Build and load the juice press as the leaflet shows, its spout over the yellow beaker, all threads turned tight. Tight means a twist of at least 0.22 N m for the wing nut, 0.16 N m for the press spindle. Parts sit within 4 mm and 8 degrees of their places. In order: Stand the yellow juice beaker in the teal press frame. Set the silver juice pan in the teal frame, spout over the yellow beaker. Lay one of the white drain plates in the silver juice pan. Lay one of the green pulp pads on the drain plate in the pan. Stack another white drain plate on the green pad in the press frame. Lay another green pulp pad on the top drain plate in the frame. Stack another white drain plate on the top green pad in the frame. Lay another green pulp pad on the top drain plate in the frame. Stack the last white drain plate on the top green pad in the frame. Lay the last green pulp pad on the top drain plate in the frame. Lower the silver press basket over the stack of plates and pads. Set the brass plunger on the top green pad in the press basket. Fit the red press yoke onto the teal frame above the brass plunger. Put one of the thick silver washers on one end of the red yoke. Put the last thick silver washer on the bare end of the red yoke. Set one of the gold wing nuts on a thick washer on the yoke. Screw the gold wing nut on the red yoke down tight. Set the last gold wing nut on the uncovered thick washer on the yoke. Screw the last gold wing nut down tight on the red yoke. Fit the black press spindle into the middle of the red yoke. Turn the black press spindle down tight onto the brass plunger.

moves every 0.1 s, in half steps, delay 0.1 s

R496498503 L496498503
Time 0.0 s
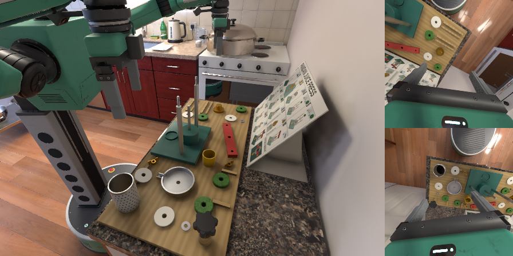C537 R467545332500600500500500600110e398511275 L528552461501600500501500600110e467510532

B500500495
B500500482
B501501465
B501502450
B502502441
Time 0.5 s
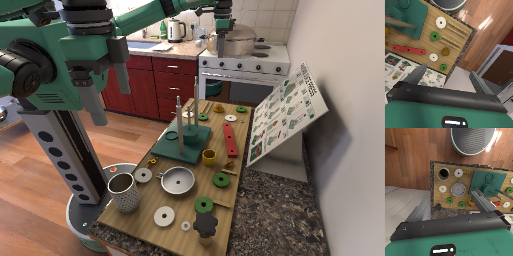C537 R459545325499600499507501600110e389512274 L530552449500600500508500600110e473510527

R497498501 L497498501 B502501436
B502501436
B501501442
B501501452
B500501467
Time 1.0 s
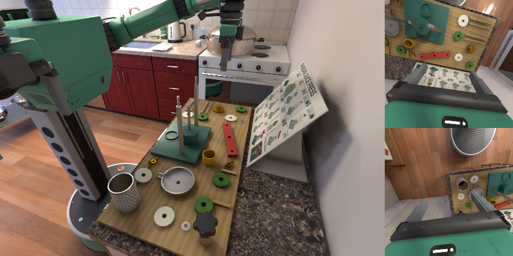C537 R431546305500600500531500595110e348512273 L530552408500600500532500595110e495510495

B500501484
hold
hold
hold
hold
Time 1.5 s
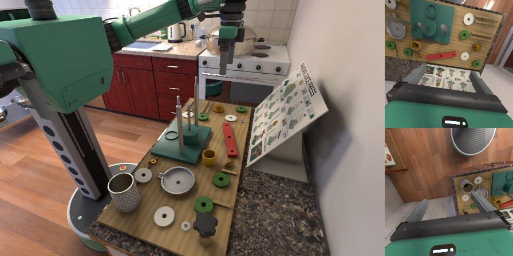C537 R428545304499600500534501594110e344511274 L529552404500600500535500594110e497510492

hold
hold
hold
R508510511501516503500e519500498 L495514491500490504460
R517524519502534505500e532496498 L490532475502476510460
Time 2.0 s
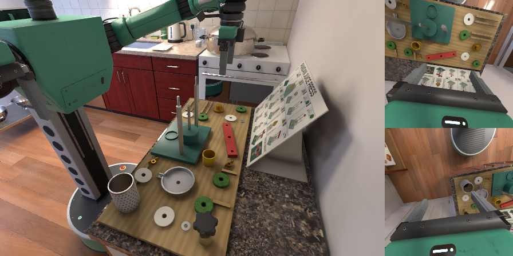C537 R428546304499600500535500594110e344512274 L529552404500600500534500594107e497510491

R527536526504548506500 L486550460504464515460
R534542532506558507500e547492498 L483558452505456518480
R535542534507564508500 L480560449502452519500
R534542536510566507500 L480558449500452520500
R534540536511566505500 L479556450497452521500
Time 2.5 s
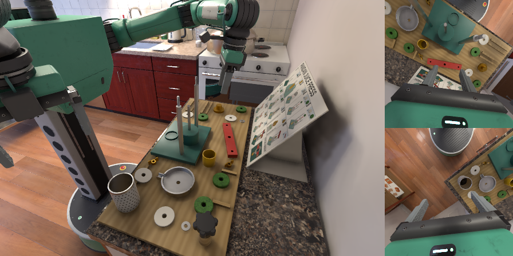C537 R437557311494600507577501564110e354510273 L525567391484599500496500600055e499517480

R535540534509564504500e537508497 L479554450495452520500
R535538534510564502500e534508498 L483554448493450519500
R534538532510564502500 L482556445491450518500
R535536530511564501500e526514497 L484556446490452517500
R536536532512566499500e520522494 L484556446488452516500
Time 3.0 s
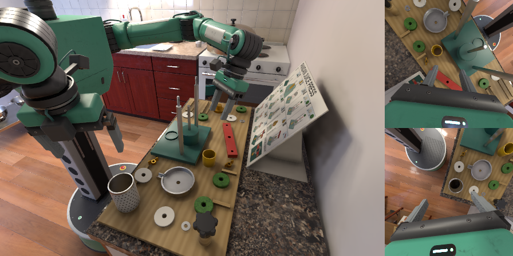C537 R448569320499598520600501501110e364512273 L520585374468593481448499585055e500532471

R536536531512566499500 L485552448487456514500
R537536529511564496500 L487546454488462512500
R537536529509564495500 L489536466490472506500
R535536528509564495500 L492522479494482504500
R536536526510564494500e521512499 L498508490
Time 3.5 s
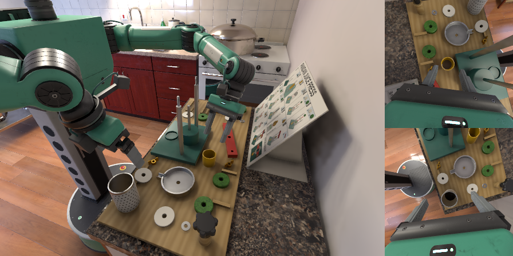C537 R459580327516596524582501443110e368514272 L517596363468587463424500565055e501541471

R538536527509566491500e527514499 L498502499497498501500
R539536525507566490500
R538538527506564492500
R538540527504564491500e556510509
R539540525502566490500e564514510
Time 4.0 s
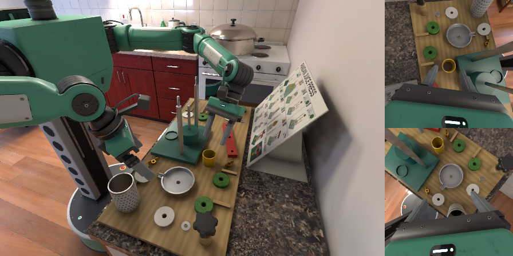C537 R469590333535592515539500408110e375515273 L517597362468587462423500564055e501541471

R537540524503566488500
R537540524501564489500
R535538523500562491500
R534536523500556491500
R525528518499540493500
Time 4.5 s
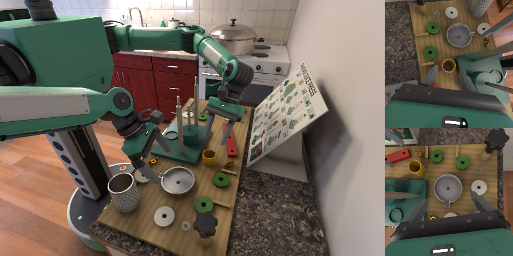C537 R479601338546588491481500402110e396519278 L517597362468587462423500564055e501541471

R515518514500522496500
R506508507499510497500
hold
hold
hold
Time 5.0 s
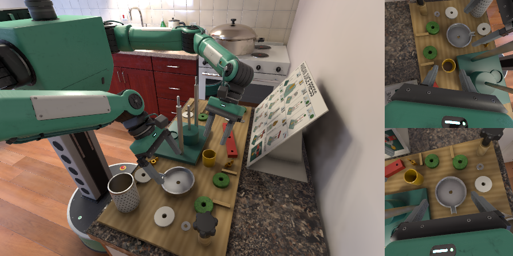C537 R483604340547587483466500406110e406522282 L517597362468587462423500564055e501541471

hold
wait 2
R497496501e503494504 L496496503
hold
R498496504
hold
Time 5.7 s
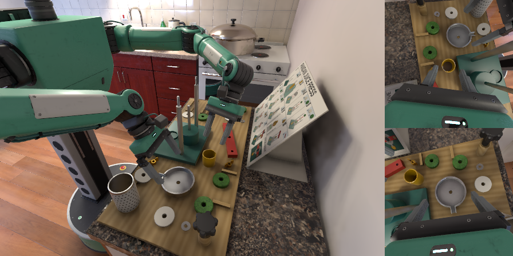C537 R482604340547587483466500406110e406521282 L517597362468587462423500564055e501541471

hold
L494522499e500504491
L487546494e497518488
L485558489e496534480
L485562489
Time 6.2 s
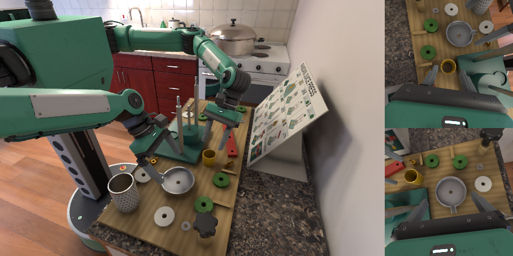C537 R482604340547587483466500406110e406520282 L515605361468587462423500564055e501544469

L489552490
L492536494
L495518497
L496508500
hold
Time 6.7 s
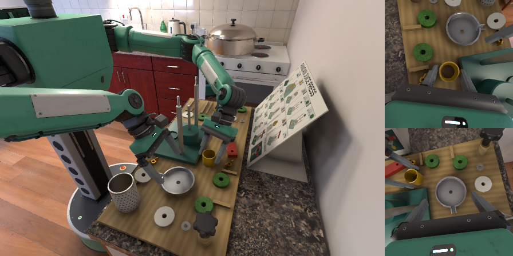C537 R482604340547587483466500406110e406520282 L513614359468587462423500564055e500549467

hold
L498498504501500498486
hold
L498498504500500500500
hold
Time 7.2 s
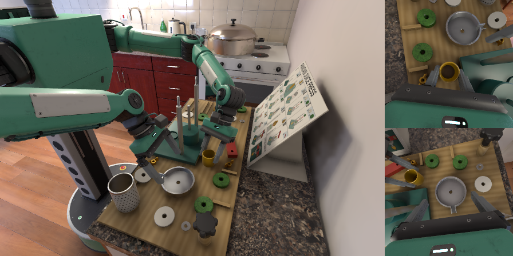C537 R482604340547587483466500406110e406520282 L513614359469587462423500564046e500549467

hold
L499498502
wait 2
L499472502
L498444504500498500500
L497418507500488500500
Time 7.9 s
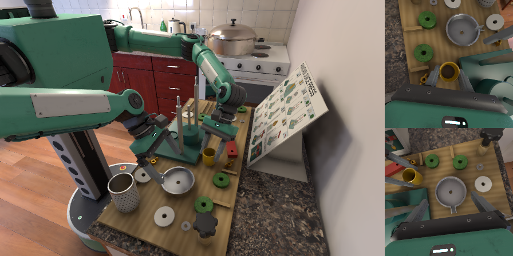C537 R483604340547587483466500406110e406520282 L513611359468587462423500564046e500549467

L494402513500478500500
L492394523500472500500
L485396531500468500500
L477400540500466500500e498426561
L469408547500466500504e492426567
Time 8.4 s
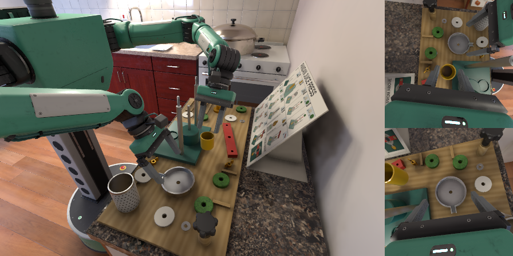C537 R482604340547587483466500406110e406520282 L510582365480587455409500540041e501528482

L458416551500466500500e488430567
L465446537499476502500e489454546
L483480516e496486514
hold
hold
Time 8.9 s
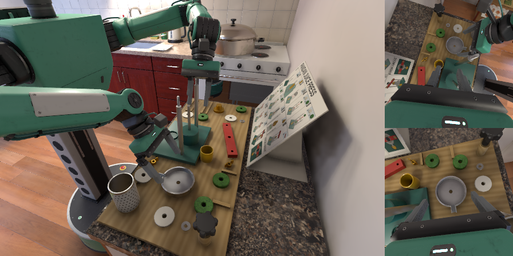C537 R482604341547587483466500406110e406520282 L504570373488587452403500524041e499517492

L510518494500506500529
L521538488500514500500
L531562481500522500500
L536578480500526500500
L533582487500526500500
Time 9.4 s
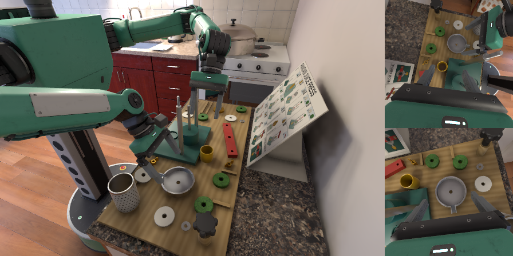C537 R483604340547587483466500406110e406520282 L511583368481587454408499538070e501528485

L524574496498524499500
L513554502498516499500
L507536503
L503516504501502498500
hold
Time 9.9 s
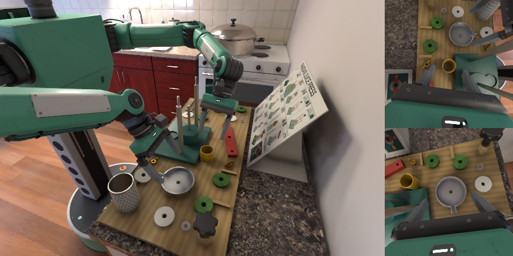C537 R482604340547587483466500406110e406520282 L515597368475587457413500549070e502538481

hold
hold
hold
L493516497
L486536491
L485550486e499526479
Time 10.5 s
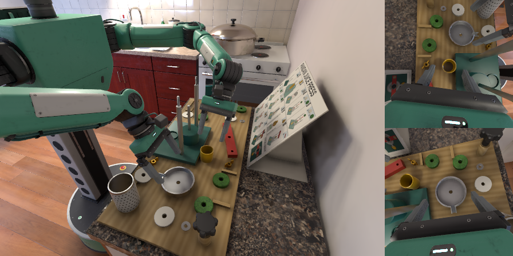C537 R482604340547587483466500406110e406520282 L514601367475587457413500550070e502540480

L487554485e498526477
L492546489e497526483
L492530494e498520486
L495516497
L497506501
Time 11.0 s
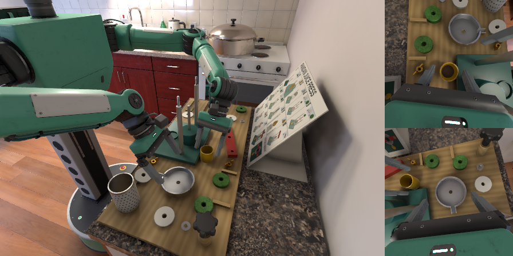C537 R483604340547587483466500406110e406520282 L512611363475587457413500550070e501545476

hold
hold
L499498502500500500471
hold
hold
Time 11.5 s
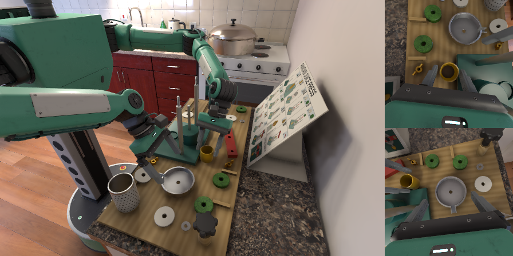C537 R482604340547587483466500406110e406520282 L512612363475587457413500550046e501545476

hold
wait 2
L502474501
L505448498500496500500
L508422497498488499500
L506406501498482499500
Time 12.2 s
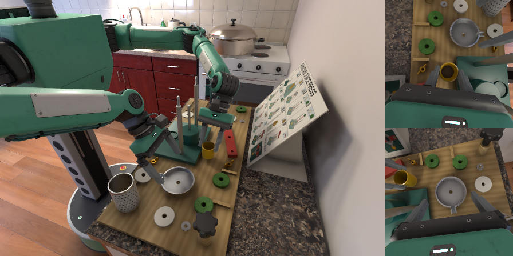C537 R483604340547587483466500406110e406520282 L513605363476587457412500548045e501543476

L498394508500478500500
L490394517500474500500
L477398529500472500500
L465404537499472502500
L453412542499472502500
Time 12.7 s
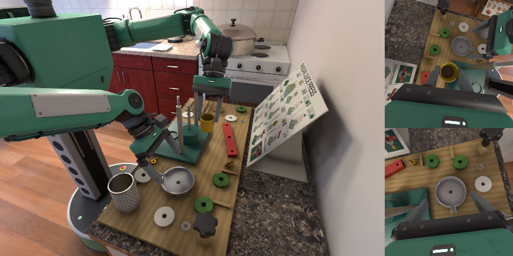C537 R483604340547587483466500406110e406520282 L510577367488587452403500526045e501525484

L442422548500472500500e477430553
L429440548502472501500e472430549
L417460545502472501500
L417500536500472500500
L423542528500472500500
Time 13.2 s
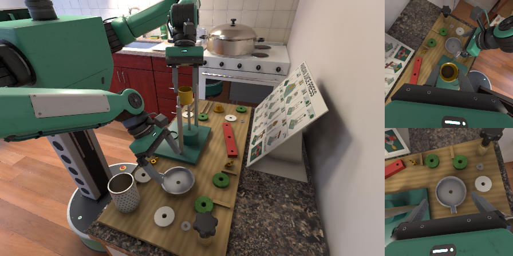C537 R482604340547587483466500406110e406521282 L492562379501587450400500499045e495506499

L439572522501472503500
L455590521501472503500
L469598523500472500500e508512473
L481600526500472500500e514526476
L489594528500476500500e519544483
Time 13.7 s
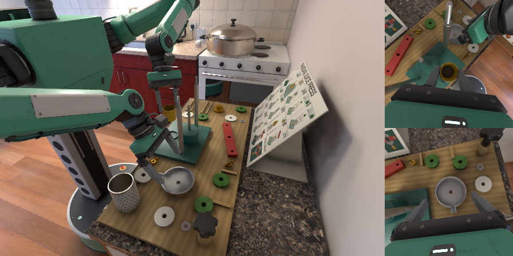C537 R482604340547587483466500406110e406521282 L479587386514587453405500470045e495505496

L495584529500480500500e520554492
L500560524500484500500e514544498
L501538516500490500500
L498516508
hold
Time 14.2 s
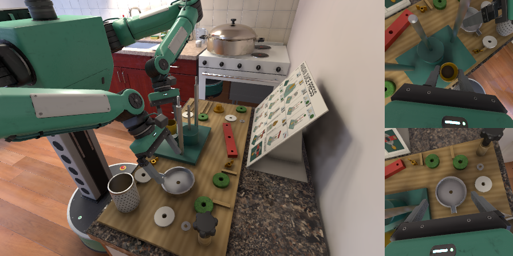C537 R483604340547587483466500406110e406521282 L479602391520587455409499459045e498514495

hold
hold
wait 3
R507514494 L497512501501498498500
R517532488 L498522504
R519548487 L498522504
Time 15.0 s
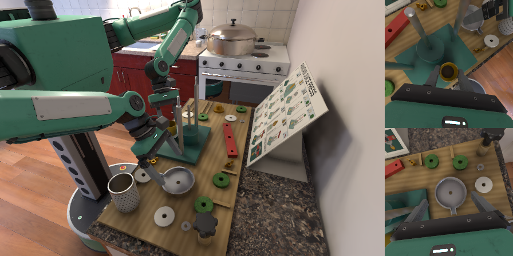C537 R484606339547587483466500406110e406522282 L479604391521587455409500458045e498516494

R518552491e518528504 L499514502
R512542494e517522506 L497510501
R507528499 L497506501
R503516499
R500508500 L498502504
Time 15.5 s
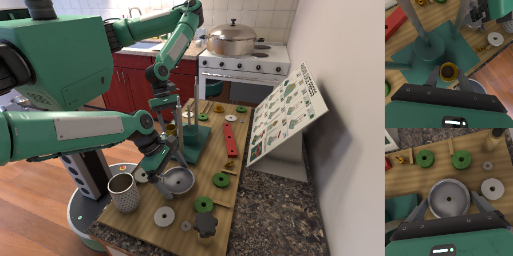C537 R488618337547587483466500406110e410528283 L479608391521587455409500458045e499519493

hold
hold
R499498502500500500487
hold
hold
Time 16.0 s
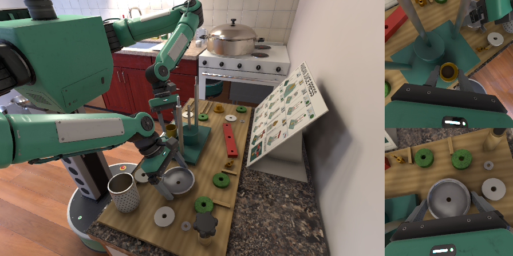C537 R488619337547587483466500406104e410529283 L479608391521587455409500458045e499520494

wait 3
L499498502500500500500
R499498502500500500504
hold
hold
R500476504 L497500501500500500517
R498456508
R484444515
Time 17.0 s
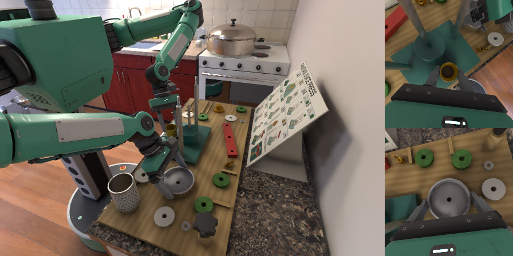C537 R488616337547587483466500406104e410527283 L479608391520587455409500458062e499520494

R466440521e484466497 L496496503
R448436531e483462499 L496480503
R437434543e485464499 L498462504
R438434557e498464508 L502464519
R444436566e515462520 L505478536500502500500
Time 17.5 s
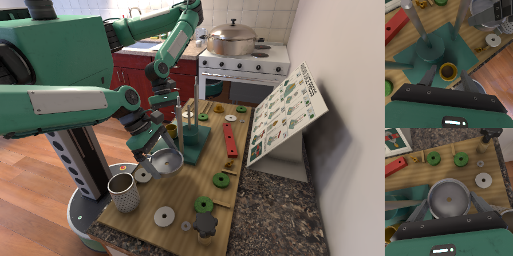C537 R478601344547587483466500406104e405519282 L479604391521587455409500458062e498517495

R457440577e533458533 L512488559500504500500
R470442586e547456545 L516496578500504500500
R489444592e559458557 L522500593498504499500
R505444593e563458568 L523506602500504500510
R522446590e560462570 L526510603500504500500e455536627
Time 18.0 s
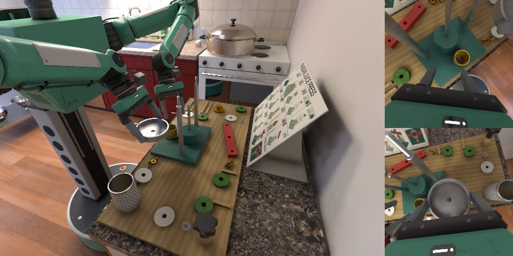C537 R469584367547587483466500406104e418505296 L484601411519587454408500461062e491515522

R537446582e554466568 L528514600500504500500e447562630
R552446569502498501500e542474560 L529520593500504500500e443560615
R563446554e533480551 L528518582500504500500e443548592
R570452533e526488539 L521512559e452540564
R573460515 L511506536e470526535
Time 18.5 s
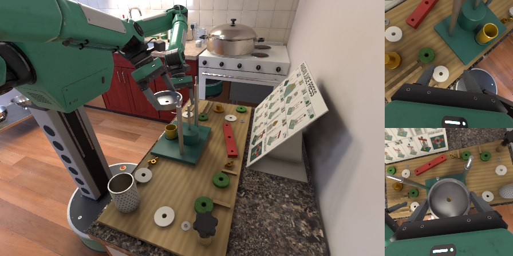C537 R481571385546587483466499406104e428499310 L491605435518586453406500465072e479527548

R562486496 L504500515e488510512
R547514485 Le498500504
R526528488
R509526495
R500516500
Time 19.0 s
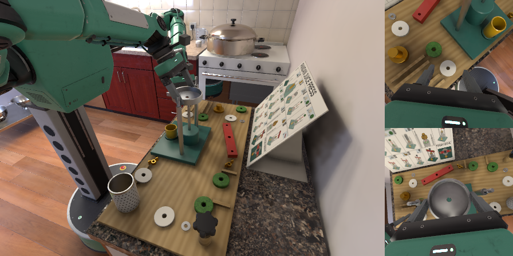C537 R497571385546587483467500406104e433502314 L494606439518587453406500465072e474530554

hold
R496498498
hold
hold
hold
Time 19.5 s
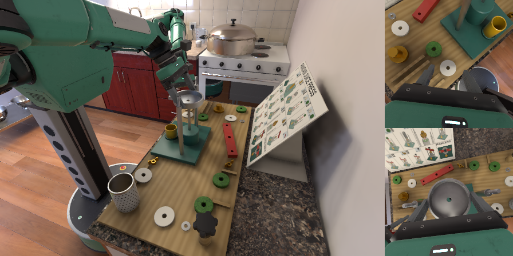C537 R497572385547587483467500406104e433502314 L493606440518587453406500465072e474530554

hold
hold
hold
R495496497 L497498496
hold
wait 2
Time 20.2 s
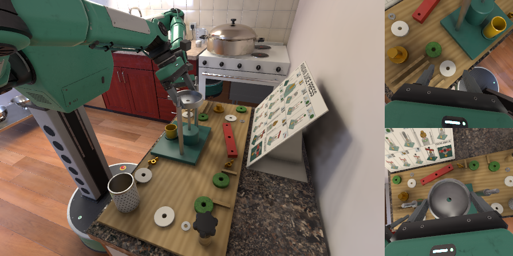C537 R497572385547587483467500406104e433502313 L493606439518587453406500465072e475530553

R498506495 L498514495
R498514490 L501530489503502499500
R499516493 L502540486
R497514496 L502542486500500500500
R496516500 L501534489
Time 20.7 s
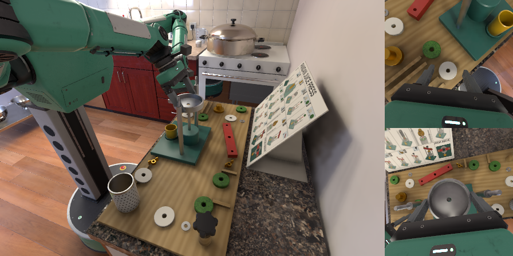C537 R497575384547587483467500406104e433504313 L494613437517587454406500466072e478532550

R496522500 L501522494
R496542498 L500512496
R496558498 L497506496500500500476
R496566498e517536506
R496566498e515534505
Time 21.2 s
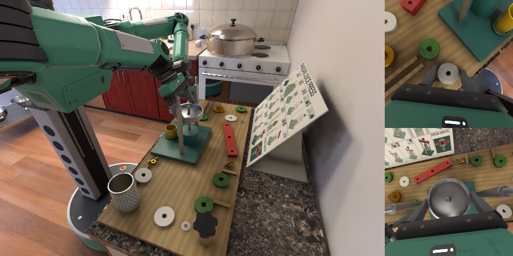C537 R497587384547587483467500406104e436509313 L495619436517587453406500465054e480535547

R496558498e515534505 L498498499
R495550497e514532504
R496536498
R496522498
R496508498
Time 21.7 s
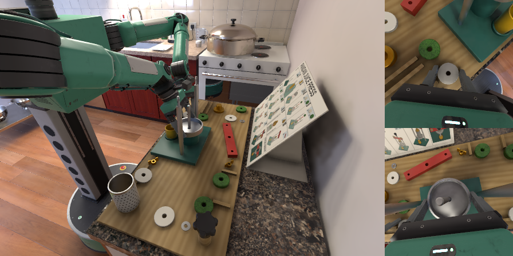C537 R497601384547587483467500406104e440518314 L495619436517587453406500465054e480536547

hold
hold
R496500498500500500510
hold
hold
hold
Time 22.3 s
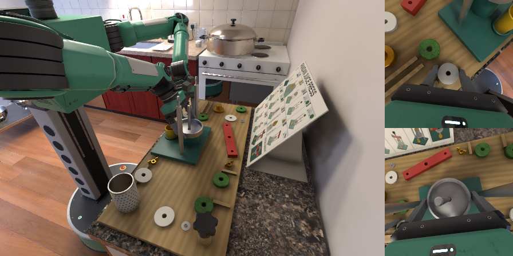C537 R497602384547587483467499406110e440518314 L495619436517587453406500465054e480536547

hold
hold
R491486500
R480468504
R469460505 L496488498
R458468500 L494470495e501480498
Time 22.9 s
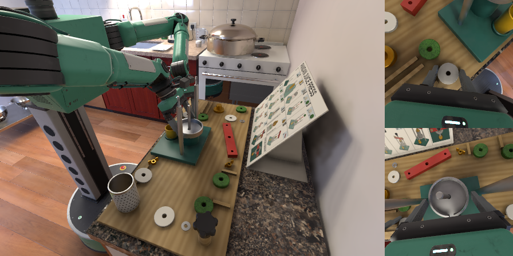C537 R493597385547587483467500406110e439515313 L495618436517587453406500465054e480535548

R448480489 L490458484501498498500
R440490476e475486473 L486454469501494498500
R438496464e468488465 L483450452500486500500
R437498450e457494451 L480442435500476500500
R446496432e441496437 L481436429500468500500
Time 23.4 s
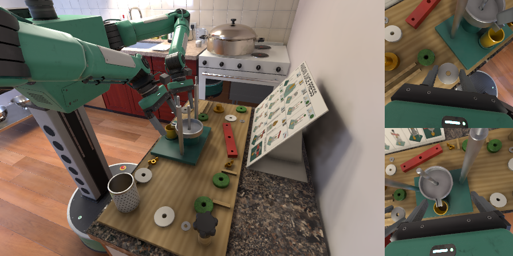C537 R479594379547587483467500406110e433512307 L492607428521587455409500458054e483530543

R457492413e425498429 L481430427500466500500
R474496401e414506424 L485428429500464500500
R494498395498502499500e413514428 L491426431501464498500
R513502393e416516438 L497426432501464498500
R529508397e426516450 L503426433498464499500
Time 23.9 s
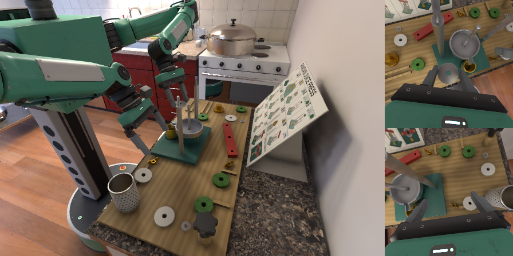C537 R472594354547587483466500406110e412513288 L488588409535587465428501431054e494519518

R542516403500500500460e443520462 L511432434498470499500
R551522411e464522474 L519440436500478500500
R560526420e486522487 L526456440500486500500
R566528425e505520498 L533474445
R571526439e520518505 L531490457
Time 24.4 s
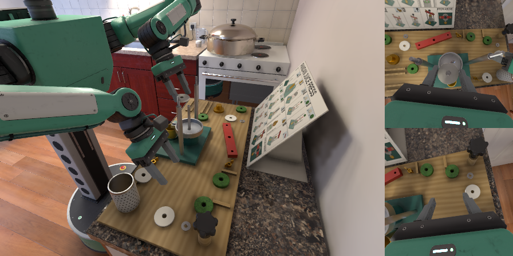C537 R486600329546587484466500406070e398518279 L493572390541587473445500417054e496507495

R574522451e531518510 L525500470
R562514467e533514514 L516504485
R544504481e531508515
R527498495
R511496501 L496496503
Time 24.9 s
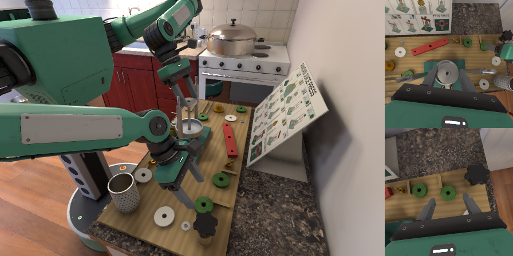C537 R502604318546587483466500406070e404521281 L498573384541587473445500417054e496508489

hold
hold
hold
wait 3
R498498504 L497498505
R500498504 L499500506
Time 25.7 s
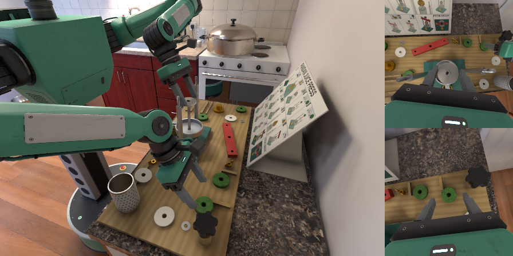C537 R503604318546587483466500406070e405521282 L498572384541587473445500417054e496508489

hold
R498498504
hold
R499500502
R504514502 L499506502
R508532502 L498514504
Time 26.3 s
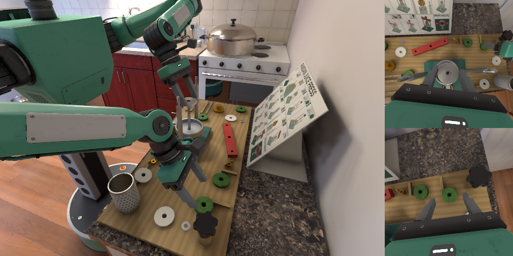C537 R503605318546587483466500406070e406522282 L498573385541587473445500417054e496508489

R512546499 L498516504
R512548497 L499514502
R510540498e522518510 L499516502
R506526501501500498500 L497522501
R502512501 L496538503
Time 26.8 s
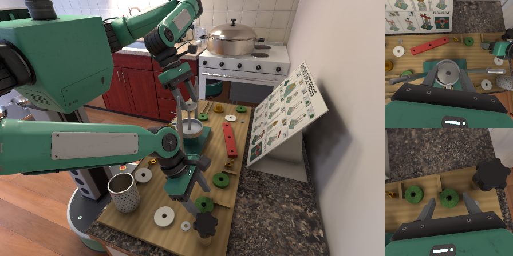C537 R506616317546587483466500406070e410527284 L498577385541587473445500417054e497511489

R499506502500500500477 L496554503
L499564502e510532489
L499564502
R499498502 L498558504
L496550503
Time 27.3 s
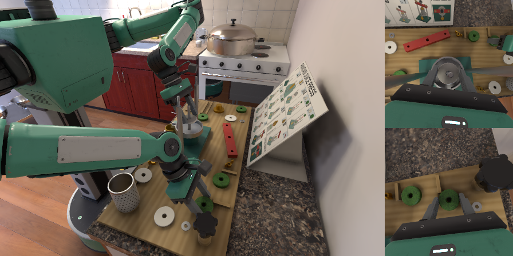C537 R507618317547587483466500406051e411529284 L498592385541587473445500417054e499518486

R499498502500500500496 L499536502
L499522502
L498510504
hold
hold
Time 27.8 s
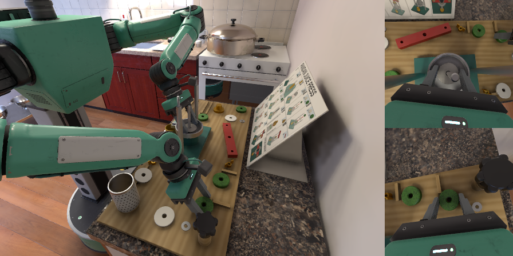C537 R507618317547587483466500406050e411529284 L498601385542587472445500417054e501524485

L499498502500500500500
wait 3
L499498502500500500510
L497500501500500500506
L496500503
hold
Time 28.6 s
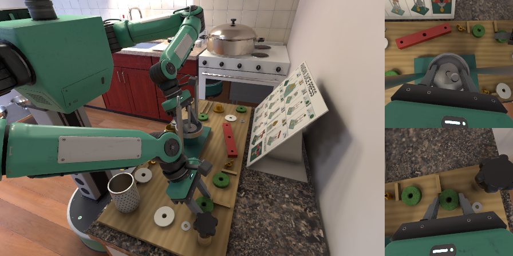C537 R507618317547587483466500406050e411529284 L498601384542587472445500417060e501524485

hold
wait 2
L499484502
L499464502
R496484500 L498446499
R494466499 L499434497
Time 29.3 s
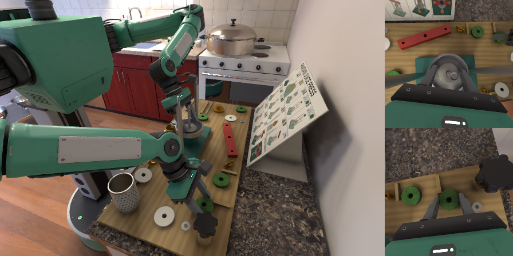C537 R507618317546587483466500406050e411528284 L498596385542587472445500417060e500521486

R498454510 L504426495500498500500e490458502
R504452524 L512418493500494500500e488456497
R514446544 L525416494500492500500e489460504
R525436560 L541418502500492500500e490466513
R529428569 L560430522500492500500
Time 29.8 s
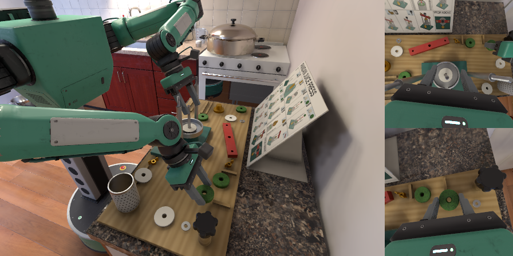C537 R509605323547587483466500406050e414521287 L502575383543587474448500414060e497510488

R527422568 L573448541500492500500
R524420567e533460538 L580468556500492500500
R522420566e533456542 L580486565500492500500
R516420565 L577502570500490500500
R509420569 L574514573500490500512
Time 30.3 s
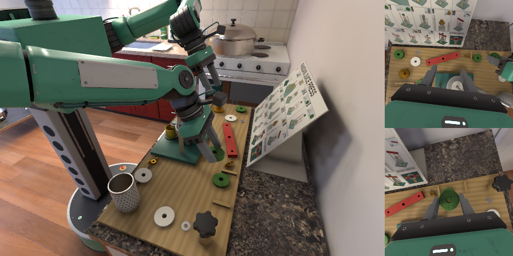C537 R516586339547587483466500406050e421512295 L521565393544587477454500411060e496509499

R499426572 L562534569500490500500
R488430576 L551556566501490498500e498532546
R473446580 L534574558501492498500e499536539
R458462584 L520584551499492497500e501542531
R447482583502500501500 L512588550500492500500e501542527
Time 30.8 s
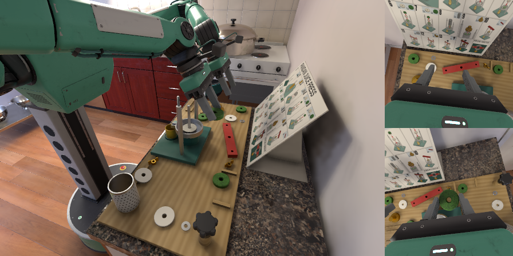C537 R515568359547587483466499406050e426501305 L538577412546587482462500407072e495517513

R442500581 L510588549500494500500
R442514572e518486533 L510582549
R447522561e519490531 L510572549
R456522546e517498521 L510554540
R467520527 L505534527
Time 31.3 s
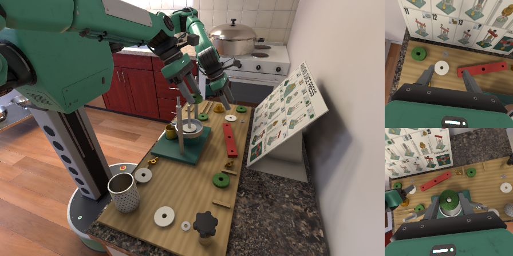C537 R501569380547587483466500406050e430496314 L542601425547587483466500406072e494529522

R481512511 L502516514
hold
R496498498
hold
hold
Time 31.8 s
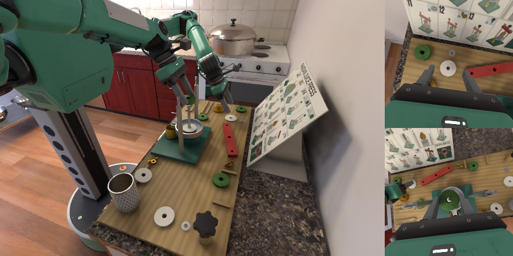C537 R497572384547587483466500406050e431496316 L543606429547587483466500406072e493531525

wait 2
R497498496 L497498496
L496498494
R497500496
hold
R496498498
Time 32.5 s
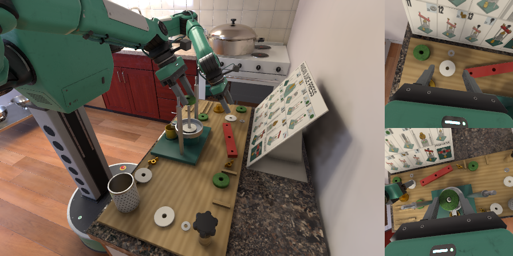C537 R497572384547587483466500406050e431496315 L543606429547587483466500406072e494531524

hold
R496504498 L500508500
R499514497 L505524498
R499518497 L508538497
R498516499 L511544496
R498514499 L509538495
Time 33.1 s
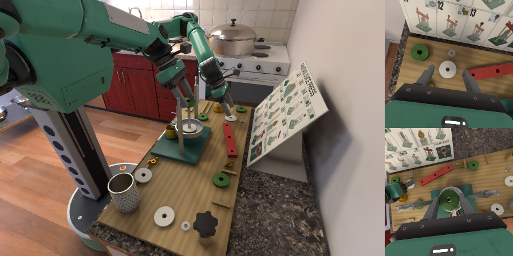C537 R497574383547587483466500406050e432497315 L545611429547587483466500406072e494534523

R496516498 L506526496
R496532498 L503516499
R496550498 L501508498500500500476
R496558498e519530507 L499502497
R496562498e519530507 Le503494493
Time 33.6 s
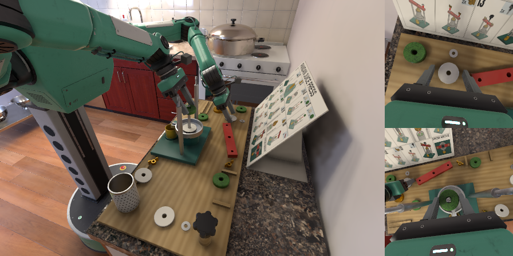C537 R497582384547587483466500406050e434502315 L547618428547587483466500406060e495538521

R496558498e519532507
R496550498
R496536498
R496524498
R496512498
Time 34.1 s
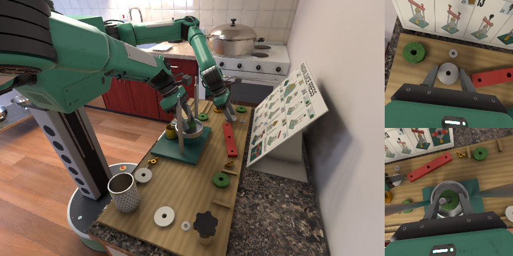C537 R497598383547587483466500406050e439510317 L547618428547587483466500406053e495537521

hold
hold
R496500498500500500510
R496500498500500500509
R498498499
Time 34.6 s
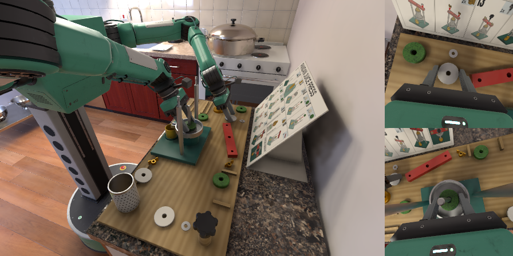C537 R497599383547587483466500406060e439511317 L547618428547587483466500406053e495537521

hold
hold
hold
R498490499
R498468499
R499446497
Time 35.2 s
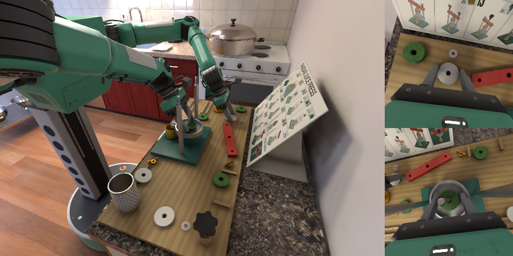C537 R497597383547587483466500406059e439510317 L547618428547587483466500406053e495537521

R504428495e480462495
R512420493e478458496 L496490498
R521418488e478464494 L497468496
R530420479e478474490 L497444488
R544422463e480482486 L494422471
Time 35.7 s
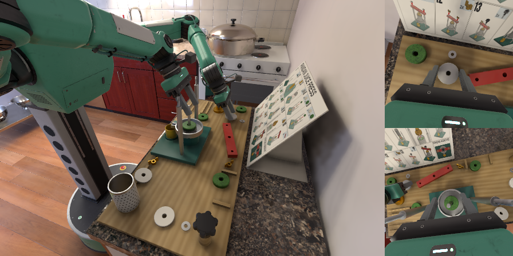C537 R502575381547587483466500406059e432499315 L547612427547587483466500406053e495534521

R555432444e481492480 L490410455
R562462425e486508473 L486406445
R560496416501496498500e490526469 L481412442
R552528414501486498500 L475414440
R539552417499474497511 L471416440
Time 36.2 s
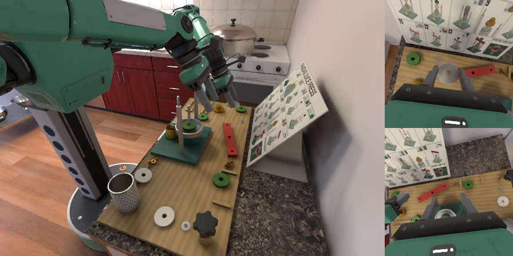C537 R517568364547587485469500405059e428500309 L543591414547587483466500406053e496525514

R527566424499460497500 L462418440
R516576430499448497500 L455422441
R504584436499442497500 L445428443e499458446
R493588444499444497500 L435440445e497460450
R483582452499452497500 L422456450e497468450
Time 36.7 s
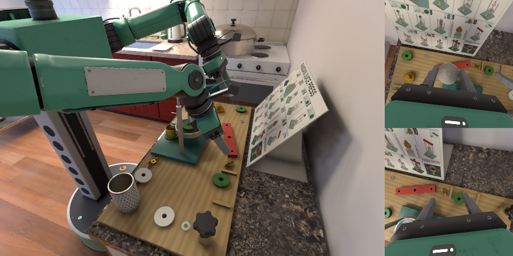C537 R522589345549587506512500401070e421517293 L531570398547587483466500406053e497513502

R480572464501462498500 L413476454e497476450
R483554476501480498500 L411496460
R486532487 L412514465
R493512497 L419524475
L433526484
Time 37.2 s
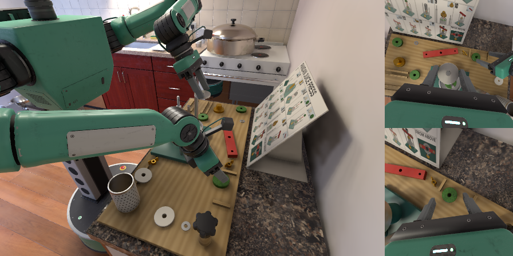C537 R518604337547586518534500406070e414531285 L506569386547587483466500406053e496507487

L449520491
L466512497
L484504501
hold
hold
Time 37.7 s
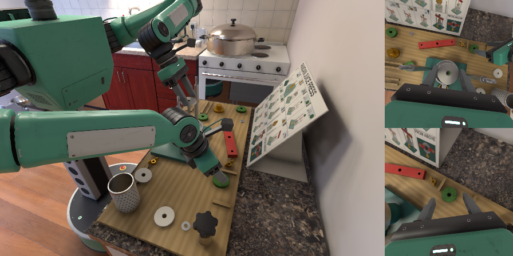C537 R518604337547587517534500406070e414531285 L498572385546587483466500406053e496508483

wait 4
R498498504 L498498504
R497498505
L498498504
hold
R499498502
hold
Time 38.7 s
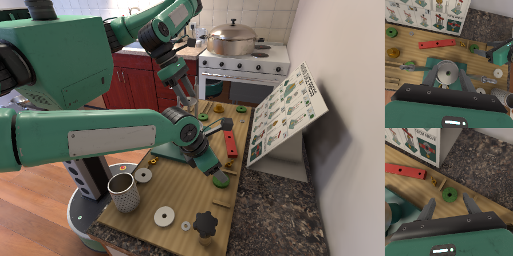C537 R518604337547587517534500406070e414530286 L498572385546587483466500406053e496508483

R503510504 L498506504
R506528507e517512510 L498514504
R509544509499498502500e525516516 L499518502
R513548510e527526517 L499516502
R510544507498500499500 L498518504
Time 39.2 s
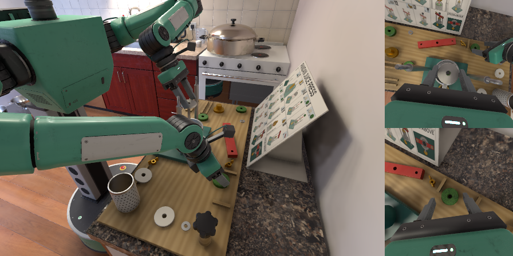C537 R520613338546587518535500406070e418534288 L498576385546587483466500406053e497509483

R506532505 L499524502
R503518504 L497540501e506520492
R501508503500500500475 L497556501e509528491
L498562504e510534489
L498558504
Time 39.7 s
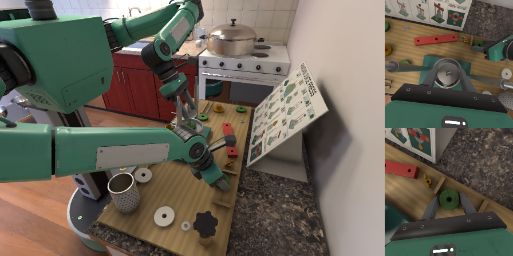C537 R522618339546587517535500406051e420537289 L498587385546587483466500406053e498513481

L497544501
L497530501
L498516504
hold
hold
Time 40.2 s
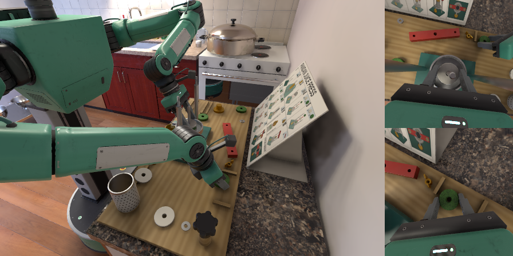C537 R522618339546587517535500406049e420537289 L498596385547587483466500406053e499520479

L499498502500500500500
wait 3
L499498502500500500511
L499500502
hold
hold
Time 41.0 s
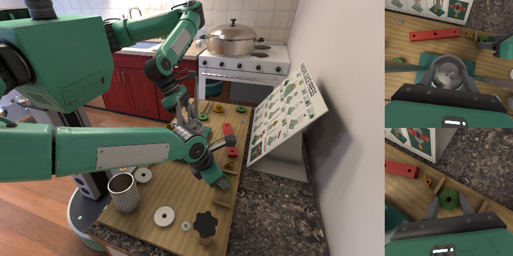C537 R522618339546587517535500406049e420537289 L498596385547587483466500406064e499520479

R497494501
R494472499
R489446499 L496496503
R480418500 L496484505
R470400503 L491474509
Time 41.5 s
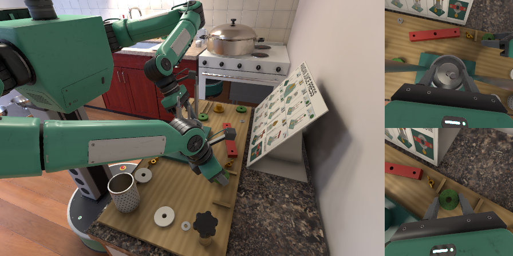C537 R520608338547587517535500406049e417532287 L498595385547587483466500406064e499519480

R467392513e472446489 L479478521500502500500
R467394524e479444497 L468490536500506500500
R469396536 L469498552500514500500
R472400549 L475502561500520500500
R477406562 L490504573500526500500e495502595
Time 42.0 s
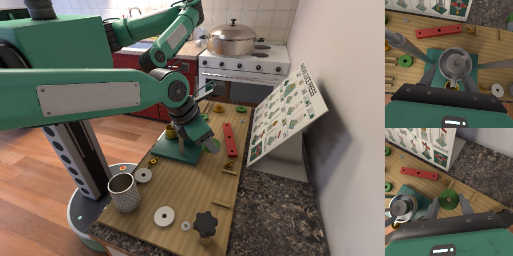C537 R511580346547587517535500406049e410517286 L492592396545587479457500410064e499517491

R479414572500502500500 L504506584500532500500e485506619
R480428584500522500500 L522512588500536500500e476516635
R478448594501544503500 L536520588499540502506e463524638
R476476597501558503500 L546528586499540502500e455528632
R469504594499564502500 L547534582500538500500e452530615
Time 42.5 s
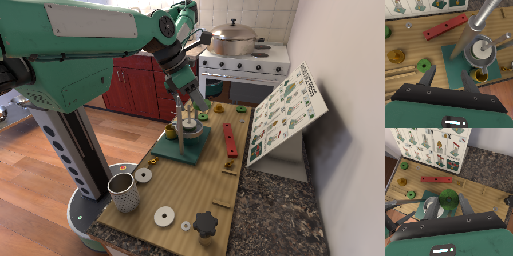C537 R506564368549587503506500400049e418500299 L499597419535587464429499429070e491522526

R462526580499560502500 L546534571500536500500e455526589
R460538561502550501500 L542530560500530500500e462520566
R468534540502534501500 L531520541501522498500
R475524526502518501500 L520510523501514498500
R484512510 L508502511
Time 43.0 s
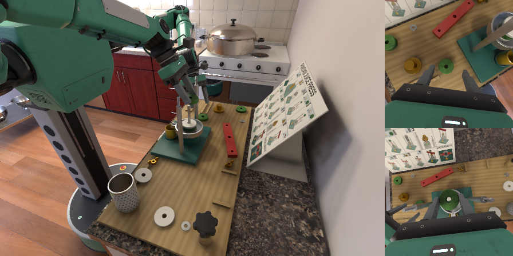C537 R498571383547587484468499405049e429494315 L509604433526586457414500448070e483526543

R493502501500502500500
hold
L498498499
hold
hold
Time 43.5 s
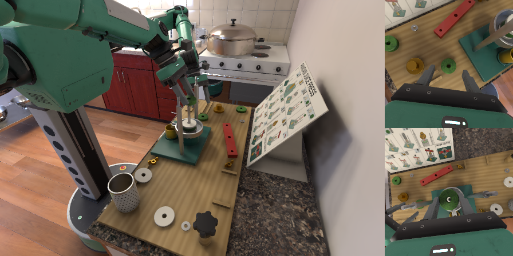C537 R497572384547587483467499406049e431494317 L511604434525587457414500449070e481527545

hold
hold
hold
R496498498 L497498496
R495498496 L496498494
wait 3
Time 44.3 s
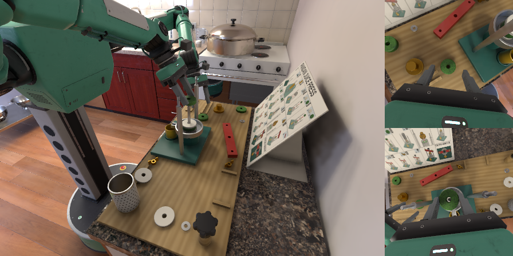C537 R497572383547587483467500406049e430494317 L510604433525587457414500449070e482527544

R496506498
R495514497
R496516498
R496514498
R496516498
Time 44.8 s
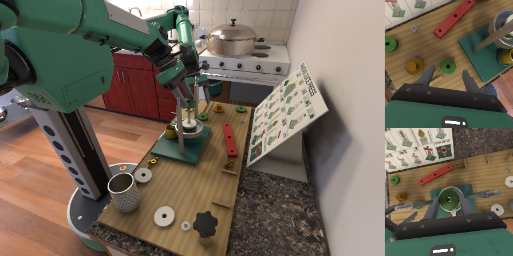C537 R497575383547587483467500406049e431495316 L510604433525587457414500449070e482527544

R496524498
R496544498e515520505
R497558496500502500500e521526508
R497558496
R496552498
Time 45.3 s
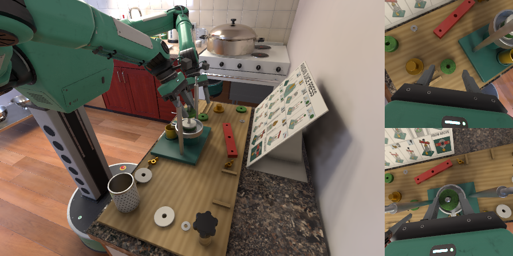C537 R497587384547587483466500406049e435501318 L510604433525587457414500449070e482526544

R495538497
R496522498
R497510496
hold
hold
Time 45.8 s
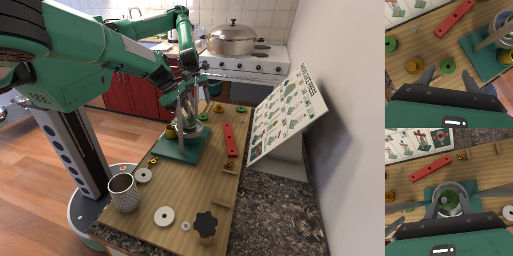C537 R497593384547587483466500406049e437505318 L510604433525587457414500449070e482527544

R498498499
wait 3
R496498498500500500515
hold
R497498496
hold
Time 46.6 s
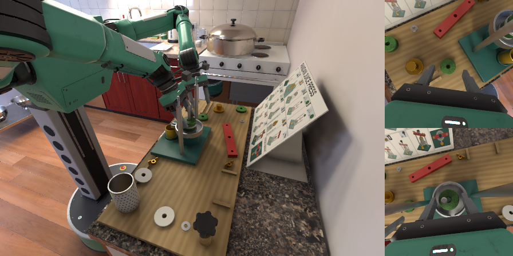C537 R497593383547587483466500406064e438505318 L510604433525587457414500449070e482527544

hold
hold
R496492500
R496476498
R490468498
R474478494
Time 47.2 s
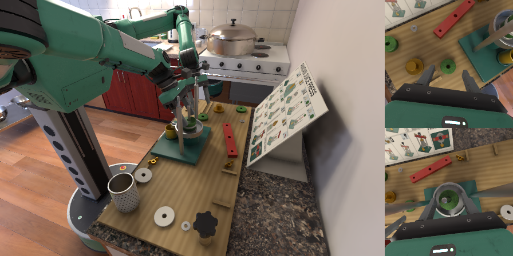C537 R497590383547587483466500406064e437504318 L510604433525587457414500449070e482527544

R457490488
R449498480
R445504472e475492473
R443508457500502500500e467494462
R443512442498510504500e465502457
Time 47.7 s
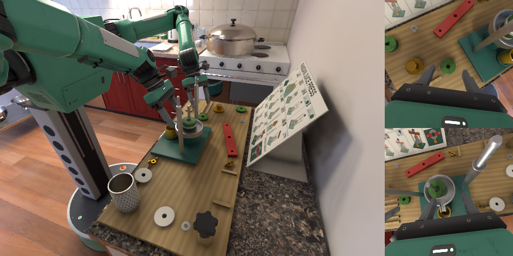C537 R484589378547587483466500406064e431501312 L510604433525587457414500449070e482527544

R441522423498532510500e471506462
R438530411495550515508e479510470
R436536410496558518500e483516474
R437540417496560518500e486520473
R439540427499554517500e484524473
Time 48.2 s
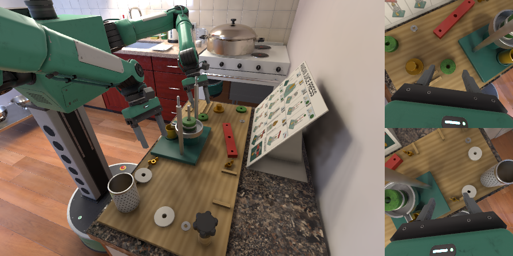C537 R468597357527590467434493426072e423502302 L510604433525587457414500449070e482527544

R445536443499544515500
R459528461499530511500
R477518478500518504500
R489506490499508502500
hold
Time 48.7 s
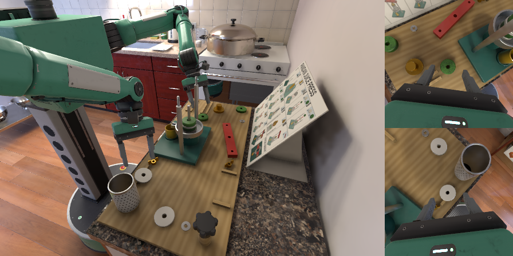C537 R458605346507592462415486449072e419508296 L510604433525587457414500449070e482527544

hold
hold
hold
R503514493
R506528487
R505540485
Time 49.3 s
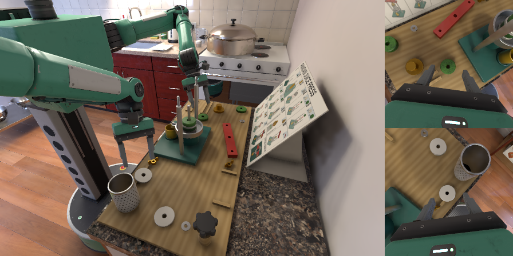C537 R458606345507592461415485449072e420508296 L510604433525587457414500449070e482527544

R507542486e507540490
R505536489e504546486
R502524492e500538487
R500514496
R499508497
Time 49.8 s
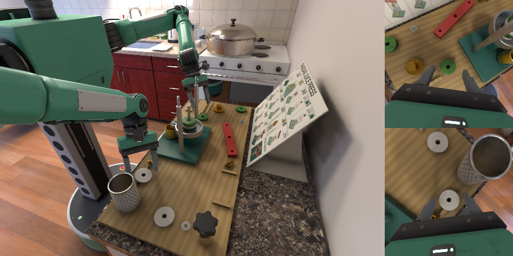C537 R460616342507592461415485449072e421518293 L510604433525587457414500449070e482526544

hold
hold
R498498499500502500477
hold
hold
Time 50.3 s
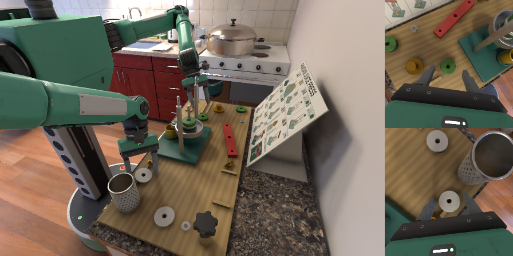C537 R460617341507592461415485450053e421519293 L510604433525587457414500449070e482527544

hold
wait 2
R502478501
R505456504
R510446520
R515440543501498498500
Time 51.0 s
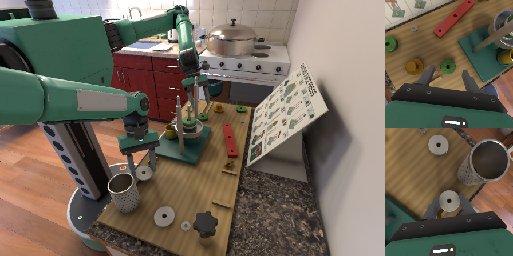C537 R461611342507592461415485450053e420515293 L510604433525587457414500449070e482527544

R525432560500490496500e526460539
R532426573501480494500e529454547
R539424576500470491500e525456545 L497498501
R544424576499460488500e519460540
R548424571500456487500e512464535
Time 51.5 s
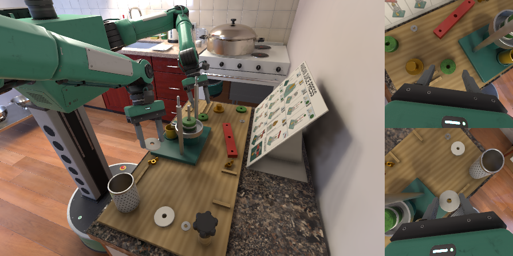C537 R470592360519591463425489435053e427503305 L510604433525587457414500449070e482527544

R553424570502456486500e507468528
R560430566504458486500e507476523
R565436559504458486500e507486519
R568454548503464488500e509498513
R565472535504472491500e513508510
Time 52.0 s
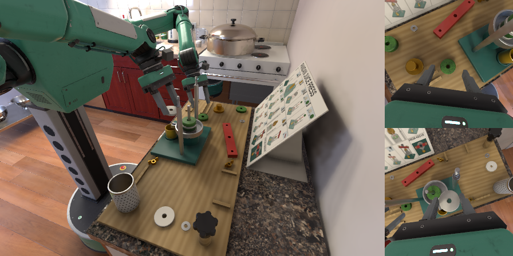C537 R487573378542588477456497410053e429497312 L510604433525587457414500449070e482527544

R551490522503482493500
R536500513
R517504506
hold
hold
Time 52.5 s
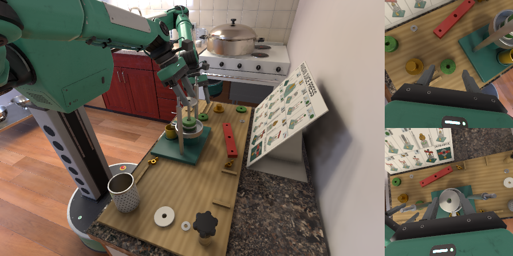C537 R498572383547587483466500406053e432499314 L510604433525587457414500449070e482527544

hold
hold
hold
R496508500 L501516494502502501500
R495516502502500501500 L503534488
R496518500 L507546486
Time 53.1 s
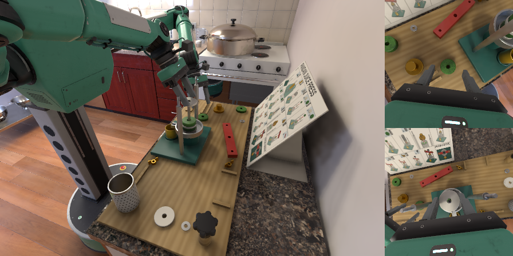C537 R498573383547587483466500406053e432500314 L510606433525587457414500450070e483527543

R496514498 L507548486
R496514500 L503540488e517518479
R496518500 L501528494e511510485
R496532498 L498514495e509504486
R496546498 L499506497500500500475
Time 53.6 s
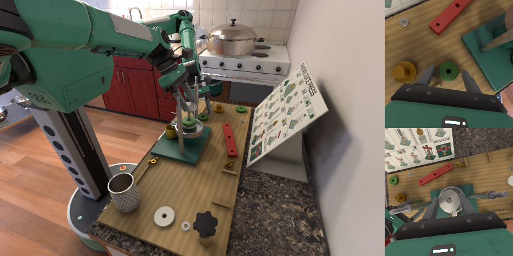C537 R498578384546587483466500406053e434502314 L512617430524587457413500450070e487532538

R496548500
R496542500 L498500499
R498530499
R498518499
R496508498 L496498498501500498495
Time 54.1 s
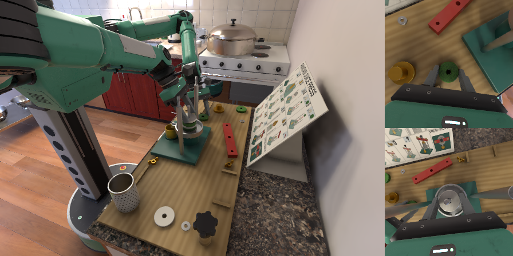C537 R498589384547587484466500406053e437509314 L513618429524587457413500450050e487532537

hold
hold
hold
R498498499500500500500
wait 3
R496498498500500500512
R496500498
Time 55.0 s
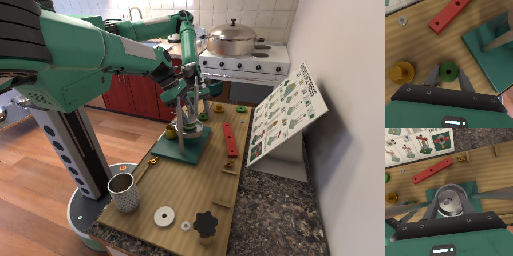C537 R498590384547587483466500406053e437509315 L512618429525587457413500450049e487532537

R496502498
hold
hold
R496488498
R492474498
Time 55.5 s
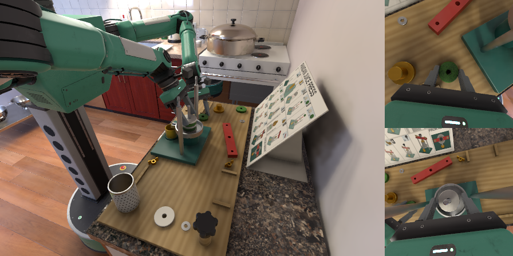C537 R498591383547587483466500406065e437510314 L512618429525587457413500450049e487532537

R477474493 L498484499
R458484487 L498466499
R446492479 L486454491
R440498472e470492466 L472450480
R436506457500502500500e462496458 L457444469500496500500e509472480
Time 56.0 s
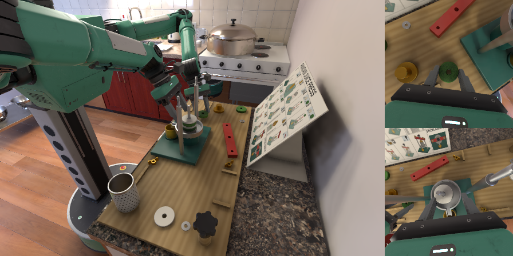C537 R490586381547587483466500406065e433507310 L512612429525587457413500450049e486530538

R435512441500506500500e454504447 L444436460500490500500e515466467
R442518422500522500500e456510448 L441430452500480500500e520466454
R453524407500544500500e463516456 L442430450500472500500e523462438
R471530398499558502500e471520464 L444432449500468500500e525456423
R490532396499562502508e476522471 L452430448500466500500e524450412
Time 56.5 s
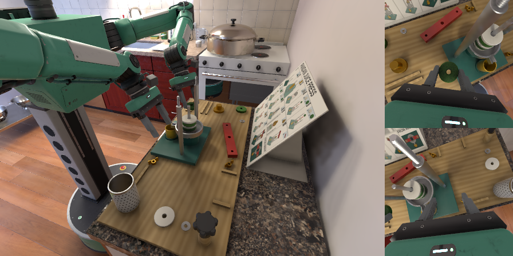C537 R474590364544587476450501413065e421508297 L498595418531587461421500438049e490521528

R503530395499564502500e483524476 L461428442500464500500e520446401
R511528397499566502500e489526481 L470428437500464500500e513444398
R521526399499564502500e495526487 L491434431501466498500e507450397
R527524402499564502500e500526491 L513444426501468498500e503460400
R525524410499558502500e503526495 L528462427500478500500e502478417
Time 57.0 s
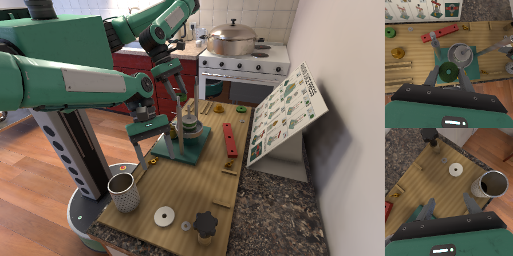C537 R476599335521587456410501457073e416514291 L489577402542587474446501416049e494506502

R520524421497550501500 L535478435500490500500
R510520441498538499500 L529492452
R499516464498524499500 L521500470498500499500
R495508482498512499500 L511500485
R495502496 L502500496
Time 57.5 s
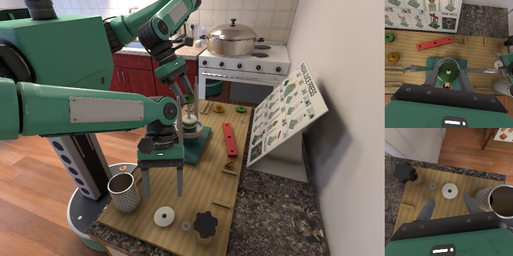C537 R480605316501587451400500498073e416520289 L497572386544587479455501411049e495504486

hold
hold
hold
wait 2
R500498504 L500498504
R501498507 L499498506
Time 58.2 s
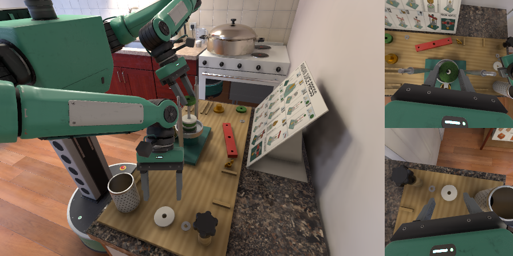C537 R480606315500587450400500500073e416520288 L497572385544587478455501411049e495504486

hold
hold
hold
R497514492 L497506501
R499530484 L499516502
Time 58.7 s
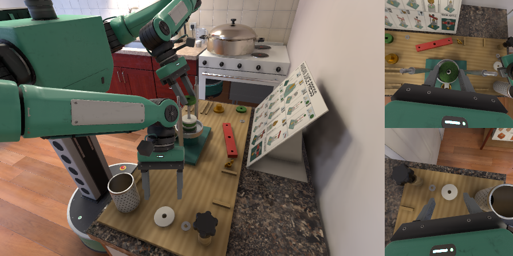C537 R480606315500587450400500500073e416520289 L497572385544587478455501411049e495504486

R500540478 L499518502
R498542477 L499516502
R496534480 L497520501
R497522488e505508503 L496528503
R499512493e505504503 L498542504e507520490
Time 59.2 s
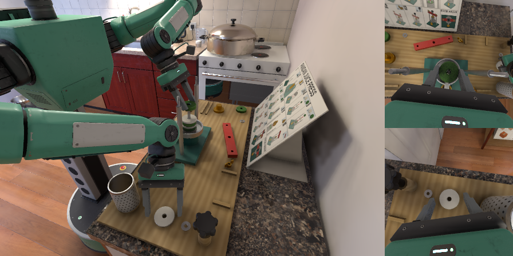C537 R480617309500587450400500500073e415526287 L497578385544587478455501411049e496507485

R499504497500500500476 L498552504e508524488
L499542502
R499498502 L499526502
L499510502
L496502503
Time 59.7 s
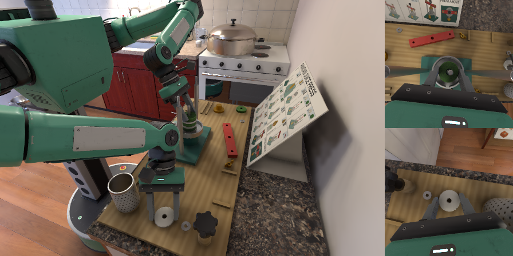C537 R480618309500587450400500500053e416526287 L497588385544587478455500411049e498512483

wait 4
L499498502500500500500
hold
hold
hold
L499500502500500500515
hold
hold
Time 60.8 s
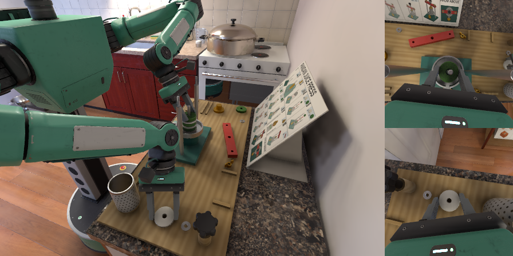C537 R480618309500587450400500500053e416526287 L497588385544587478455500411049e498512483

hold
hold
hold
hold
hold
L496490503
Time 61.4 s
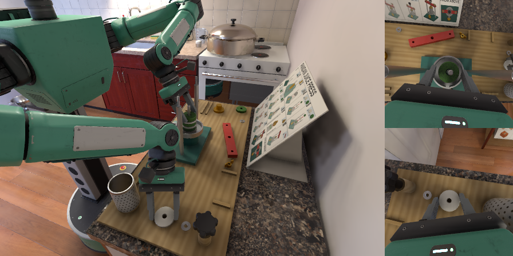C537 R480618309500587450400500500053e416526287 L497589385544587478455500411064e498512483

L498470504
R500490504 L504448500
R507472512500498500500 L519428498
R520452523500492500500 L536422499
R535436539500484500500 L555432506e491476524
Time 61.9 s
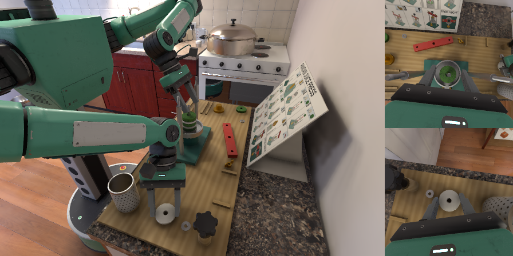C537 R481614310501587451400500498053e416525287 L500576385544587478455501411064e496508485

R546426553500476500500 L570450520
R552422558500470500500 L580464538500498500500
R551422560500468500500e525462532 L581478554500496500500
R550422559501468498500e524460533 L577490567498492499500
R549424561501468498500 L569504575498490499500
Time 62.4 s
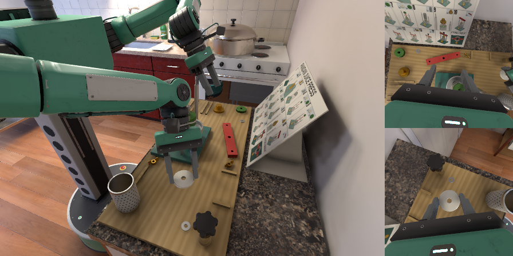C537 R496592325514587453404500470053e422513296 L523566395545587479458500409064e495506500

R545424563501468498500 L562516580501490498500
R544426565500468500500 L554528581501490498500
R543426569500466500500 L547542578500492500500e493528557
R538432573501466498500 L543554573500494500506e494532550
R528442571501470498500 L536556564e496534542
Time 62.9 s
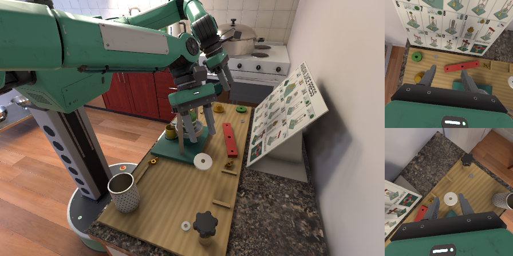C537 R508574342527587459417499445049e426507303 L537574415546587483465500406064e493512514

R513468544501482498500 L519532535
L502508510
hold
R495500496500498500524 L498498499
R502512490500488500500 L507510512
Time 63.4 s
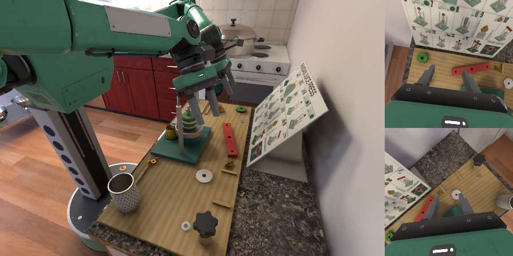C537 R511569349532587462424500435056e429504307 L541580421547587483466500406070e492516520

R508528477500476500500 L517526530
R512548461501460498500 L527542546
R514562451499446497500 L534552558
R510566451499440497500 L538558565
R502568463501440498500e460550448 L538556565e490530531
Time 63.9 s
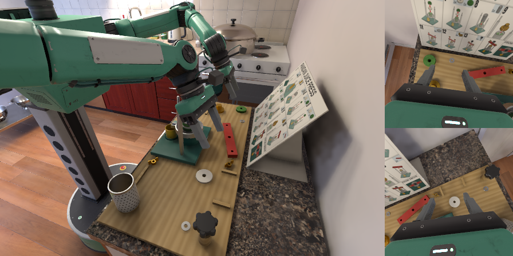C537 R514582340544587478455500410073e421514294 L550592434546587483466500406070e491524529

R489572486501440498500e465546457 L535554561e491524524
R476572509499440497500e471550464 L530546554
R471566524499444497500e481544475 L521534541
R472560531501452498500e491534487 L514520527
R480544528501466498500 L507510514
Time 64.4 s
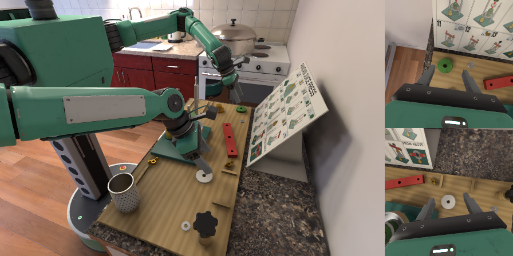C537 R510600341550587501503500400073e414524286 L558603446547587483466500406070e488528534

R486528520501478498500 L500502504
R490512511
R495502502502496501500
hold
R498498499500500500500
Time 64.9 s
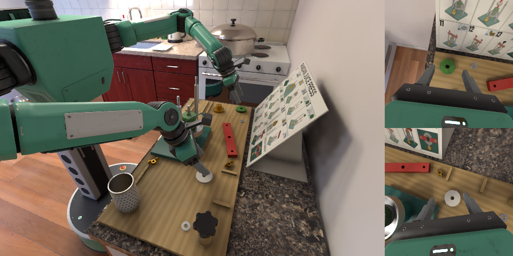C537 R508606345549587510518501402073e413528285 L558604448547587483466500406070e488529535

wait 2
R497498501
hold
L497496496
R496500498
hold
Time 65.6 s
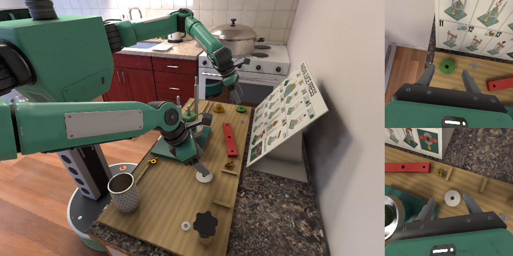C537 R508606345549587509518500402073e413528285 L558604447547587483466500406070e488529535

hold
hold
R497512496
R498530490
R501542489
R505544494500502500500
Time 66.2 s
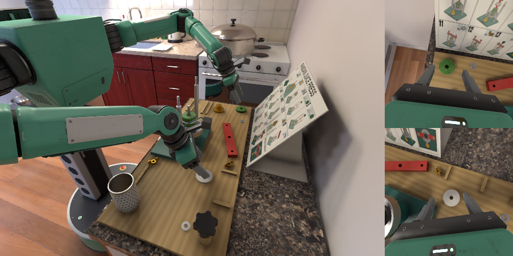C537 R508609344549587510518500402073e413530285 L558604447547587483466500406070e488529535

R506536501
R504524502
R502514501
R500506500
R497502501
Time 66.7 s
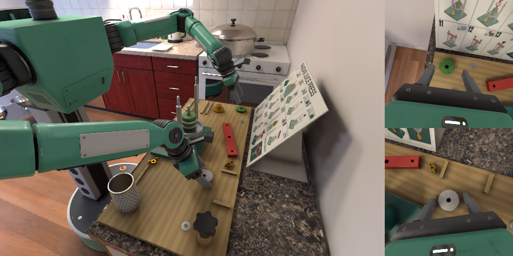C537 R509618343549587509517500402073e415535286 L558604447547587483466500406070e488529535

R497500501e508498506
hold
R497498501500500500476
hold
hold
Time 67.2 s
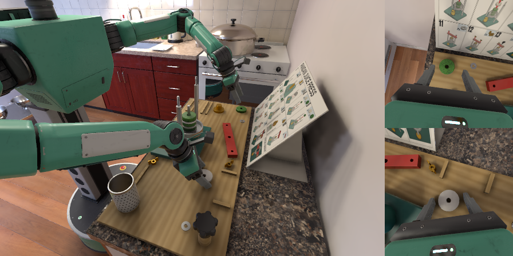C537 R509619343549587509517500402070e416535286 L558604447547587483466500406070e488529535

hold
hold
hold
R498470499
R498440499
R497412501e486456496
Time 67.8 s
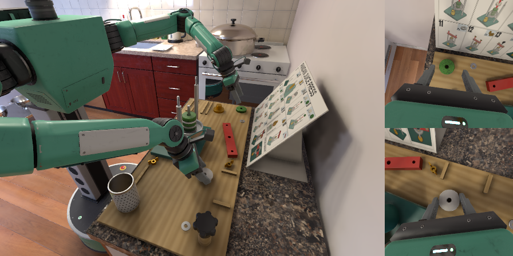C537 R509615343549587509517501402054e415534286 L558604447547587483466500406070e488529535

R495396502e484448497
R492388503e481446498
R489388504e482448500
R489390508e485450504
R491390518e493452510
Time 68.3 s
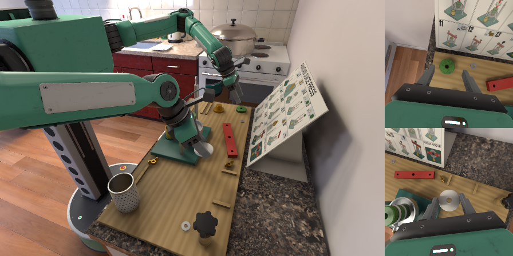C537 R508583345549587509517500402054e409517285 L558604447547587483466500406070e488529535

R494398537e505456518
R498410556500502500500e521456530
R498438579500516500500e541452548
R495468595500532500500e560450566
R487502602499542502500e570458577
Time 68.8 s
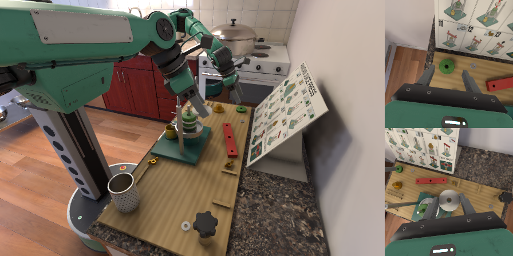C537 R507564362550587503505500400054e416503295 L558604447547587483466500406070e488529535

R478524598501546503500e570468582
R467536584502542501500
R460534565502536501500
R462524544502526501500
R468512525500516500500
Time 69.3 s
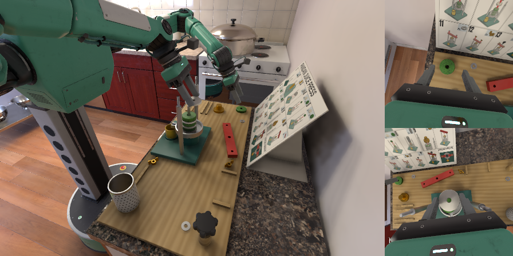C537 R500571382547587485469500405054e430497313 L558604447547587483466500406070e488529535

R480504510500508500500
hold
hold
hold
hold
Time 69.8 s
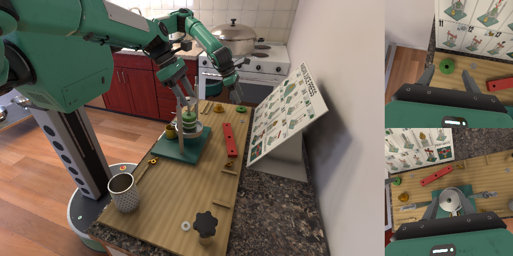C537 R497572383547587484466500406054e431497315 L558604447547587483466500406070e488529535

hold
hold
hold
R497498496
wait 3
R497508501 L503514499500498500500
R497516501 L509534500
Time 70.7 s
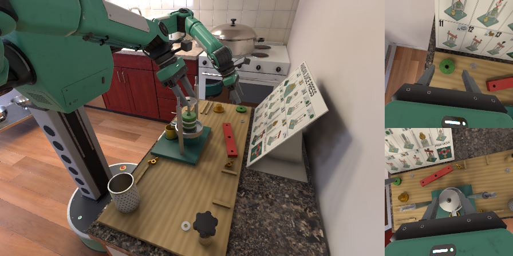C537 R497572383547587484466500406054e431497315 L558604447547587483466500406070e489530534

R498518499 L512546499
R496516498 L512548497
R496516498 L509538495
R496520498 L504526495
R496530498e511514505 L501514498
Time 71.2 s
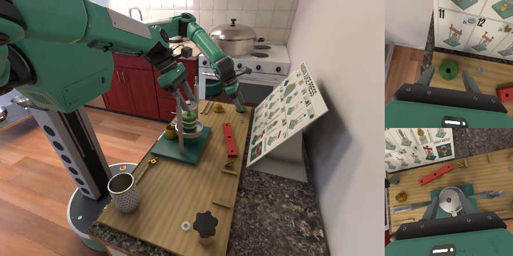C537 R498578384547587484466500406054e433500315 L562616447547587484466500406070e491535531

R496538498e513516506 L500506500498500499475
R496532498 L498500499
R496522498
R496510498
hold
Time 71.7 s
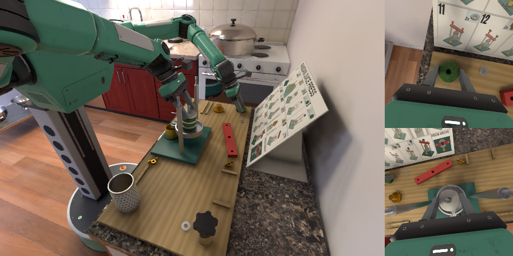C537 R497585383547587484466501406054e435503316 L562618447547587483466499406050e491536531

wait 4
R498498499500500500500
hold
hold
R496498498
R496498498500500500510 L495490496
L489474486
R496500498 L481456471
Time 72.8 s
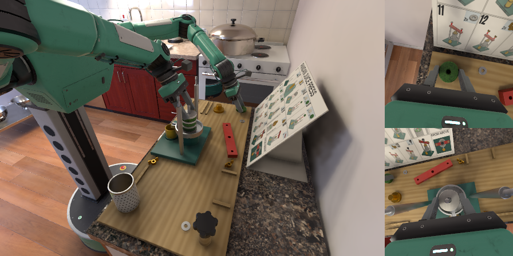C537 R497585383547587484466501406064e435503316 L562616446547587483466499406050e491535531

L468438451
R496492498 L458428438
R494480499 L456424430e513464464
R484474497 L454424429e513460459
R464482492 L454424429e512460455
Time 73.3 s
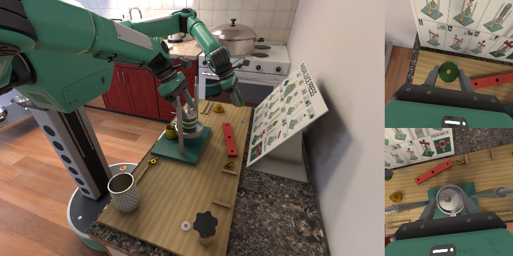C537 R496582383547587484466501406064e434501315 L551597430547587483466500406050e493526524

R446492483 L454424429e512462452
R441496470 L454424429e511462450
R439500456 L453428431e509464449
R436502439 L451428430e507462443
R437502423 L448432429e505462443
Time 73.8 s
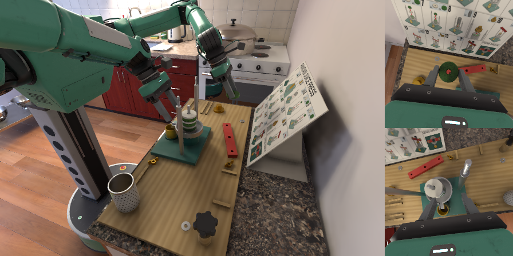C537 R482582376547587484466501406064e426499307 L540579413547587483466500406050e495517514

R437502413 L441436428e504464436
R441502410498490499500 L433446431e501466436
R444502407498468499500 L424460435e500470440
R449500407498450499522 L416478440
R451500408498442499500e328558419 L410496451
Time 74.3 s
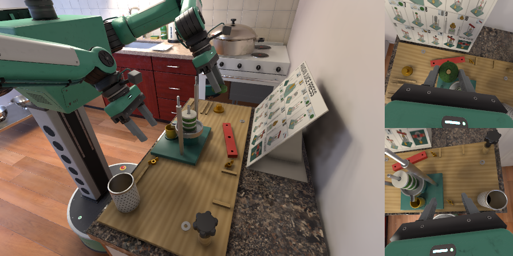C537 R465583350549587495488501401077e390507279 L519565392547587483466500406050e495506495

R452500409498440499500e327564440 L412514462
R455502412498442499500e340574459 L421524476
R458502416498444499500e361588476 L433526484
R460502421498450499500e385586490 L451520492
R461502428498458499500e408572498 L466514497
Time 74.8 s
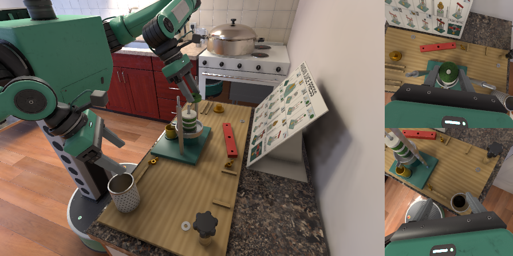C537 R453584329546586519536501407086e354523270 L500571385547587483466500406050e495504485

R470500446496474498500e443546504 L482504500
R481500466
R491500487
R496500498499500502500
hold
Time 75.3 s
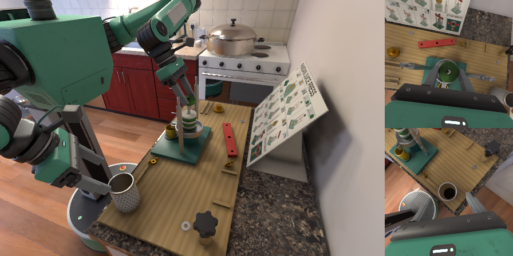C537 R448585318543587526550500414086e338535270 L497572385546587483466500406050e495505483

hold
hold
hold
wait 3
R501496507 L499500506
hold
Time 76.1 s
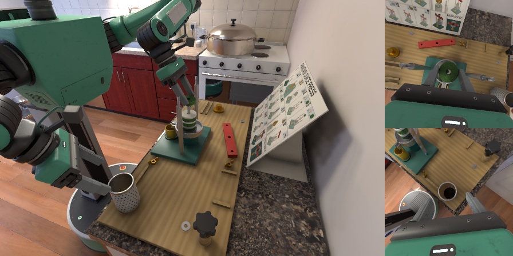C537 R448585318543587525550501414086e338535270 L497572385546587483466500406050e495505483

hold
hold
hold
R506524512 L498506504498500499500
R514550522 L498514504
R517564524 L500516504
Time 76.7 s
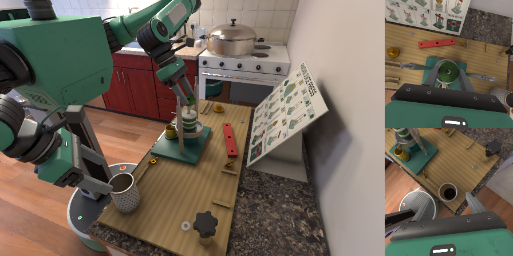C537 R449587319543587525550500413086e340535270 L497573385547587483466499406050e495505483

R518568518 L501514503
R514558513 L498514504
R508542511 L496516503
R504522506 L496522503
R502508505498500499470 L499528502
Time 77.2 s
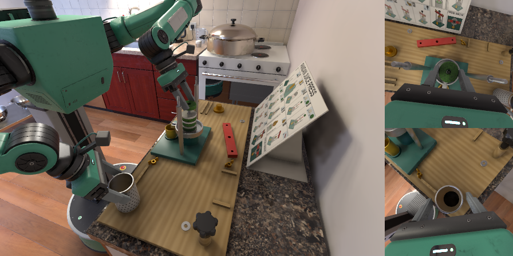C537 R453603323543587525550501413086e349534269 L497577385547587483466499406050e496508483

L499526502
L498518504
L498508504
hold
R499498502
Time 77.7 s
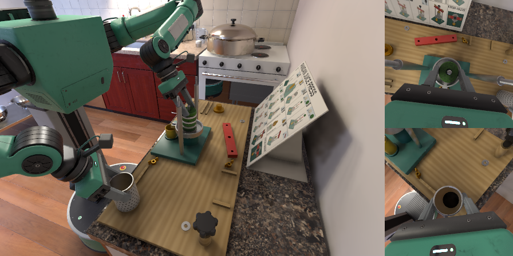C537 R453604324543587525550500413065e350534269 L498583385547587482466499406050e497511482

hold
hold
hold
R499498502500500500500 L498502504500500500514
hold
L499500502
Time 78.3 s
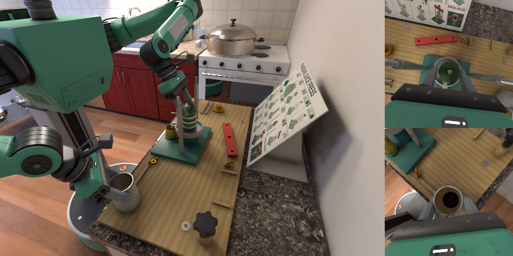C537 R453604324543587525550500414065e350534269 L497584385547587482466499406064e497511482

hold
R499486506
R501464512 L498496504
R508442530500502500500 L498488504e496488498
R518432560501508498500 L498472504
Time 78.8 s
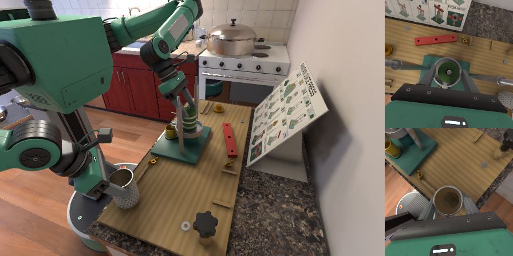C537 R454598326543587525550500413065e352532269 L498583385547587482466499406064e497510482

R525432578500516500500 L491468514
R527436584500522500500 L481476531
R530436587500528500500 L473486547
R528438586502530501500 L473496562
R528440586503532499500 L480506575
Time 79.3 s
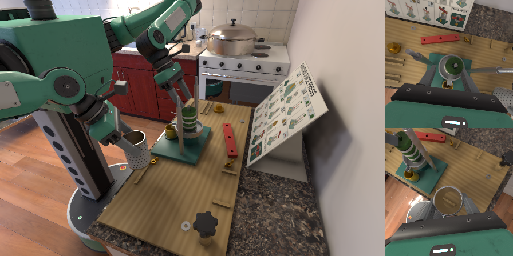C537 R462581347547587514529500404065e375519272 L493578394547586482466499406064e496507490

R530440585501534498500 L492512587e494506579
R532440586500534500500 L507520592e490512591
R533440584502532501500 L523526595e487524598
R537444582502532501500 L538530593502500501500
R540446579502532501500e589436589 L549532588
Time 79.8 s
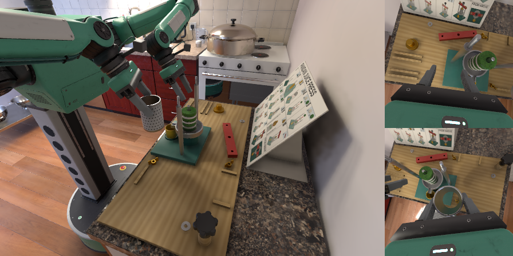C537 R471567367550587500501500400065e399503285 L496583416547586482466499406064e494510510

R549450574500532500500 L559534581500500500484
R559454568500532500500 L564534575e470536581
R569470550500528500500 L569534568e471530566
R576490527501524498500 L572532563e473530558
R565502507501518498500 L570530558e476528546
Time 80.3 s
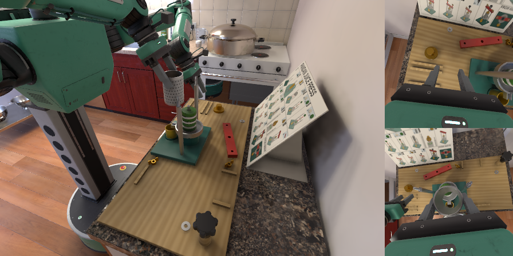C537 R488556384547587486472499404065e421489309 L514593437547587482466499406048e486519535

R547502498 L566528553
R524500496 L550520544
R506498496 L534512532
L518504518
hold
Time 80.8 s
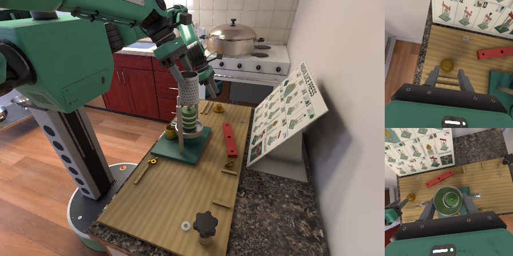C537 R497557384547587483466500406065e427491315 L529599450547587482466499406048e480526546

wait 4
L498498499
hold
R495498496
L496498498
hold
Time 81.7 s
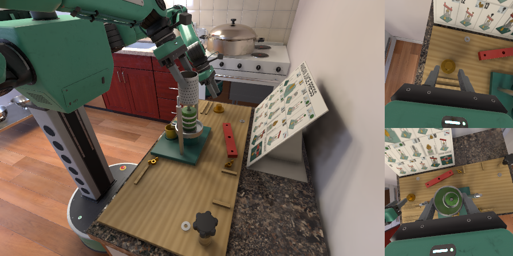C537 R497557383547587483466500406065e427491314 L530599450547587482466499406048e480526546

hold
R496496498
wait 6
R496498498
hold
hold
R496512498 L503516495502500501500
R496526498501500498500 L511538492
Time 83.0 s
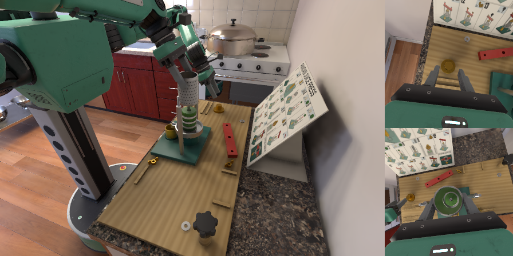C537 R497557383547587483466500406065e427491314 L530600449547587482466499406048e480526546

R498532499 L515552492e521514475
R498530499 L514556493
R496524500 L510544494501500498500
R496520500 L504530497
R496518500 L502514496
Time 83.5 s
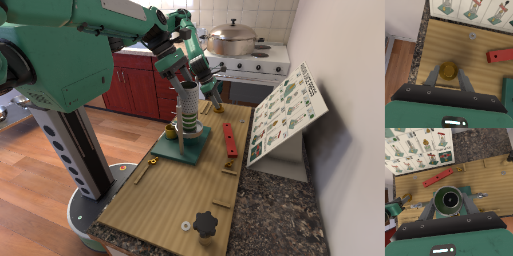C537 R497566383548586483466500406065e429495314 L534613448547587484466500406048e485530541

R496520500 L501506498500500500470
R496528500
R496538498
R496544498e514520504
R496546498e514520507
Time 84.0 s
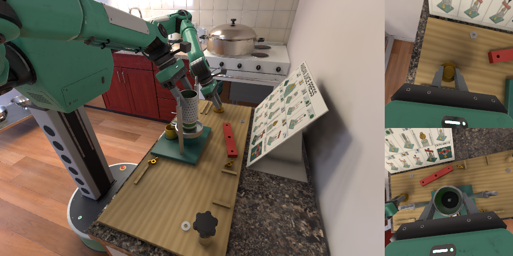C537 R497574383548586483466501406065e432499314 L534615447547587483466500406028e485531540

R497544501
R496540500
R496528498
R496518498
hold
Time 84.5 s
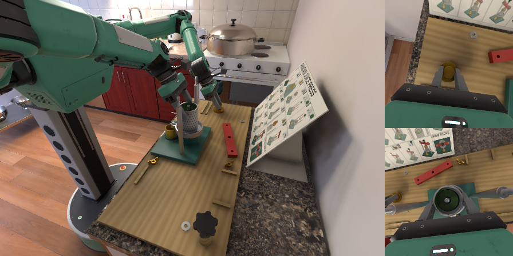C537 R497586383548586484466501406065e435505315 L534615447547587483466500406028e485532540

hold
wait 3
L497498496
L495498496
hold
hold
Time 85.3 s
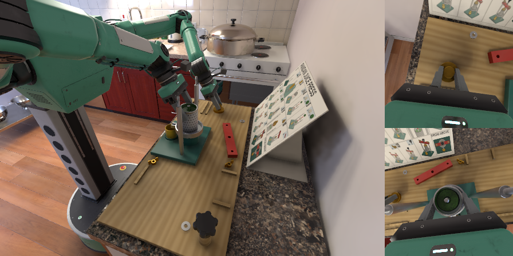C537 R497586383548586483467500406065e435505315 L534615447547587484466500406028e486532540

R496500498502502501511
hold
hold
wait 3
R498494499 L497496496
R498476499 L501482489
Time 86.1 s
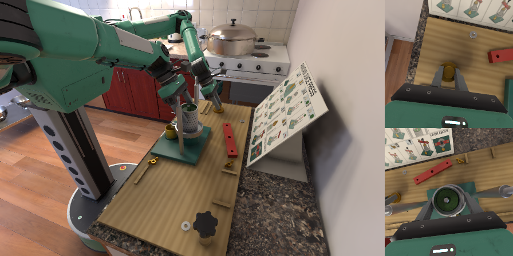C537 R497586383547587484466501406076e435505315 L534615447547587483466500406028e486532540

R498456499 L506466478e509480480
R500450496e487474500 L511446459e516470466
R505454494501502503500 L515430441e523468451
R521462488503504508500 L517422431e525464443
R537472478506506516500 L516422430e523466442
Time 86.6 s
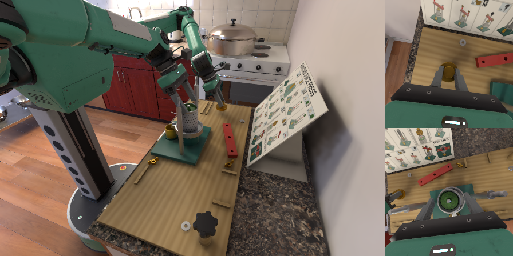C537 R499575383546587483465501406076e432499315 L537603437547587484466500406028e490524530

R542480462508508520500 L511422430e519464441
R536486446509510522500 L504422431e516464443
R520498425510512525500 L496418429e512462442
R504510411512514526500 L489418430e510462441
R490522404511512523500 L478422430e509464440
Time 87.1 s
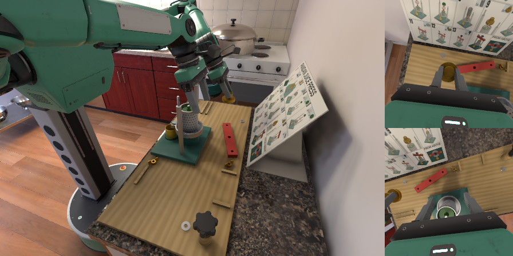C537 R508572371527595487457500410076e432503311 L539584420546587484466500406028e493516518

R483532406509510518500 L467426429e505462438
R478540407505506509500 L455438432e502466439
R477546409501502503465 L442448435e500466440
R475546413 L427466439
R473550416 L417478441
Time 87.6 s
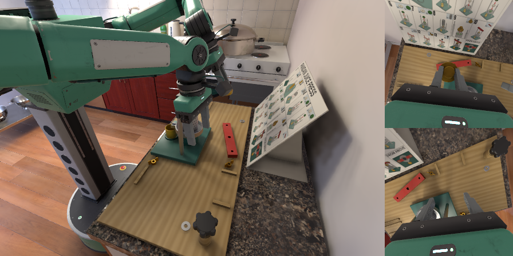C537 R504582346513599493450501413064e422512296 L529567401547587484466501406028e494505502

R472554418 L413496450
R474556419498500499500 L412506456
R472558420 L418512463
R472556423e466526473 L427512472
R474552428e469524476 L444508482
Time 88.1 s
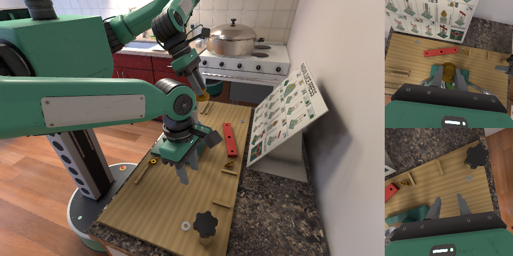C537 R496597323513599493451501413041e410521284 L506567387547587484466501406028e493500487

R479544437 L462502491
R485534453 L479500499
R490522471
R495508487
hold
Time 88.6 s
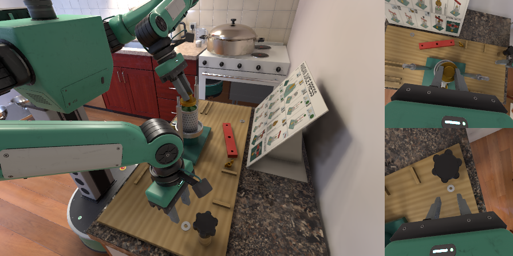C537 R491609307513599494451501413041e402527279 L497569384547587484466501406028e493500482

hold
hold
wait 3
R499496506 L498496504
R501496507 L499496506
hold
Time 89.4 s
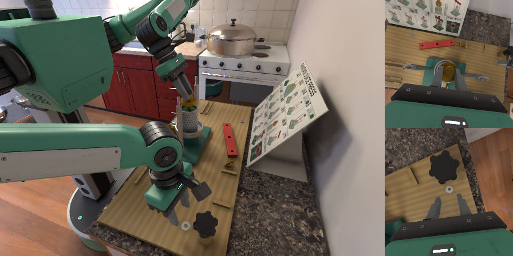C537 R491609307513599493451501413041e402527279 L497569384546587484466501406028e493500482

R498498504
hold
hold
L496502503
L497512505499500497500
L497516507e502506496
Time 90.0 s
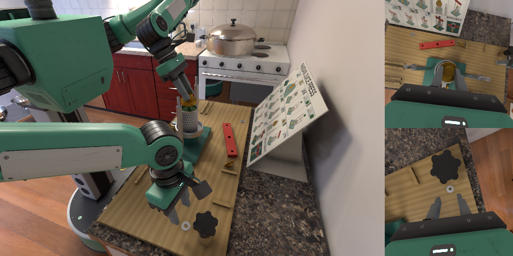C537 R491609307513599493451501413041e402527279 L498569385547587484466501406028e493500482

L497514505e502504496
L498512504
L498514504
L498516504
L498516504
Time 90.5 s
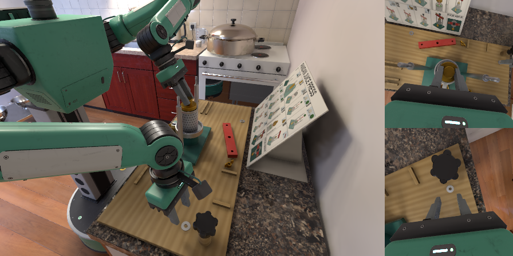C537 R491609307513599493451501413041e402527279 L497574385547587484466501406028e494501482

L496510503
hold
hold
hold
L499496502500500500500
hold
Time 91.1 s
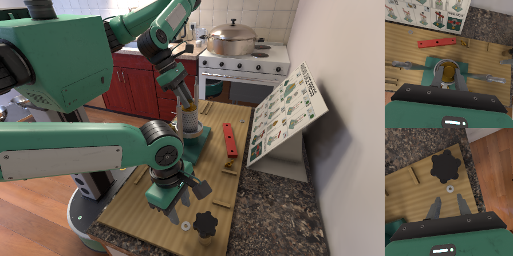C537 R491609307513599493451501413041e402527279 L497576385548586483466501406028e494503481

hold
hold
hold
L498500504500500500516
L498502504
L498502504
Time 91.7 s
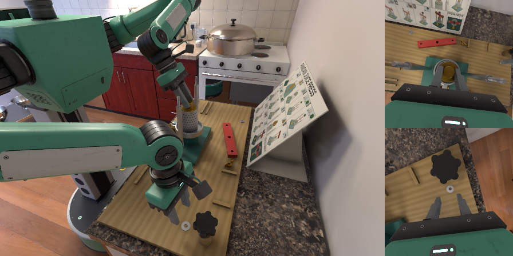C537 R491609307513599493451501413041e402527279 L497576385548586484466501406044e494503481

hold
hold
hold
L499490502
L499472502
L504460502501502503500
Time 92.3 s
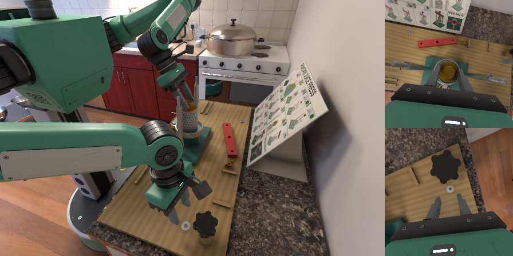C537 R491609307513599493451501413041e402527279 L498576385548586484466501406044e494503481

L513464500502510505500
L532476498503522508500
L554488494505534513500
L567500494508544517500
L565518498510548516500
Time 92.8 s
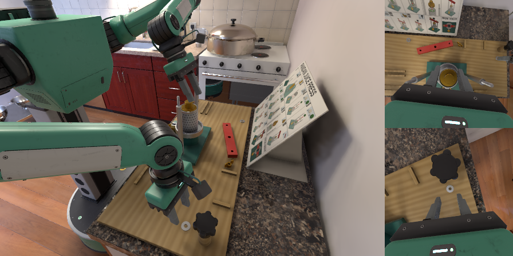C537 R491609307513599493451501413041e402527279 L505569384539590480452501412044e495503487

L558536503513548515500
L548550507514550513500
L541562513515552514510
L537568515516554512500e513550477
L539568516518554509500
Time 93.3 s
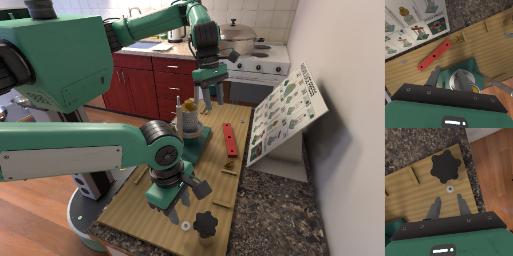C537 R491609307513599493451501413041e402527279 L520580384515597479417500444044e499517488

L540566519519552507500
L542566520519552507500
L542562518518548504500
L537552515517540501500
L526536510512528499500
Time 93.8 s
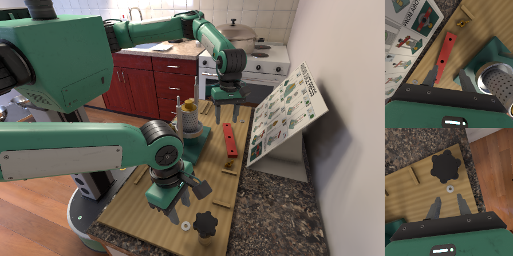C537 R492609307513599493451501413041e402527279 L533600389500600495400500493054e501531478

L516522508507516499500
L506508507503508499500
hold
hold
L499498502
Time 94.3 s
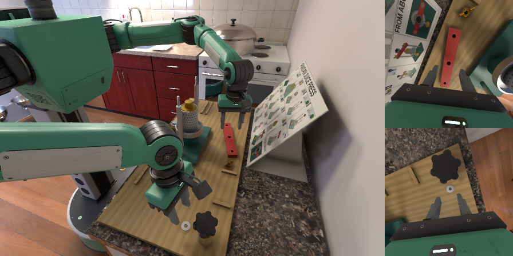C537 R491609307513599493451501413041e402527279 L537605390500600500400500504054e501533475

hold
hold
hold
L498516504
L498536504
L499550502
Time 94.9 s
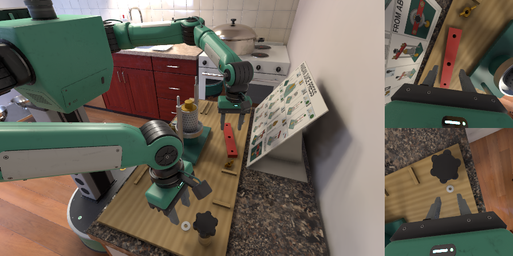C537 R491609307513599493451501413041e402527279 L537608390500600500400500504054e501534475

L499552502
L498544504
L499530502
L497516501
L497506501
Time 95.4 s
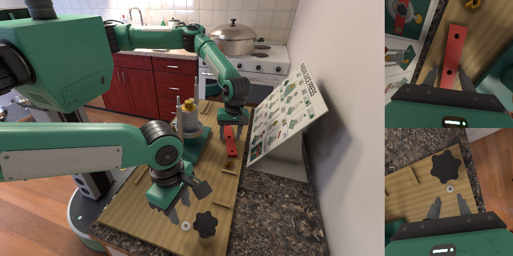C537 R491609307513599493451501413041e402527279 L537619390500600500400500504054e501540474

hold
hold
L498498504500500500470
hold
hold
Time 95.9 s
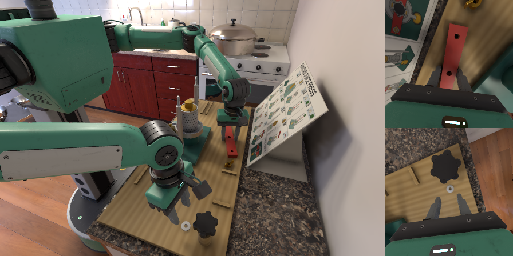C537 R491609307513599493451501413041e402527279 L537620390500600500400500504033e501541474

hold
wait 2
L496470503
L493440501
L485412499500502500500
L474396499500506500500
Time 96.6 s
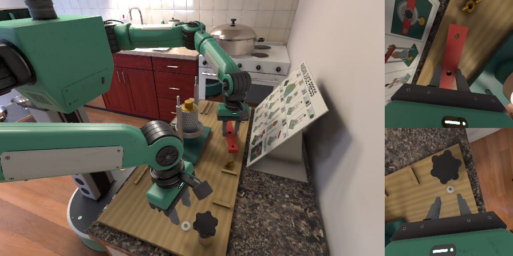C537 R492609307513599493451501413041e402527279 L536612390500600500400500504034e501538475

L468388498500508500500e495440506
L463392498500510500500e493440506
L460394496500512500500
L457394493500514500500
L452398493500514500500
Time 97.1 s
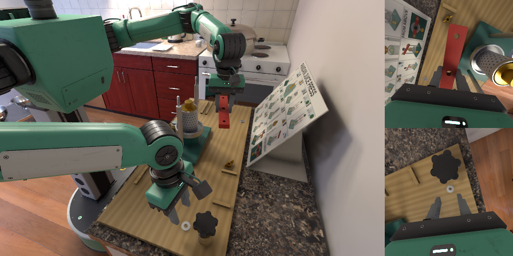C537 R491609307513599493451501413041e402527279 L526583388501600500401501514034e500522478

L449400491500512500500
L443402490499512502500
L436408490499514502500
L426422489500514500500e485456490
L414440490500512500500e485460490
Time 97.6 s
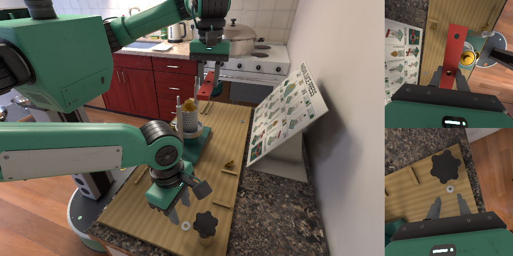C537 R492609307513599493451501413041e402527279 L509556385500600500404500527034e495506478

L409470497500510500500
L413500505500510500500
L437512508
L459512507
L480508504
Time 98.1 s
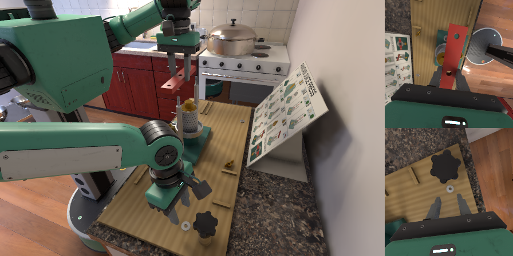C537 R491609307513599493451501413041e402527279 L489554385501600500406501534034e494503479

hold
hold
L498496504
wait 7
R502512496 L516500503
R507526490498502499500 L531504504
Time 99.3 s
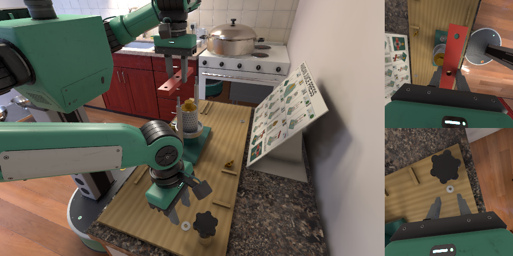C537 R492609307513599493451501413041e403528279 L489555385501600500406500534034e494503479

R510536489 L536506504502500501500
R510538494 L531504506
R506532496 L515502505
R504522497 L505502504
R502512501 L498504504
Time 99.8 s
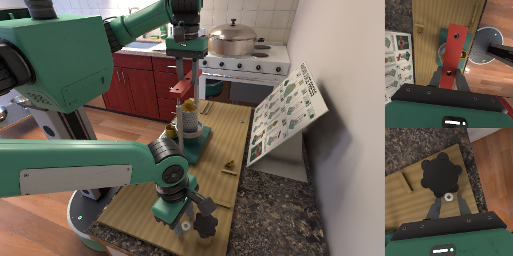C537 R494618304513599493450500413041e405532280 L497557385500600501406500534034e495505479

R499506502 L498508504
L499512502
R499506502500500500478 L500516500
L500522500
L499526502
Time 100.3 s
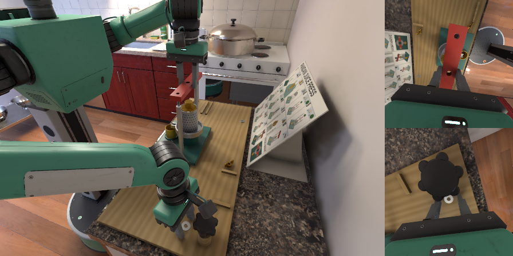C537 R494620304513599491450499414024e406532280 L497561385500600501406500534034e496508479

L498524504
L498516504
L497506501e499500497
hold
hold
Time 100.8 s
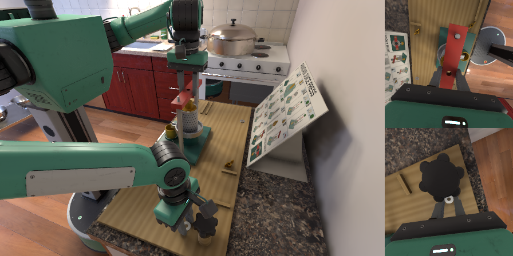C537 R495620304513599492450500413023e406533280 L497566386500600501406500534034e496509479

hold
R498486510 L499500502500500500518
R495464520 L499498502
R495438538e504466506
R492422554 L497492505
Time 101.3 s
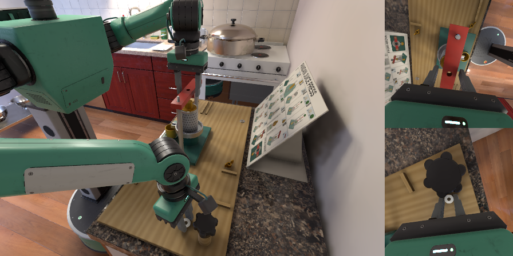C537 R494615307513599492450500414023e405529280 L497566385500600501406500534052e496509479

R492414563499498502500 L497478505
R492416563501496503500 L503464504500498500500
R492416563502494501500 L522462506500484500500
R491416562500494500500 L545470512500468500500
R491416562500494500500e513458519 L568478521500452500500
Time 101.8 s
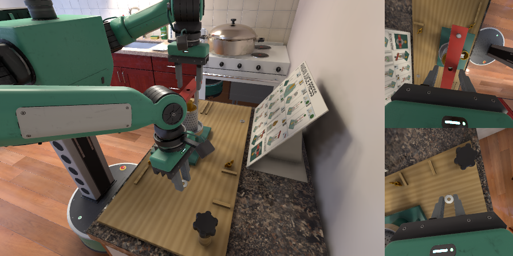C537 R493595321513599493452500412023e406520283 L499560386500600501404500529052e496506479

R492416563500492500500e514454522 L581490530500440500500
R492418563500492500500 L581510539499436497500
R490420564499492502500 L576528545499434497500
R491418565500492500500 L565546544500432500500
R493420565500494500500 L556558544500432500500
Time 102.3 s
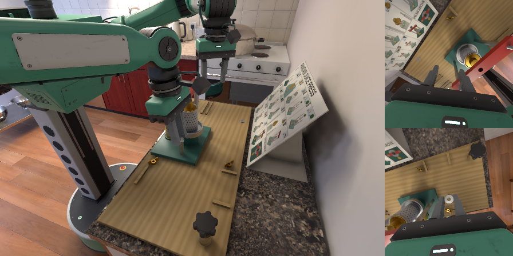C537 R491573338514599493458499409023e409508288 L520561394500600501403500474052e496507484

R492424569500494500500 L550564544501432498500e506520520
R491428571500492500500 L546564544501432498488e507524519
R493442572500492500500 L545562541499432497500e508528517
R496460569 L547566540499432497500
R497476554500496500500 L549566541501432498500
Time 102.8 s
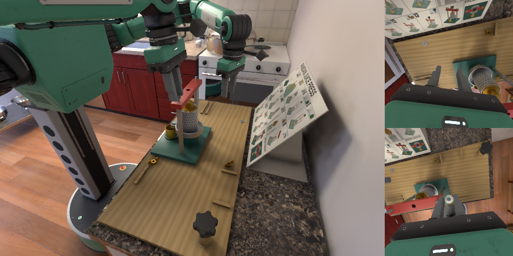C537 R489553356514599494464499407023e414498297 L534578405499600500439500421040e498514491

R496492536 L549566541500432500500
R496498518 L551566542500432500500
L551568542501432498500
L549566541501436498500
L544560538501444498500
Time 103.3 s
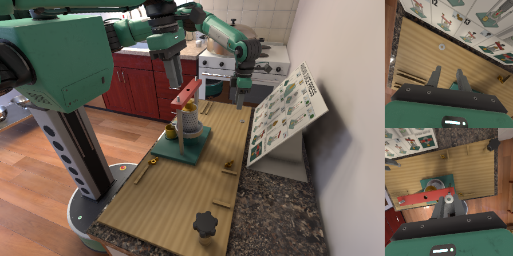C537 R489550365515599494466499406023e418495301 L549597416499600500500500400040e500523494

L533546529501458498500
L520530518501472498500
L507512508
hold
L497496501500500500500
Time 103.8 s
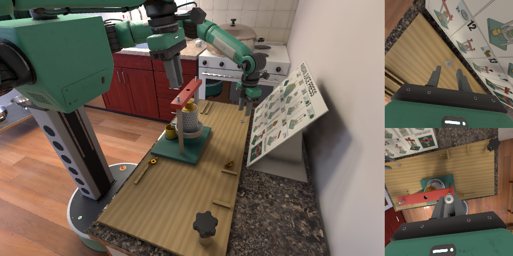C537 R489550365514599494466499406023e418495301 L558609423500600500534500406040e501529494

hold
hold
hold
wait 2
R496500498 L497498496
hold
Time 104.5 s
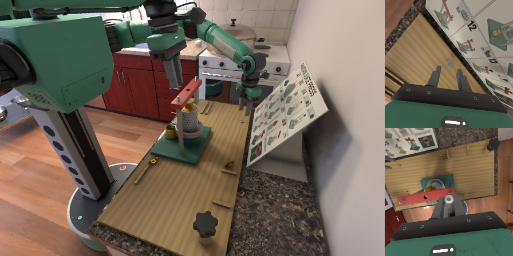C537 R489550365515599494466499406023e418495301 L558608423500600500534500406040e501529494

L496498498
hold
L497496501
hold
hold
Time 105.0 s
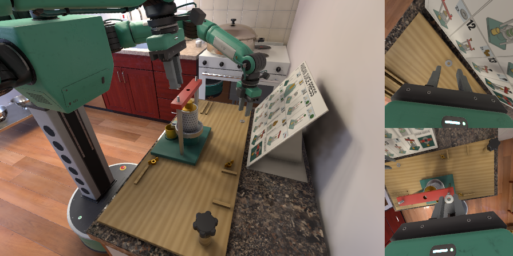C537 R489551365515599494466499406023e418496301 L558608423500600500534500406040e501529494

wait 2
R503518499 L497514501
R505536498502500501500 L497530501
R503532499e508514497 L497542501
R496520503e504504500 L497542501
R491514505 L495534502
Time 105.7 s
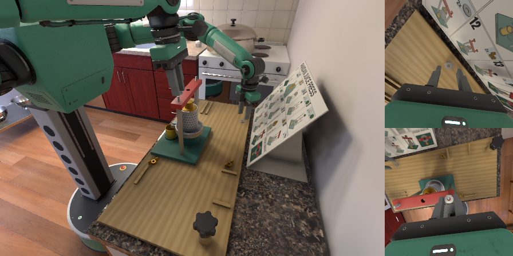C537 R490556364514599495466500406023e419498301 L558614423499600500534500406040e501532493

R492512503 L496522503
R495512502 L497514501
R498514499 L498506499
R498514499
R498510499
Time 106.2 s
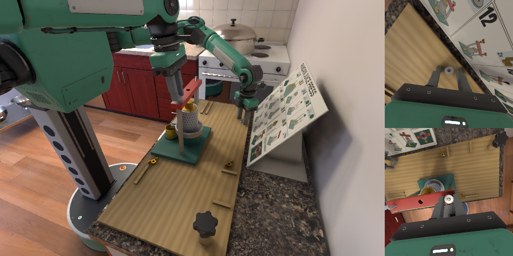C537 R489560365514599495466500406023e420499300 L557620423500600500534500406039e502535492

R498506499
hold
L498502499500500500479
hold
hold
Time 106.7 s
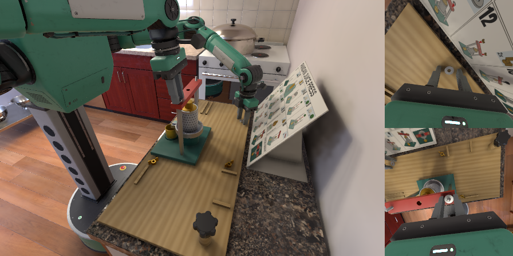C537 R489562365514599495466500406023e420500300 L557620422500600499534499406028e502535492

hold
hold
hold
R498498499500500500511 L487480500
L476456495e498472504
L460430486500504500500e494452508
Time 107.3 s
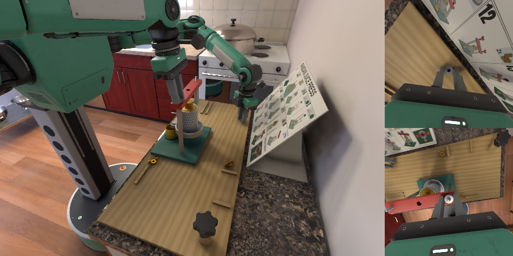C537 R490562365514599495466500406023e420500300 L556618422500600500535500406023e501534493

R498494499 L445416481500510500500
R502486496 L439410480500514500500
R510480498 L439406480500516500500
R529488496 L441408481500516500500
R546502491500496500500 L441408479499516502500
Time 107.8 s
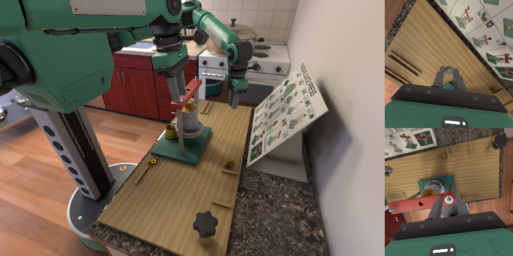C537 R493559364514599495466500406034e421500301 L540592417501600500522499403023e498517499

R560524486500480500500 L441410479501518503500
R567542485501462503500 L441410479499518502500
R566558483502448505500 L440410478500518500500
R561572484502442505497e544560519 L437412479500518500500e486454493
R556582485500440504500 L433414477499518502500e485454490
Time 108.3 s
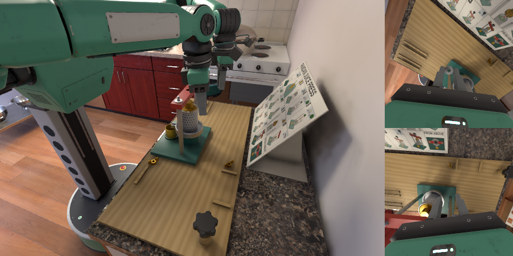C537 R509570360510599500497500400034e429509304 L525570412501600499507499400023e495507500

R553584485497438505500 L431418478499516502500
R553586487497438505500 L429430477500512500500
R550588488497438505500 L432444479500508500500
R545582488496444503500 L445464485
R538572489496454503500 L462482491
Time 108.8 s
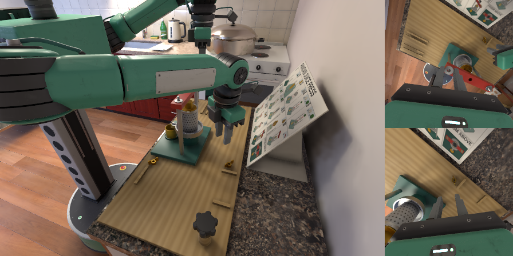C537 R524593356502600502552501415031e440526312 L507552406501600499495499400023e490496499

R527554495497466501500 L478494494
R516534499497478501500
R507514499498490499500 L497498501
R500502500
hold
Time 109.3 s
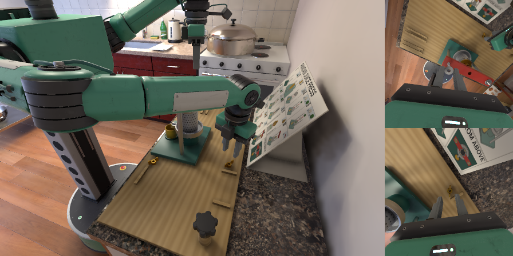C537 R530604355500600500570500429031e446535319 L504551405500600499496499400023e490494498

hold
hold
hold
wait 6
R495518497 L500516500
R494540495 L504532502
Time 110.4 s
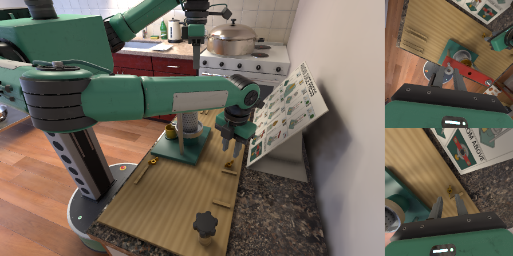C537 R530605354500600500570500429031e446536319 L504552405500600499496499400023e490495498

R495556496 L500532500
R499558497 L494520499
R496548500 L489514499
R496530500 L489512499
R496516500 L493512501
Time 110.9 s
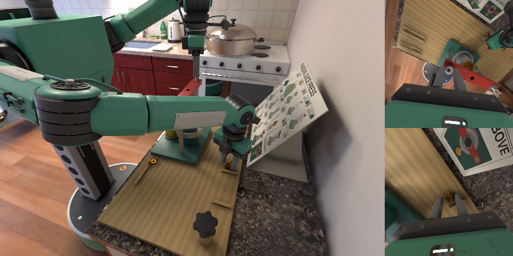C537 R530619354500600500570500429031e446543319 L503559405500600499496499400023e491497498

R497508501500502500481 L497514501
L500516500
L503514499
L500510500
hold
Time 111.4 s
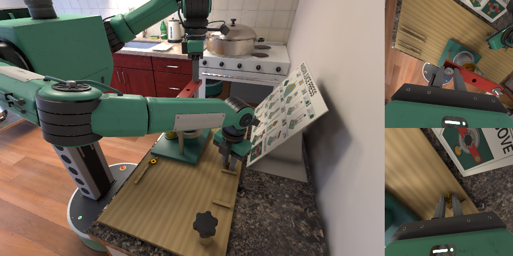C537 R530619353501600500570499428017e446543320 L503562405500600499496499400023e492499498

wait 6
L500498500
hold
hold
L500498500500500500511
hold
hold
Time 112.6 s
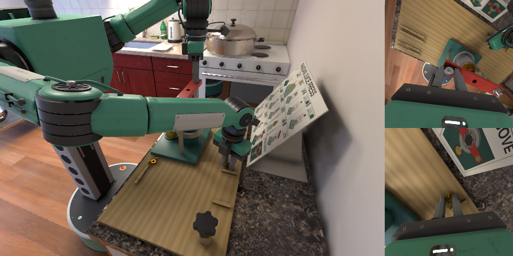C537 R530619354500600500570499428017e446543320 L503562405500600499496499400034e492499498

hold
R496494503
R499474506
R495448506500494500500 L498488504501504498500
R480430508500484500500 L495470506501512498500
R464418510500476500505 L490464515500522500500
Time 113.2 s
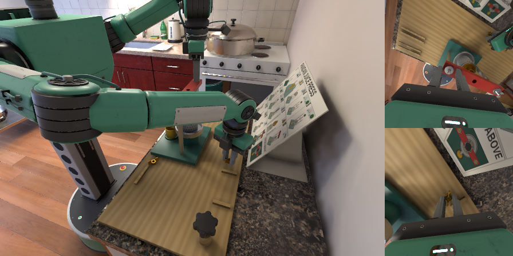C537 R529610355500600500574500432017e445538318 L504559405500600499491499400034e491498499

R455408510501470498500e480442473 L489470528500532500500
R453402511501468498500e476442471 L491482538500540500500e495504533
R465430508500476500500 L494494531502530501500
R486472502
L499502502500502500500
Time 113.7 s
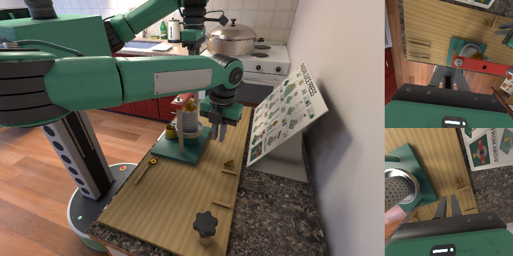C537 R519592357501600500587499450013e440527311 L502555412500600500467500406034e490498505

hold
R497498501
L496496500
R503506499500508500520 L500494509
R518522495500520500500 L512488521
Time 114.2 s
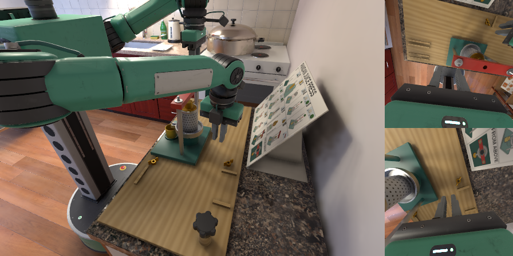C537 R520592357500600500586500449014e440527311 L502555412500600500467500406034e490498505

R532536493500530500500 L525482541
R539544492500540500500 L538482560
R534542494500538500500 L540484565
R524528496500528500500 L535488561
R512516497498516499500 L527490546
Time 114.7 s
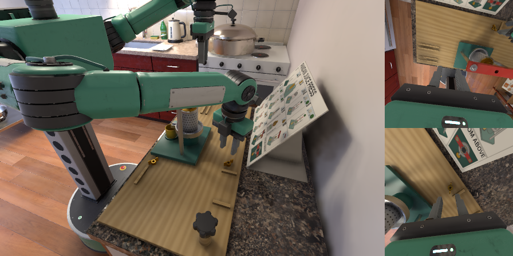C537 R529602355500600500567500426033e445533317 L511551426500600499467499406034e488500516

L519494531
L509498518
hold
L498498499
hold
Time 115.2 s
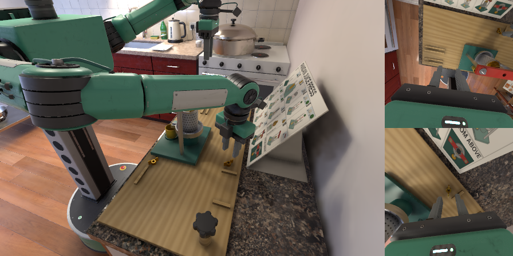C537 R530604355500600500563499423033e446534319 L516551432500600499467500406034e487502522

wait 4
L495498497
hold
hold
hold
R498518499502500501500
R496538500502498501500
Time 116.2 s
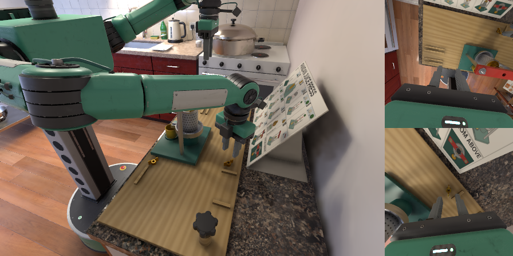C537 R530604355500600500564499423033e446534319 L515551432500600500467500406034e487502521

R496552500
R496554498
R496544500
R496530500
R498516499
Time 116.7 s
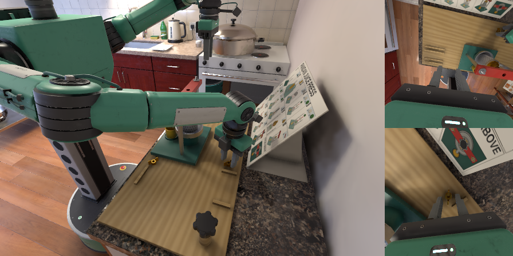C537 R530617355500600500564500423033e447542320 L515551432500600500467500406034e487502521

R498508499
hold
hold
R496498500500500500480
hold
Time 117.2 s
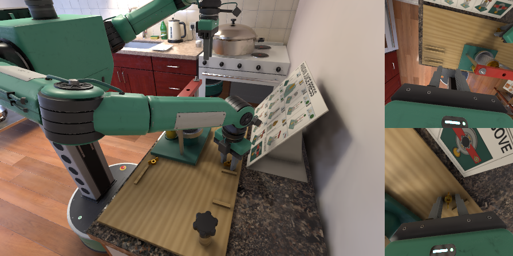C537 R530619355500600500564500423033e447543320 L515551432500600500467500406034e487502521

hold
hold
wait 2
R492474498
R485448499500498500500
R474424503500490500500
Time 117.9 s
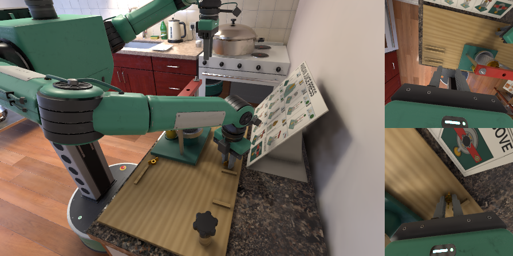C537 R530618355500600500564500423017e446542319 L516551432500600500467500406034e487502521

R464410505501480498500
R458404504501472498500
R457404506500468500500e478448476
R458404509499466502500e481448484
R456406508499464502500e477454483
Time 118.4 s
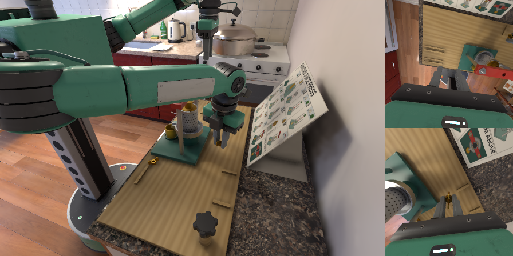C537 R519592357501600500580499440017e439525310 L515551432500600500467500406034e487502521

R455406510500462500500e478456485
R455406510502462501500e477458487
R453406511502462501500 Le501494494
R453408511500462500500
R447412513500462500500
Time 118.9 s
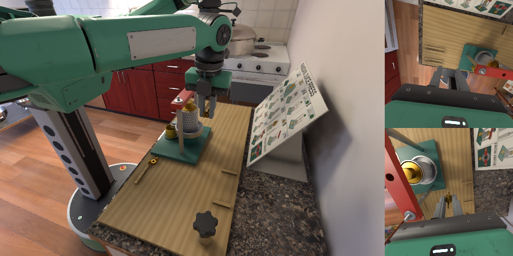C537 R507566360500600500596500472017e431512305 L515551432500600500467500406034e487501521

R442418515500464500500
R434442517500470500500
R431468516500476500500
R443486513500484500500
R461496508502492501500
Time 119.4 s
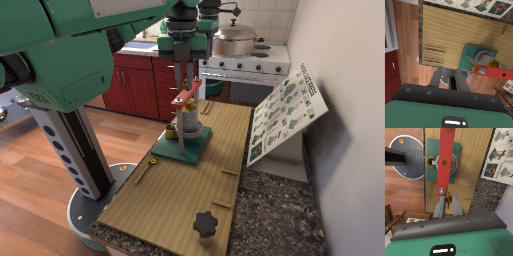C537 R492551364500600500600500499017e425507301 L515551432500600500467500406034e487501521

R482500505
R495500502
R497500501499500502500
hold
hold
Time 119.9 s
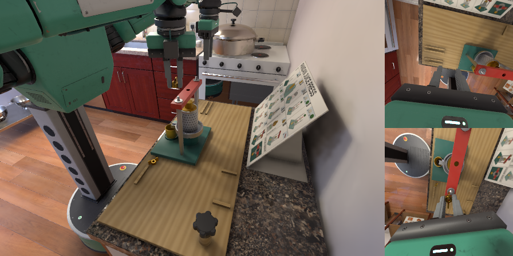C537 R488551365499600500600501503017e424507300 L515551432500600500467500406034e487501521

hold
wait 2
R505514503
R511530505
R508530502
R500518496499500497500
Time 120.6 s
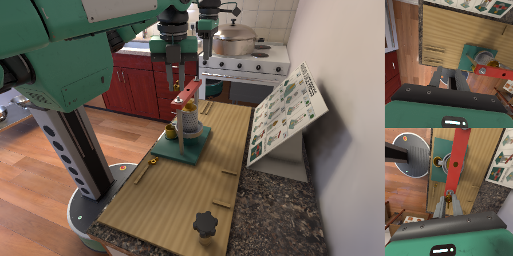C537 R489555366499600500600501503017e425509300 L515551432500600500467500406034e487501521

R494514493e495502496
R494512493
R497510496
R498510499
R497512501
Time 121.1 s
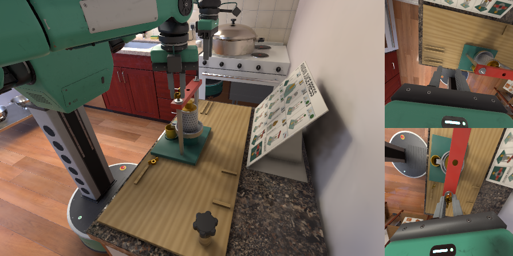C537 R489560365500600500600500503017e424510299 L515551432500600500467500406034e487501521

R497510501500502500500
R497506501500516500500
R497506501500534500500
R497504501501554503500
R497504501501568503500
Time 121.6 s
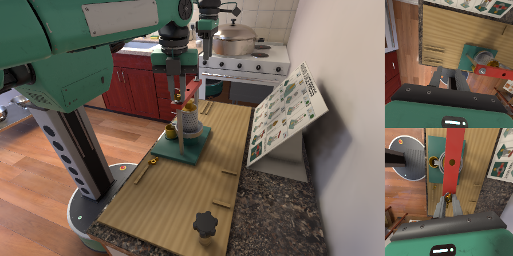C537 R489561365500600500600500490017e424510299 L515551432500600500467500406034e487501521

R497504501499562502500
R498504499500552500500
R500504500500558500500e499486506
R500504500499568502500
R500504500499562502500
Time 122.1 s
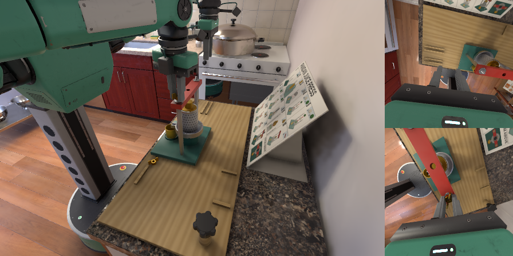C537 R489561365500600500579500438017e423507300 L515551432500600500467500406034e487501521

R500504500500546500500
R500504500500526500500
hold
hold
R504484497500500500532
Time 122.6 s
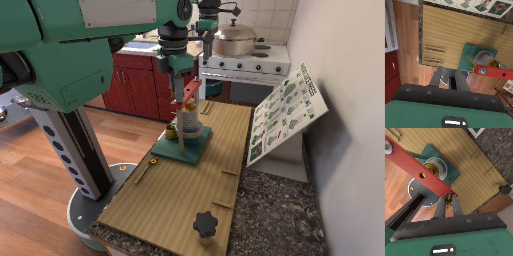C537 R489561365500600500553500415017e423505300 L515551432500600500467500406034e487501521

R503468495
R487470494
R468488498
R459496512
R459498525e494488499
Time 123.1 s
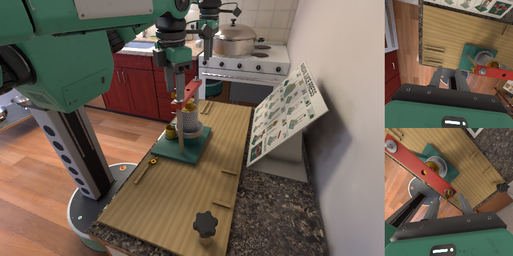C537 R485557364500600500553500415049e420503299 L515551432500600500467500406034e487501521

R469498532
R482498533
R496498531
R506498529
R517498526
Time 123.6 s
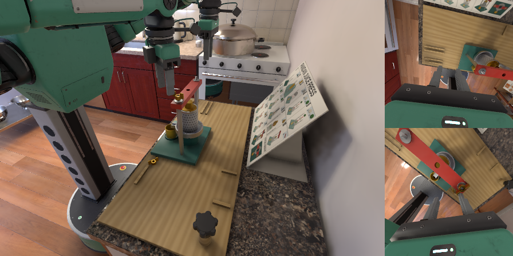C537 R481557371500600500553500415049e421500301 L515551432500600500467500406034e487501521

R525500521
R530500512501500498500
R530500503
R524500491
R518498482
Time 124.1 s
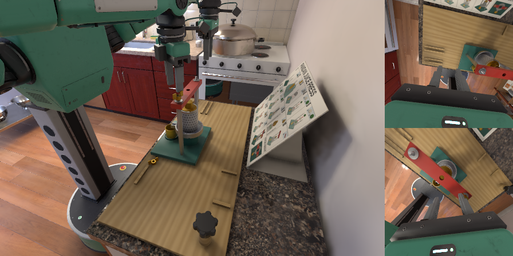C537 R488557376500600500553500415048e427501306 L515551432500600500467500406034e487501521

R510498474
R501498470
R489500468
R476500471
R469498476
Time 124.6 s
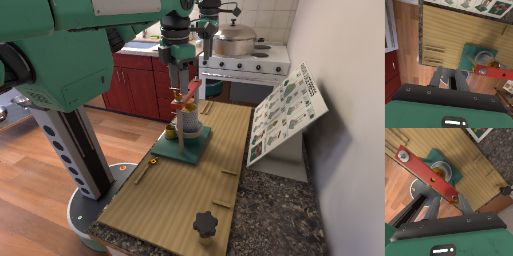C537 R489557369500600501553500415048e424502302 L516551432500600500467500406034e487501521

R464498483
R464498496
R470498508
R478498518
R486498524e507492512
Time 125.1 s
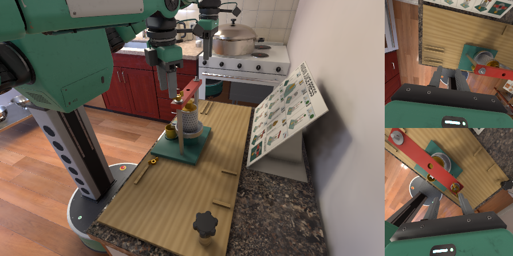C537 R481557368501600500553500415050e420502299 L515551432500600500467500406034e487501521

R494498531e515490520
R504498533
R518498528
R525498523
R529498514
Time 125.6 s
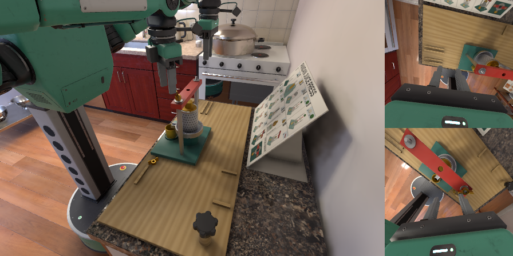C537 R482557374500600500552500415049e423500303 L515551432500600500467500406034e487501521

R531500504
R527500491
R518500482
R508498475
R501498470
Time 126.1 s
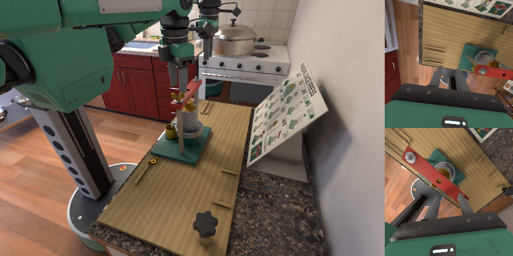C537 R490557374500600500553500415048e427501306 L515551432500600500467500406034e487501521

R489498468
R478500472
R468498478
R463498485
R464498496
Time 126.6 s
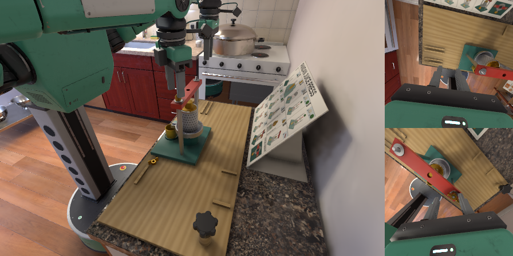C537 R487557368500600500553500415049e422502301 L516551432500600500467500406034e487501521

R470498508
R478498518
R486498524
R496498531
R507498532e521492526
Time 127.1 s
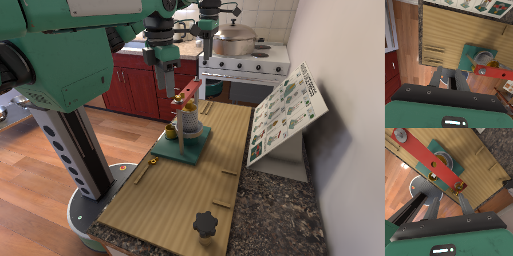C537 R480557369501600500553500415049e420502299 L515551432500600500467500406034e487501521

R518498528
R525498523
R529498514
R530500503
R527500491
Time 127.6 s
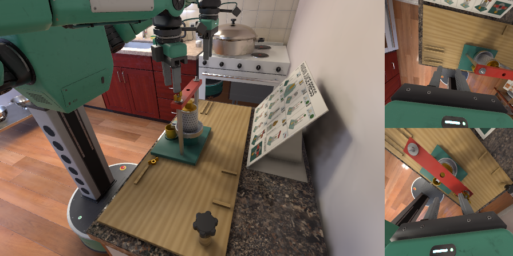C537 R487557376500600500553500415048e427501306 L515551432500600500467500406034e487501521

R519500483
R508498475
R499498469
R489500468
R478500472
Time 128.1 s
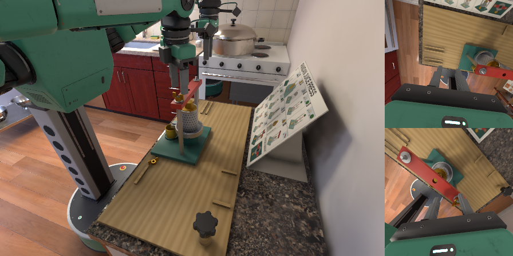C537 R490557370500600500553500415048e425502303 L515551432500600500467500406034e487501521

R468498478
R463498485
R464498496
R470498508
R478498518
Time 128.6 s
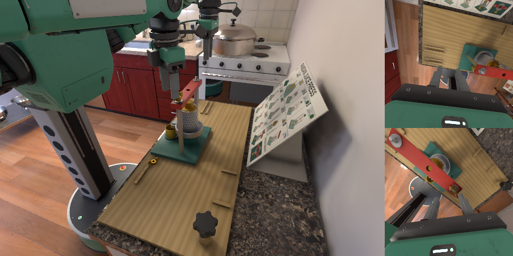C537 R482558367501600500553500415049e420502299 L515551432500600500467500406034e487501521

R486498524
R494498531
R505498531
R518498528e525494527
R525498523
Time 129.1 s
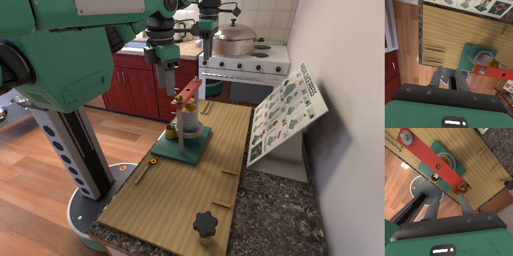C537 R482558373500600500552500415049e424500303 L515551432500600500467500406034e487501521

R531498515
R531500504
R524500491
R518500482500498500500
R516498475501484498500
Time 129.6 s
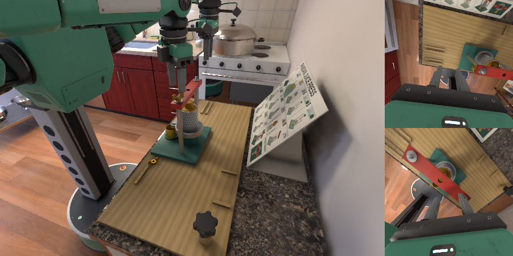C537 R489558375500600500553500415048e427501306 L515551432500600500467500406034e487501521

R517498468501470498500
R507500466499464497500
R498500468499464497500
R485502475500464500500
R477504483500466500500
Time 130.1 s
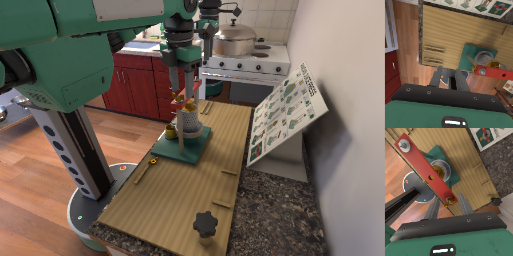C537 R492558367500600500572500431049e426505303 L516551432500600500467500406034e487501521

R483502490501478498500
hold
hold
hold
hold
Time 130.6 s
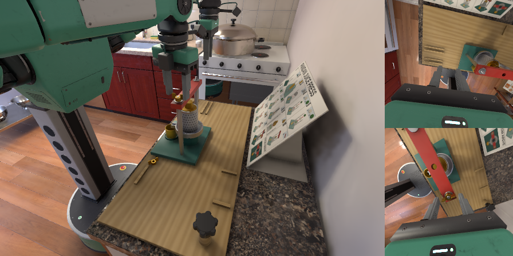C537 R489558365501600501583500444049e423507300 L515551432500600500467500406034e487501521

hold
R497504501
R497508501498496499500
R497506501498468499500
R497502501500438500500e506512501
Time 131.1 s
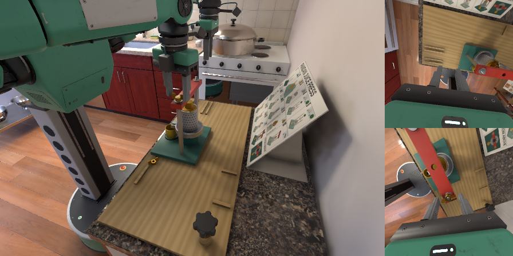C537 R489560365501600500588499453049e424508300 L515551432500600500467500406034e487501521

R496498500501424498500
R496496500501422498500
R498498499501422498500
R498500499499422497500
R498500499499432497500e504510500
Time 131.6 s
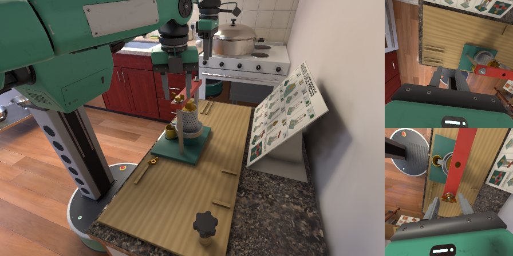C537 R489560365500600500599500517049e425511299 L515551432500600500467500406034e487501521

R497498501500448500461
R496498500500474500500
R497498501500500500500
R498498499500524500500
R498498499500546500500
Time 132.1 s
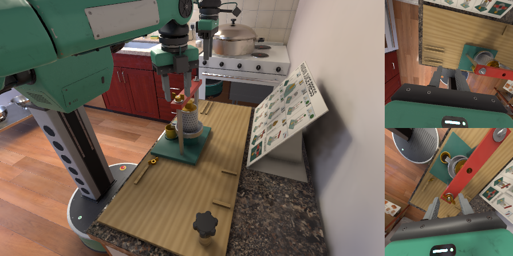C537 R489560365500600500592500539029e425512299 L515551432500600500467500406034e487501521

R496498498499572502500
R496498500499592502500
R496498500499600502500e497478507
R497498501501600503493
R497498501501600503500
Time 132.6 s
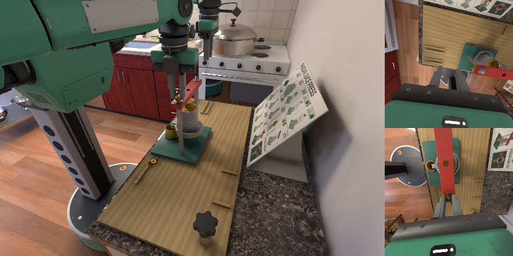C537 R489560365500600500595500467016e424509300 L515551432500600500467500406034e487501521

R498498499499598502500e497478507
R498498499499586502500
R498498499500570500500
R498498499500550500500
R498498499500534500500
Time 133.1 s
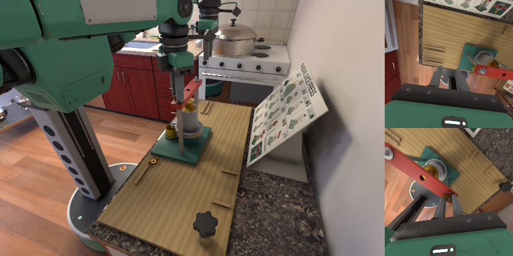C537 R489560365500600500541500409017e423503301 L515551432500600500467500406034e487501521

R498498499500518500500
hold
R498498499500504500500
hold
hold
R498498499500502500531
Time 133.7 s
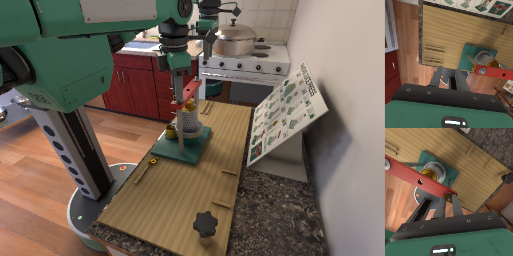C537 R489560365500600500534500406017e423503301 L515551432500600500467500406034e487501521

hold
hold
R496498500
hold
hold
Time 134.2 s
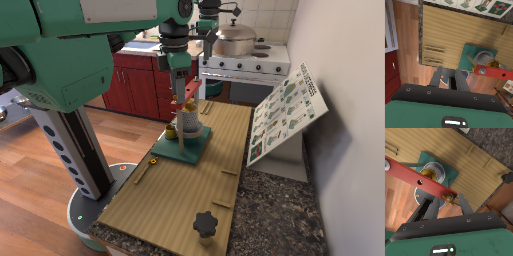C537 R489560365500600500534500406048e423503301 L515551432500600500467500406034e487501521

R497486501 L486504496500502500497
R497468501 L467512486500504500497
R501460489500492500500 L447524472500516500500
R505464471500480500500 L430534456500536500500
R512474446501466498500 L425542444500550500500
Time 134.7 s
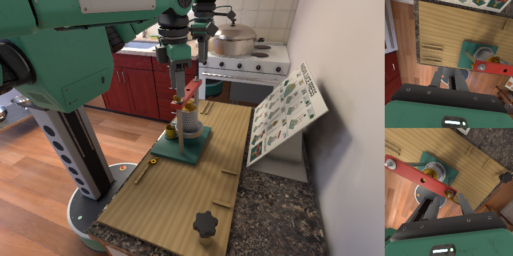C537 R489555365500600500536500407048e422501301 L509554429500600500461500408031e487502520

R520490421499450497500e484516477 L427542439500556500500
R523510409498440499500 L429542435500560500500e522510440
R521528410498434499500 L430544433499562502500e524512432
R517542417501432498500 L434544433499562502500e524518427
R515550421499432497500 L437544432500562500500e522522420
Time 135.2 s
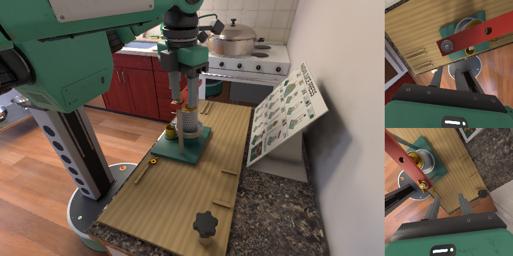C537 R495554345500600500575500434048e418507295 L489566412500600500419500441031e493504505

R515554423499432497500 L438544431500564500500e520526416
R515552427499432497500 L441546428497564501500e515528412
R515552425499432497524 L444546427497564501500
R515552425498432499500 L446546428500564500500
R516552424498432499500 L450548428500562500500
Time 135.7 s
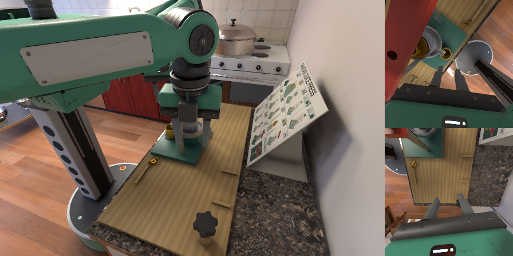C537 R500570321500600500600500499068e414521287 L472580390500600500400500504031e497512476

R516552424499432497500 L453550427498560499500
R516550424499436497500 L458552425498560499500
R515548427498440499500 L463554425499558502500
R513540440498450499500 L478554430499550502500
R510528460499466497500 L501554438498542499500
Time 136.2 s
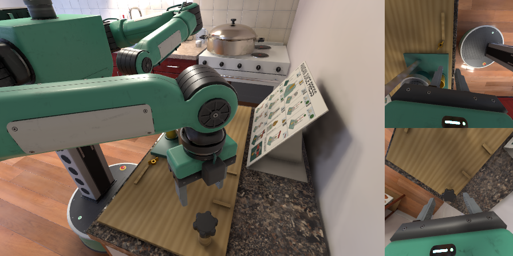C537 R504583301500600500586500552072e413528285 L461594371500600501415499553031e496522456

R505512480499480497500 L517542455498528499500
R500502496 L522524473
L519510489498502499500
L508502497
hold
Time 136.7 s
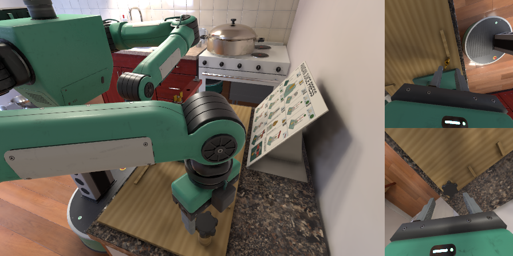C537 R506588295500600500575499566072e413531285 L464604360500600501429500571031e493530446

hold
R499498502
hold
hold
hold
hold
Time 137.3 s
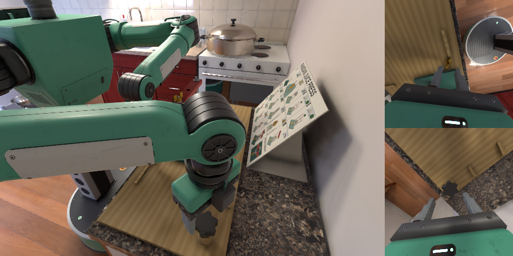C537 R506588295500600500575500566072e413531285 L464604359500600500429500570031e493530446

R498496504 L500498504
R499496506 L501498507
hold
hold
hold
L500518500500498500500
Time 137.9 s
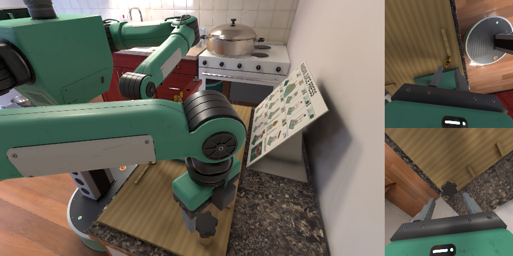C537 R506588296500600500575500566072e413531285 L464604360500600500429500570031e494530447

L500538500500494500500e499520493
L500550500e498526490
L501554503e499530493
Re506494505 L500546504
L498532504
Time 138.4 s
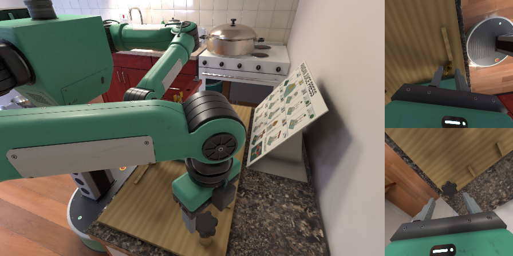C537 R506588295500600500575499566072e413531285 L465616360500600500427500568031e493535445

L497516501
L499506502
hold
hold
L498498504500500500481
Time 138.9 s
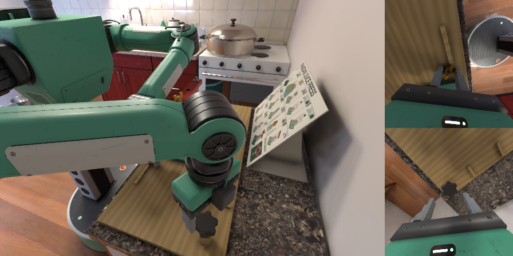C537 R506588295500600500575500566072e413530285 L465619359500600500427500569031e493537444

hold
hold
hold
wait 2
L504478502
L505458504500496500500
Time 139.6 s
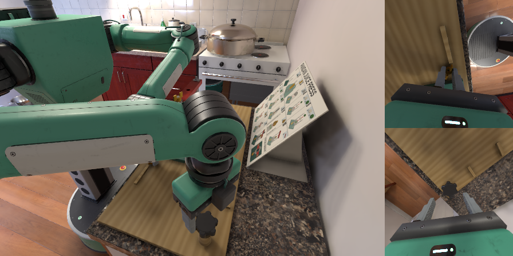C537 R506588295500600500575500566072e413530285 L465617359500600500427500569017e493537445

L498446519500486500500
L489440537500472500500
R498496504 L490428553500458500500
L495420562500448500500
L502416565500444500500
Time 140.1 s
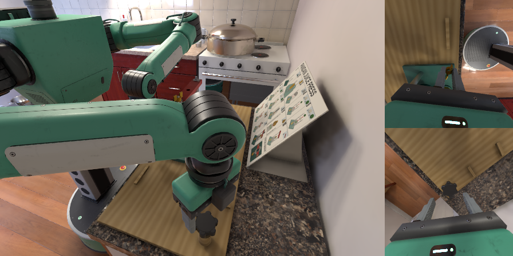C537 R506588295500600500575499566072e413530285 L464602368500600500412500548017e495528452

L510414567500440500500
L520412565500438500500
L530412563502436501500e499446572
L539416558502436501500e493446570
L547418555502436501500
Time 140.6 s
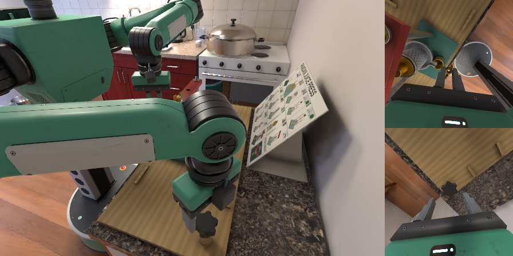C537 R506588295500600500575499566072e413530285 L470579385500600500400500491017e497512472

L553420552500438500500
L561424549500440500500
L568428543500444500500
L574434540502448501500
L576446536503466499500
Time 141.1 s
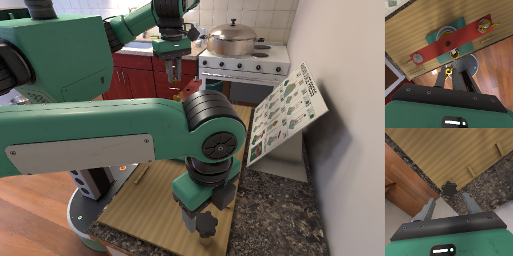C537 R506588296500600500575500566072e413530285 L487558398499600500421499439017e494501490

L571460532501486498500
L555476524
L538488518
L517496510
hold
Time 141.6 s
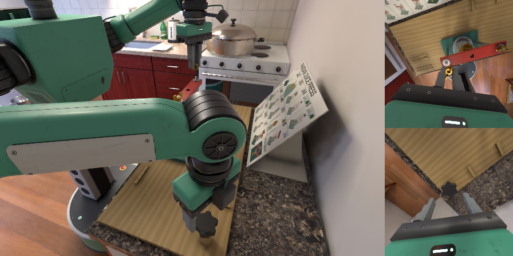C537 R506588296500600500575500566072e413530285 L503551404499600500428500430017e493500497

hold
hold
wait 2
L497500501
L497500501500498500500
hold
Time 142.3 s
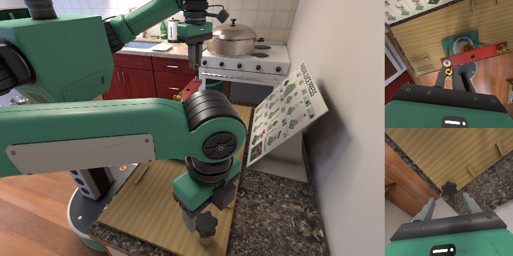C537 R506588296500600500575500566072e413530285 L503551404500600500428500430017e493500497

hold
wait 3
L505514504e503504499
L511530505
L506530507
L497520507
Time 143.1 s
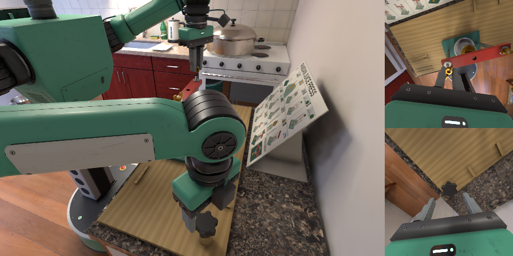C537 R506588296500600500575499566072e413530285 L504555404499600500429500430017e493502497

L492514507
L492512507
L496512505
L497512501
L497510501
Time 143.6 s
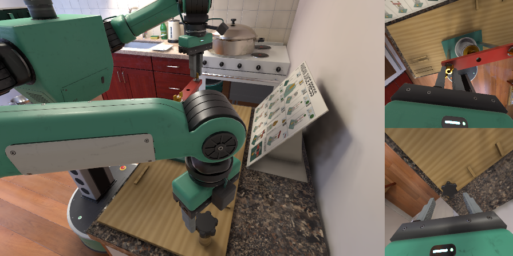C537 R506588296500600500575500566072e413530285 L503559405500600500429500430016e494503499

L498512499500504500500
L500512500500518500500
L500508500499534502500
L499504502499554502500
L499504502500570500500
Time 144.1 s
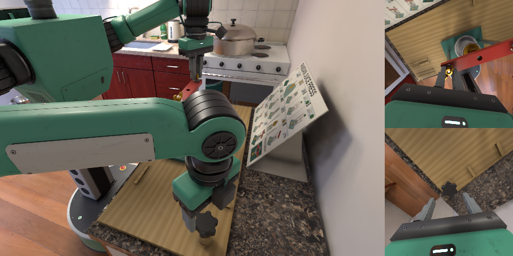C537 R506588296500600500575500566072e413530285 L503560405499600500420500440016e495505498

L499504502500562500500e504512495
L497504501500550500500
L497504501497558501500
L499504502499570502500
L499504502499562502500
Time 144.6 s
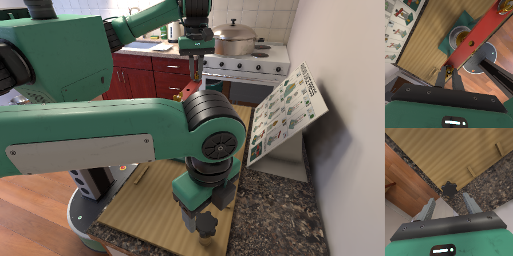C537 R506588296500600500575500566072e413530285 L503560405500600500400500492016e496508498

L499504502500546500500
L499504502500524500500
L497504501500508500500
hold
hold
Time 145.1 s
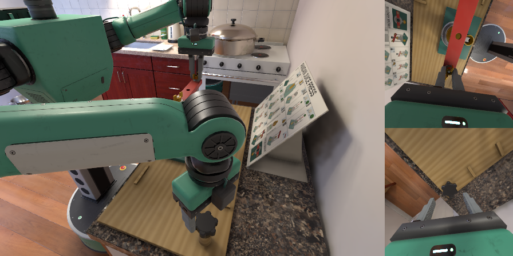C537 R506587296500600500575500566072e413530285 L504561405500600500404500527016e497511498

L495486502500500500532
L494472504
L502472514
L517488524
L534498521e499502511
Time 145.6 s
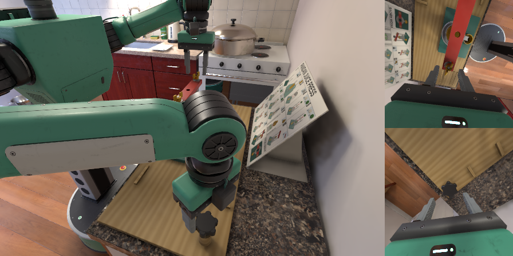C537 R506587295500600500575499566072e413530285 L504557407500600500404500527048e496509499

L544502510
L539500497
L530498488
L518498480
L510498474
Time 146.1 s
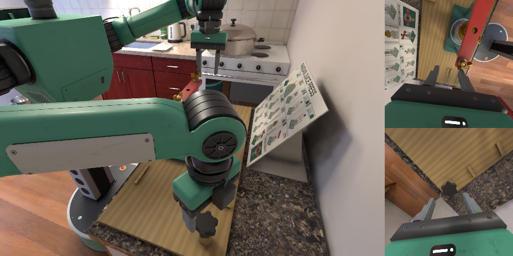C537 R506587296500600500575500566072e413530285 L514557406500600500404499527049e496510497

L498498471
L490498469498500499500
L482498472
L475498477
L470498488
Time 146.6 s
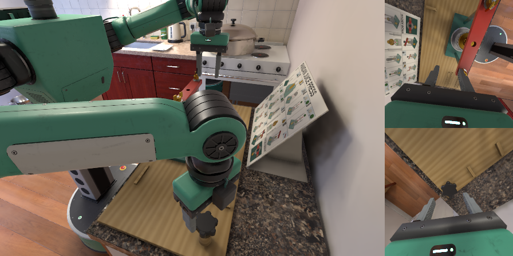C537 R506588296500600500575500566072e413530285 L513557399500600500404500527048e497510492

L471498502
L473498514
L476498522
L484498530
L494498535
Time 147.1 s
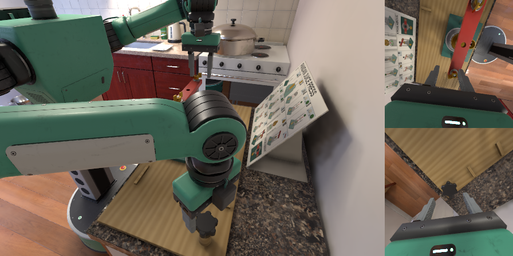C537 R506588295500600500575500566072e413530285 L507557400500600500404500527048e497509493

L505500536
L514500535
L522500528
L525500516e498498504
L525500503e500496491
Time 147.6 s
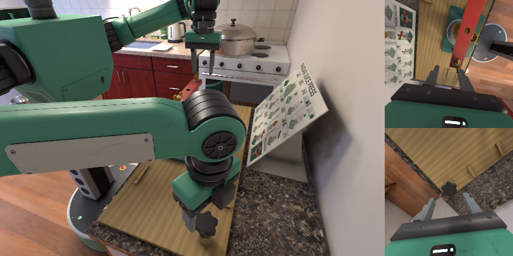C537 R506587296500600500575500566072e413530285 L510557408500600500404500527049e496511500

L524498491e504504482
L519498483
L512498475
L499498469
L491498467
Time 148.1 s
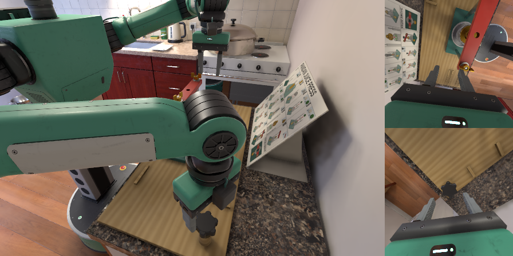C537 R506588296500600500575500566072e413530285 L515557404499600500404499527049e497510496

L483498470
L475498477
L470498488
L471498502
L473498514
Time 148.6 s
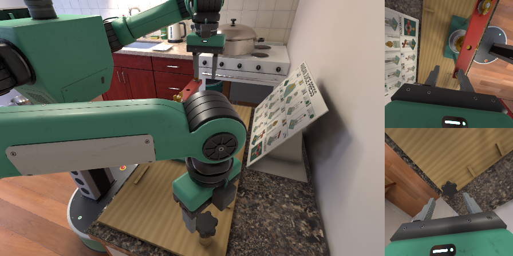C537 R506588295500600500575500566072e413530285 L510557398500600500404500527047e497510490

L476498522
L484498530
L494498535
L504498537
L514498535
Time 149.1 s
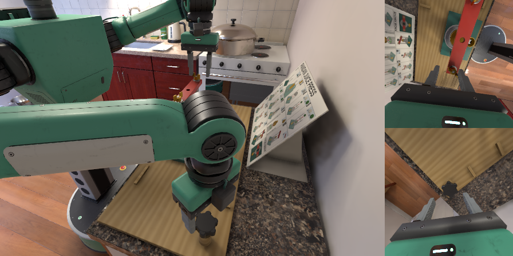C537 R506588295501600500575499566072e413530285 L506557404500600499404500527048e496510496

L522500528
L525500516
L525500503
L524500491
L518498480e502496472
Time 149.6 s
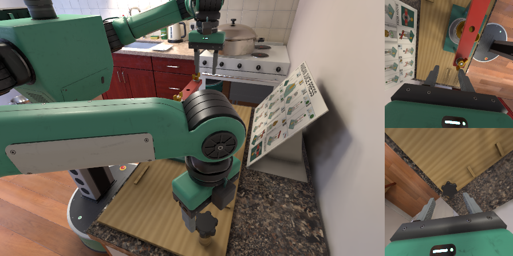C537 R506587296500600500575500566072e413530285 L513557407499600500404499527049e497511499

L513498473
L501498470
L490498469
L483498470
L475498477
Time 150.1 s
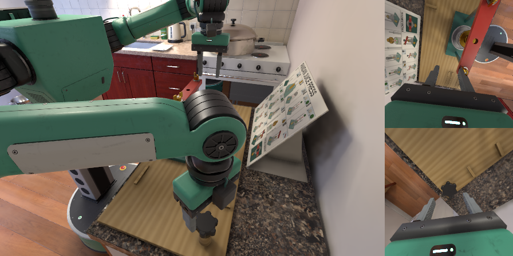C537 R506588296500600500575500566072e413530285 L514557400500600500404500527048e497510493

L470498488
L471498502
L473498514
L476498522
L484498530
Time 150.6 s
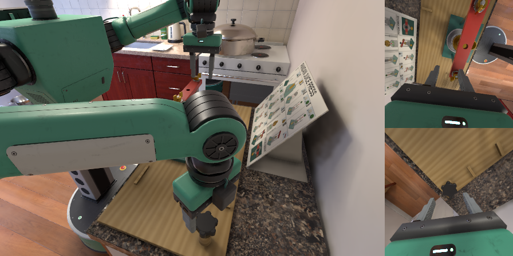C537 R506588295500600500575500566072e413530285 L508557399500600500404500527047e497509492

L494498535
L504498537
L514498535
L522500528
L525500516
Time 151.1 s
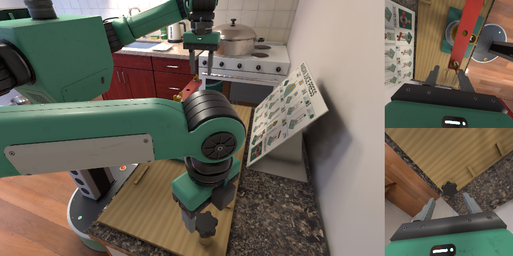C537 R506587296501600500575499566072e413530285 L508557407500600500404500527048e496510499

L525500503
L524500491
L518498480
L513498473e503494466
L501498470
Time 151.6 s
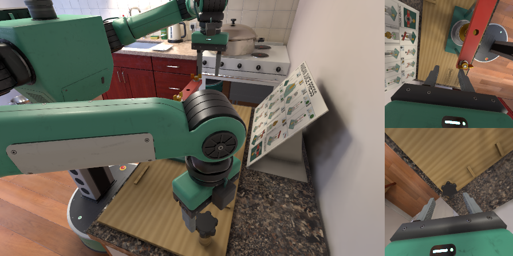C537 R506588296500600500575500566072e413530285 L515558405499600500404499527049e497511498

L490498469
L482498472
L475498477
L470498488
L470498499500498500500
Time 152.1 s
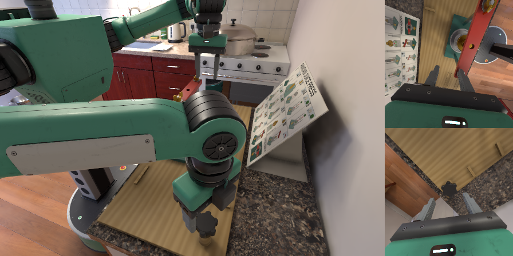C537 R506588295500600500575500566072e413530285 L511558398500600500404500527047e497510491

L468498507500484500500
L465498512500470500500
L471498519500464500500
L477498525500464500500
L491502529500464500500
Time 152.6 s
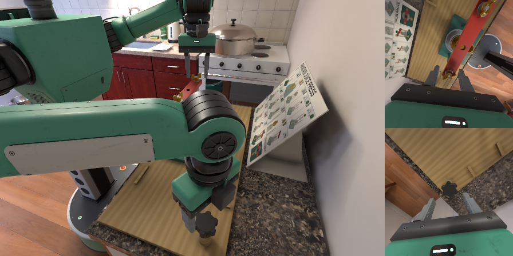C537 R506587295501600500575499566072e413530285 L503558401500600500400500502048e496508495

L502506529500466500500
L502504519500478500500
hold
hold
L499498502
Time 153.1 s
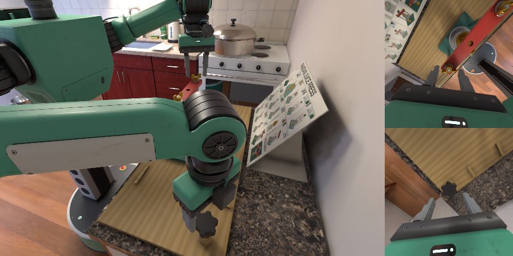C537 R506588296500600500575500566072e413530285 L504559405500600500401500485048e495508498

hold
hold
hold
hold
R497516505 L496504503
R498536508 L496508503500496500500
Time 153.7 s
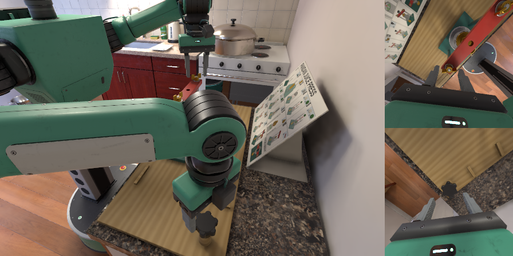C537 R506588296501600500575499566072e413531285 L504559405500600500401500486048e496508498

R498550508499500502500 L497506501500468500500e499494497
R497554505 L499500502500438500500
R496544503 L497498501500422500500
R497532501 L497498501498420499500
R499516502 L498498504501422498500e493482497
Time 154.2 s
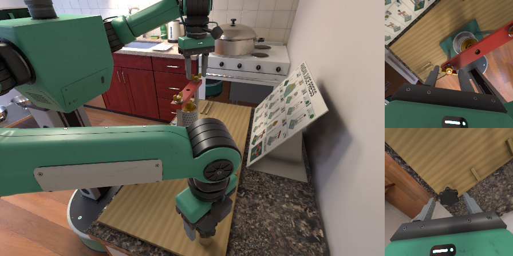C537 R506600297499600500575500566072e414535285 L504560405500600500414500449048e495506498

R496508503500500500469 L498498504500424500500
L497498501500432500500
L499498502500446500461
L499498502
L499498502500500500500
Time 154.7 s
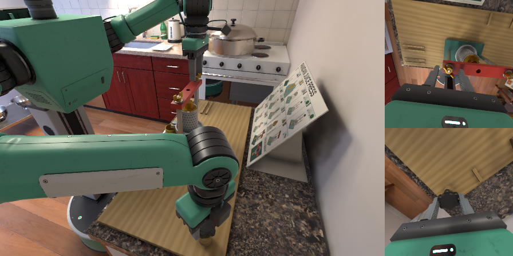C537 R506603297500600500575500566049e414537285 L503560405500600500464500407048e493501498

L496498503500524500500
L496498503498546499500
L496498503498574499500e505514498
L496498503500594500500
L496498503500600500500
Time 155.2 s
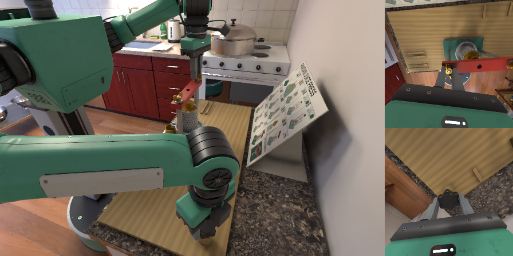C537 R506603297500600500575500566049e414537285 L504560405500600500430500429016e494504499

L498498504500602500500
L498498504499602502500
L498498504499598502500e509522495
L498498504500586500500
L498498504500570500500
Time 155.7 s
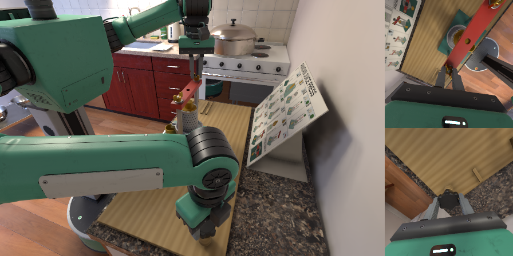C537 R506603297500600500575500566049e414537285 L503560405500600500401500514016e496510499

L498498504500550500500
L499498502500534500500
L499498502500518500500
L499498502500508500500
hold
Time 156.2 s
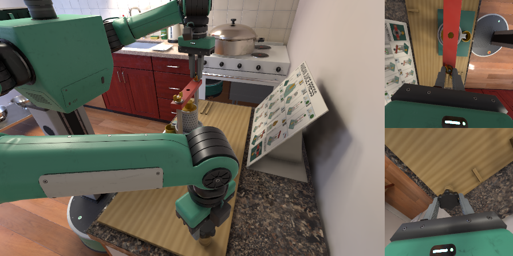C537 R506603297500600500575500566049e414537285 L503560405500600500411500546017e497512498

hold
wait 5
R499472502 L499498502500502500531
R499450502
R497444505
R498446513 L496494503
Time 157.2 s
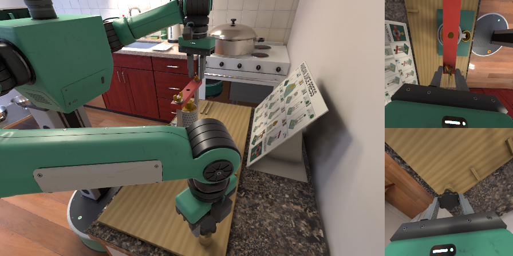C537 R506598297500600500575500566049e414535285 L504560405500600500412500547041e497512498

R497446534 L496478503
R494446559500498500500 L497462505
R492442578500486500500 L504466520e492482512
R492438587500472500500 L512482539
R494436592500464500500 L526500567
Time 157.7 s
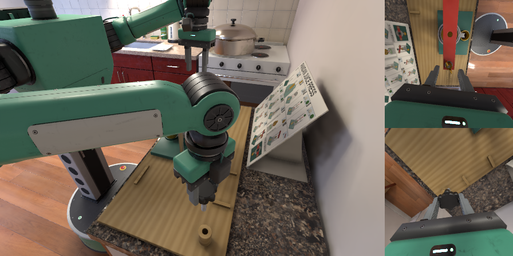C537 R505584308500600500572500569049e415528286 L504554406500600500412500547048e496509499

R494438592500460500500e526468525 L535514590
R494438592500460500500 L540532597
R492436591500458500500 L538544593
R490438591502458501500 L533546584
R492440587502458501500 L527542573
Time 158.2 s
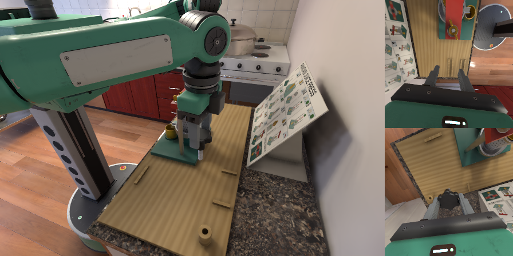C537 R504567333500600499542501591049e421520292 L514560428500600500412500547048e493515519

R491440589501458498500 L521532554
R491438589501458498500 L512520535
R489438588500458500500e534468549 L504508515
R490440586500458500500e533468551 L498502504e500496500
R487446587502460501500e531472550
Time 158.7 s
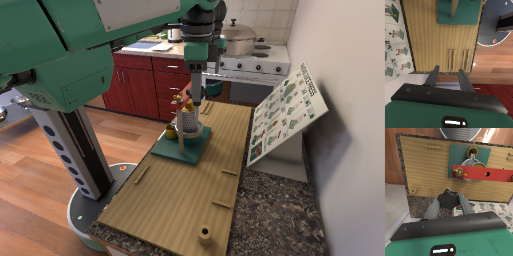C537 R502551357500600499503501600049e429512303 L520568441500600500412500547048e490521530

R483454587502462501500
R477472582501466498500
R470492572501472498500
R472502553500480500500
R482502533502488501500
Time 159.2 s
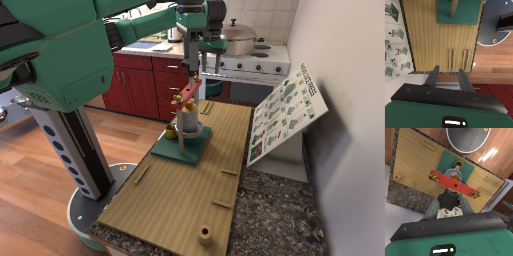C537 R497542382500600499468501595049e437506315 L520568442500600500412500547048e489520530

R490500517502494501500
R494500504
hold
hold
hold
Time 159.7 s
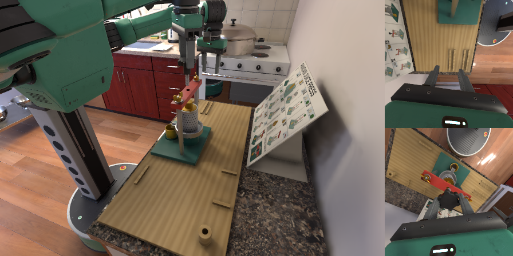C537 R496543385499600499464500593049e437506316 L520568441500600500412500547048e489520530

hold
R497498496 L496496498
R496498494 L497496496
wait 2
R496498498
hold
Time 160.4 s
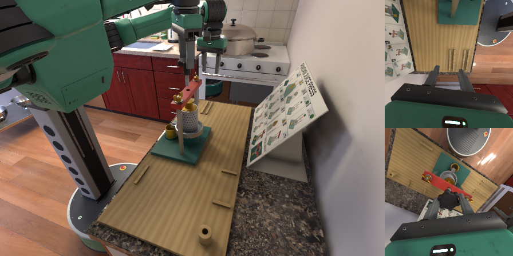C537 R496543384499600499464500593049e437507316 L520568441500600500412500547048e489520529

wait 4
R499510497
R500520496499500502500
R500522496 L496498498
R498516499
R496514498
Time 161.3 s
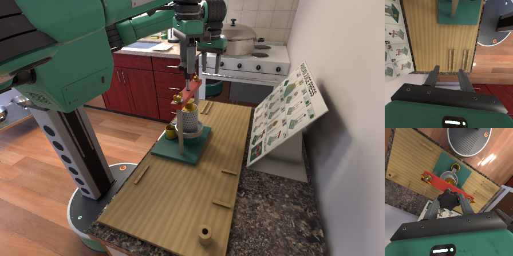C537 R496546384498600499464500593050e438509315 L520568441500600500412500547048e489520530

R496522498500502500500
R498524499499516502500
R500522500499534502500
R500518500499554502500e497494501
R497516501499572502500e496492500
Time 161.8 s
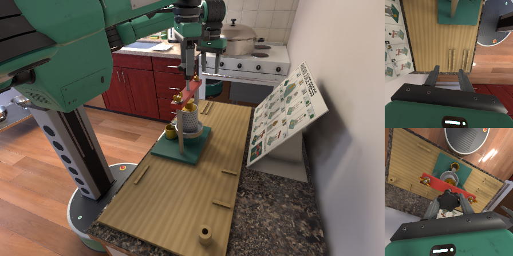C537 R496547384499600499481501598050e437507316 L519568441500600500412500547048e490520529

R496514500499592502500e495488502
R496514500499604502500e495486502
R497514501499608502500e496484505
R497514501498610504500e495482506
R497514501498610504500e495482506
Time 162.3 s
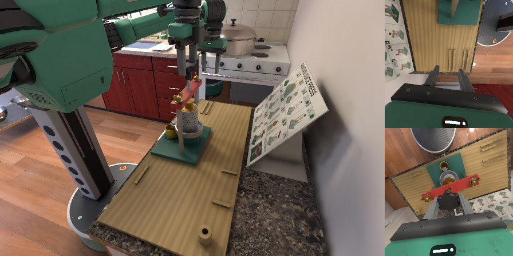C537 R496548384499600499558502581050e435502316 L519568441500600500412500547048e490520529

R498514499499610502500e495482506
R499514497499610502500e495480506
R498514495496610503500e493478510
R498514495496610503500e494476513
R497514496496612503500e493476514
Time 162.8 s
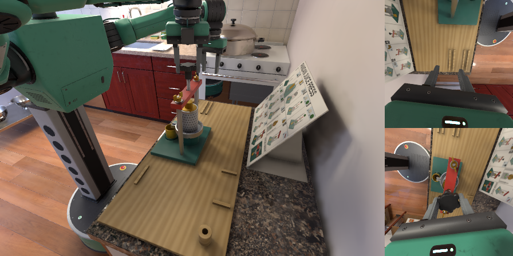C537 R497549384498600499598501481050e432494319 L519568441500600500412500547048e490521529

R499500497497612501500e492470516
R502500496497610501500
R502500496496610503500
R502500496496610503500e491468524
R502500496497610501500
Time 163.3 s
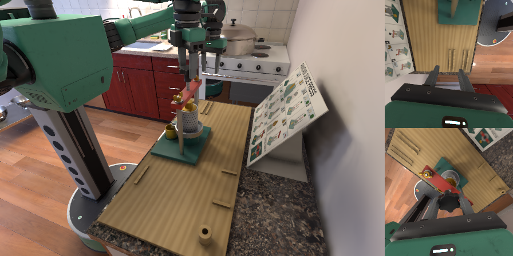C537 R496550384498600499533500406049e429485323 L519568441500600500412500547048e490520529

R503500495496608500500
R501500494496608500500
R501500494496610500500e487462536
R500500496495610502500
R500500496495610502500
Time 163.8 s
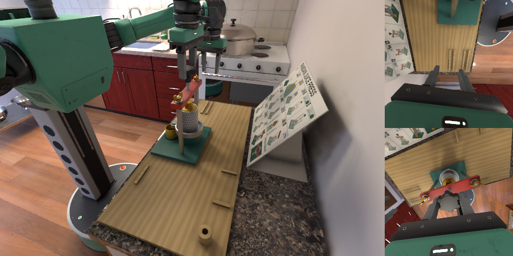C537 R496550384498600501444500417049e426478328 L519568441500600500412500547048e490520529

R500500496495610502500
R500500496495608502500
R500500496496596503500e498486528
R500500496496582503500
R499500497497564501500
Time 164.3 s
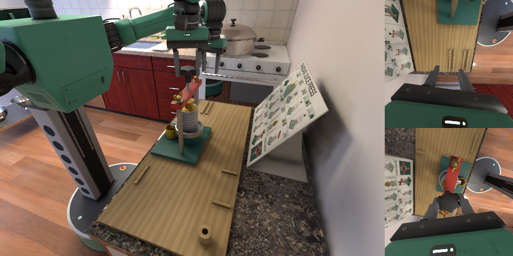C537 R496551384499600500400499502049e422470337 L519568441500600500412500547048e490520529

R499500497497546501500
R499500497499524502500
R499500497499508502500
hold
hold
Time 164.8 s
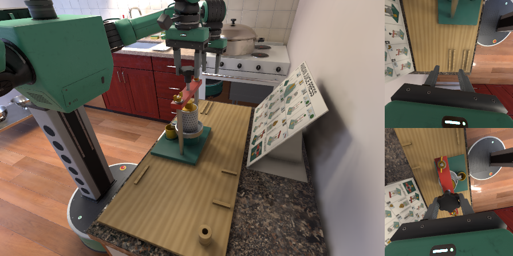C537 R496551384499600499407499538049e421467341 L519568441500600500412500547048e490520529

hold
R498498499500500500500
hold
hold
hold
R496498498
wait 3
R499500497500496500513
R499500497500486500500
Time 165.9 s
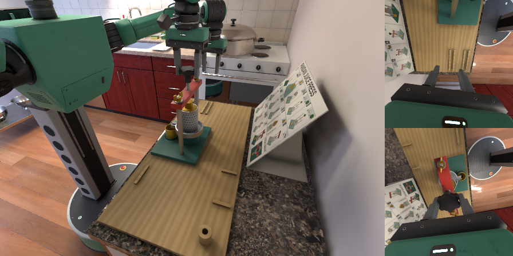C537 R496551384499600499407499538051e420467341 L519568441500600500412500547048e490520529

R499498497500466500500
R496498498502442501500
R496498498502420501500
R496498498503402499500
R496498498503396499500
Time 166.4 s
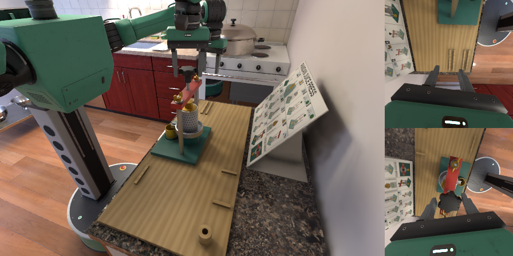C537 R496551384498600499403498476062e424473333 L519568441500600500412500547048e489520529

R496498498501396498500
R496498498503396499500e517534473
R496496498503394499500
R496496498503394499500
R496498498503396499500
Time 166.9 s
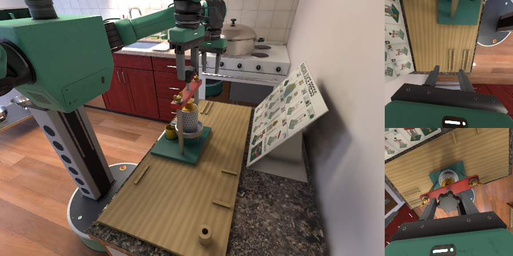C537 R496550384498600499458498409062e427480327 L519568441500600500412500547048e489520529

R496498498504396497500
R496498498504396497500e515534483
R496498498503394499500
R496498500503394499500
R496498498503396499500
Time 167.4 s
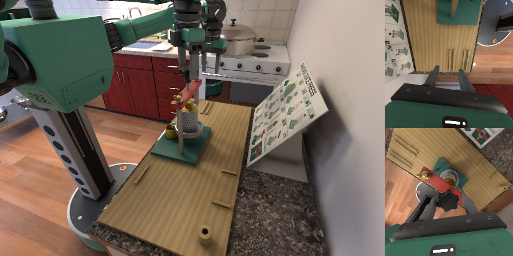C537 R496550384498600499562501422062e431492319 L519568441500600500412500547048e489520529

R496498498501396498500e513530491
R496498498503394499500
R496498498503394499500
R496498498504396497500e512528494
R496498498504394497500
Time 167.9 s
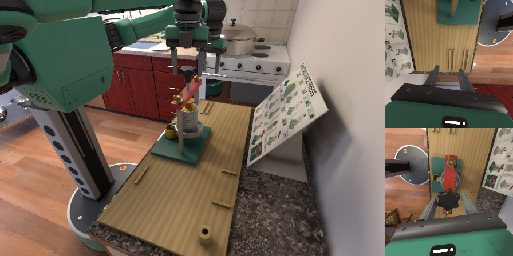C537 R496550384498600499600502501062e434499317 L519568441500600500412500547048e489520529

R496498498503394499500
R498498499503394499500e513526500
R498498499501394498500
R496498500502396496500
R494500499503396499500
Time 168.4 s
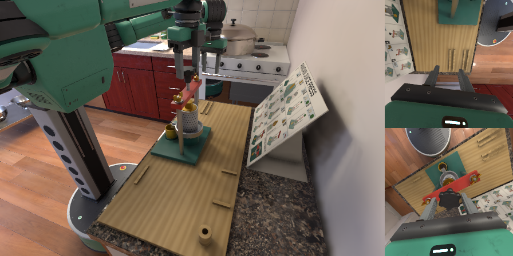C537 R496550384499600499553502585062e436505316 L519568441500600500412500547048e489520529

R496498498503398499500e509522500
R498498499503412499500
R498498499501432498477
R496498498
R496498498500504500500
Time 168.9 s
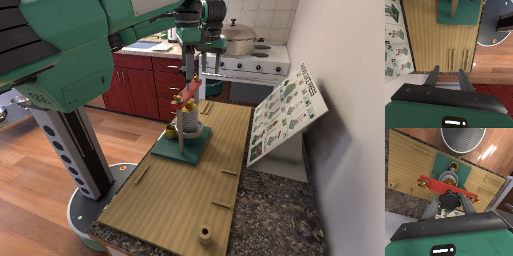C537 R496550384498600499476500597050e438511315 L519568441500600500412500547048e489520530

R499500493500538500500
R499500493497566501500
R499500493497590501500e494480504
R499500493497606501500
R499500493495610502500
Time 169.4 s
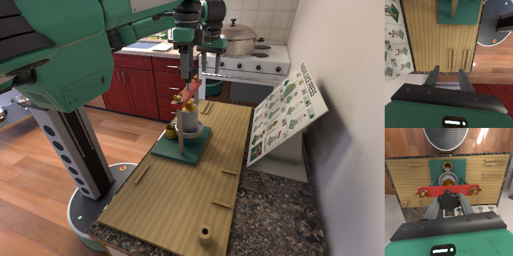C537 R496550385499600500530500595050e437509315 L519568441500600500412500547048e489520529

R499500493495612502500e494472508
R499500493495614502500
R497500492496612505500
R497500492496612505500e492472512
R497500492496612505500
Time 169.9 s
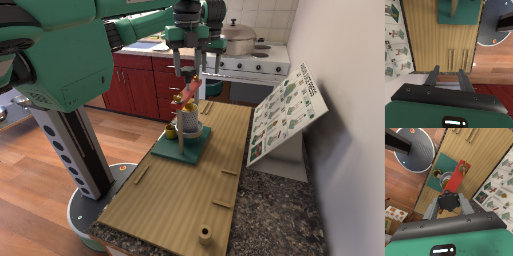C537 R496550385499600500597501523050e435502316 L519568441500600500412500547048e490520529

R497500492496612505500
R497500492496612505500e492468516
R496500494496614505500
R496500494496614503500
R496500494496612503500
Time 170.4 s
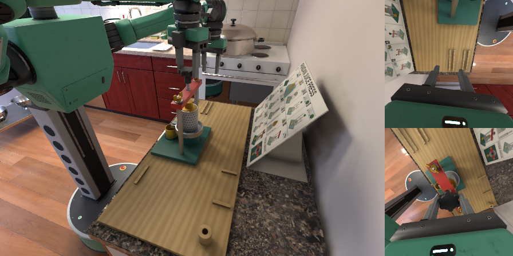C537 R496550384499600499569500428050e432493319 L519568441500600500412500547048e490520529

R496500494496612503500e491468520
R495500496496612503500
R495500496497612501500
R495500496497612501500e489466528
R495500496495610502500
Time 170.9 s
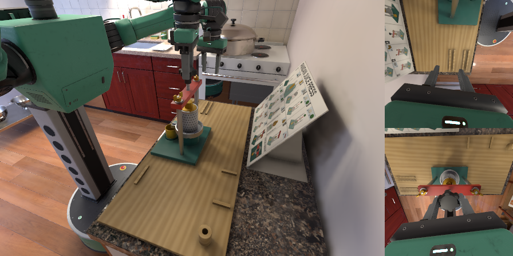C537 R496551384499600500473500404050e428485323 L519568441500600500412500547048e490520529

R495502496494612504500
R496502498496612505500
R496502498496610503500e491464542
R496502498496606503500
R496502498496596503500
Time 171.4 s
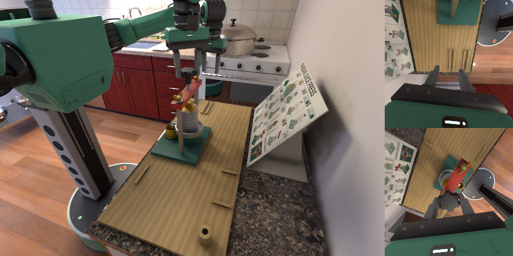C537 R496551384499600500401499485050e423472334 L519568441500600500412500547048e490520529

R498500499496582503500
R498500499498564504500
R498500499499544502500
R498500499499524502500
hold
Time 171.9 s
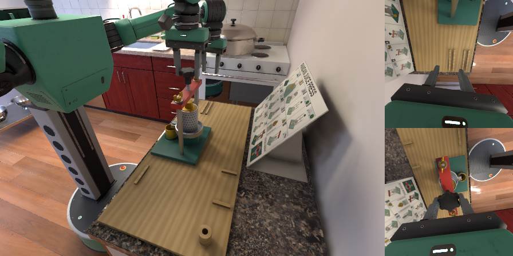C537 R496551384499600499407499536050e421468340 L519568441500600500412500547048e490520529

R498500499502500501500
hold
hold
R498500499502494501513
R498500499502486501500
R498498499502464501500
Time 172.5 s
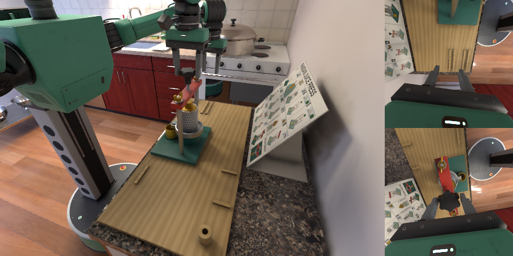C537 R496551384498600499406499534063e422468340 L520568441500600500412500547048e489520529

R496496498503442499500
R496498498503420499500
R496498498503404499500e519534469
R496498498503396499500
R496498498501394498500
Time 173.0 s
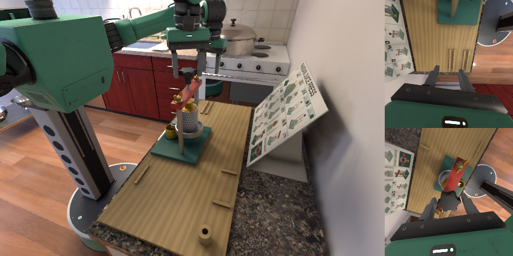C537 R496551384498600499409498458063e425475331 L519568441500600500412500547048e490521529

R496498498501394498500
R496498498503396499500
R496498498503396499500e518538475
R497498496503396499500
R496498498503394499500
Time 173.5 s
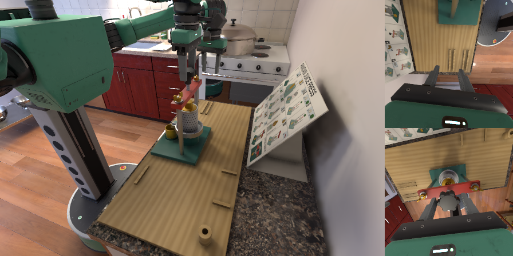C537 R496551384498600499477498403063e428483324 L519568441500600500412500547048e489520529

R496500498503396499500e515534483
R496500498503396499500
R496498498503396499500
R496498498504396497500
R496498498504394497500e511530490
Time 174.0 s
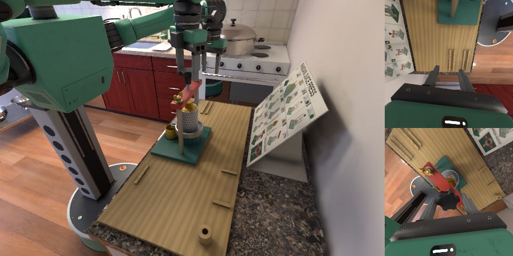C537 R496551384498600499576501435063e432495318 L519568441500600500412500547048e489520529

R496498498503394499500
R496498498503396499500
R498500499503396499500
R498500499501394498500e512526497
R496498498501394498500
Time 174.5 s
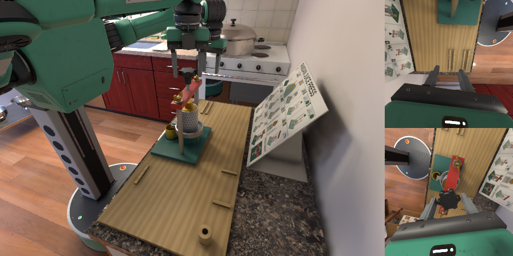C537 R496551384498600499598502520063e435501316 L519568441500600500412500547048e489520530

R496498500503396499500
R496500498503396499500
R496500498503394499500e508524497
R496498498503394499500
R496498498503398499500
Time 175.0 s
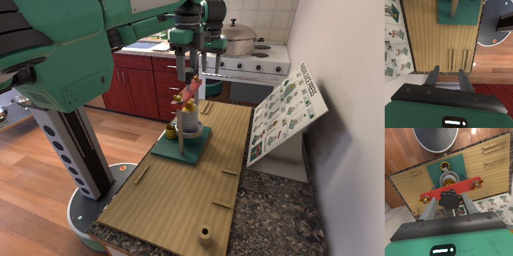C537 R496551384498600499536502593063e437507315 L520568441500600500412500547048e489520530

R496498498503412499500
R498498499503432499477
hold
R496498498500504500500
R499500493498540499500e496488500
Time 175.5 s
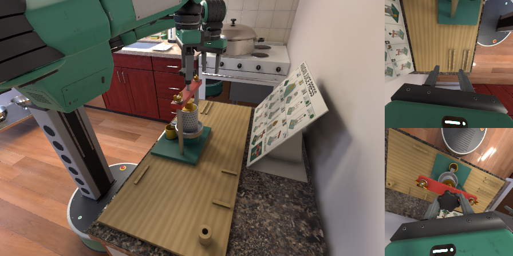C537 R496551385498600499480500598050e439512315 L519568442500600500412500547048e489520530

R499500493498566499500
R499500493497588501500
R499500493495604502500
R499500493495612502500e494472508
R499500493495612502500
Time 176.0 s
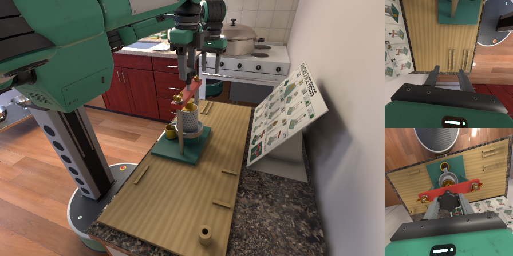C537 R496551385499600500549501587049e437509315 L519568441500600500412500547048e489520529

R499500493495612502500
R497500492496612505500e495474511
R497500492496612505500
R497500492496614505500
R497500492496614505500e494468517
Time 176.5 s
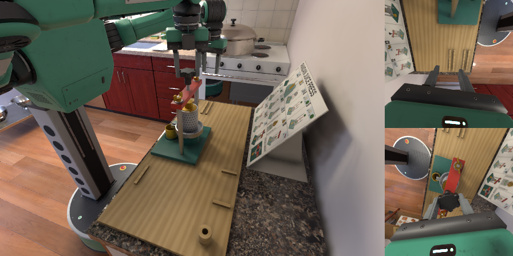C537 R496551385500600500600500491049e434500316 L519568441500600500412500547048e490520529

R495500491496612505500
R495500491497612505500
R494500493497612505500e493470519
R494500493497612505500e492468521
R494500493497612505500e492470521
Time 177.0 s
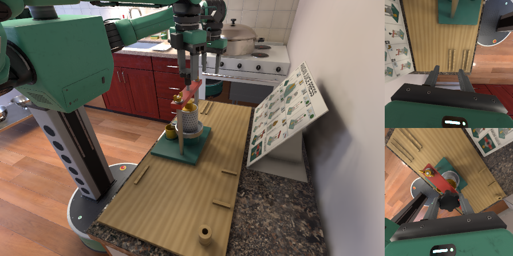C537 R496552384500600499552500415049e431493319 L520568441500600500412500547048e490520529

R495500496498612504500e492470521
R495500496496612503500
R495502496496612503500
R495502496496612503500
R495502497496610505500e490464535
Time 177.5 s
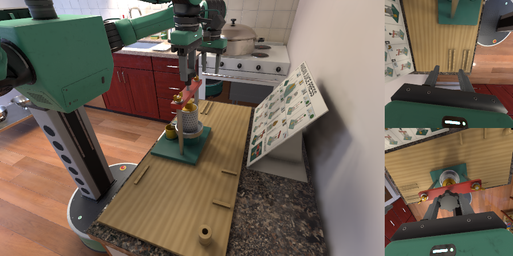C537 R496552384499600500444500417049e427482325 L519568441500600500412500547048e490520529

R495502497496610505500
R496502498496610505500
R496502498496608505500
R496502498496596503500
R498502499496582503500
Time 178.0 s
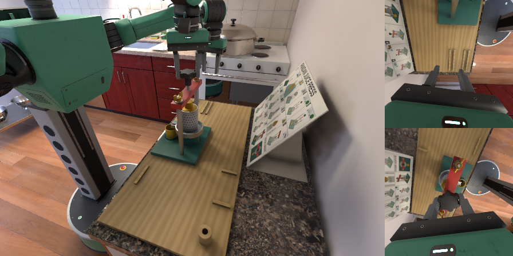C537 R496552384499600500400499503049e423472334 L519568441500600500412500547048e490520529

R498502499498564504500
R498502499498544504500e500488529
R498500499499522502500
R498500499499508502500
hold
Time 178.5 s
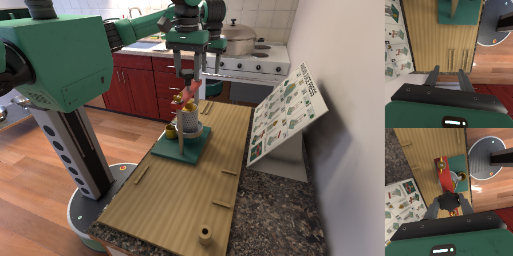C537 R496552384499600499408499538049e422468339 L519568441500600500412500547048e490520529

hold
R498498499500500500500
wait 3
R498500499500494500513
R498500499500484500500
R498500499502464501500
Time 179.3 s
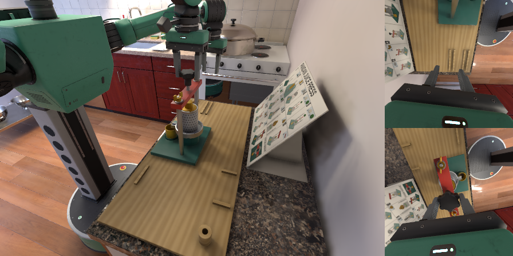C537 R496552384499600499407499538062e422468339 L519568441500600500412500547048e490520529

R496498498502442501500
R496498498500420500500
R496498498501404498500
R496498498503396499500
R497498496503394499500
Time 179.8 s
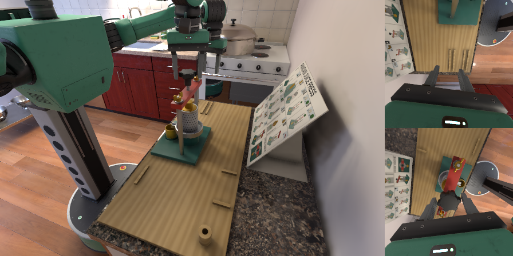C537 R496552384498600499403498477062e425474332 L519568441500600500412500547048e490520529

R496498498503396499500e517536473
R496498498503396499500
R496498498503394499500
R496498498503394499500
R496498498503396499500e515534483
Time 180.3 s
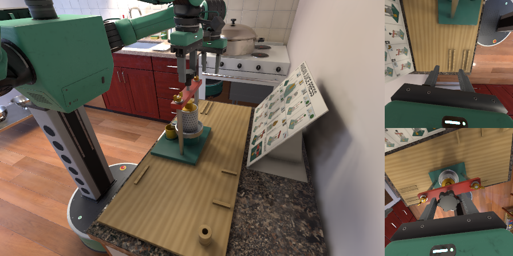C537 R496552384498600499477499403062e430486323 L519568441500600500412500547048e489520529

R496498498503396499500
R496498498504394497500
R496500498504394497500
R496500498503396499500e513530491
R496498498503396499500
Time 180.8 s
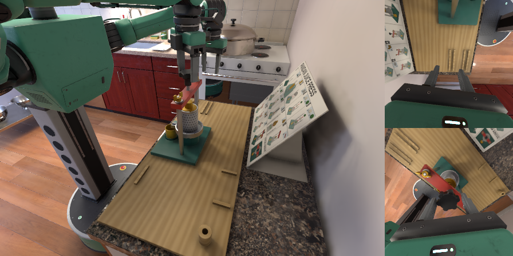C537 R496552384498600499562500422062e432494319 L519568441500600500412500547048e489520529

R498498499503394499500
R496498498501396498500
R496498498503394499500e512528494
R496498498503394499500
R496498498504394497500
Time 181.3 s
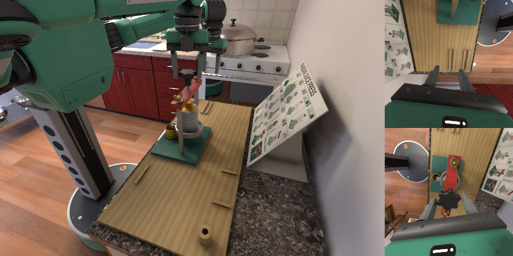C537 R496552384498600499599502510062e435501316 L519568441500600500412500547048e489520529

R496500498504396497500
R496500498503396499500e509524500
R496500498501394498500
R498498499501394498500
R496498498503398499500
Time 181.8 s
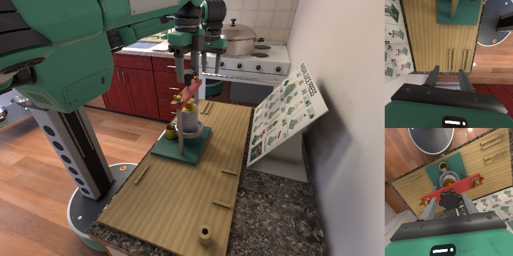C537 R496552384498600499545502589062e437508315 L519568441500600500412500547048e489521529

R496498498503412499500e507518499
R496498498503432499477
hold
R496500498498504499500
R497500492498540499500
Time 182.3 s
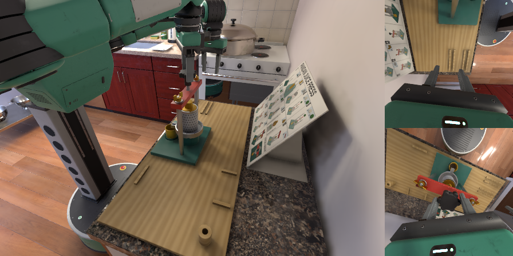C537 R496552385498600500478500598053e438512314 L519568442500600500412500547048e489520530

R497500492497566501500
R496500494496588503500
R496500494496604503500e493474506
R496500494496610503500
R496502494495612502500
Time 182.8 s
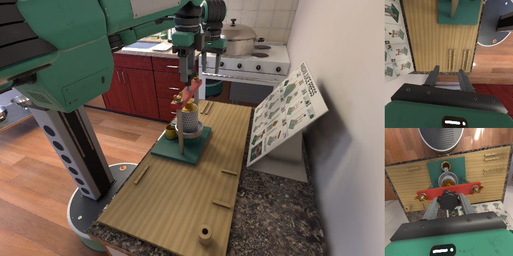C537 R496552384499600500540500592052e437509315 L520568441500600500412500547048e490520529

R496502494496612503500
R496502494496612505500e493472510
R496502494496612505500
R494502499496612503500
R496502498496612503500
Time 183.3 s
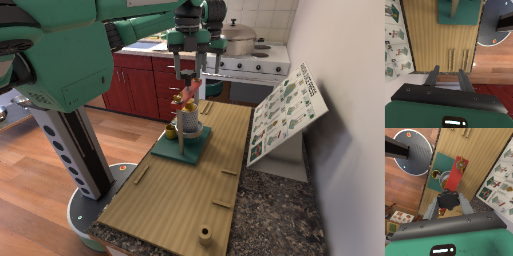C537 R496553384499600499599501512050e435501316 L519568441500600500412500547048e490520529

R496502498498612504500e494472513
R498502499498610504500
R498500499498608504500
R499500497497610501500
R501500498497610501500e491468520
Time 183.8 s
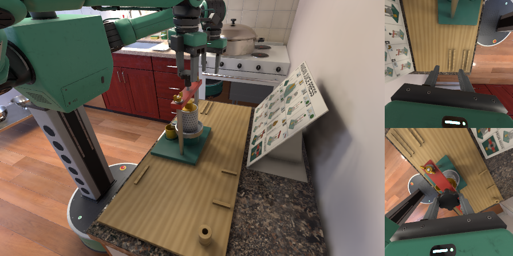C537 R496553384498600499560500420049e432494319 L519568441500600500412500547048e489520529

R501500498497610501500
R502500496497610501500
R502500496496610500500
R503502495495610502500e489462532
R503502495495610502500
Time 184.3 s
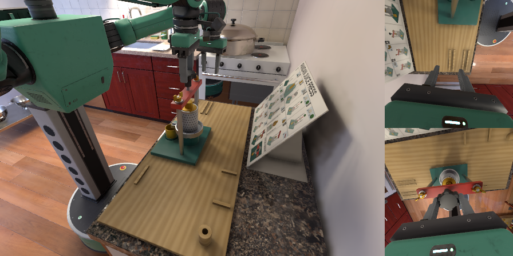C537 R496553384498600500462500408049e429485323 L519568441500600500412500547048e489520529

R501502494495610502500
R501502494495610502500
R501502494495608502500
R499502493496598503500
R499502493496584503500e493474539
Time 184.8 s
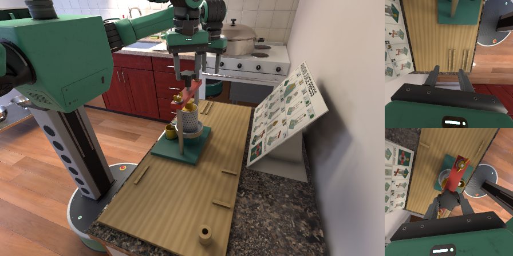C537 R496553384499600500400499494049e424473333 L519568441500600500412500547048e490520529

R497502492496564503500
R496502494498544504500
R496502494499524502500
R496502494499508502500
hold
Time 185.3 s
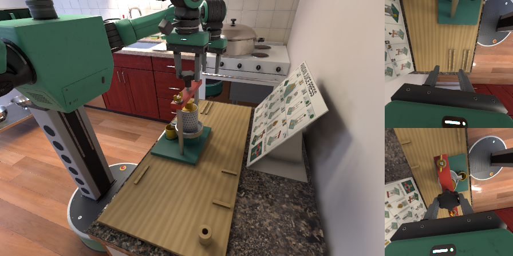C537 R496553384499600500407499538049e422470338 L520568441500600500412500547048e490520529

hold
R496498498500500500500
hold
hold
hold
R496498498
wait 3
R495500496500496500513
R496500494499488502500
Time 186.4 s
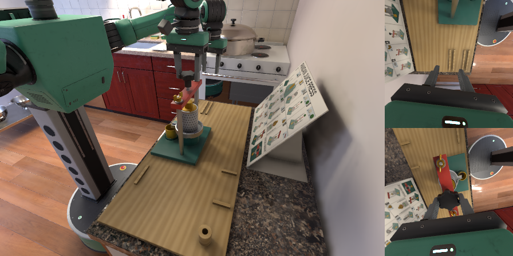C537 R496553384499600499408500538049e422469338 L519568441500600500412500547048e489520529

R496500494499466502500
R497500496502442501500
R496500498503420499500
R496498498503404499500
R496496498501396498500
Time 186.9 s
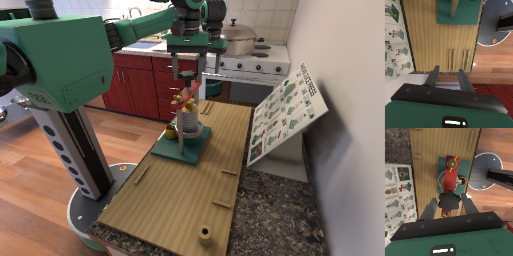C537 R496554384498600499401498487062e425476331 L520568441500600500412500547048e489520529

R496498498501394498500
R496498498503394499500e517538473
R496500498503396499500
R496498498503396499500
R496498498503396499500
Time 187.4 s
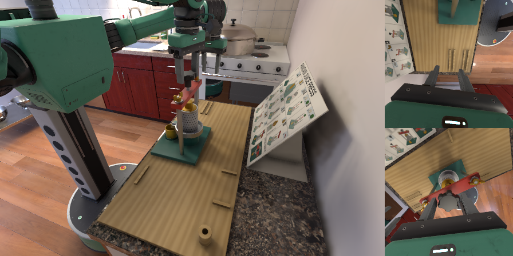C537 R496554384498600499449498414062e428484325 L519568441500600500412500547048e489521529

R496498498503394499500e515534483
R496498498503394499500
R496498498503394499500
R496500498504394497500
R498500499504396497500e511530490
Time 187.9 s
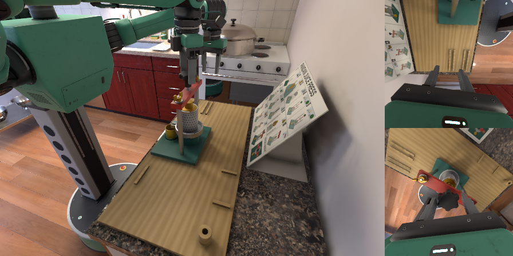C537 R496554384498600499546500411062e432493319 L519568441500600500412500547048e489520529

R496498498503396499500
R496496500503394499500
R496500498503394499500
R497500496501396498500e511526496
R496498498504394497500
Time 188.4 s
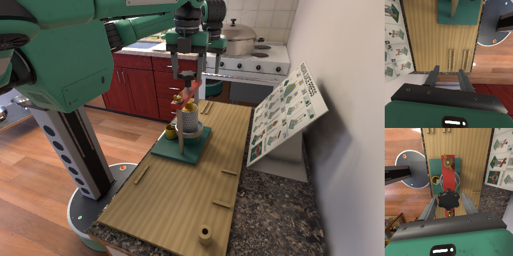C537 R496554384498600499600502491062e435502316 L519568441500600500412500547048e489520529

R496498500503394499500
R496500498503394499500
R498500499503394499500e508524497
R498498499504396497500
R496498498502396496500
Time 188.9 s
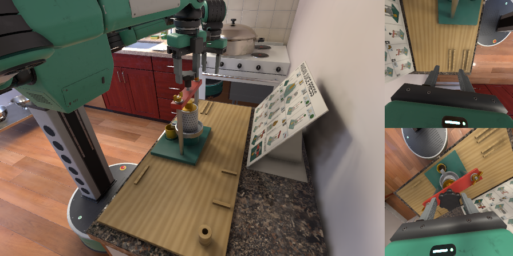C537 R496554384498600499561502579062e437508315 L519568441500600500412500547048e489521529

R496498498501398498500
R496498498503412499500
R496498498503432499477e504512500
R496500498
R497498496498504499500
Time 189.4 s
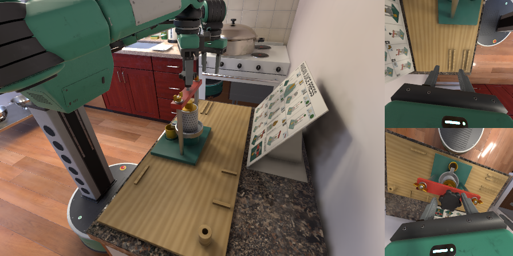C537 R496554384498600500480500598054e438514314 L520568441500600500412500547048e489520529

R501500494497538501500
R501500494497566501500
R501500494496590500500
R499500493495606502500e494478504
R499500493495612502500
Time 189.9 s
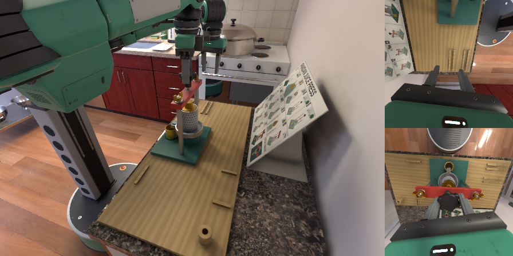C537 R496554385498600500530500595050e437510314 L519568441500600500412500547048e490520529

R499500493495612502500
R500500491495612502500e494472508
R500500491494612504500e491468509
R498500490496614505500e494470513
R498500490496614505500
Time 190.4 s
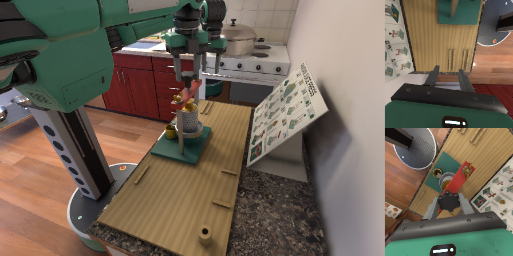C537 R496554385499600500594501533050e436505315 L519568441500600500412500547048e490520529

R497500492496612505500
R495502491496612505500
R495502491496612505500e493468514
R495502491496612505500e491466518
R494502493496612503500e491468518
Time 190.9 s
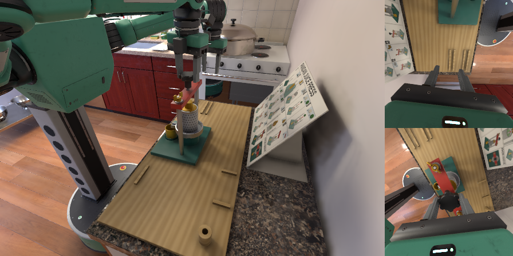C537 R496554385499600500576500435050e433497317 L520568441500600500412500547048e490520529

R494502493496612503500
R494502495496612503500
R494502495496612503500
R494502495496612503500e492466527
R493502497496612505500e492464531
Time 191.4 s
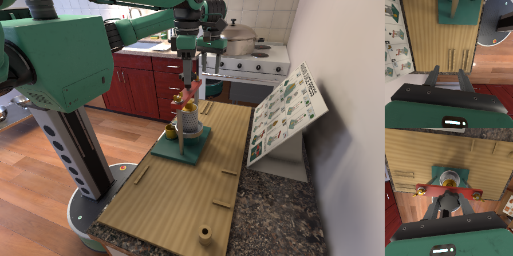C537 R497554384499600500473500404050e429486323 L520568441500600500412500547048e490520529

R495502497496612505500e494466532
R495502497496612505500
R495502497496612503500
R494502499496610503500
R496502500496598505500
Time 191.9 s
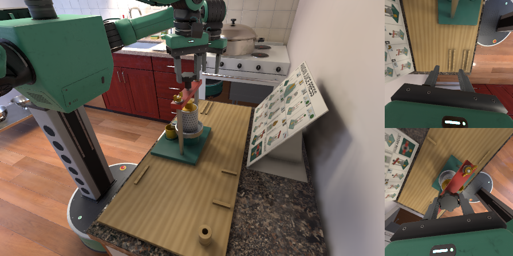C537 R496555384500600500406500466050e426478328 L519568441500600500412500547048e489520529

R496502500498582504500e496476540
R497502501498564504500
R497502501499546502500
R497502501501524503500
R497500501502508501500
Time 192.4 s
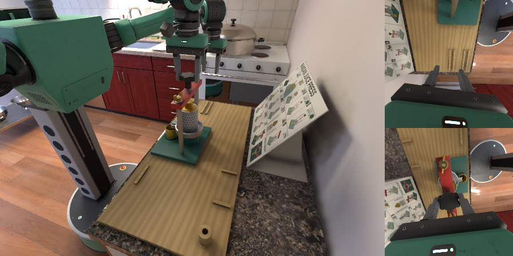C537 R496555383499600499406499535050e423471337 L519568441500600500412500547048e489521529

hold
hold
hold
R498498499500500500500
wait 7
R498500499500496500513
R497500501502488501500
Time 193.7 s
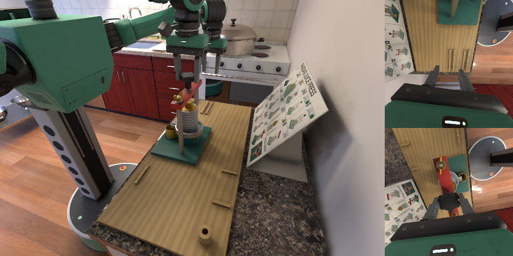C537 R496555383499600499407499538050e423471337 L519568441500600500412500547048e489520529

R497500501502466501500
R498500499502442501500
R498500499503416499500
R498500499503398499500
R496500498502390501500
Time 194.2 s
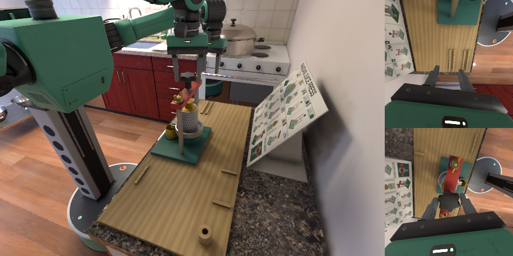C537 R496555384499600499401499486063e425475332 L519568441500600500412500547048e489520529

R496498498503390499500
R496498498503390499500e516538472
R495498497503392499500
R496498498503392499500
R496500498503390499500
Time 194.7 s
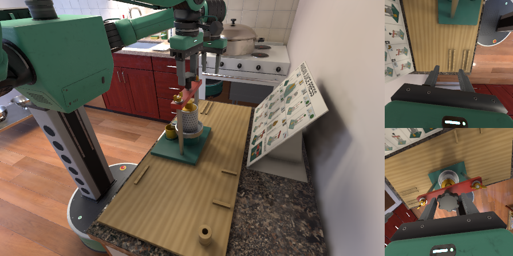C537 R496555384498600499472498404063e430487322 L519568441500600500412500547048e489520529

R497500496503390499500e515536483
R496498498503390499500
R496498500503392499500
R496498498503390499500
R497498496504390497500e511532490
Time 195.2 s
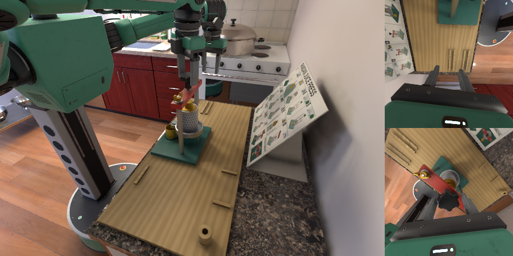C537 R496555384498600499569501428063e433497318 L519568441500600500412500547048e489520529

R497498496504390497500
R496500498503390499500
R497500501503392499500
R498498499503392499500e511526496
R496498498503390499500
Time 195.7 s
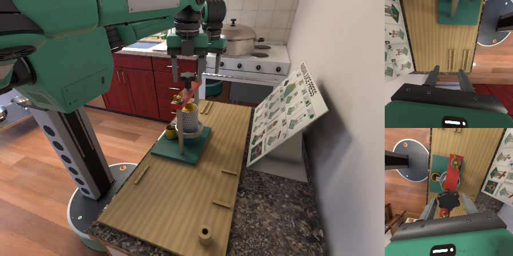C537 R496555384498600499599502513063e435504316 L519568441500600500412500547048e489521529

R496498498504390497500
R496500498504390497500
R496498498501390498500e509522500
R496498498501394498500
R496498498503410499500
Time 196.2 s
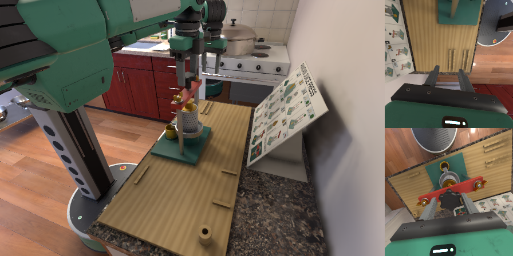C537 R496555384498600499529502596063e438511314 L519568441500600500412500547048e489520529

R496500500503428499500
R496500498501448498500
R496498498500464500500
R496498498500482500500
hold
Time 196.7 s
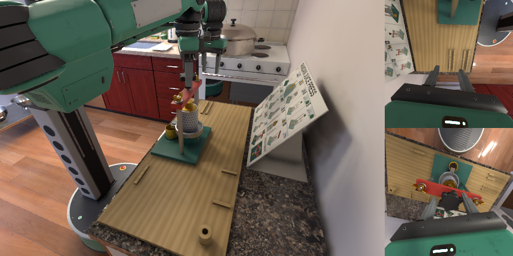C537 R496555384498600499485501599063e439514314 L519568441500600500412500547048e489520530

hold
R498498499500500500475
hold
hold
hold
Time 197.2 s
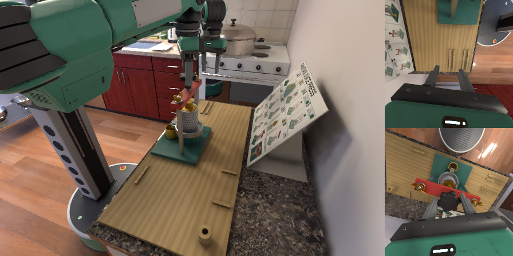C537 R496555384498600499484501599055e439515314 L519568442500600500412500547048e489520530

R499498493500504500500
R499498493500522500500e497490501
R499498493498546499500
R499498493497574501500
R499498493497594501500
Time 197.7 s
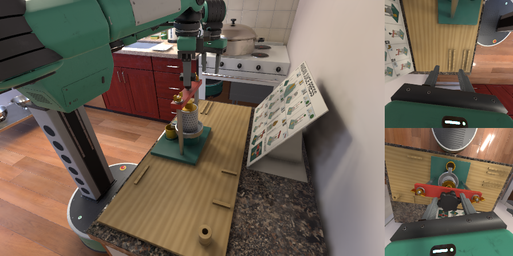C537 R496555385498600500508501600055e438513314 L519568441500600500412500547048e490520529

R499498493496602500500
R497498492495606502500e496474509
R497498492495606502500
R497498492496604503500
R497500492496604503500
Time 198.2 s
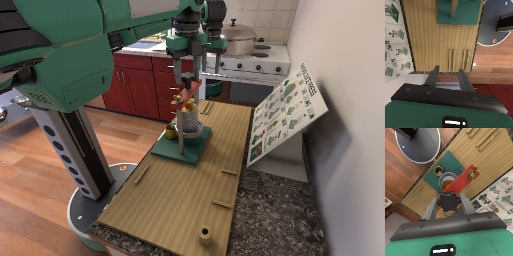C537 R496555385499600500586501551055e436508314 L520568441500600500412500547048e490520529

R497500492496604505500e495472511
R495500491496606505500
R495500491496606505500
R495500491496604505500
R494500493498604504500e493472514
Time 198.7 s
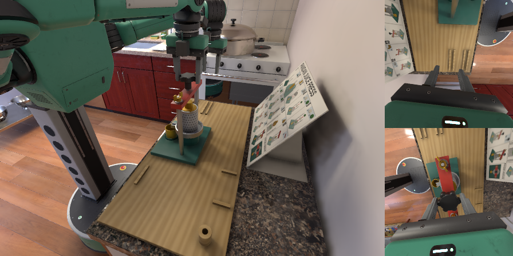C537 R496556384499600499586500449055e434499317 L520568441500600500412500547048e490520529

R494500493498604504500
R494500493498604504500
R494500493498606504500
R494500495498606504500
R495500496496604503500e492468521
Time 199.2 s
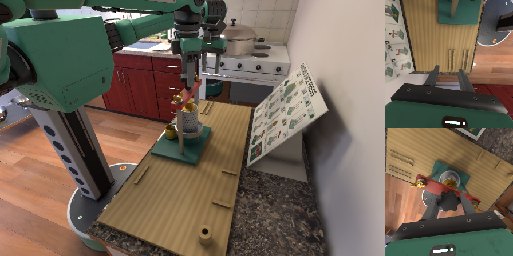C537 R496556384499600500515500401055e432493319 L520568441500600500412500547048e490520529

R495500496496604503500
R495500496496604503500
R495500496495604502500
R495500496494604504500e491464533
R495500497496602505500
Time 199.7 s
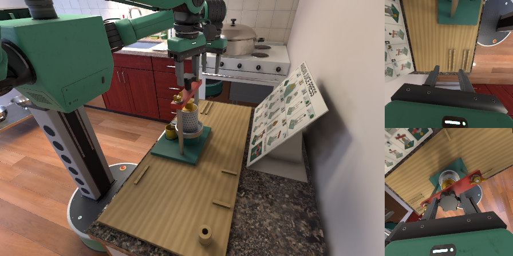C537 R496556384499600500421499439055e428482325 L519568441500600500412500547048e489520529

R495500497496588503500
R496500498496570503500
R496500498496552503500
R496500498498538504500
R496500498501524503500
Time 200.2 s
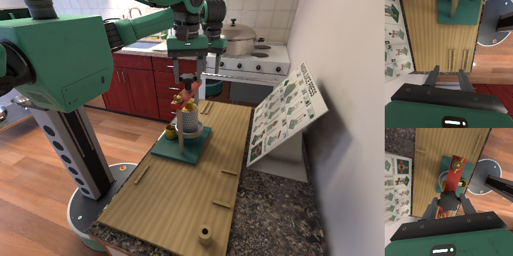C537 R496556384499600499400499497055e426476331 L519568441500600500412500547048e489520529

R496500498501514503500
hold
hold
R496500498499500502500
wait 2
R496500498499514502500
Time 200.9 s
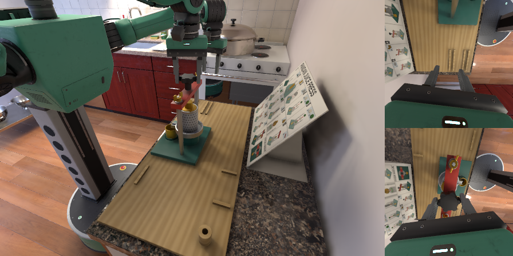C537 R496556384499600499400499503055e425475332 L519568441500600500412500547048e490520529

R496500498499526502500
R496500498499530502500
R496500498501530503500
R498500499501532503500
R498500499499532502500
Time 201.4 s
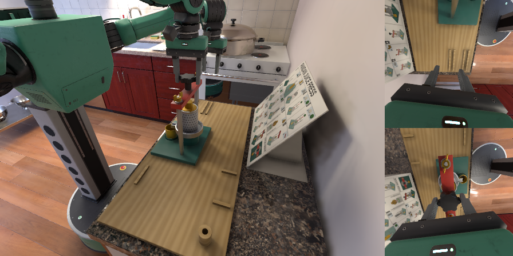C537 R496556384499600499405500530055e424473334 L519568441500600500412500547048e490520529

R498500499499530502500
R498500499499528502500
R498500499501518503500
hold
hold
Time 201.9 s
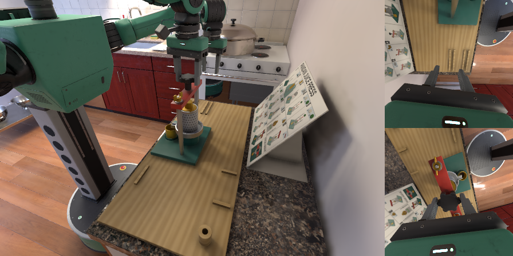C537 R496556384499600499412500548055e424471337 L519568441500600500412500547048e490520529

hold
hold
R498500499502500501512
hold
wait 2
R496496498500484500500
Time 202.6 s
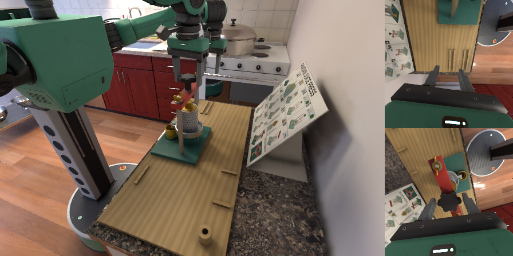C537 R496557384498600499413499549067e424472337 L520568441500600500412500547048e489520529

R495496497500458500500
R496498498503432499500e512522479
R496500498503412499500
R496498498501402498500
R496498498501400498500
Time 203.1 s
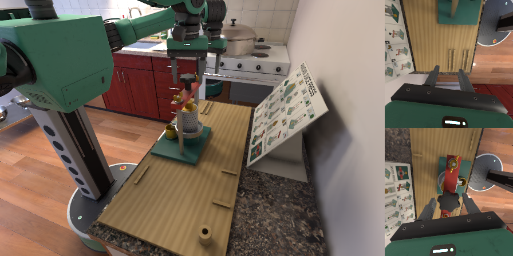C537 R496556384498600499400498493067e426475332 L519568441500600500412500547048e490520529

R496498498503398499500
R496498498503398499500
R496498498503398499500
R496498498503398499500
R496498498503396499500e514534485
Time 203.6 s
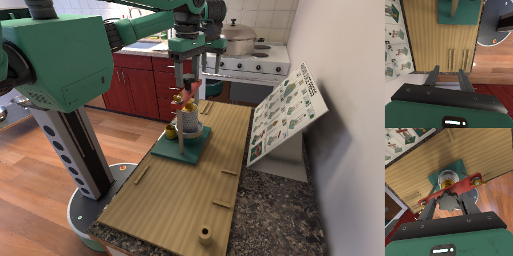C537 R496556384498600499449498414067e429485324 L519568441500600500412500547048e489520529

R496498498503398499500
R496498498501406498500
R498500499501420498500
R498500499503440499500
R496498498503456499500
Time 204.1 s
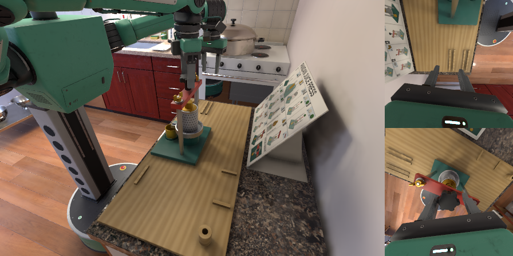C537 R496556384498600499536500407067e433495319 L519568441500600500412500547048e489521529

R496498498501472498500
hold
hold
R496498498500500500471
hold
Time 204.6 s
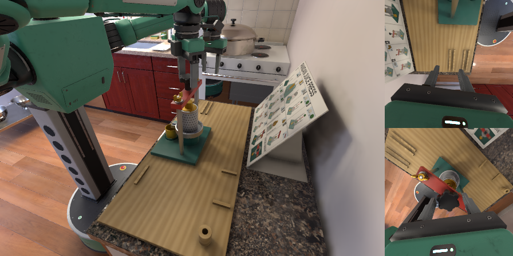C537 R496556384499600499548500412067e433496318 L519568441500600500412500547048e489521529

hold
R500498496500502500500
hold
hold
R499498497500516500500
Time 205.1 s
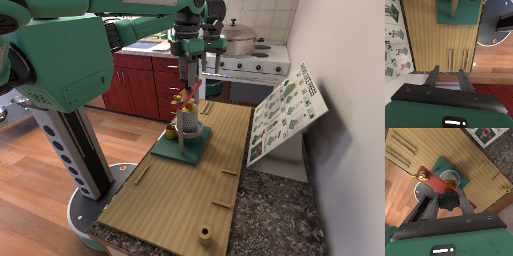C537 R496556384498600499548500412049e433496318 L519568441500600500412500547048e489521529

R499498497500530500500e498488508
R499498497500534500500
R500498496500536500500
R500498496498536499500
R500498496497534501500
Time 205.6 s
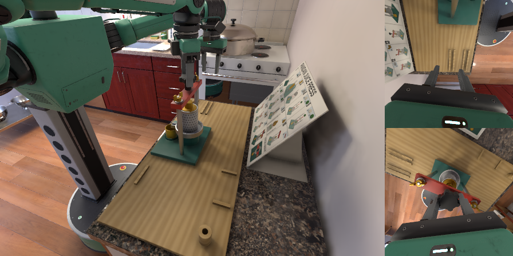C537 R496556384498600499523500403049e432493319 L519568441500600500412500547048e489521529

R500498496497536501500
R500498496498536499500
R500498496498536499500
R500498496498536499500
R500498496497536501500
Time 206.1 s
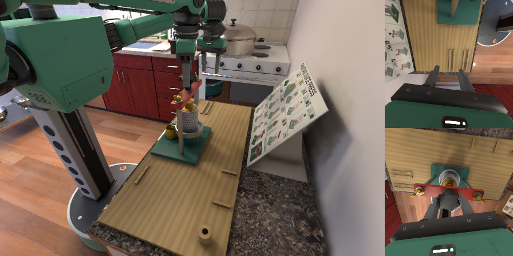C537 R496557384498600500490500400049e431491320 L519568441500600500412500547048e490521529

R500498496497536501500
R501498494497534501500
R501498494497534501500
R501498494496536500500e498484514
R501498494496534500500
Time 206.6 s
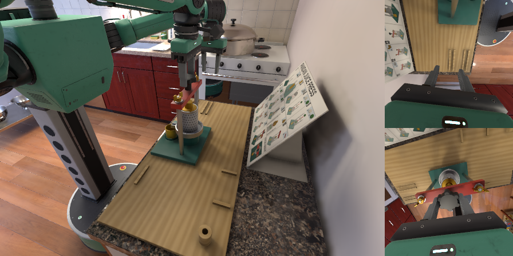C537 R496557384498600500456500410049e430488322 L519568441500600500412500547048e490520529

R501498494496522500500
hold
hold
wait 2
R498498495497512501500
R498498495497524501500
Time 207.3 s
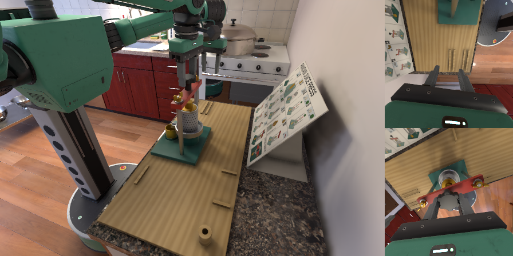C537 R496557384499600500448499414049e430486323 L519568441500600500412500547048e490520529

R498498495497528501500
R498498495497528501500
R498498495497526501500
R498498495497526501500
R496498494496526503500
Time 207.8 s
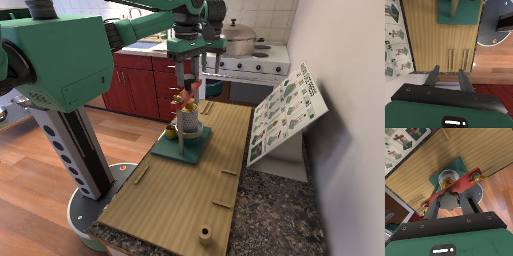C537 R496557384499600500430500429049e429484324 L519568441500600500412500547048e490520529

R496498494496528503500
R496498494496528503500
R495498496496526503500
R495498496496526503500
R495498496496528503500
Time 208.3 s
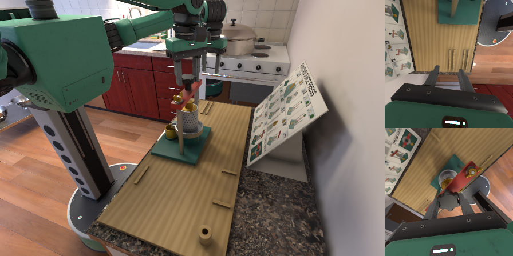C537 R496557384499600500415500448049e428482326 L519568441500600500412500547048e490520529

R495498496496528503500
R495498496496526503500e500490518
R495498496498526504500
R495498496498526504500
R495498496496526503500
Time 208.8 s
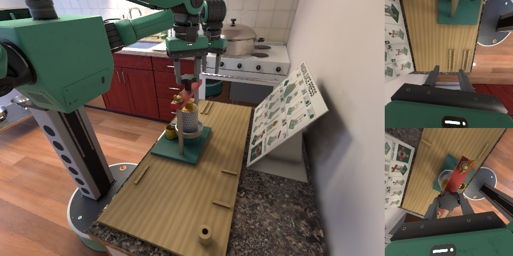C537 R496557384499600500404499471049e427479328 L519568441500600500412500547048e489521529

R495498496496528503500
R495500496498528504500
R495500496498528504500
R495500496498526504500
R494500495498526504500
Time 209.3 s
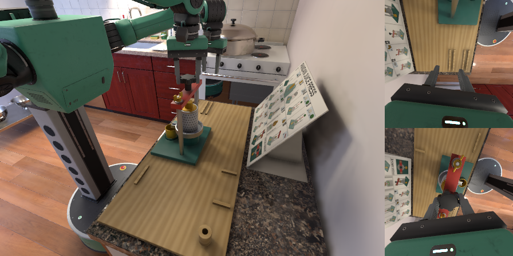C537 R496557384500600499400500497049e426476331 L519568441500600500412500547048e490521529

R494500495498520504500
R494500495498514504500
R496498498500500500500
hold
hold
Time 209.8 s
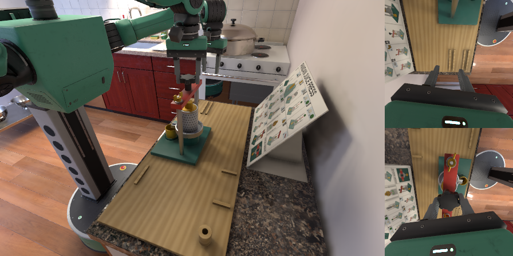C537 R496557384500600499400500507049e425475332 L520568441500600500412500547048e490521529

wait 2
R496498498500502500500
R496498498500508500500
R496498498500512500500
R496498498500512500500
hold
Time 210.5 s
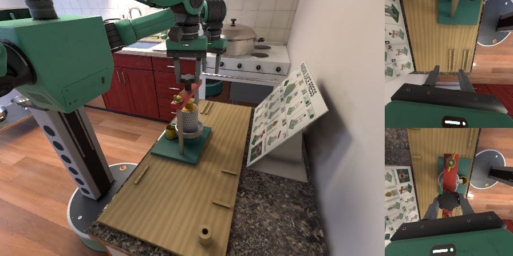C537 R496557384500600499401500512049e425475332 L519568441500600500412500547048e489521529

hold
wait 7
R496498498500502500515
hold
hold
hold
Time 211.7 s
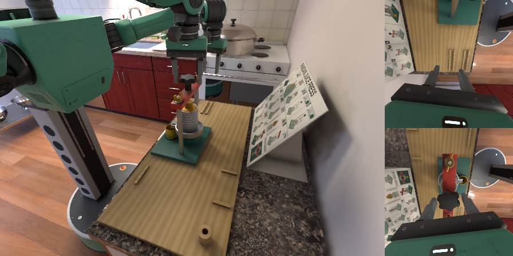C537 R496557384500600499401500514064e425475333 L519568441500600500412500547048e489521529

hold
R496498498
R496486498
R496468498
R494464488
R491474473
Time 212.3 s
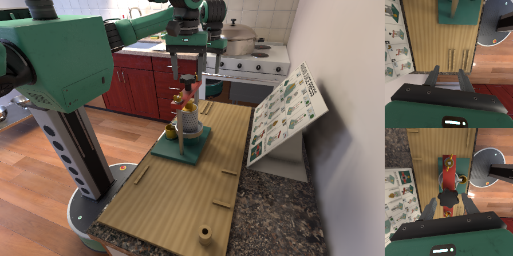C537 R496553384500600499401500514064e424474333 L520568441500600500412500547048e489521529

R486486456
R484492441
R478496425
R473498408
R469498397
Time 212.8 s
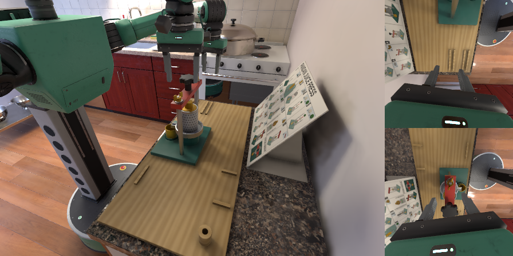C537 R491550366500600500401500514064e414474320 L520568441500600500412500547048e489521529

R468498394e455528421
R469498397498500499500e456534424
R470498404e461540428
R476498424e470540442
R484500446
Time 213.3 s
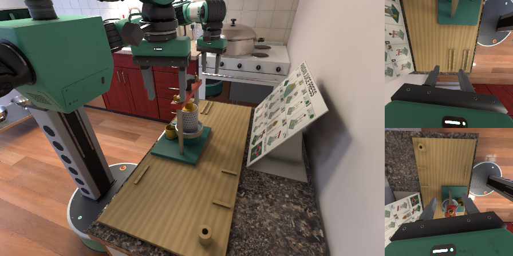C537 R484550342500600500401500514064e404480303 L519568441500600500412500547048e489521529

R490498471
hold
R497498501
hold
hold
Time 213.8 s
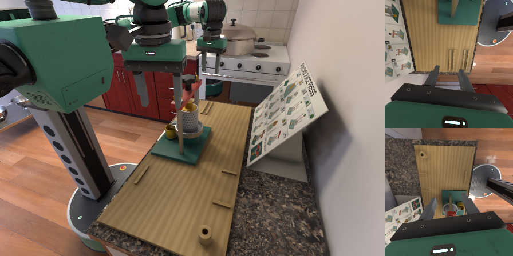C537 R482550337500600499401500514064e400483298 L519568441500600500412500547048e489521529

hold
hold
hold
hold
hold
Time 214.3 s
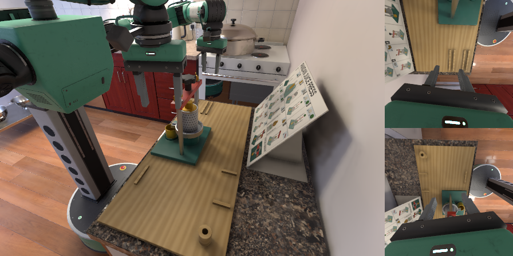C537 R482550337500600499401500514064e400483298 L519568441500600500412500547048e489521529

R497498501
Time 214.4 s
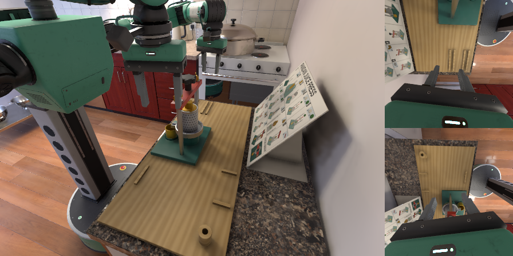C537 R482550337500600499401500514064e400483298 L519568441500600500412500547048e489521529

done
